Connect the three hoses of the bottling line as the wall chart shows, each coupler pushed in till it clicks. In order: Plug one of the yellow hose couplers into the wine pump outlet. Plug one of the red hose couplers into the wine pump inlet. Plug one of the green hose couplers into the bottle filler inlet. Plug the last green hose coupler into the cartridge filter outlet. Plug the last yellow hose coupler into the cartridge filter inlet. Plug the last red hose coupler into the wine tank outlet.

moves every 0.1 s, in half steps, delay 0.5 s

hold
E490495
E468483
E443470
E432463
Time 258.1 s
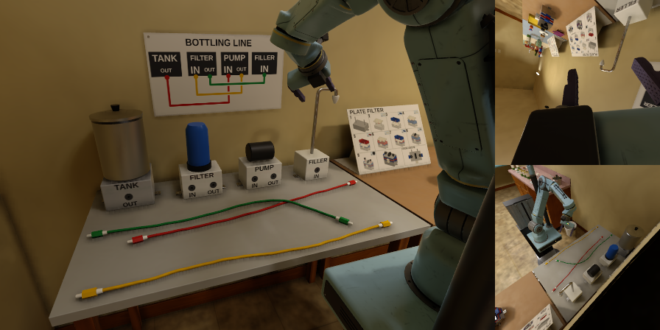C523 R553526432560563549420541545072e546480330

E442469
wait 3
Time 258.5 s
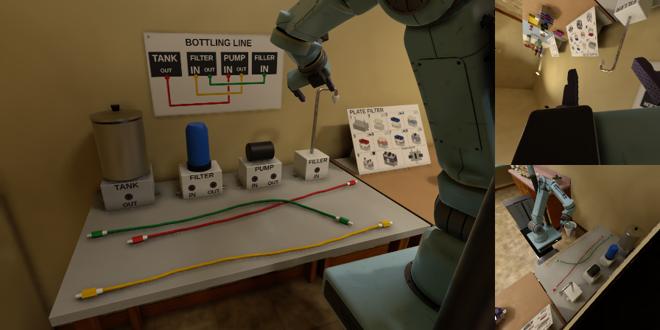C523 R553526432560563549420541545072e546480330

hold
hold
hold
hold
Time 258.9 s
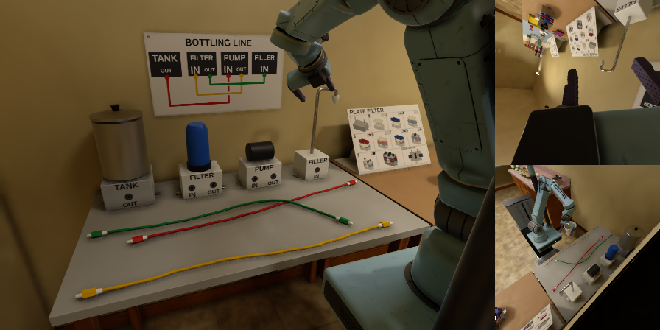C523 R553526432560563549420541545072e546480330

B500502504
B500506516
B500512533
B500518550
B500522560
B502525566
B503524565
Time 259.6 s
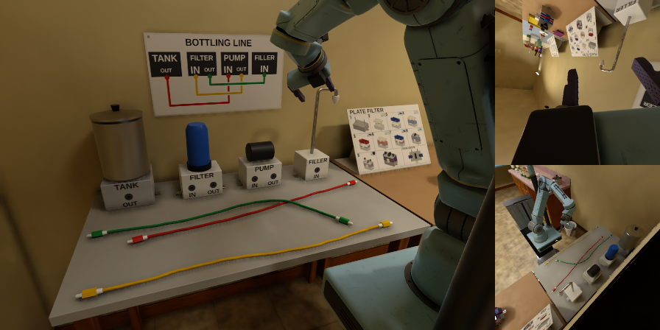C523 R552526431559563550420541544072e545480329

B503521559
B504517550
B503512535
B502505517
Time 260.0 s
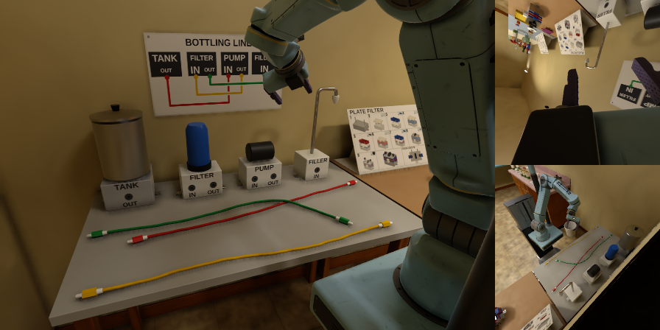C523 R530526419551563558414541531072e538480316

hold
hold
hold
hold
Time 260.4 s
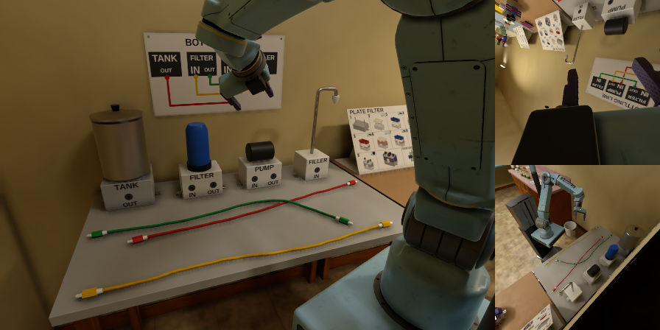C523 R507526404540563566410541516072e533481305

hold
hold
R500502500
R500510500e500510500
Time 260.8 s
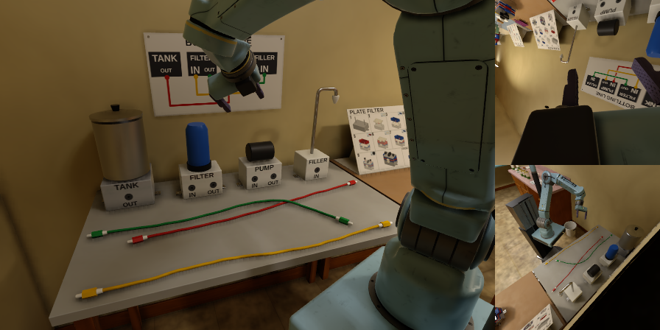C523 R505526403539563567410541515072e534480305

R500522500e500522500
R500534500e500534500
R500546500e498540499
R500550500e498542499
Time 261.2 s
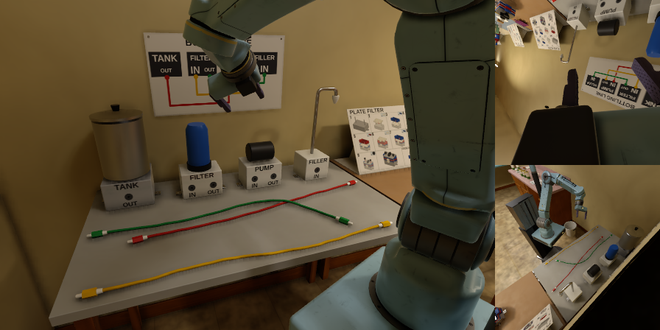C523 R505527403539563567410541515072e533480305

R500546500e498542499
R500542500e500542500
R500540500e500542500
R500540500e500540500
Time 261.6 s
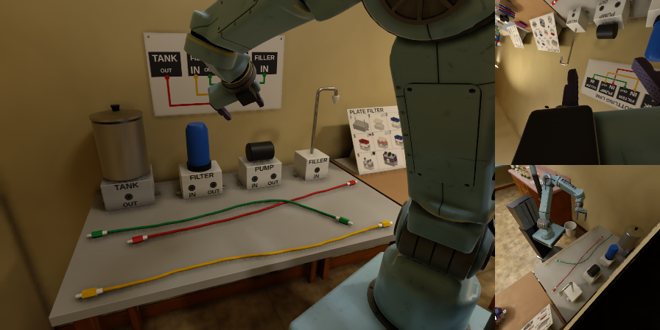C523 R505534403539563567410541515072e533487305

R500538500e500538500
R500538500e500538500
R500536500e502538501
R500538500e502540501
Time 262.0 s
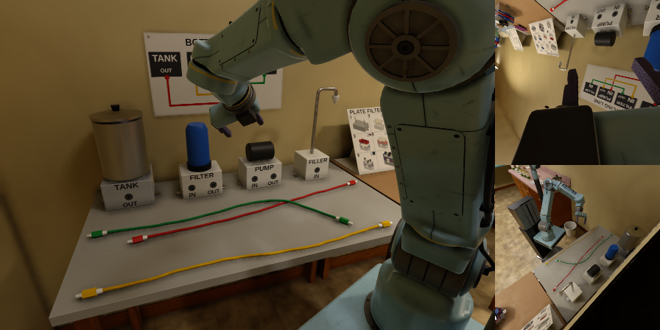C523 R505544403539563567410541515072e533496305

R500542500e500542500
R500538500e500542500
R500526500e504536500
R500512500e503520502
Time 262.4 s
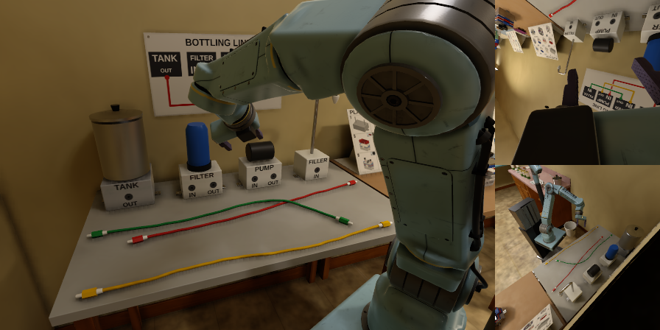C523 R505552403539563567410541515072e533505305

hold
hold
hold
hold
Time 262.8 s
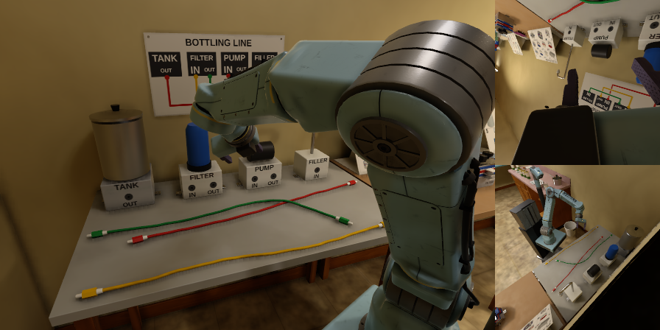C523 R505560403539563567410541515072e533514305

R514492508507512513500
R531484518514526528492
R557476530518542538500
R577472539518558538487
R592476545511570525500e456512537
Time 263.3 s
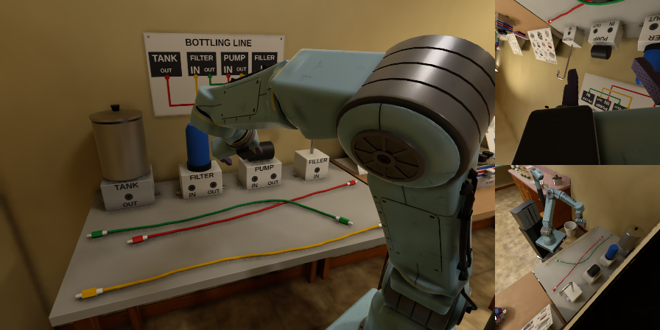C523 R505560403539563567410541515072e534514305

R597486543504576514493e436516560
R596498541501578510500e432518576
R593506539506580510495
R582516535515576518500
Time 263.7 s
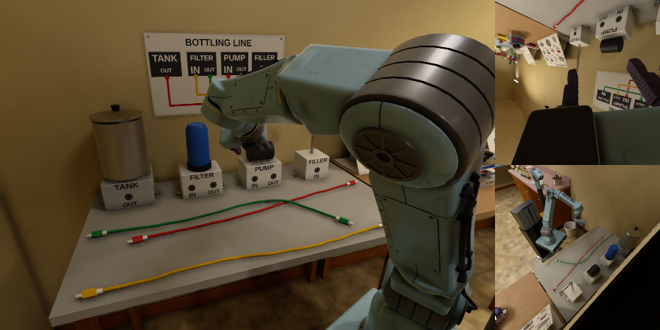C523 R514556408541565564410518540062e533514306

R572522531526572524495
R569526528532572525500e464522567
R562532528533570523495e463526569
R561538525534570521500e468528574
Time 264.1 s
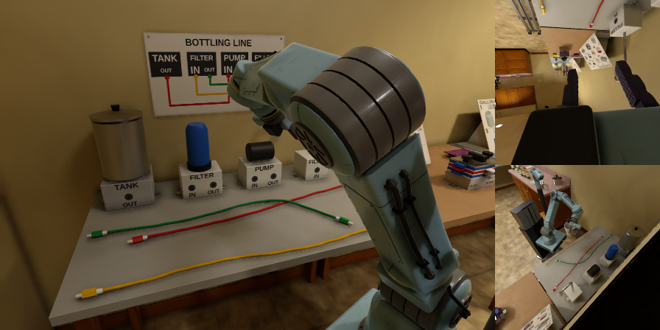C523 R535554417563569536446506584049e519518322

R562542524531572518500e469532579
R562546521529574514500e470538586
R560552520531576511500e470546593
R557556516529578505500e474554595
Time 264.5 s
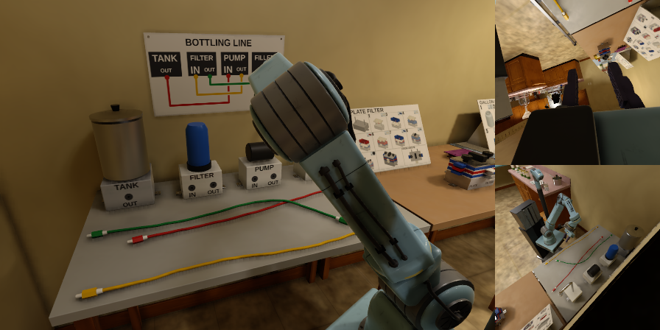C523 R550558423565575515493486599041e513521334

R555558513527578501500e479560598
R554560510528576500500e483566596
R552562506532574500500e486570591
R548562504540572502500e489568576
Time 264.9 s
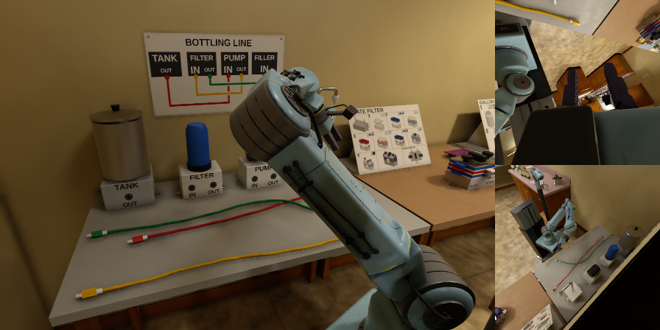C523 R565568428557582498553465577036e505530357

R544560504545566505500e492564562
R537556503552562506500e495552545
R536554502555562508500e499530530
R536552497555560508500e506508517
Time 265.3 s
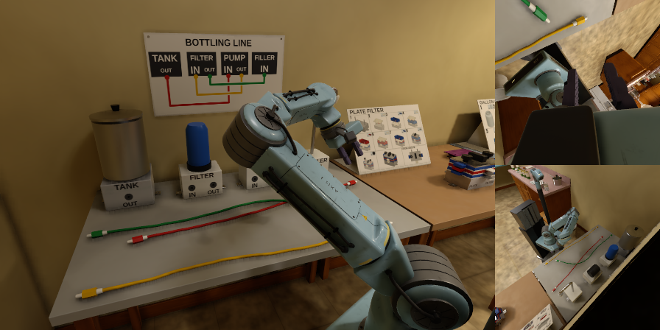C523 R577581431551585484585454525036e501545377

R537552496552560509500e507498511
R534554492550564510500e508508518
R536552488544564511500e510512524
R533546486530556508500e512506523
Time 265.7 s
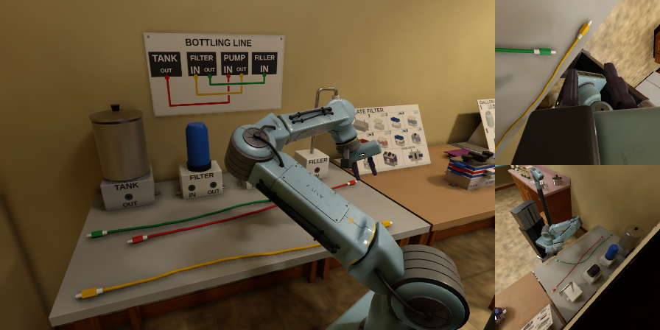C523 R586594432541591493584459465036e500555388

R527536485518546505500e511508522
R516524488508532502500e507506516
R508512493502516501500e504498505
Re504488498
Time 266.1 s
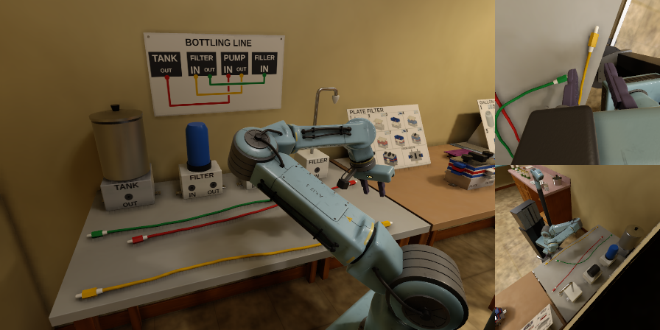C523 R594606430535593511557487419036e502557392

R500502500500502500500e504484493
hold
hold
hold
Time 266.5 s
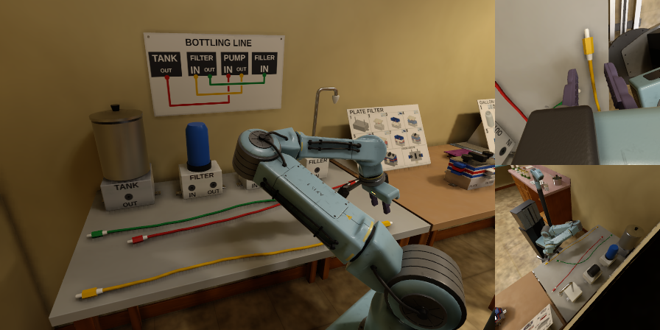C523 R599613427536593511531500405036e504557395

hold
R500498500
R497496498
R494492499502500501500
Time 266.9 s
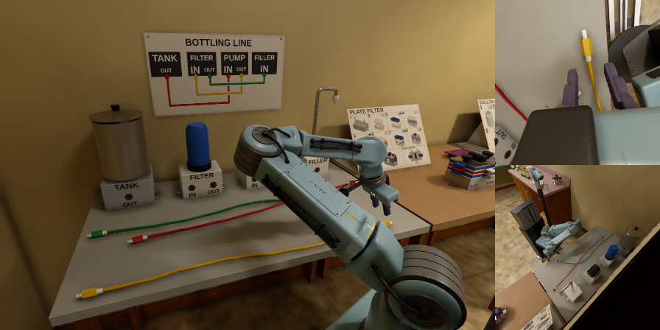C523 R599613427536593511529500404036e505555395

R490486497503500499500e496484482
R490482494e496478475
R488480493503500499500e495478472
R485476494e495476468
R483474493503502499500e496474463
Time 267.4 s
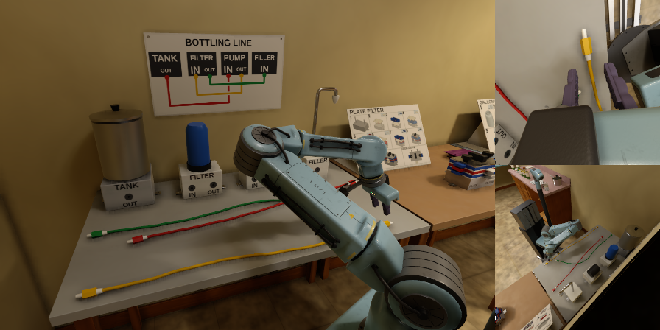C523 R598612427536593511529500404036e505555394

R483470490504502500500e496470459
R484468488e498466455
R483466486504500500500e501464450
R484464484506502501500e501462445
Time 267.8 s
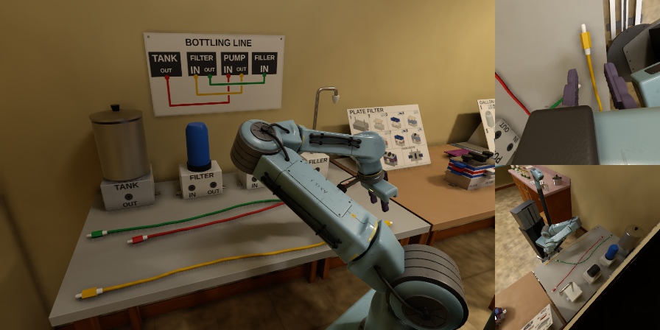C523 R596609426536592513529502404036e504551389

R484462479e506458441
R487462479503502502500e511458440
R487462479505502503500e515458437
R489464478506504501500e519456435
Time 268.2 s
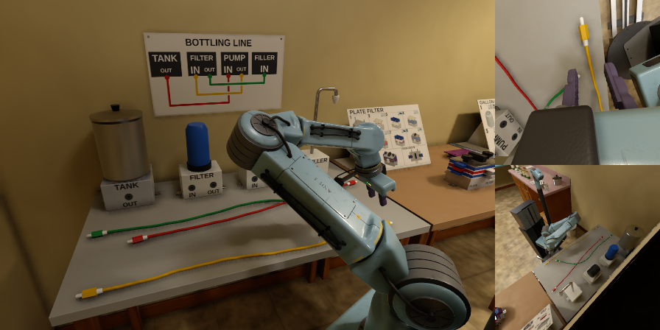C523 R592601423536592515528505404036e503543377

R493464475506504501500e526454434
R498466476503502502500e532454435
R500468475502502504500e538454437
R504470477504504505500e544454438
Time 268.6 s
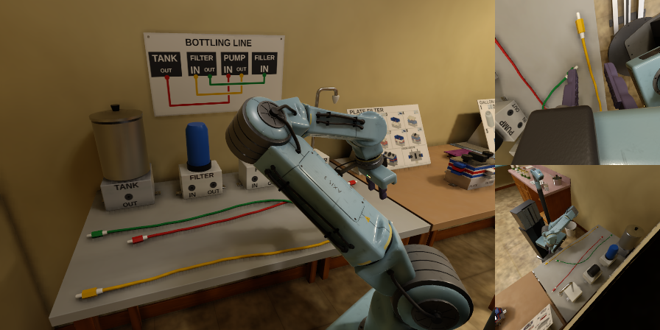C523 R589593419535592518527509404036e505533364

R508474477505504503500e550454441
R512478479502504504500e554456445
R515482481502504504500e561458449
R518486485501504503500e566460457
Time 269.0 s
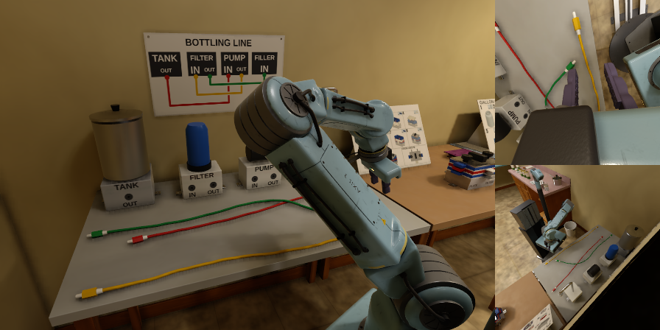C523 R588585414534592521524513404036e511523349

R519492488501502503500e569462463
R521496491500502504500e572464470
R524500495500504504500e575468478
R526504499e577470486
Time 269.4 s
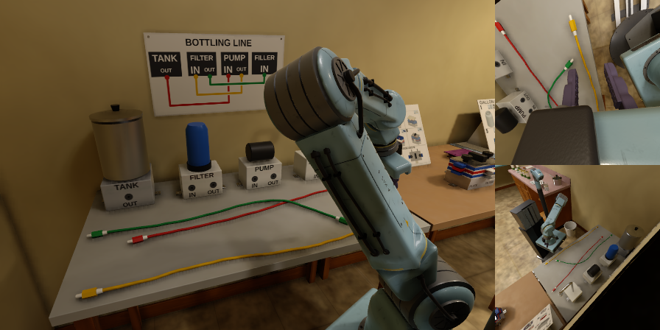C523 R590580409532592523521516404036e523514337

R524510502499502502500e576474492
R522514506496502502500e575476501
R522518510e573480509
R520522514497500501500e569482516
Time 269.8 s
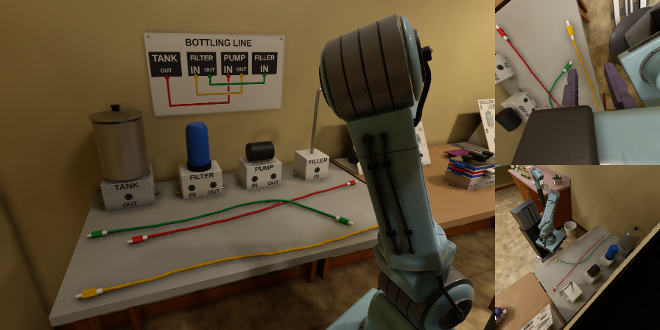C523 R595579407530593522519517403036e539506330

R517526514496500500500e567486524
R515530518496500500500e564488529
R514530520496498500500e556492534
R512532520495498497500e552494538
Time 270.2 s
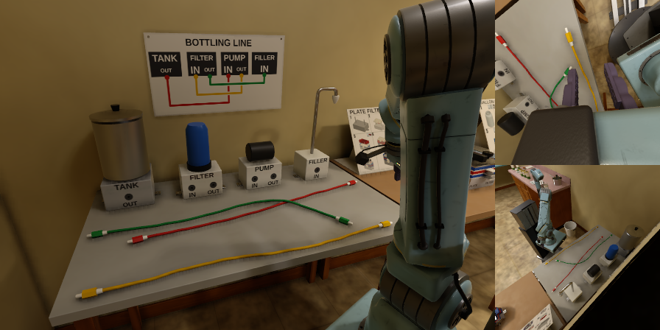C523 R600582408529594520518516403036e555500330

R508534523495498497500e545498542
R503536523497496498500e541500546
R502536522497496498500
R500536521496496495500
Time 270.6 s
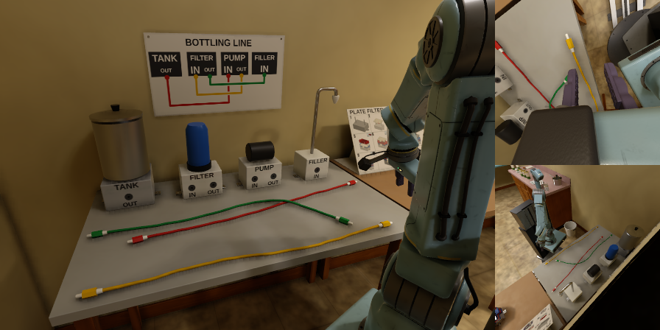C523 R603588412528594517518513403036e569498336

R499536522496496495500
R495534520496496495500
R495534518498496496500e512508544
R495534518498496496500e506508542
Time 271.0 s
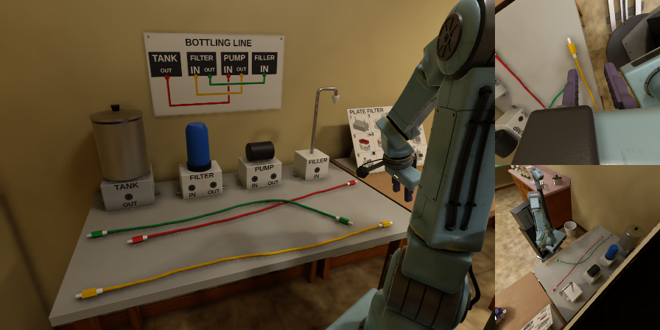C523 R604595417530594515521509403036e578497346

R493532517498496496500e504508541
R494528515498496496500e503508539
R493524512498496496500e500508532
R491524511497496498500e500508532
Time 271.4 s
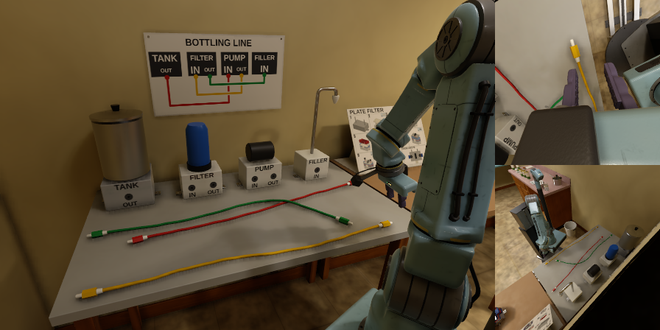C523 R603603421532594513524505403036e583499356

R492522509497496498500e499508527
R496518507499496497500e499506522
R494514506499496497500e498506520
R495512504e498504515
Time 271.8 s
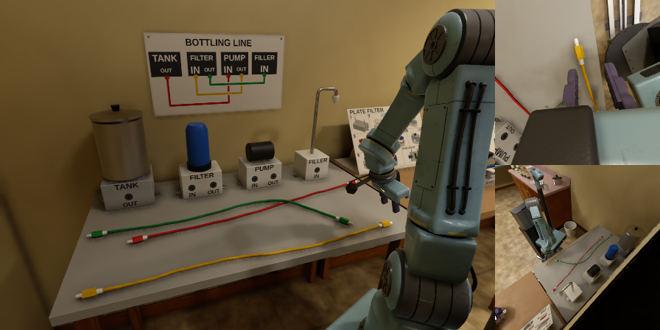C523 R602610424534593512527503404036e584501364

R497508505
R499506502
hold
R500500500498498499500
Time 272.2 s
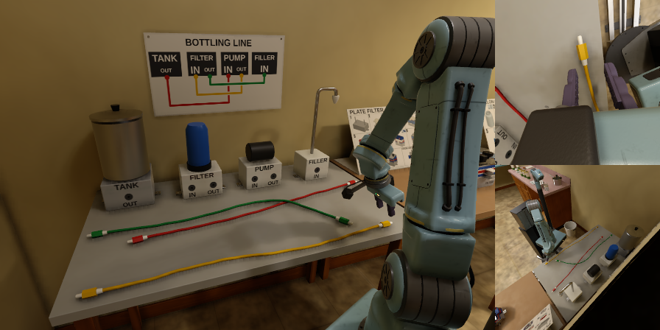C523 R601614426535593512530501405036e583502370

hold
R500500500500500500500
hold
R502508501500500500497
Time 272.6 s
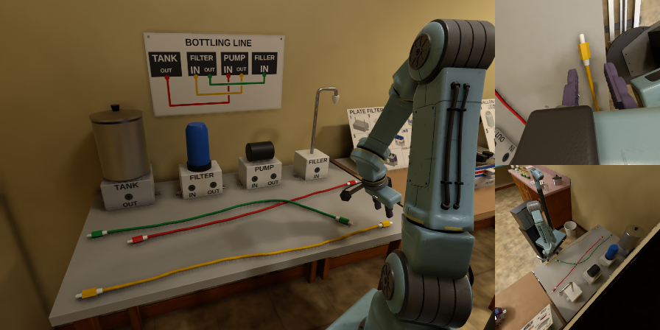C523 R600615427536593512530500405036e583503371

R507524504500498500500
R513538505500498500494
R513540505500498500500
R514536503500498500500
R512532502
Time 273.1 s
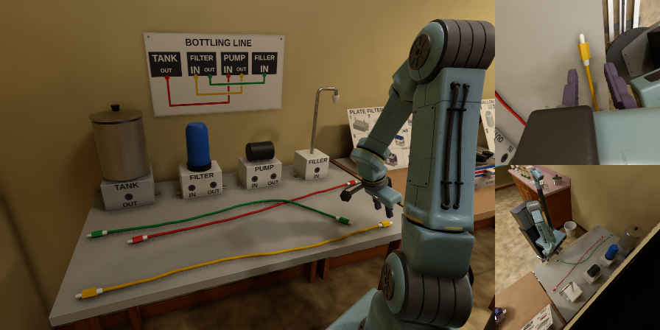C523 R600615427536593511531500405036e583503371

R511526501
R509522500
R507516499501500498470
R505508498
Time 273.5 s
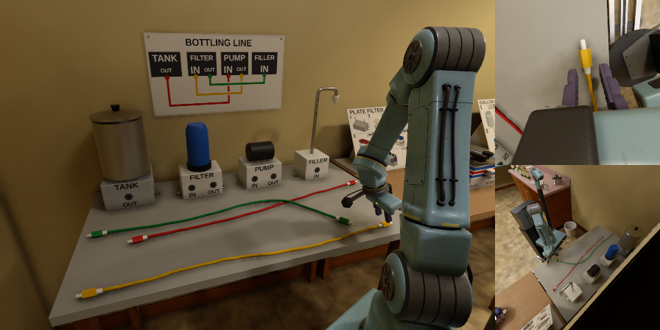C523 R602622428536593512532500405030e584505378

R501502498
hold
hold
hold
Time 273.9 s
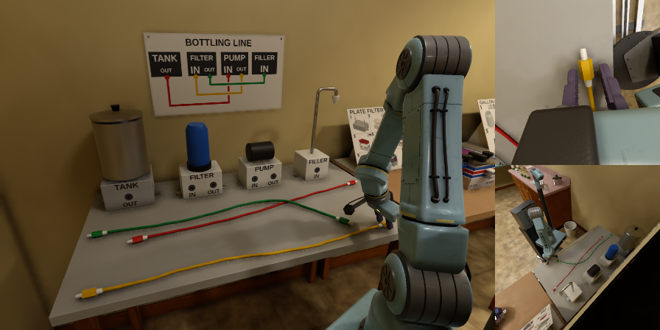C523 R605628428535593512533500405030e585508384

hold
hold
R498470503500488500500
R489442515500474500500
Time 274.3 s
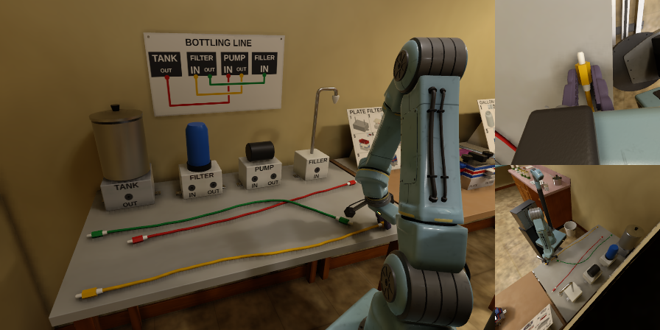C523 R605629428536592512533500405018e584509385

R467438546500462500500
R443450580499454502500
R428462599499450502500
R424470602500450500500e505514532
R418478605500448500500e508520543
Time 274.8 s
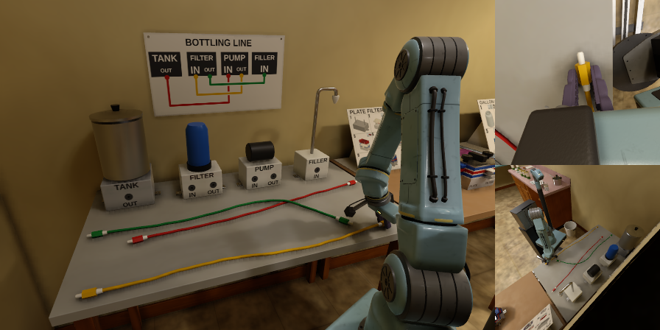C523 R605625428535592515538500408018e585506379

R413480600502446501500e506522547
R407486592502442501500e505526549
R404492581500438500500
R402500568500436500500
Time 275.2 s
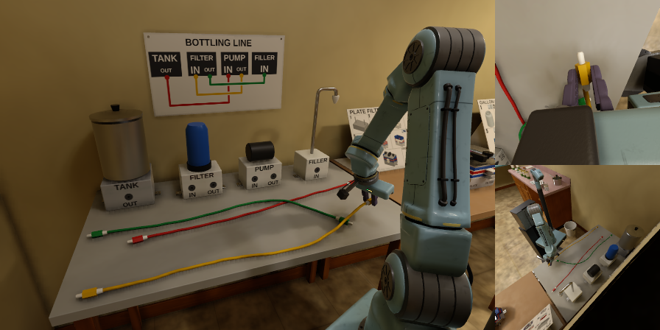C523 R592614446528593525567500426018e585506380

R401508554502434501500
R396518542502434501500
R393524534500440500500
R402528523500450500500e496542553
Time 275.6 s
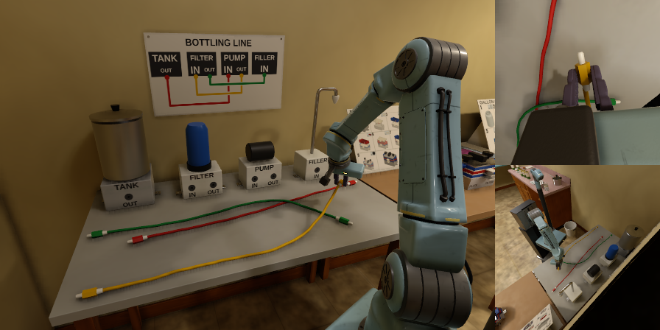C523 R573610466515593534591500459018e586512391

R422528511500464500500
R451520505500478500500
R474510501502490501500
R489504499
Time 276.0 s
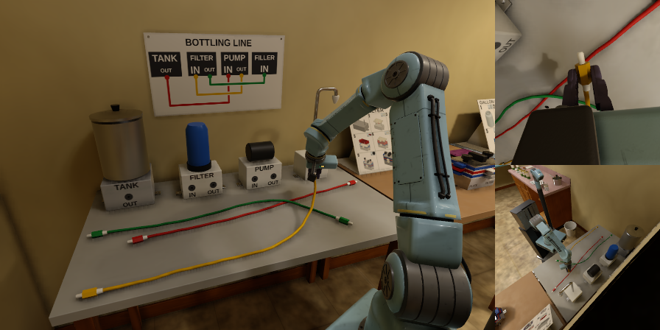C523 R554612477500593538600500501018e586517399

R496504500
hold
hold
hold
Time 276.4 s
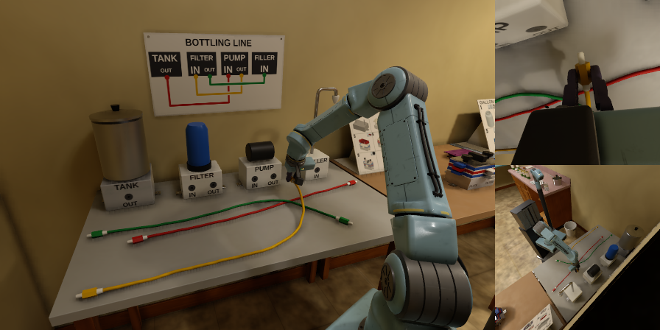C523 R536617480489593536595500530018e584525408

hold
hold
R478504502498498499500
R457508503
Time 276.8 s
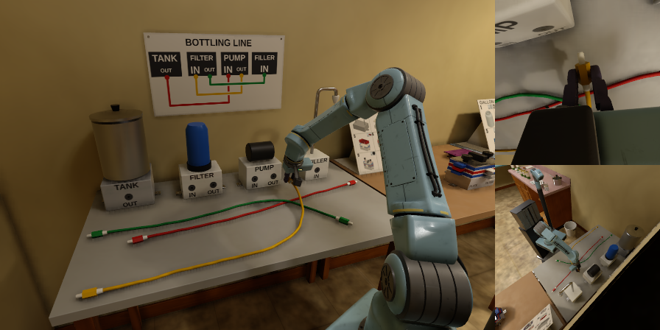C523 R535618480488592536595500531018e584525409

R451510505498500499500
R461506508
R474504510
R484502512
R491500516
R495500518
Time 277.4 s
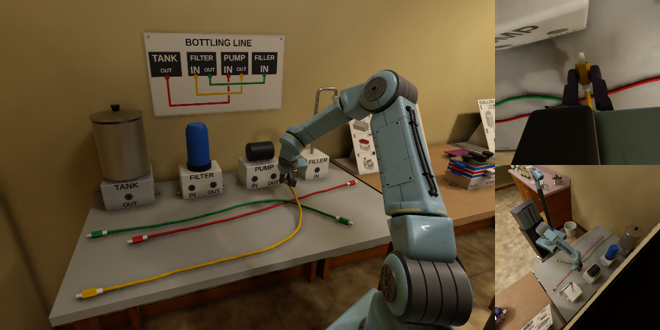C523 R528619481489593535595500531018e579527411

R495500518
R494500515
hold
hold
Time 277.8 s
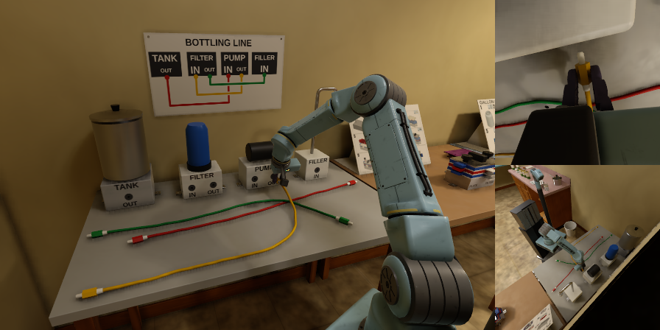C523 R524620484489593535595500531018e576530413

hold
R497500510
R495500518
R493500521
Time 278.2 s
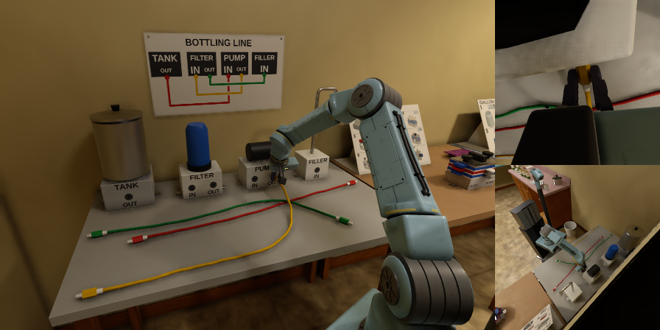C523 R523620486489593535595500531018e576531415

R494502519
hold
hold
R497500510
hold
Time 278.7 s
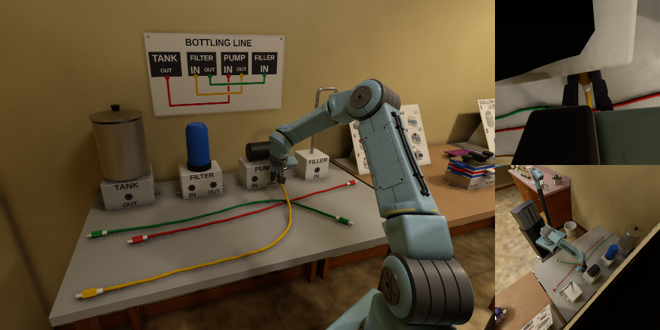C523 R523620488489593534595500531018e575533416

hold
R498500503
R501500498
R500500496
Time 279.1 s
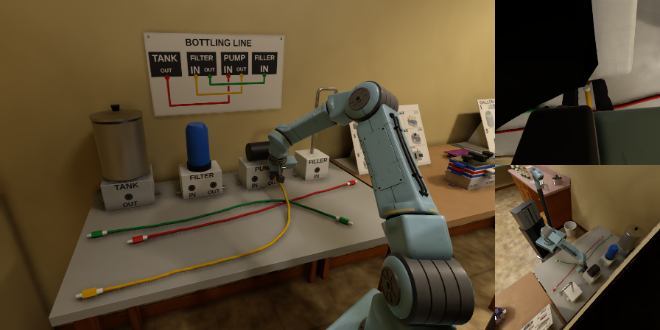C523 R522620489489593534595500531018e575533417

hold
hold
R500500500500500500500
hold
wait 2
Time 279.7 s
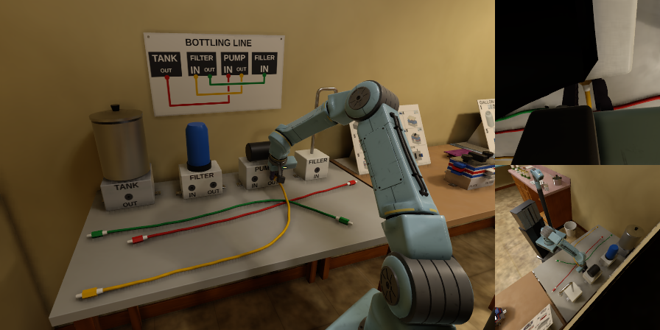C523 R522620489489593536595500531018e575533416

R500500500500500500518
R501500498
R502500497498500499500
R501500498
hold
R498498499
R498488492
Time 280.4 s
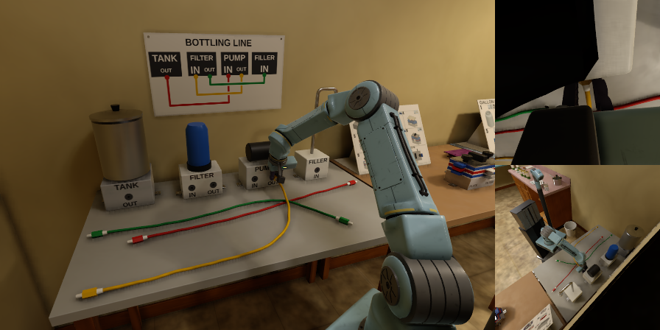C523 R522620489489593536595500531026e575533416

R503468479
R520452472500506500500
R551446478502522501500
R579452490502538501500
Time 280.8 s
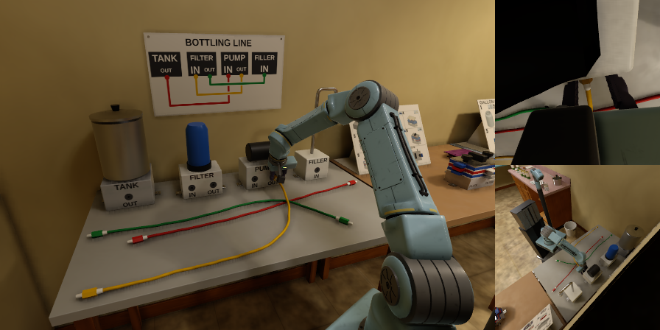C523 R522620488489593535595500531036e575533416

R599470508502548501500
R607488522502554501500
R612498526503558499500e515496494
R612498526503560499500
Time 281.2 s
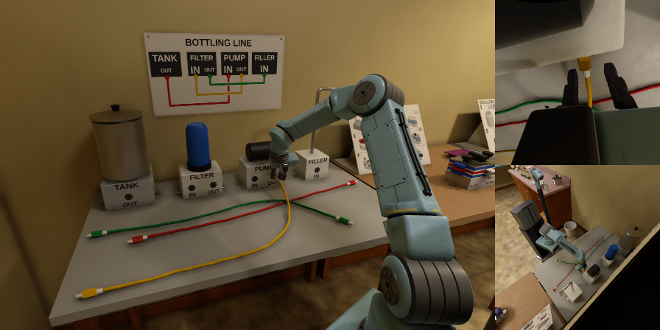C523 R525612484490593536596500527036e577525409

R612500526501558498500
R610504525501558498500
R609512523504558498500
R607522522502556497500
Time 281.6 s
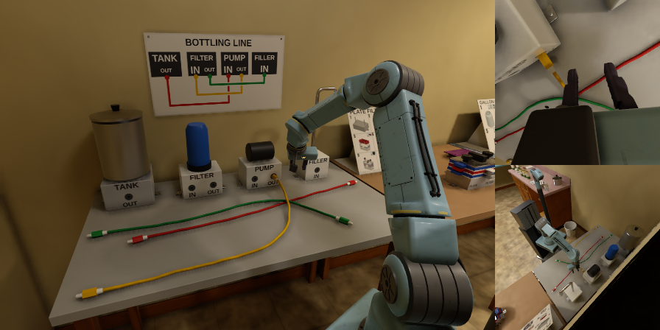C523 R547607486504592538600500490036e581521404

R605530522502554497500e515532534
R595538519501550498500
R579536515501542498500
R553528512501530498500
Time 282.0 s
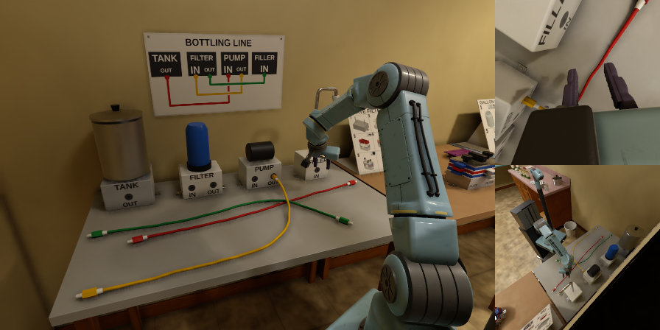C523 R569607491519592535588500453036e582522405

R531516506501516498500
R515508502501506498500
hold
R500502500500502500500
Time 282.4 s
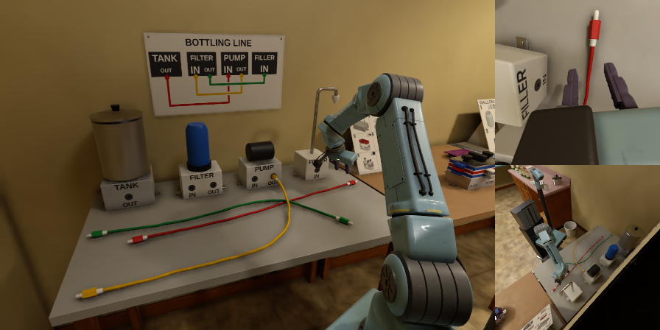C523 R593614496534591524559500419036e586530413

R500500500
hold
hold
R505520507500504500495
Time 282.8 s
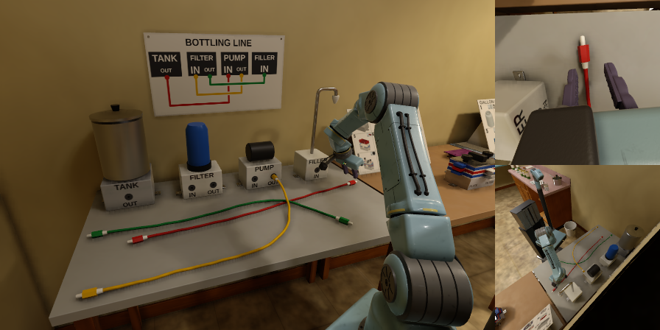C523 R600617497537590521549500413036e586532415

R512540511500508500493
R514546512500506500500
R514534508502504501500
R513528505
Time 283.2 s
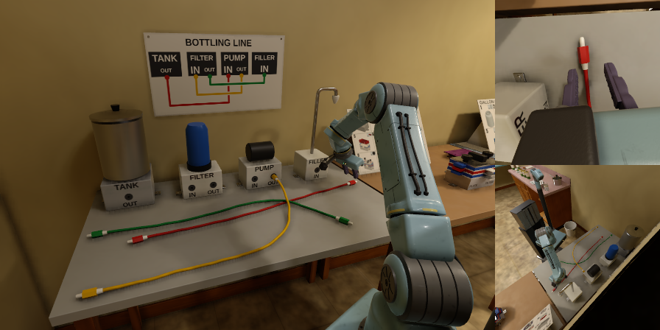C523 R600617497537590520549500413036e586532415

R511524501500502500471
R507514499
hold
R501502498
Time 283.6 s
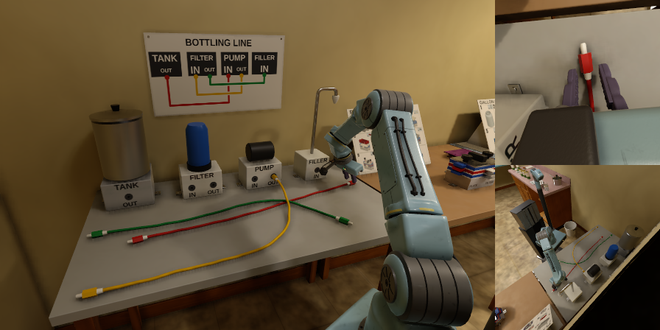C523 R602626500538591519545500411029e587538420

R501502498
hold
hold
R498474499500488500500
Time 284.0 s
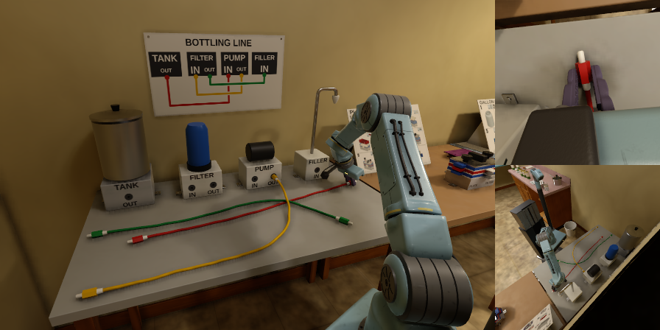C523 R604629500538591519544500410018e587539421

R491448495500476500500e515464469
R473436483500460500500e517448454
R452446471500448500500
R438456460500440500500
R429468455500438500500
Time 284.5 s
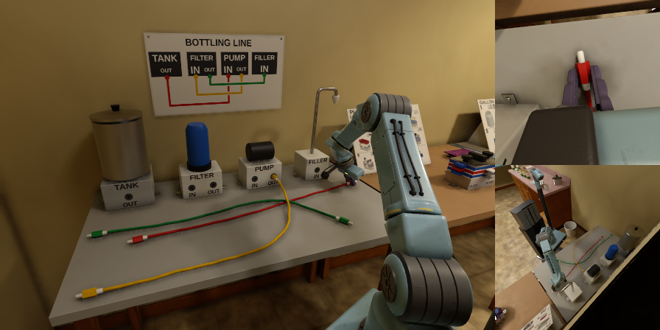C523 R604629500538591519545500411018e588538420

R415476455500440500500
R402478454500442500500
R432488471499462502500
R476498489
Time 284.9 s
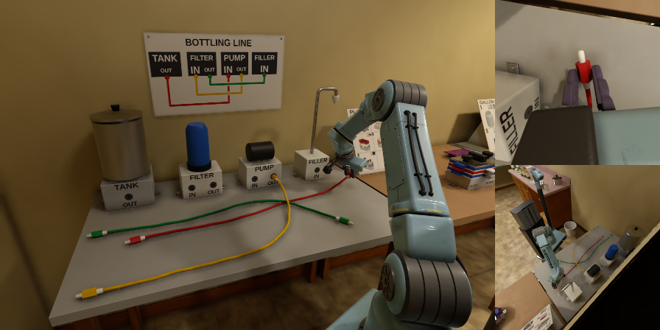C523 R596616495530590531571500430020e590526409

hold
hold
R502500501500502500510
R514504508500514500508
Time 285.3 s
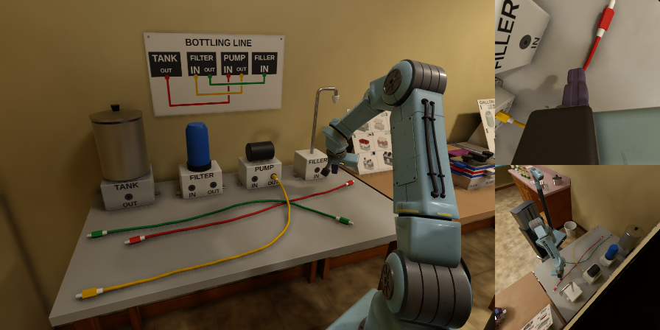C523 R578611485514590541594500467000e589518399

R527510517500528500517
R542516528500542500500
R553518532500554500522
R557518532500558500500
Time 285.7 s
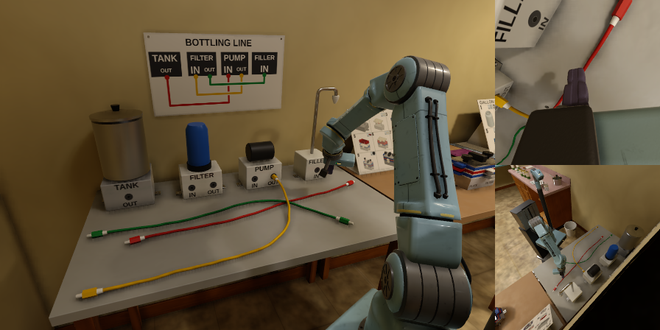C523 R577611485513590541595501469000e589518399

R554518530500556500506
R545516526500548500500
R534512521498536499500
R521506512501522498500
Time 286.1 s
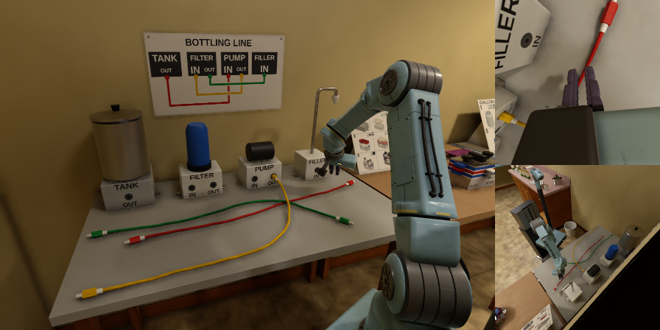C523 R584613489522590536585501447022e586523405

R510504506501510498500
R505500503500504500500
hold
R500500500
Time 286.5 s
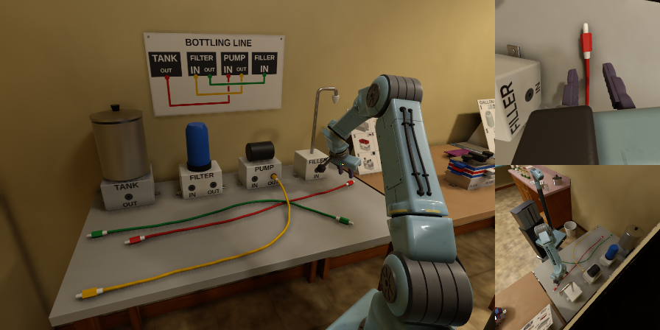C523 R595617495534591525558500419034e584530413

hold
hold
hold
R507520504500496500497e512510507
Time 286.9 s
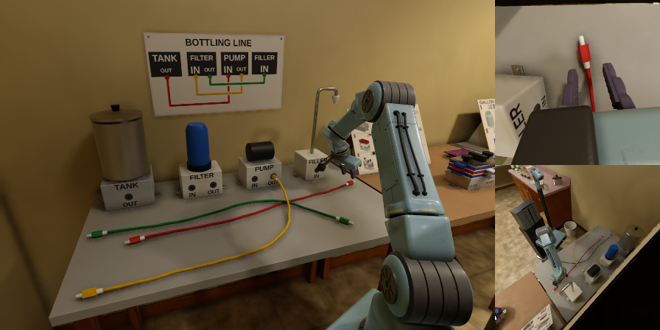C523 R597617497536591522551500414034e584531415

R512538507500494500495
R517542507500494500500
R512534507
R513528505
R511524504500498500471
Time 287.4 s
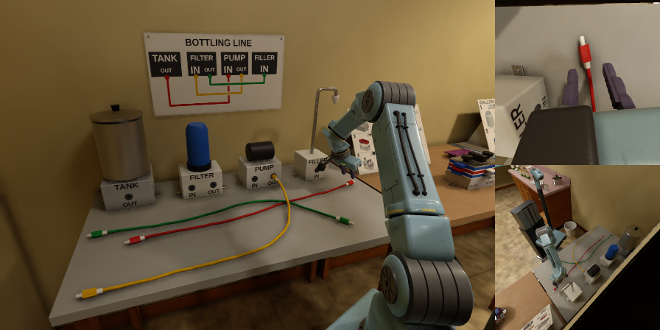C523 R597619497536590523553500415033e585532415

R507514499
R504504498
hold
hold
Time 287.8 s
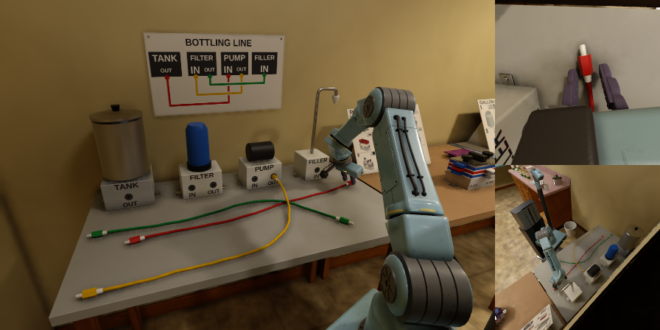C523 R600627499535591524555500416029e587536418

hold
R498474499500492500500
R491450495498480499500
R473438483500464500500
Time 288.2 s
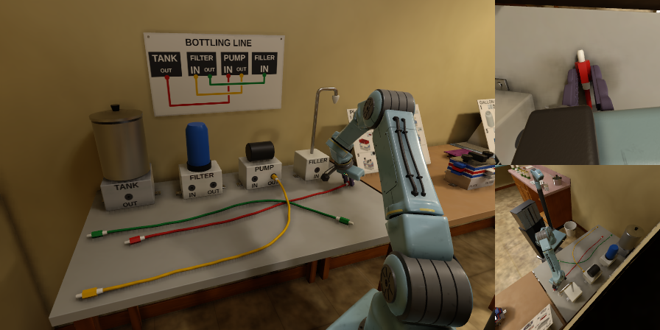C523 R601629498535591524556500417018e587537419

R451446472500450500500
R438454460500444500500
R426466456500442500500e512452447
R412474453500444500500e506460453
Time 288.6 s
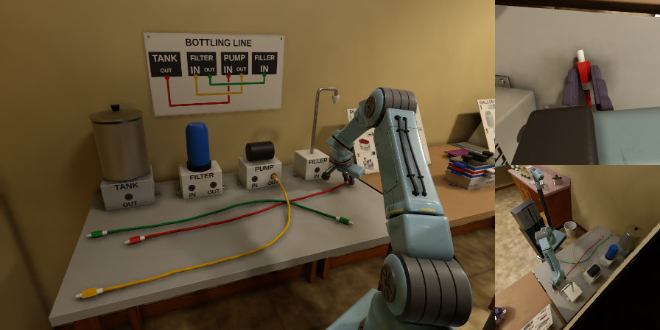C523 R601623498534590526561500421018e588533416

R401480456500446500500
R388488458499450502500
R385496463499456502500
R384502469500464500500
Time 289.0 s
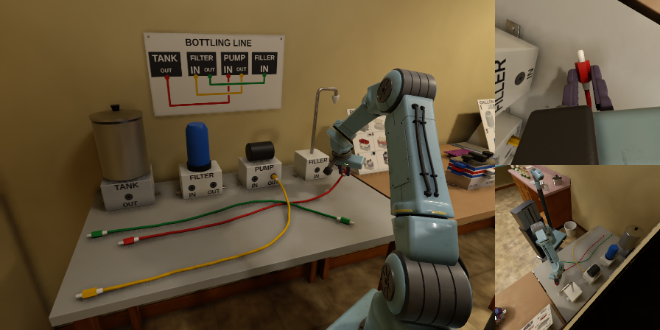C523 R588613490521590537587500451018e590522404

R383506471498468499500
R381506472500470500500e466504508
R383510475499472502500
R387516480499472502500
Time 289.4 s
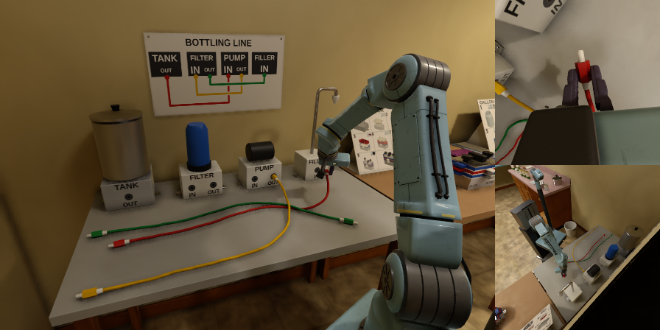C523 R565610481506590543599500487018e586516398

R391522486500472500500
R407524494500474500500
R429522499500480500500
R455516502500488500500
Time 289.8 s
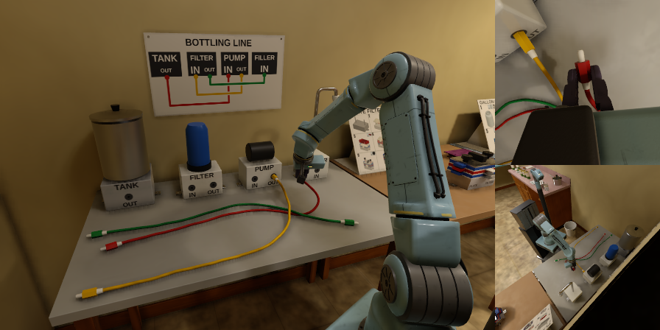C523 R539612475496591542599500510018e578517399

R476510502500494500500
R493504501
R498502499502498501500
hold
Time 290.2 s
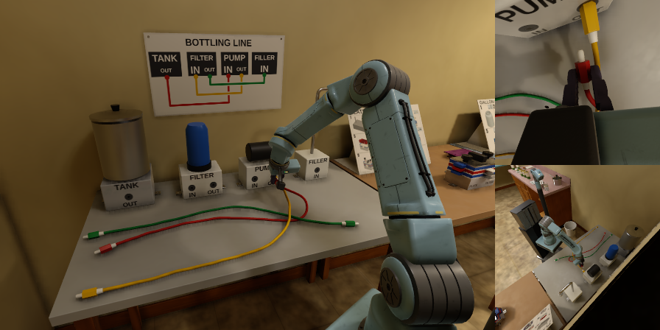C523 R519617473488591540596500529018e570522405

R500500500500500500500
hold
hold
hold
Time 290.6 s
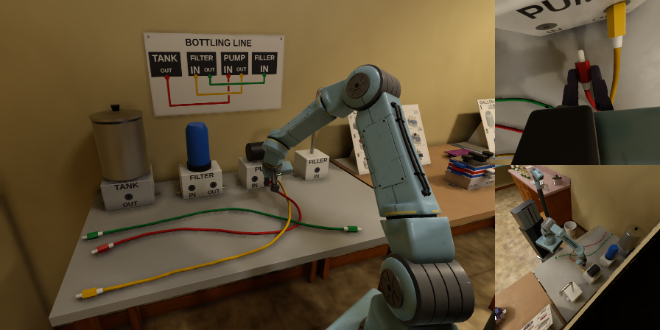C523 R516618473487590541595500532018e569523406

hold
hold
hold
hold
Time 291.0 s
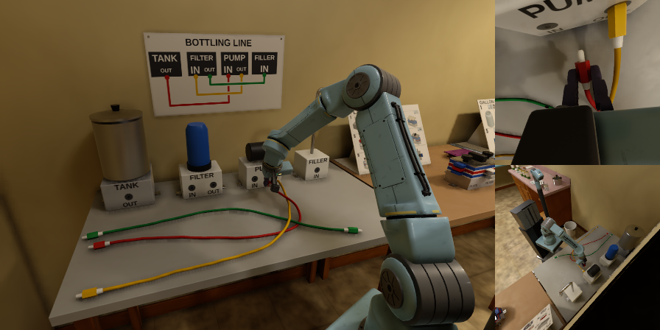C523 R516618473487590541595500532018e569523406

R477502503
R458506506
R454506508
R466504511
R477502512
R485502514
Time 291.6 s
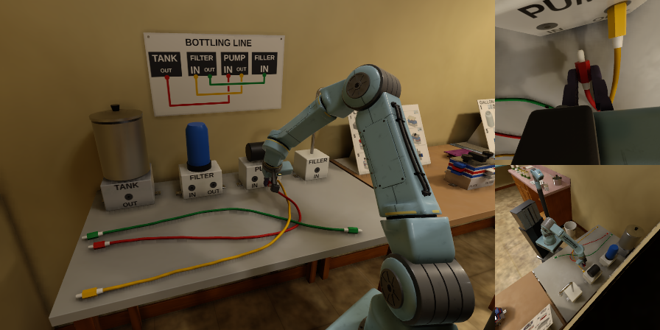C523 R515618473487590541595500532018e568524406

R493500517e505514516
R495500518e507516516
R496500516e502512513
R492498514e498510508
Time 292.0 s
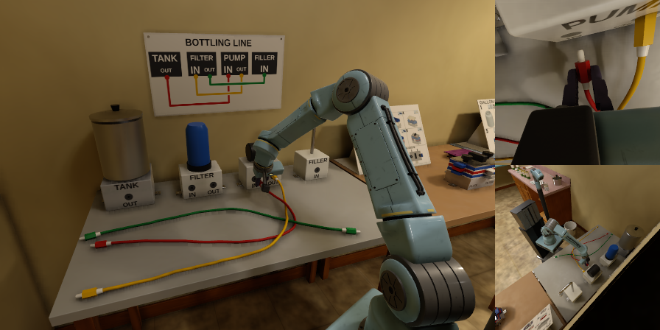C523 R507619475487591540595500532018e562527409

Re497506505
hold
hold
R496500511
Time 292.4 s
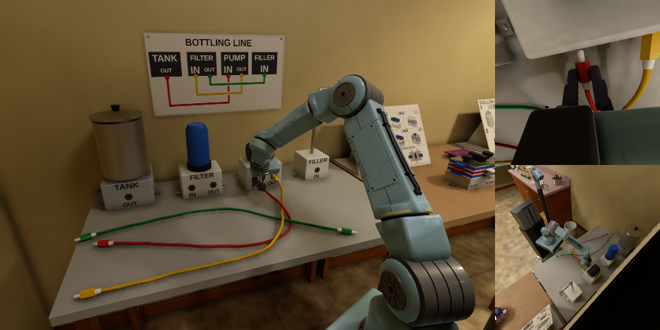C523 R505619479487590541595500532018e563530412

R494500519
R494500519
R494500522502498501500
R493500521
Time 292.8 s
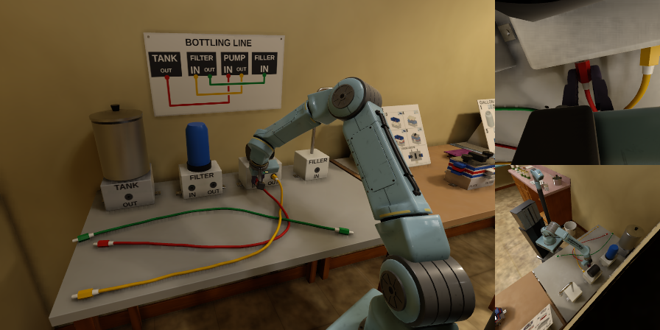C523 R504619480487591540595500531018e563530412

R497500514
hold
hold
R497500505
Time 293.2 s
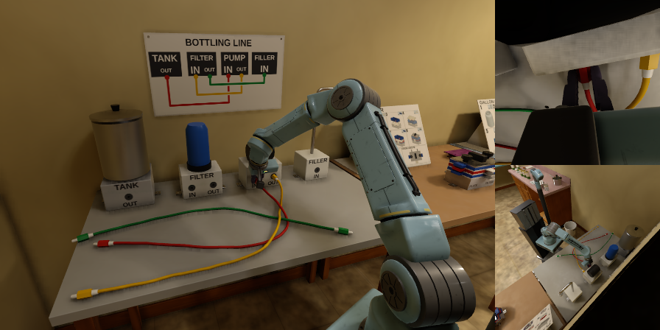C523 R504619482487591540595500531018e562532414

R499500497
R500500496
hold
hold
R500500500500500500500
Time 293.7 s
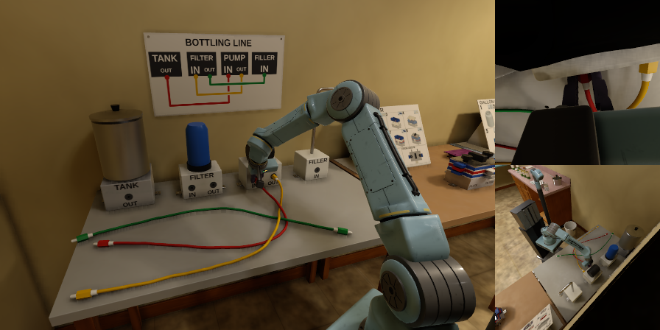C523 R504619482487591539595500532018e563532414

hold
hold
hold
R500500500500500500518
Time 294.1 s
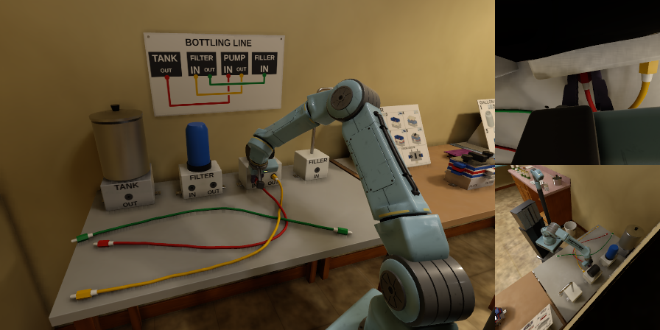C523 R504619482486590541595500532018e563532413

R499500497
R500500496
hold
R498498499
R497498498
R498488492
R506470478
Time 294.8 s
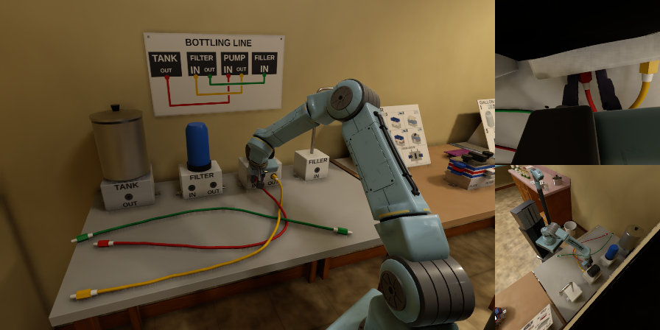C523 R504619481486590541595500532036e562531413

R517454461498508499500
R533448445498524499500
R549456438498540499500
R559472441499552502500
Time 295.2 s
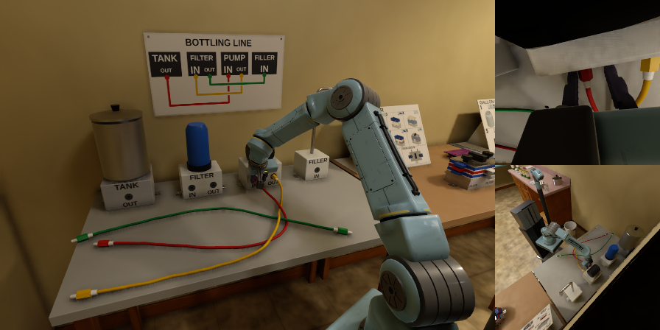C523 R503619481486590541595500532036e562531413

R562490448497558501500
R563496450498560499500e497472457
R563498450498562499500
R563498450497562501500
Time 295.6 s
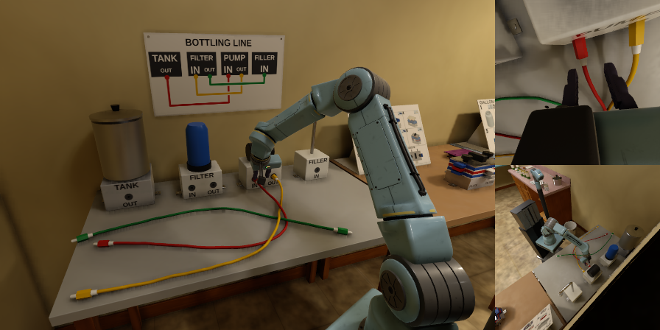C523 R508609472492591541598500521036e564519401

R563500449497560501500
R563500449497562501500
R562500448498562499500
R562502448498562499500
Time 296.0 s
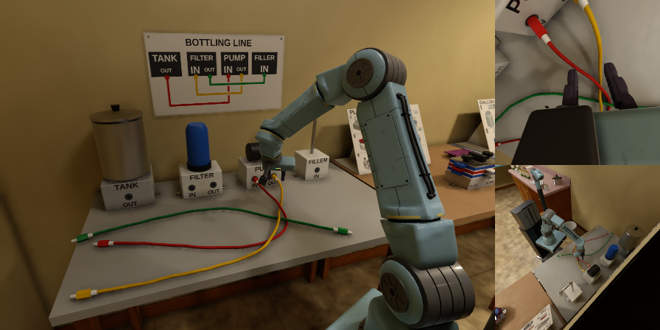C523 R522607460509591540598500478036e563512390

R560504447497560501500
R559510448497560501500
R560514447499560502500
R557518447499560502500
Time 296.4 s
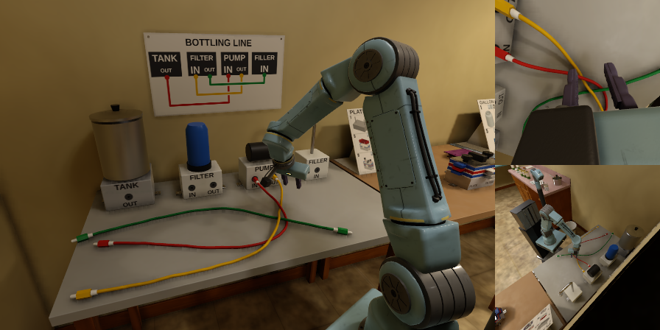C523 R535606449525592531578500437036e563508383

R557524447499560502500e517498498
R556530449499558502500
R552530453499552502500
R540526463500544500500
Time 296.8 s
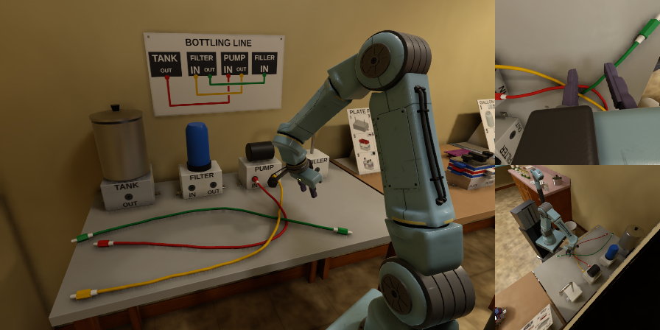C523 R548608438535592516542500409036e565506378

R529522473500532500500
R516512484499518502500
R507506492499508502500
hold
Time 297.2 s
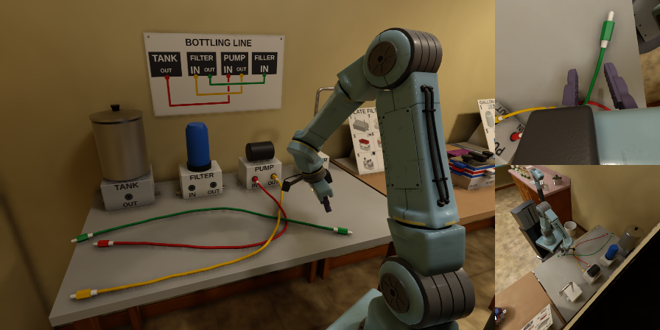C523 R561613426538593500500500400036e568506378

hold
hold
hold
hold
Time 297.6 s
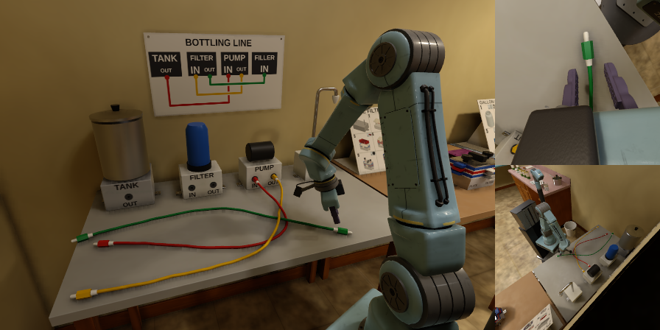C523 R566617421536593492479500402036e569506379

R509518496501502498495
R518536492501504498493
R519540490
R516534493
R512528495
R509524496500500500471
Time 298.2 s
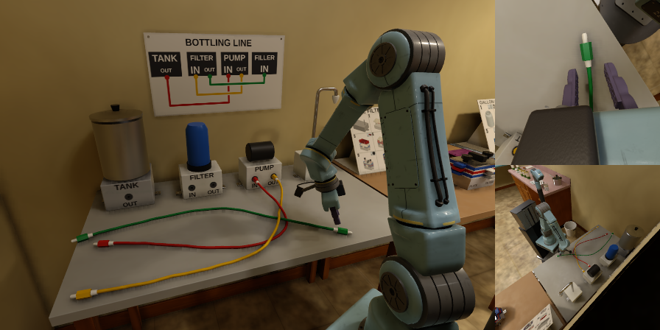C523 R567619421536593492478500402034e569506380

R506514494
R500506496
hold
R499502497
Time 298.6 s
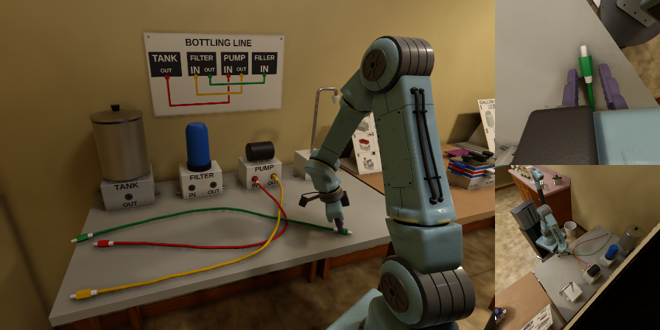C523 R570626419537593492477500403029e568509385

hold
hold
R499476502500486500500
R499452511498472499500
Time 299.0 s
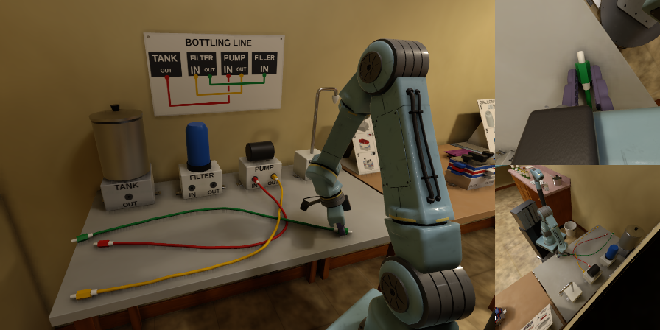C523 R571628418537593492477501403018e567509386

R495444536500458500500
R490450566500446500500
R487460589500440500500e513500505
R484472601500440500500e513510526
R484480606500440500500
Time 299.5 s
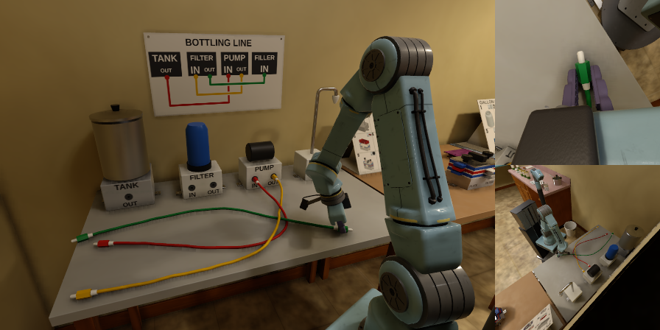C523 R571623419537593496488500401018e569507381

R483482603500438500500
R486486598500438500500
R491492589500440500500
R493498581502440501500
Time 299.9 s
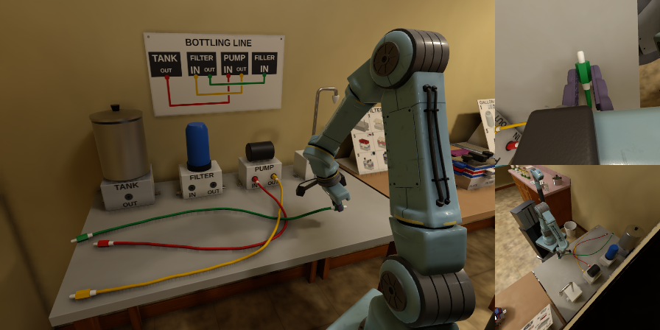C523 R568614437536593511530500404018e571507381

R496504576502440501500
R500510569500440500500
R501516563500438500500e549526539
R505520556500438500500
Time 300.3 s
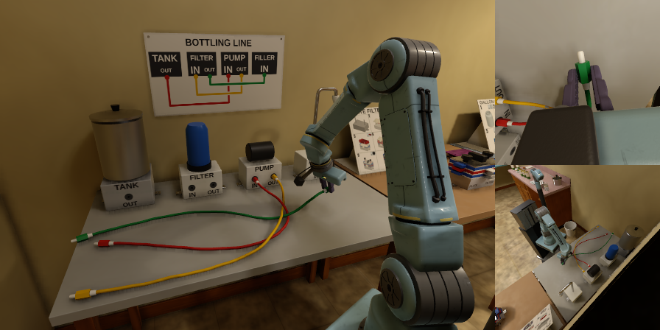C523 R565611458527593525569499428018e574510388

R509524553500438500500
R509528553501440503500
R513530554501442503500
R516528546500450500500
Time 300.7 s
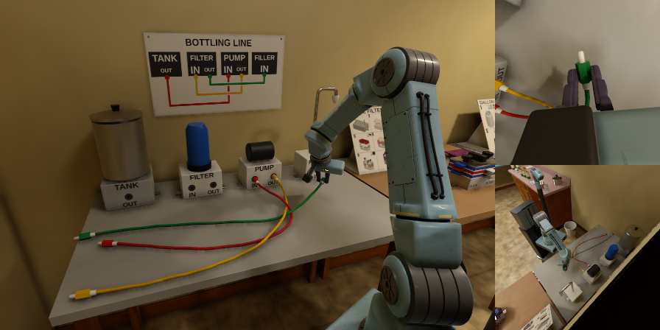C523 R564613473514593534594499466018e582515396

R515526534500460500500
R511518522500476500500
R507512511500488500500
R502506505500494500500
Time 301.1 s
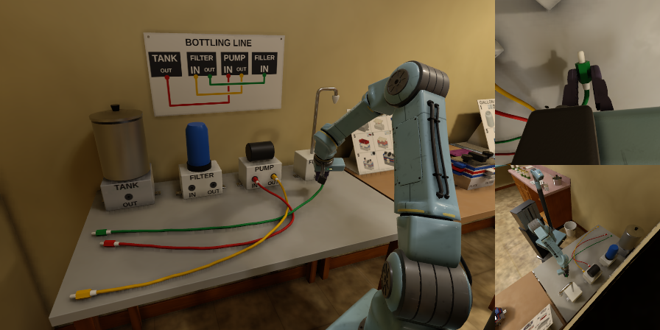C523 R566618483499593537600499505018e592521403

hold
hold
hold
hold
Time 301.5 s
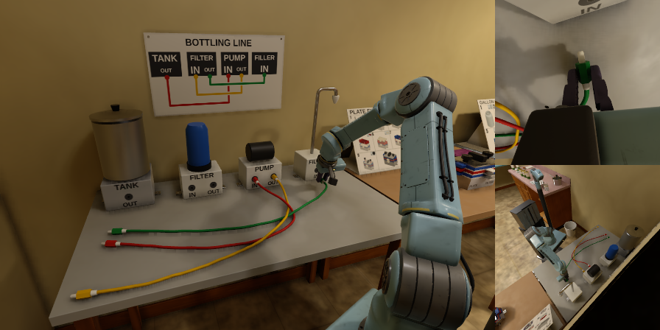C523 R569622490489593535595499531018e604531410

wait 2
R507490516502498501500
R515482531
R515484534501498503500
R508488530
R502492524
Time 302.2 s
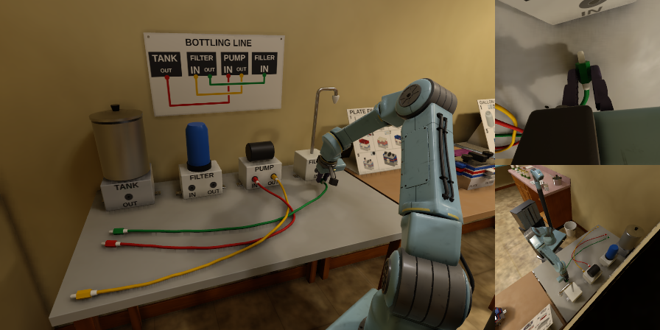C523 R569623491489593535595499531018e604531410

R496496519
R496498516e501514510
R496500516
R496500516
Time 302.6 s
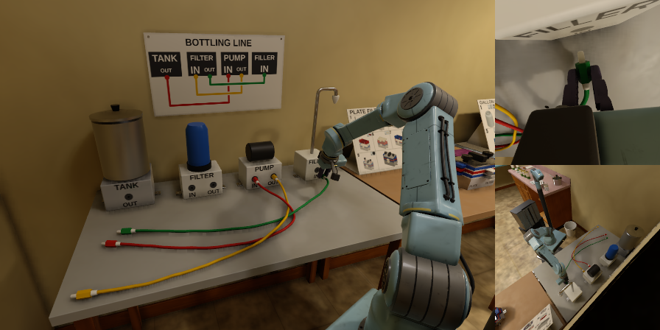C523 R572619497487593536595500533018e607534412

R494500515
R497500510
hold
hold
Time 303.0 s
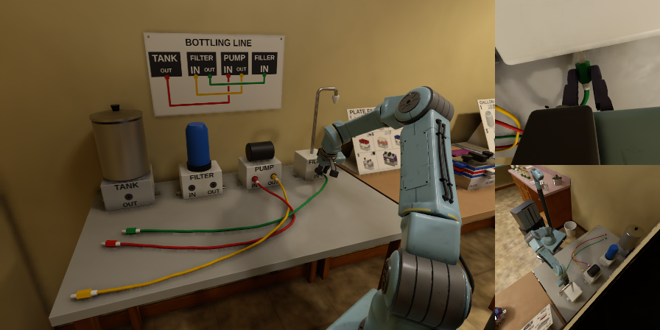C523 R571619501487592536595500533018e606537414

R494500510
R493500517
R491500520
R491500520
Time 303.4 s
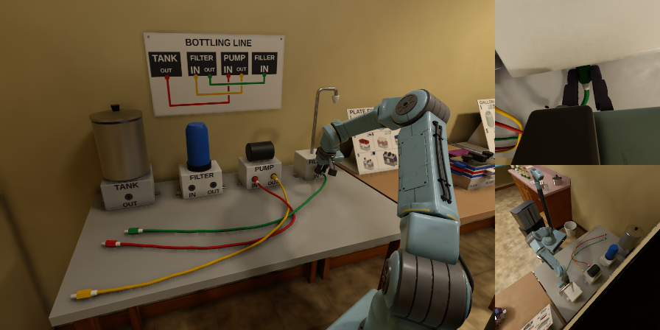C523 R570619503488593536595500532018e606538415

R491500520
hold
R493500512
hold
R494500510
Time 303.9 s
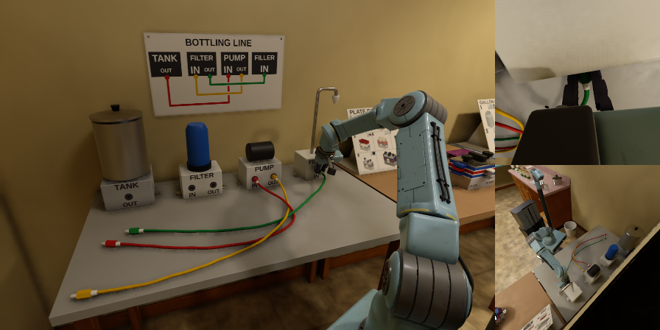C523 R570619504488593535595500532018e604540417

R497500505
R501500498
R502500497
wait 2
R500500500500500500500
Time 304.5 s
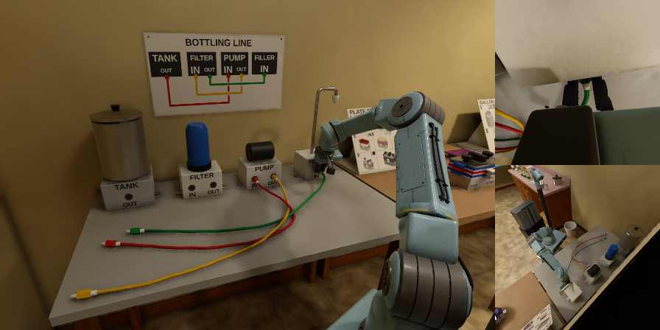C523 R570619505488593535595500532018e605540417

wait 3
R500500500500500500518
R501500498
R502500497
hold
hold
R502500497498500499500
hold
hold
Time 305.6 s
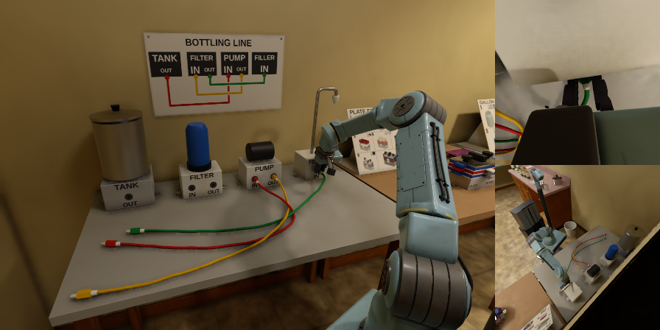C523 R570619505487592536594500533018e605539417

R501498498
R499498497
R500488491
R504466477
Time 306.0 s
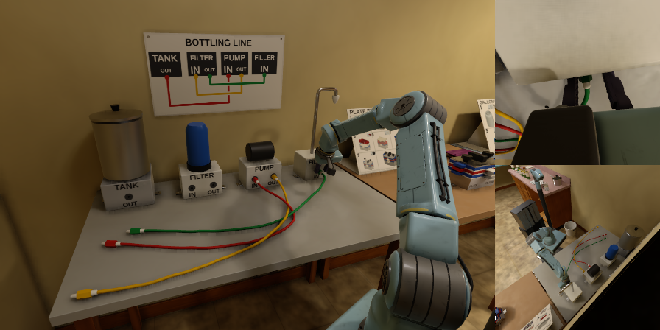C523 R570619504487592536594500533036e605539416

R495448460500496500500
R462446442500488500500
R428458432502482501500
R403478432502476501500e477464471
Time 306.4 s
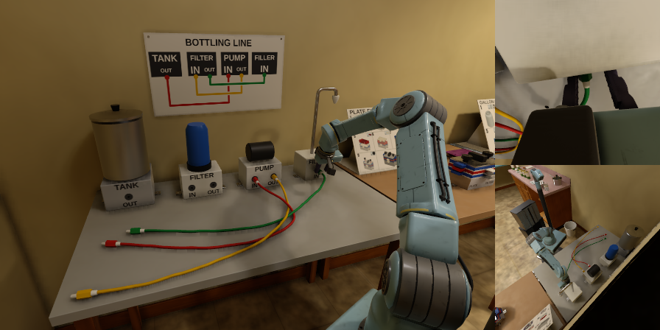C523 R570618503487593536595500533036e605538416

R390492435500472500500e471478486
R384498437500472500500
R385498435502472501500
R385500435501472503500
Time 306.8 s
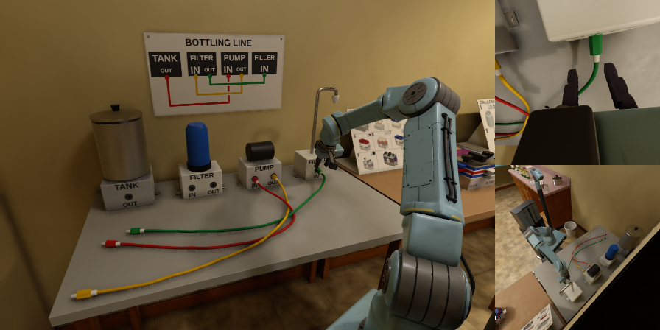C523 R562607492485592536592500540036e603528406

R385500435501472503500
R382500436502472501500e454496504
R385500435500472500500e452502507
R389500437499474502500e449504508
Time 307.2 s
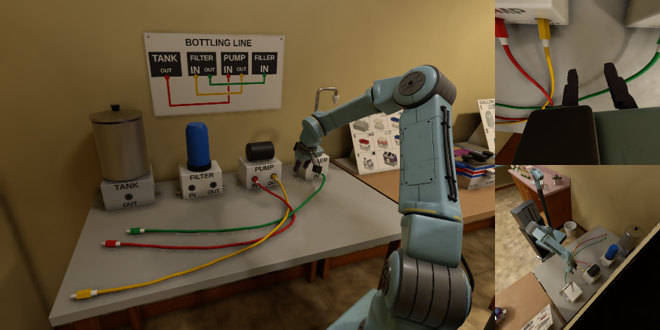C523 R538606478477592533582500558036e595523404

R385500435501472503500e445504508
R387500436502472501500e442508509
R383500434502472501500e439512511
R386498433501474503500
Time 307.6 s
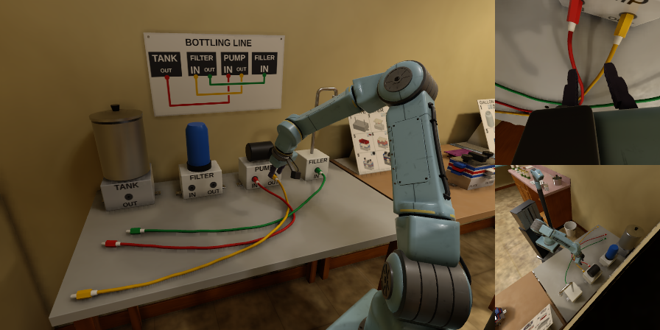C523 R513606464470591528568500574036e585522404

R388498434501474503500
R386500433501472503500
R385500435499472502500
R385500435500472500500e425536511
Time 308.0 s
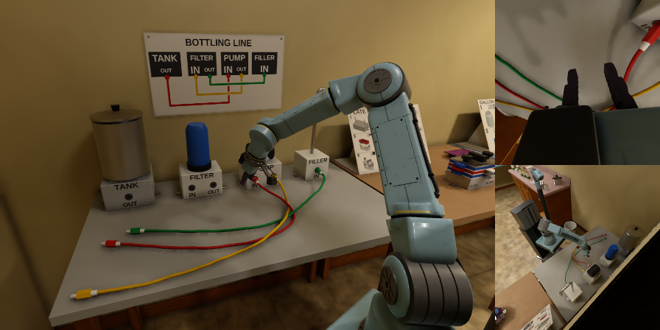C523 R491606451465591522553500585036e576523406

R387502436502472501500e422538509
R388508434501472503500e417542504
R391518436501474503500e416546498
R395532438501476503500e412556496
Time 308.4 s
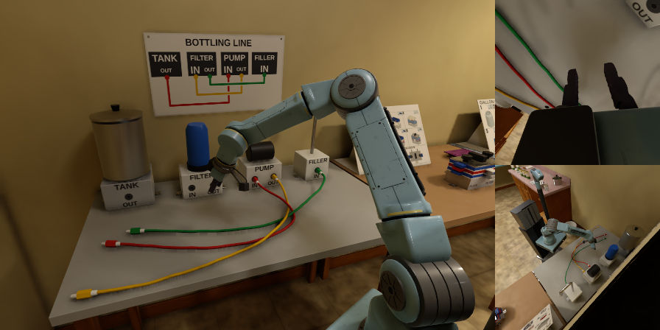C523 R463606435459590513532500595036e557528408

R405540444499478502500
R424542455499482502500
R448532470501488503500
R470518483501492503500
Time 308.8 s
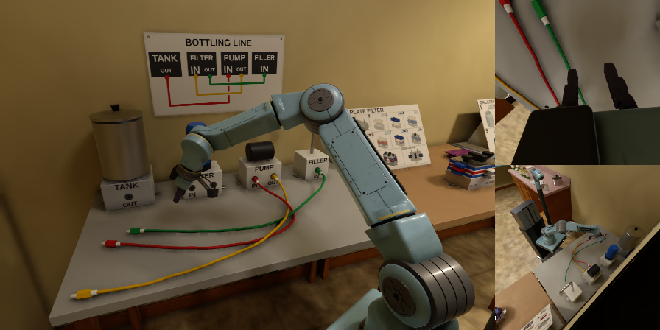C523 R439608421456590505512500599036e539537409

R488508493
hold
hold
hold
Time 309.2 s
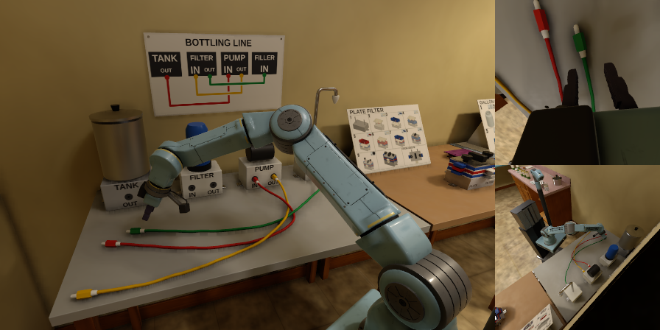C523 R422616411455589499498500600036e524548408

R500500500
hold
hold
hold
R491518504501496498495
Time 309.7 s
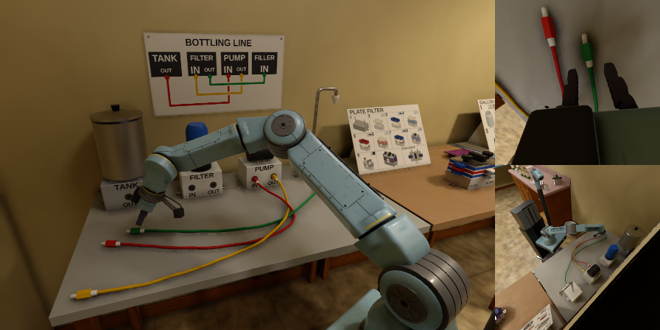C523 R420617410455589498496500600036e522549408

R480536507501492498493
R478542506498492499500
R482534504
R486528501500498500500
R488524500500498500471
R494514503500500500500
R497504505
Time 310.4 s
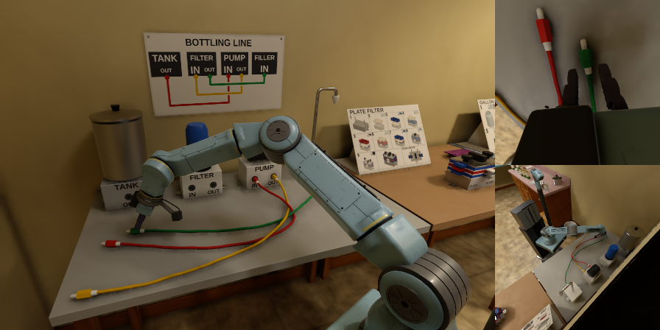C523 R417623411456590496492500600029e519555409

hold
hold
hold
R501476503500510500500
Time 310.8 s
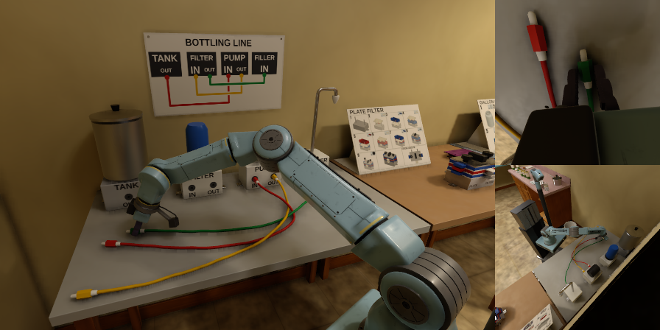C523 R415628411456590496491500600019e516559409

R504452509500520500500
R514438520502534501500
R523444536501548498500e519446479
R532454545501554498500
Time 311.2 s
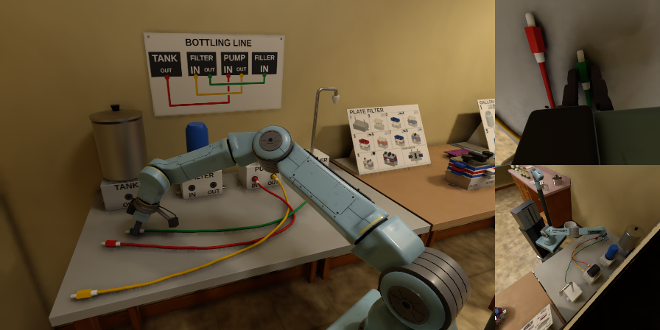C523 R414628411456590496491500600018e516560409

R537468553500556500500
R545476555502556501500
R553482560502556501500
R567494561500556500500
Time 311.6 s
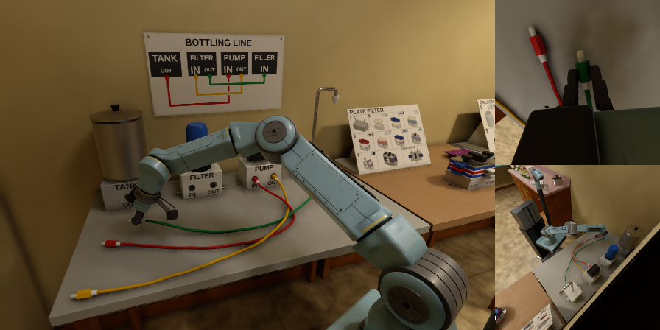C523 R417617416456590507516500599018e518550405

R578504565501556498500
R585516564501552498500e528476500
R591526563500548500500
R593532564500542500500
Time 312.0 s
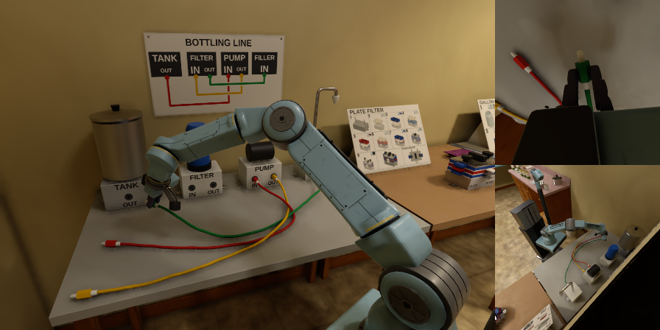C523 R427611428462589525555500584018e522540400

R587534561500538500500
R570530551500530500500
R554524542501522498500
R535516527501514498500
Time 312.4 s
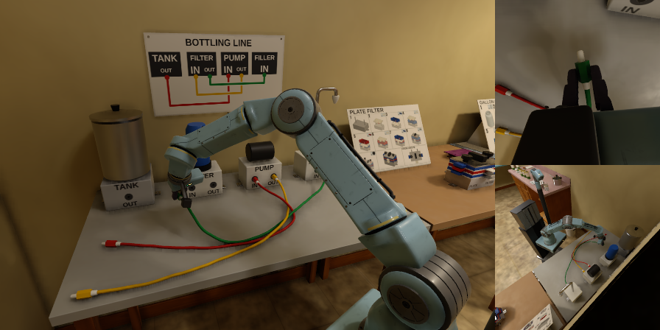C523 R445614442475589537583500556018e528534399

R517510514500508500500
R506504506
R502502504
hold
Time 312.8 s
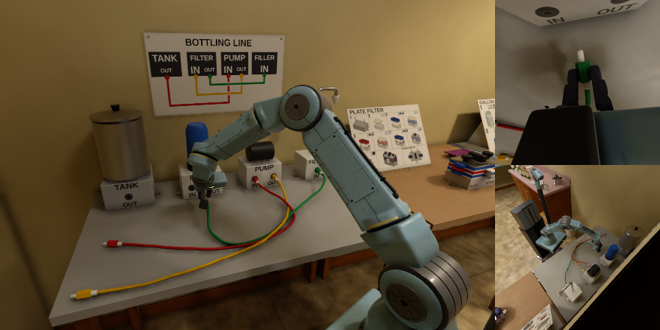C523 R461621453484589542594500535018e532533401

hold
hold
hold
hold
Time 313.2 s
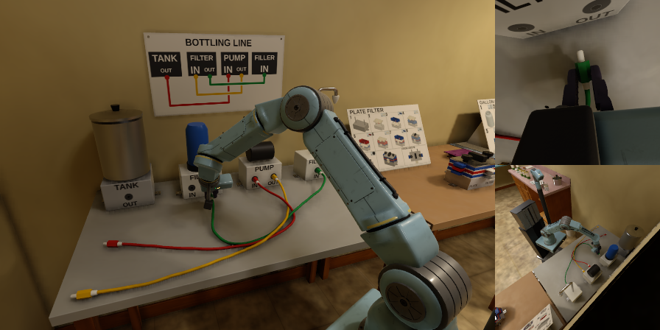C523 R463622455486589543595500532018e533534402

hold
hold
R499500497
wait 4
R510492515498502499500
R520484530
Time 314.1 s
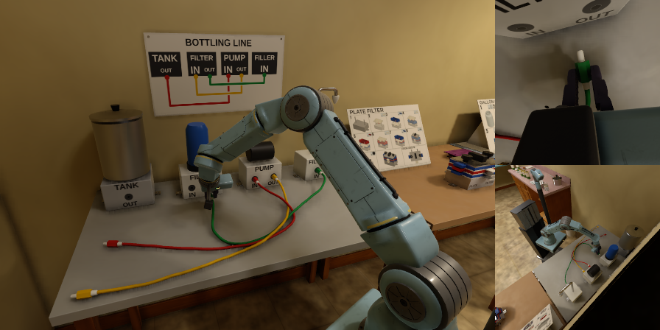C523 R463622455486589543595500532018e532533402

R520484534
R510490526
R503494520
R499496518500502500500
R496500516
R496502516e501514514
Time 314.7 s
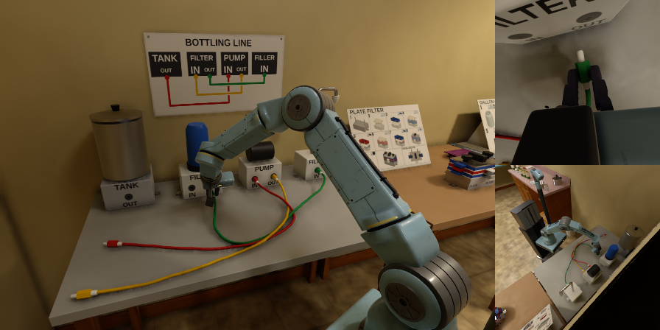C523 R466620459487590542595500531018e535533404

R494500515
R496498516
hold
R499500506
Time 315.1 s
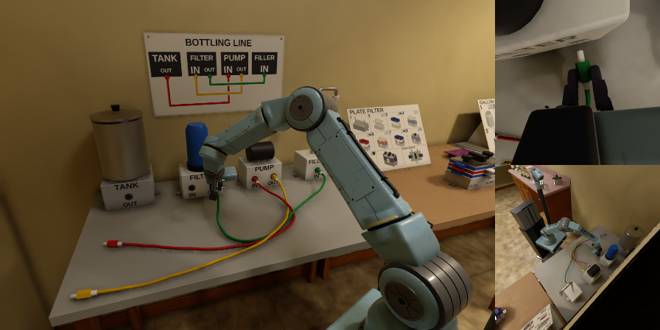C523 R466619464487590542595500530018e535535406

hold
hold
R499500511
R496500519
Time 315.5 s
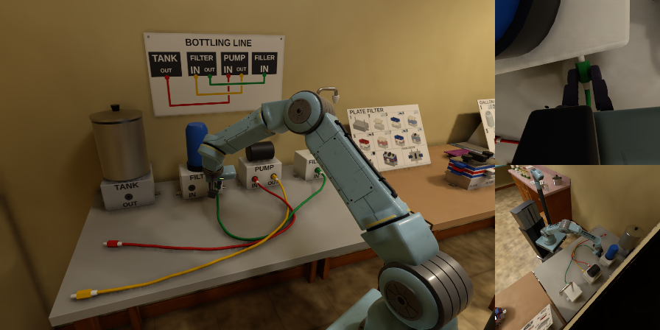C523 R465619466487590542595500530018e535537408

R497500521
R496500523
R497500521503498502500
hold
hold
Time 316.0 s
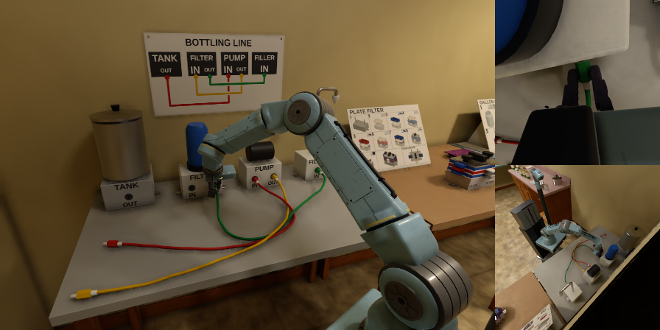C523 R465619468487590542595500530018e535538408

R500500504
R501500498
hold
R501498498
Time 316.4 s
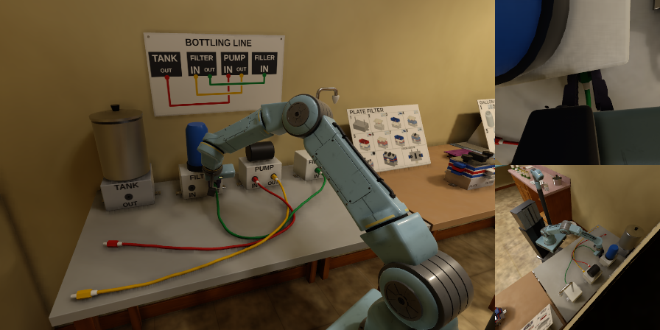C523 R465619469487590541595500531018e535539409

hold
hold
R501498498500500500518
R499498497
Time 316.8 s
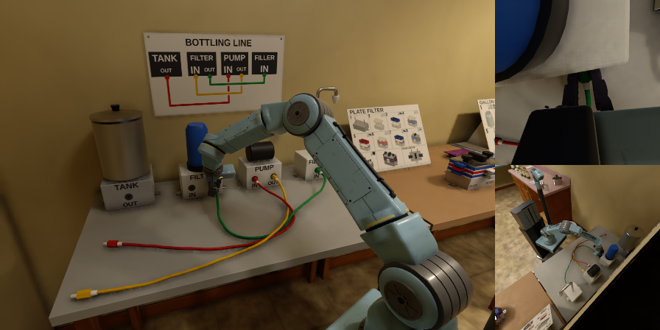C523 R465619469486590542595500531018e535539409

hold
hold
hold
R498498496
R501484487
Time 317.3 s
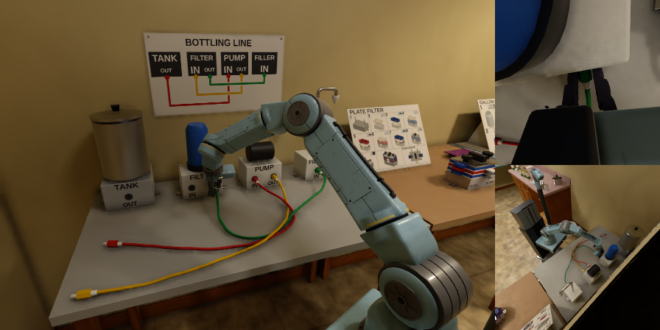C523 R465619468486590542595500531032e535539408

R505462471
R500450447500494500500
R483450417500482500500
R465460395498468499500
R450476385498458499500e507470467
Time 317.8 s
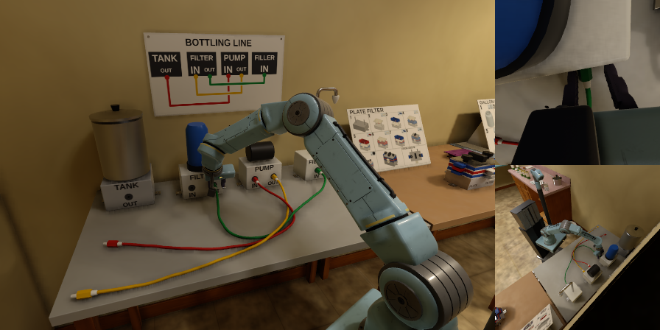C523 R464618468486590542595500531036e535537407

R441492381500454500500e499482474
R440496383500452500500
R439498380500452500500
R439500380500452500500
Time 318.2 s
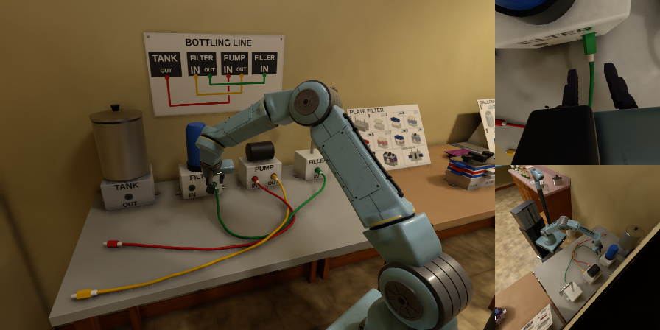C523 R463608454482589541592500540036e538527399

R439500380498452499500
R440500383497454501500e475510495
R440500379499452502500e471514495
R442500380500452500500e465518492
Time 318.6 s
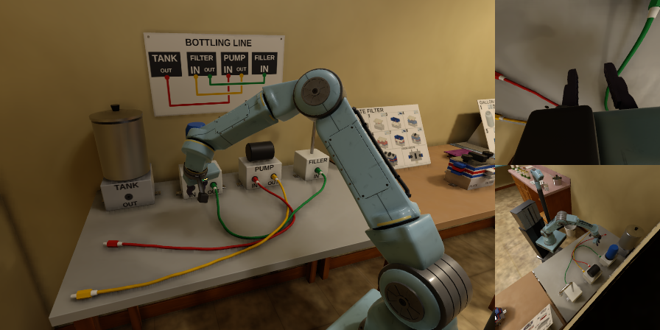C523 R450606428470590532573500569036e536524393

R442504380500452500500
R441510381500452500500
R443522385500454500500
R447534390497458501500
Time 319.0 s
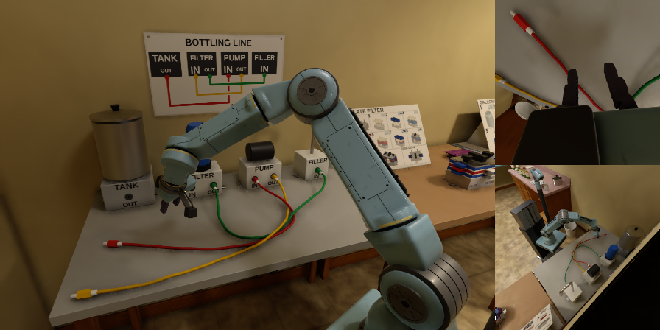C523 R437606402460590519544500590036e530526390

R454540403497462501500
R465540423500470500500e451546493
R476530450500480500500
R487516474499490502500
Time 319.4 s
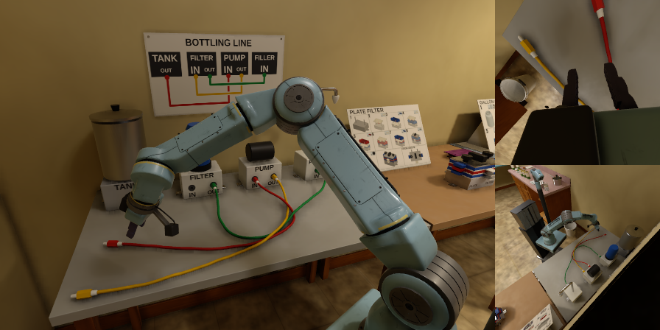C523 R424607376456590504509500600036e520532388

R494506490499496502500
R499502497500498500500
hold
R500500500
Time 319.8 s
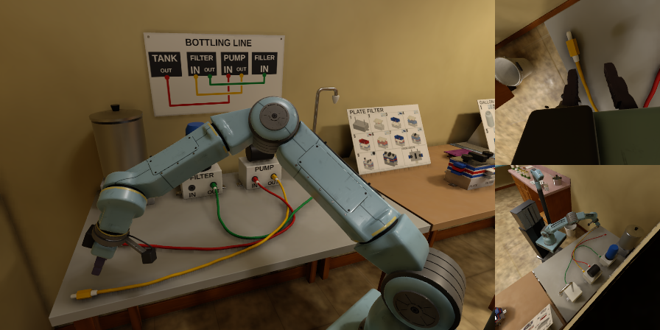C523 R415616357457590492483500599036e509541386

hold
hold
R494520499500498500495
R485538498502496501493
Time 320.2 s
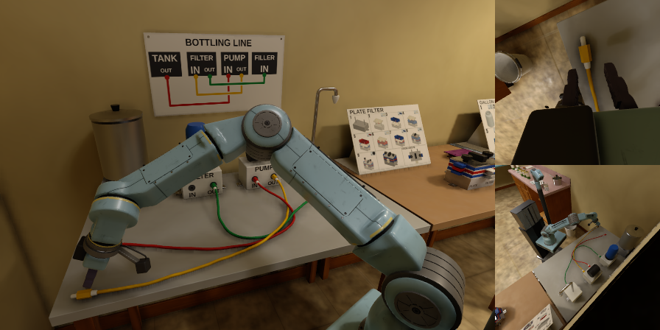C523 R414617354457590490480501598036e508542386

R482542499
R485534498
R487528499
R489524499500500500471
R495512502
R497504505
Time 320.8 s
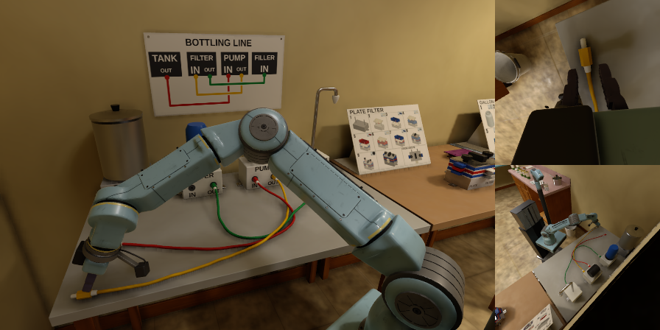C523 R412622354457590490478500598029e505546385

hold
hold
hold
hold
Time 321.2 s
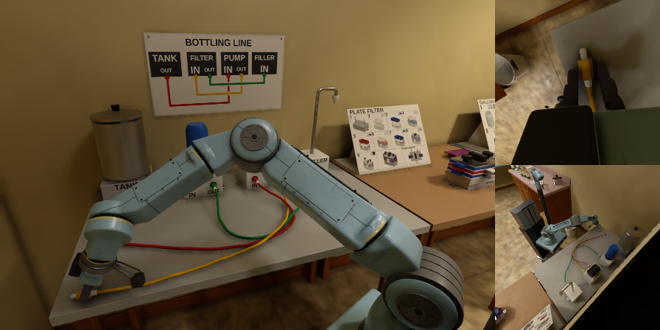C523 R409628354456589490478500598019e502549385

R499474506500510500500
R500448516500522500500
R503438552500532500500
R503450592500540500500
R505462618500542500500e526486524
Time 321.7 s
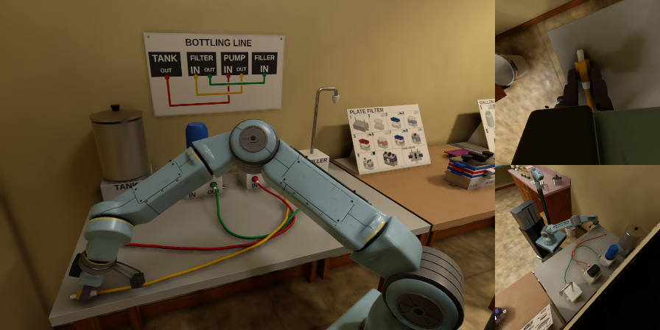C523 R409628354456589490478500598018e502550385

R505472622500540500500
R506480627500540500500
R512480626500540500500
R520486626500544500500
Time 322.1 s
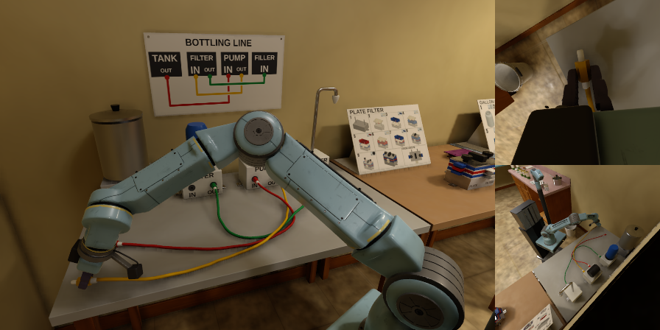C523 R409619359455589497492500600018e505544383

R529494624500548500500
R541502619502550501500
R551510616502552501500e518498521
R564518610500556500500e519498522
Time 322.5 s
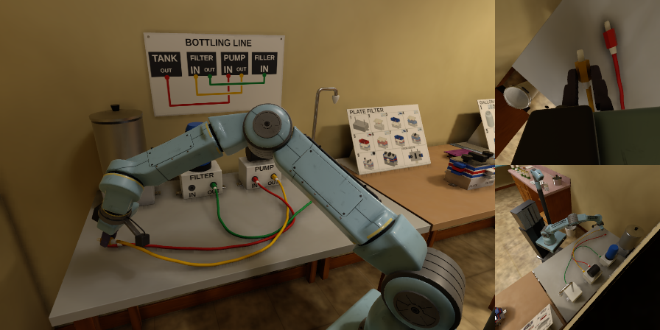C523 R411612389457589512527500596018e511542389

R573524603500556500500e518496517
R577528596501554498500e518498517
R576532589501548498500
R570532572500540500500
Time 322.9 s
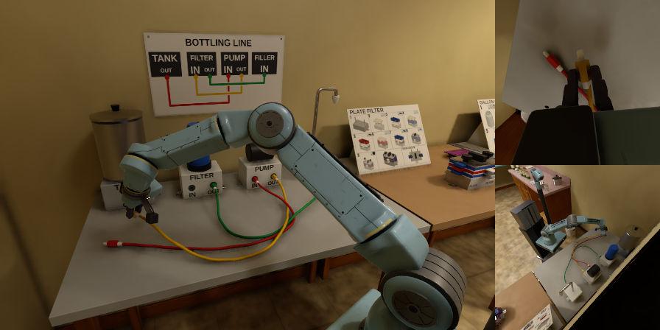C523 R418612416463589527559500580018e515541393

R558526551500528500500
R538516531501516498500
R521510516500508500500
R506504506500504500500
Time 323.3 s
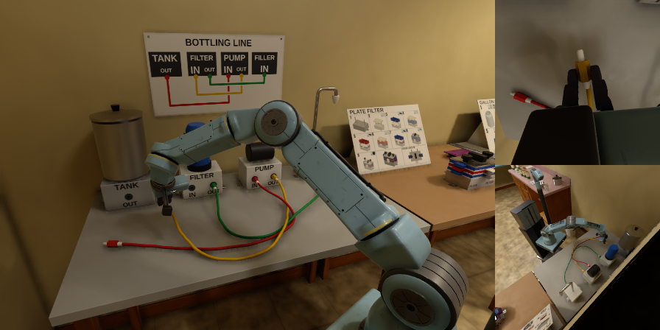C523 R434617438477589539587500550018e518541398

hold
hold
R500500500
hold
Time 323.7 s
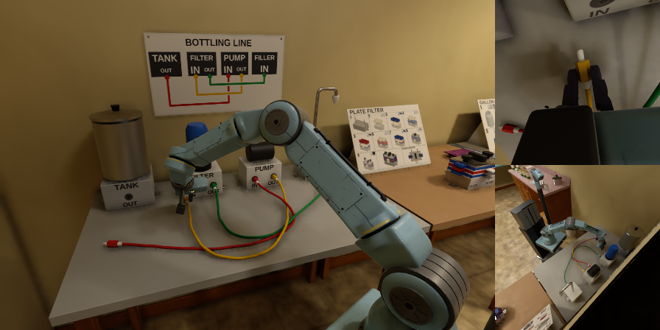C523 R444622448485589542594500533018e521541400

hold
hold
R510490515
R517482530500502500500
R516482532
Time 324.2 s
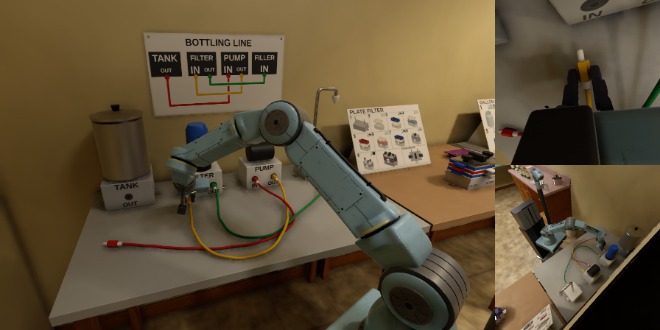C523 R445623449486589543595500532018e521541400

R509490526
R503494523
R499498518498500499500
R496500516
R496500516
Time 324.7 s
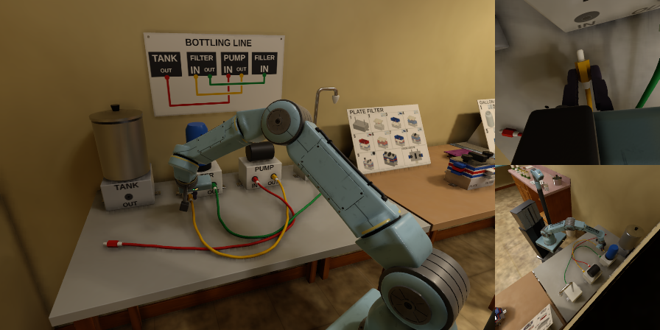C523 R447620453486589543595500531018e523541401

R496500516
R495500513
R497500510
R499500506
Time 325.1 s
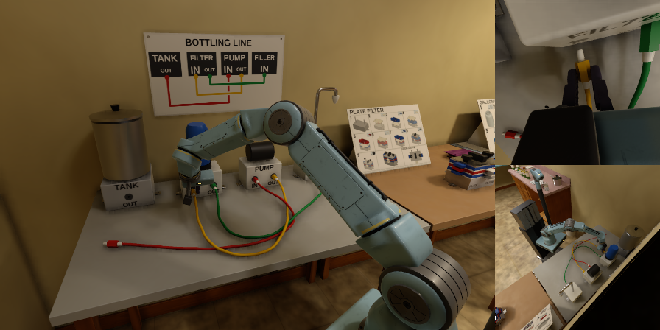C523 R447619457486590542595500531018e523543403

hold
hold
R498500512
R496500519
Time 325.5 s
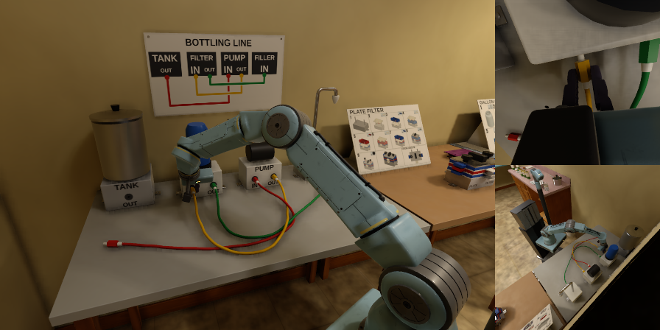C523 R447619460487590542595500531018e522545404

R495500520
R496500523
hold
hold
hold
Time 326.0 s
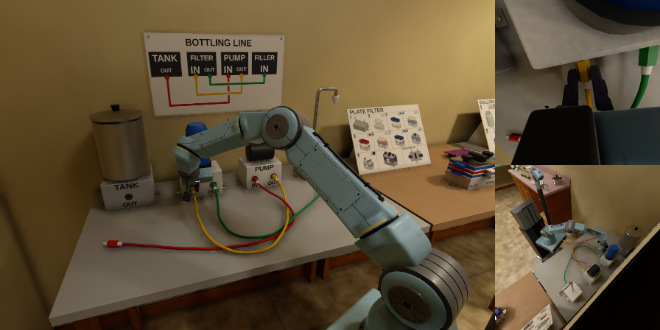C523 R446619461487590541595500531018e522546405

R500500504
R501500498
R500500496
hold
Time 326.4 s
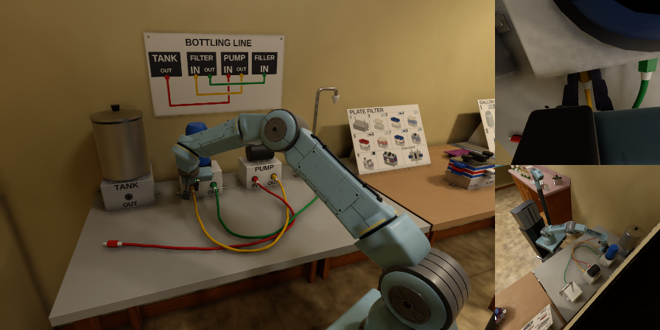C523 R446619462487590541595500531018e521547405

hold
R500500500500500500500
hold
hold
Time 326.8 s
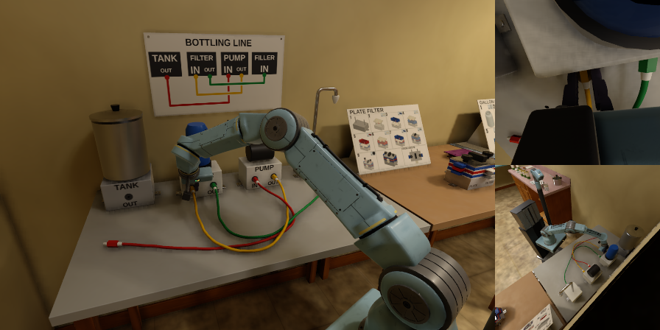C523 R446619462486590542595500531018e521546405

hold
R498500499500500500518
R499498497
R500498496
hold
R498500499
R497500498
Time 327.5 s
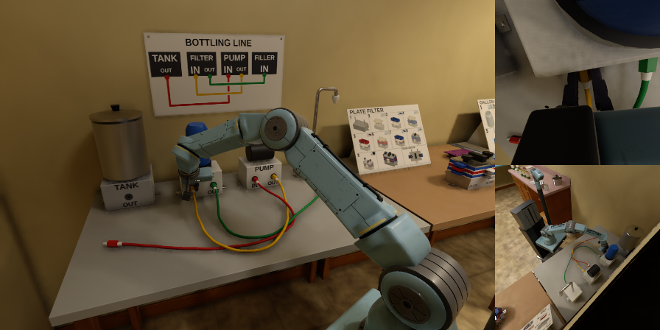C523 R446619462486590542595500531018e521546405

R499490490
R505468475
R502450453500494500500
R484446427500478500500
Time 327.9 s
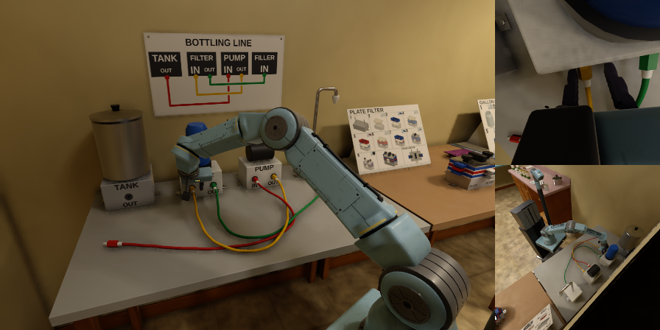C523 R446619462486590542595500531036e521546405

R463456408500460500500
R446474401502446501500
R437488400502438501500
R434496401500438500500e496504500
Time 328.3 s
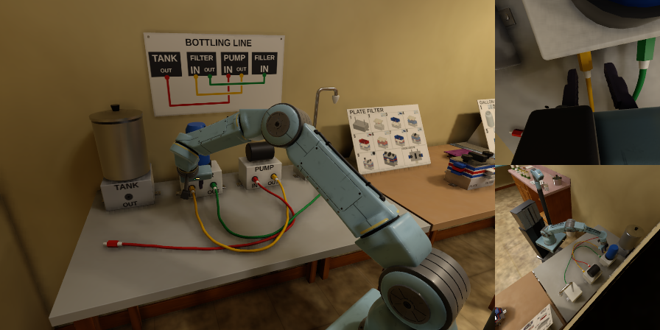C523 R446613456485590542594500533036e523540401

R434500401500438500500e490514506
R434510398499436502500e483522506
R434520398501436503500e474530509
R436534402501440503500
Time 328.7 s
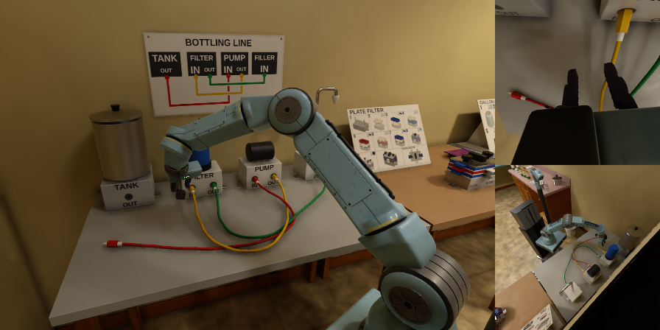C523 R435606435471589535576500565036e524534396

R443542410499446502500
R453542425499454502500
R468532447499466502500
R483520470500482500500
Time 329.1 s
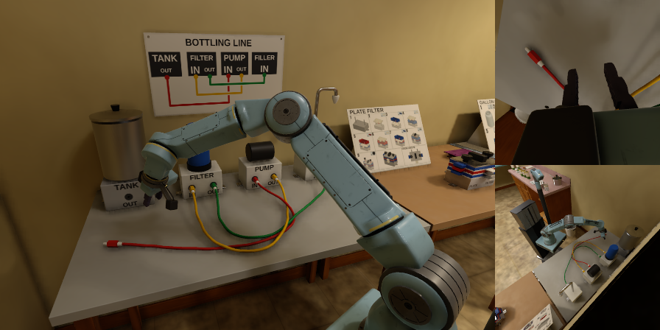C523 R421608413457589518538500593036e521538397

R493508487500492500500
R498504496
hold
hold
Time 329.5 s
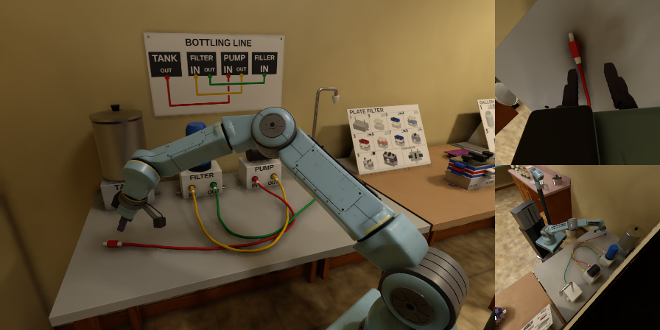C523 R411616398453588503506500600036e515546398

hold
hold
hold
hold
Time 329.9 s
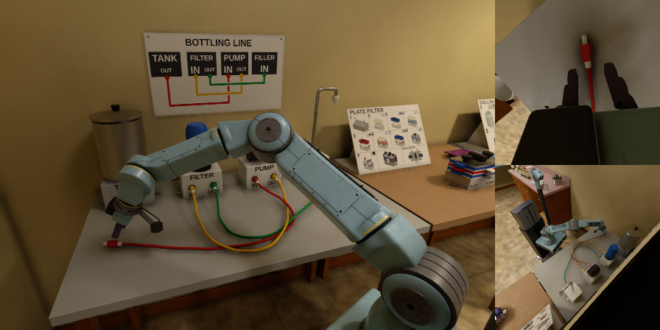C523 R410617395453588500500500600036e512549398

R502500501
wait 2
R499500502
hold
R500502500500500500495
R493514501
R482532504500502500496
R479540504
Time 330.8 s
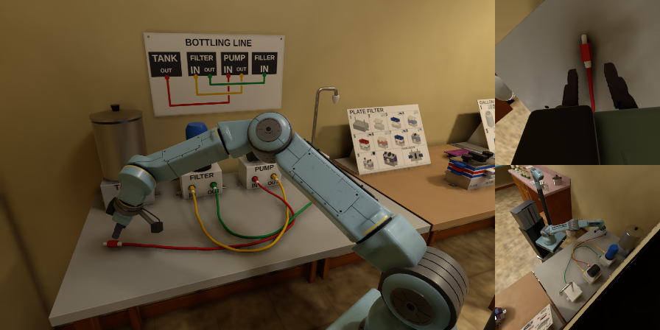C523 R410617395453588500500500600036e512549398

R480534503
R485528503
R486524504500500500471
R492514502
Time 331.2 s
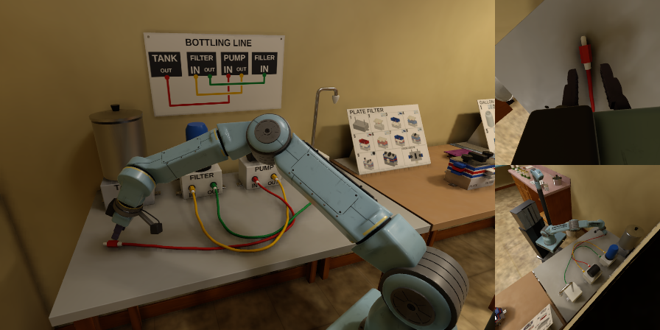C523 R408621396453588500501500600030e510551398

R497506505
hold
hold
hold
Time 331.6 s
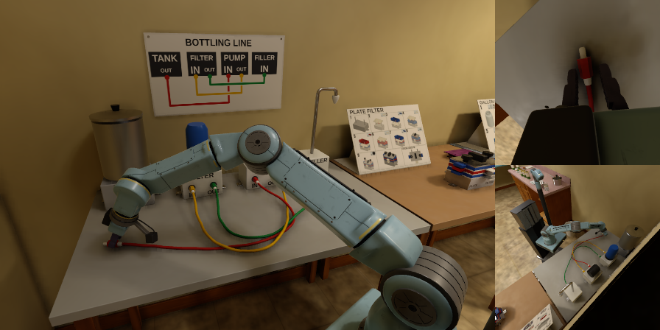C523 R405627396453588500501500600023e506557398

R500476504497510501500
R499448511495522502500e508476491
R494436522487536502500e505480491
R488444537477548503500
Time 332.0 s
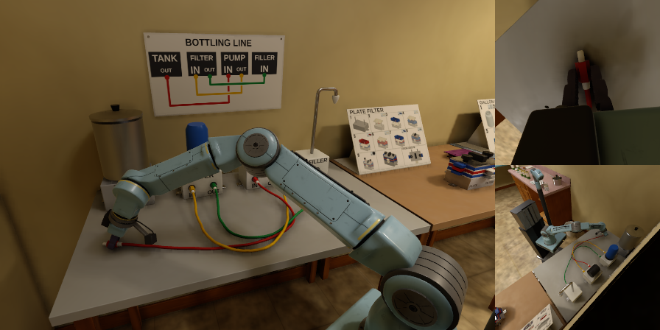C523 R404628397453588500501500600018e506558398

R483456546472552509500
R483466550472552514500
R482476552472552514500
R482480552472552517500
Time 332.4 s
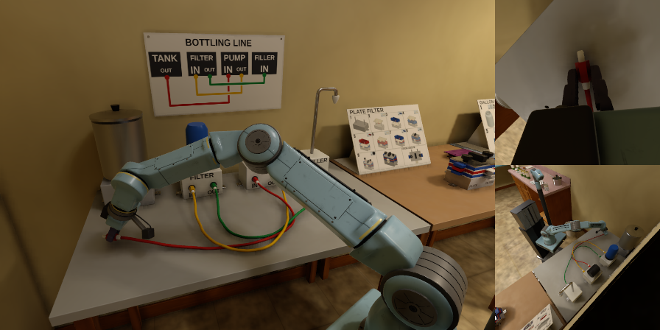C523 R404619399453588503517505598018e507554396

R482488552477552521500
R482496556479554525500
R482508556481552526500
R483520555483550527500
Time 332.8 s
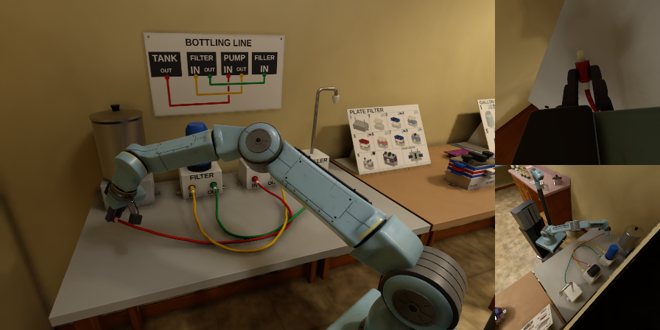C523 R400611410447585504552528581018e507555397

R486526549487542523500
R489526540492534518500
R492520526495522513500
R495512513498512508500
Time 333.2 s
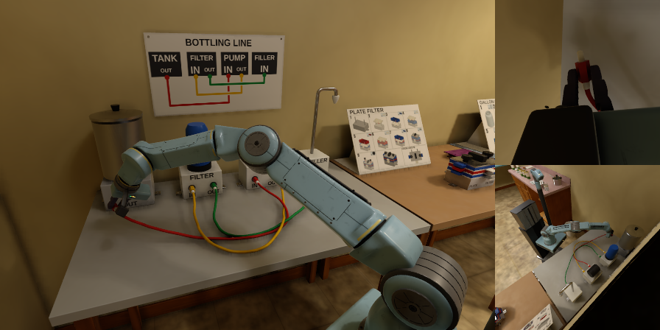C523 R396610422437576514571550549018e507557398

R498506508
R499502502500502500500
hold
hold
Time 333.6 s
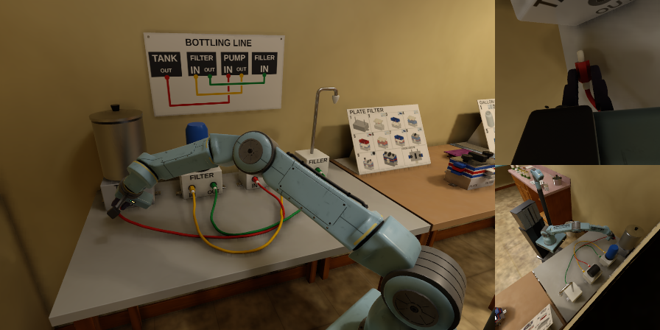C523 R393616431431568525573563527018e504559397

hold
hold
hold
R512502516498502499500e512504519
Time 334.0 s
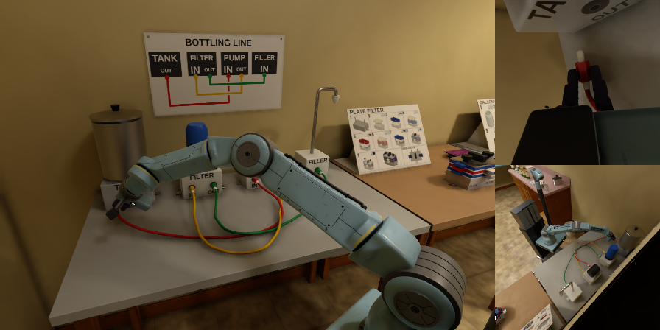C523 R393616432431567527572564525018e504559396

R523504532e520504530
R521504535497500501500e520504525
R511502525497500501500e511508518
R504500521
R501500519
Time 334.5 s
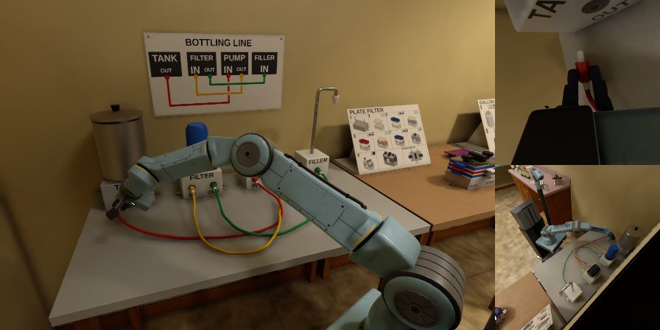C523 R394617433432568527573564524018e505560397

R497500517
R496502516
R494500515
R495500513
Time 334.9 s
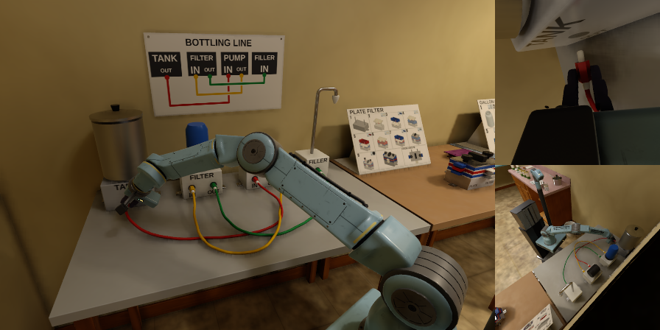C523 R397617439432568526573565523018e508561402

R498500508
hold
hold
R499502511
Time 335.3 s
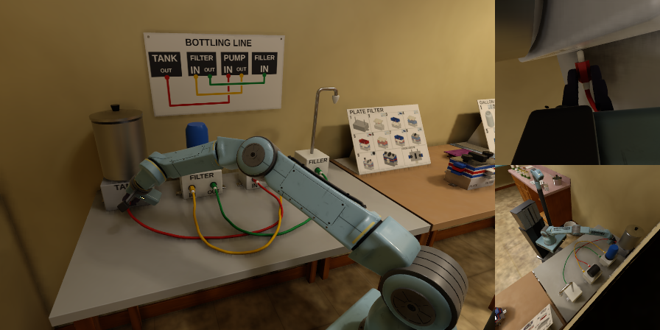C523 R396617442432568526573564523018e507565403

R498502520
R498502524
R499502522
hold
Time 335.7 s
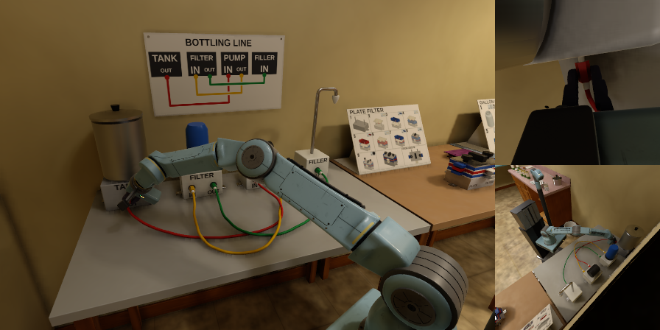C523 R396617443432568526573565523018e507566403

hold
hold
R501502519506502501500
R502504522508502502500
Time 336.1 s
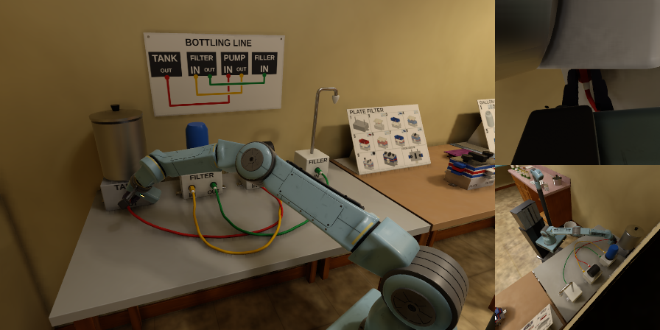C523 R396617444432569525573565523018e506568404

R502502522504500500500
R505502516498498499500
R504500518497500498500
R501500519497506498500
R501502519501510498500
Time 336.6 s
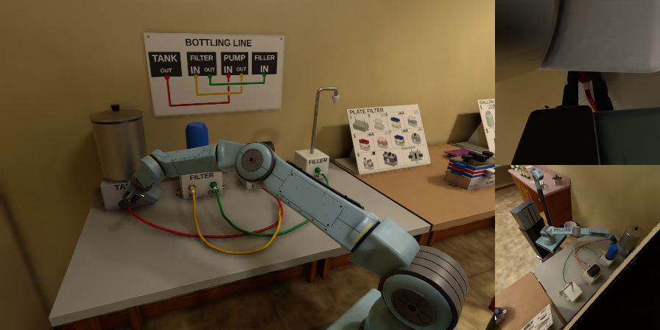C523 R395617445431568526572565524018e506568404

R501502519506508501500
R503502520506504501500
R503502520504500500500
hold
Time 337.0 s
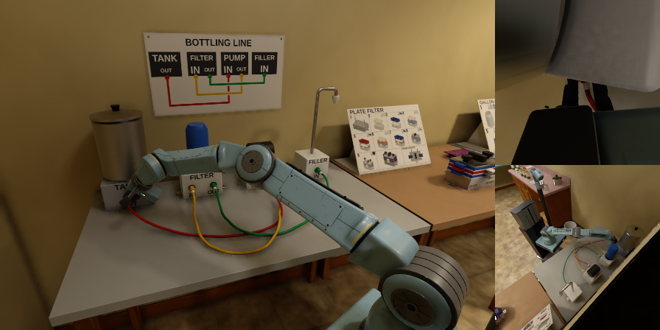C523 R395617445431569523573565522018e506570405

hold
R500502509
R498502499
R499502497
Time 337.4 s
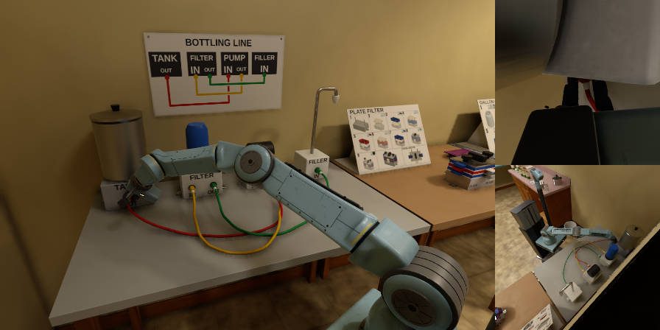C523 R395617445432569524573565522018e506570404

hold
hold
R501502498500500500525
hold
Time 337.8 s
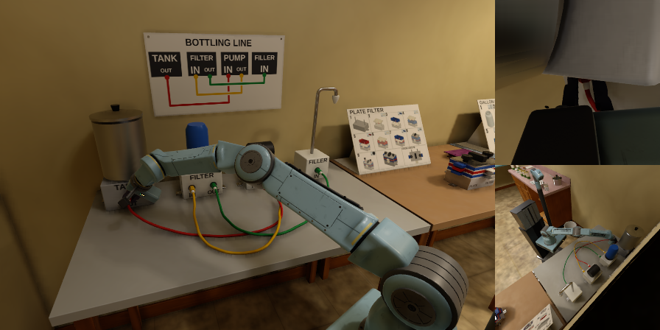C523 R395617445432568525573565522018e506569404

hold
R500500500
hold
hold
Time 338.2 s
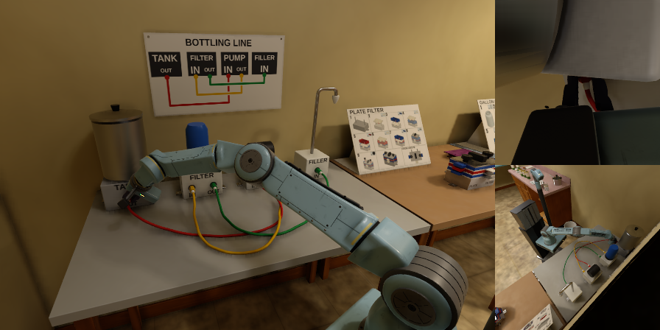C523 R395617445431568526573565523019e506568404

hold
R500498500
R502492497
R516480488
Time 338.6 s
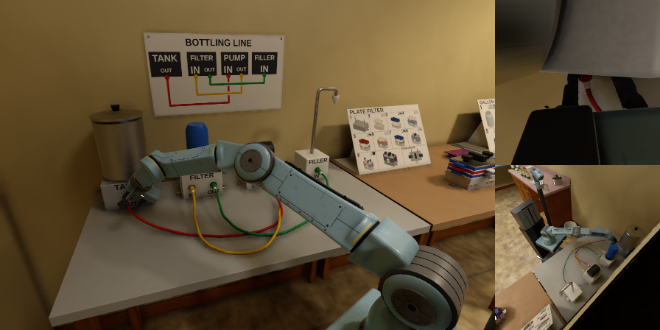C523 R395617445431568526573565523043e506568403

R532468477501500498505
R545450461502500492500
R550438443503500486514
R547432430507500476500e525410452
R537436422509500468514
R528442426510500466500
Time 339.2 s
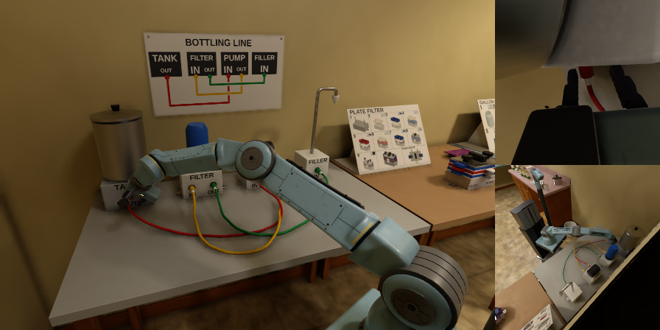C523 R396615444431568526573565523043e507565403

R523452439510498471505
R516466456507498479500
R511478469503500486500
R505490487
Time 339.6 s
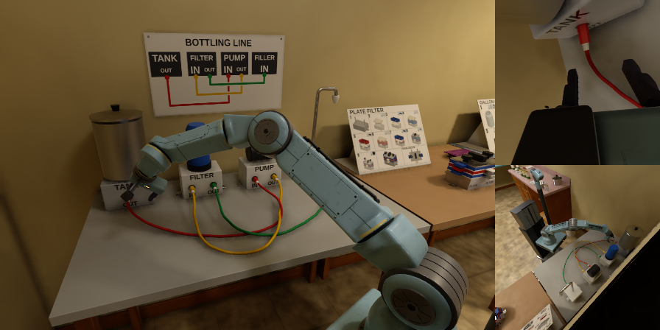C523 R408601431441575529581554525063e514541393

R500496496
R500500500
hold
hold
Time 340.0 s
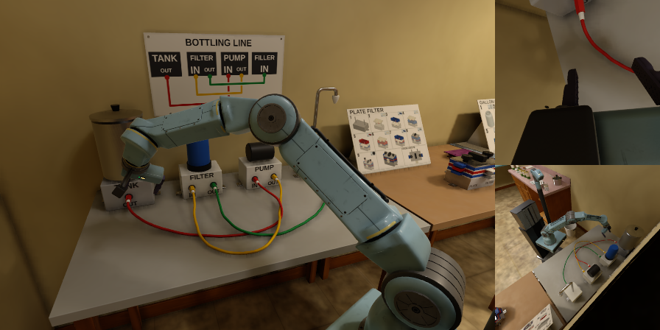C523 R412592419455583534589536528072e513535384

hold
hold
hold
hold
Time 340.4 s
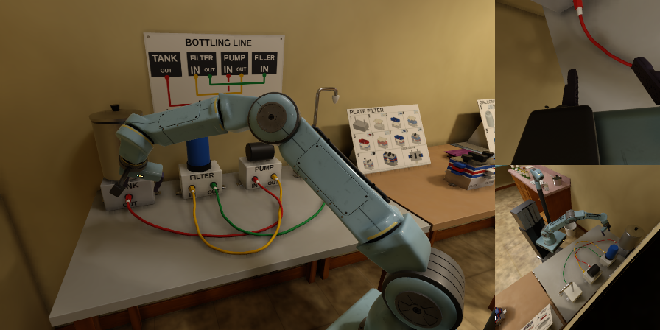C523 R413591418457584534589535528072e513535384

hold
hold
hold
hold
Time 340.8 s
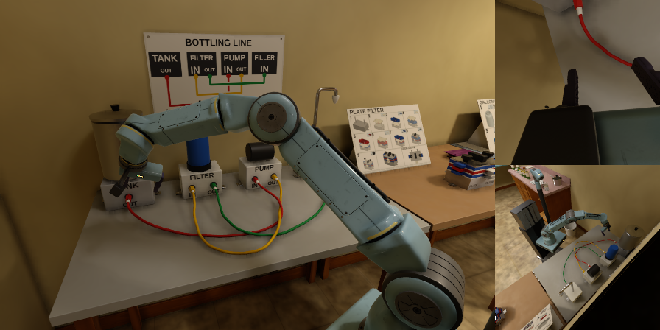C523 R413591418457584534589535528072e513535384

hold
hold
hold
hold
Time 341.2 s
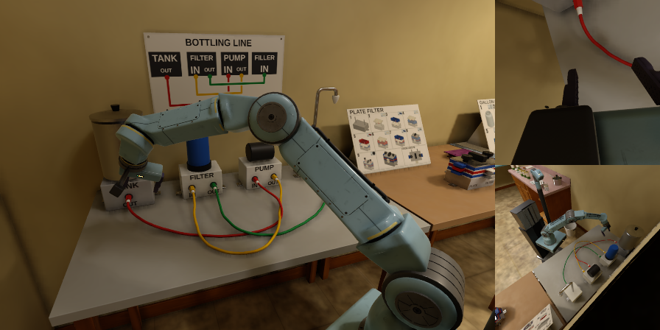C523 R413591418457584534589535528072e513535384

done
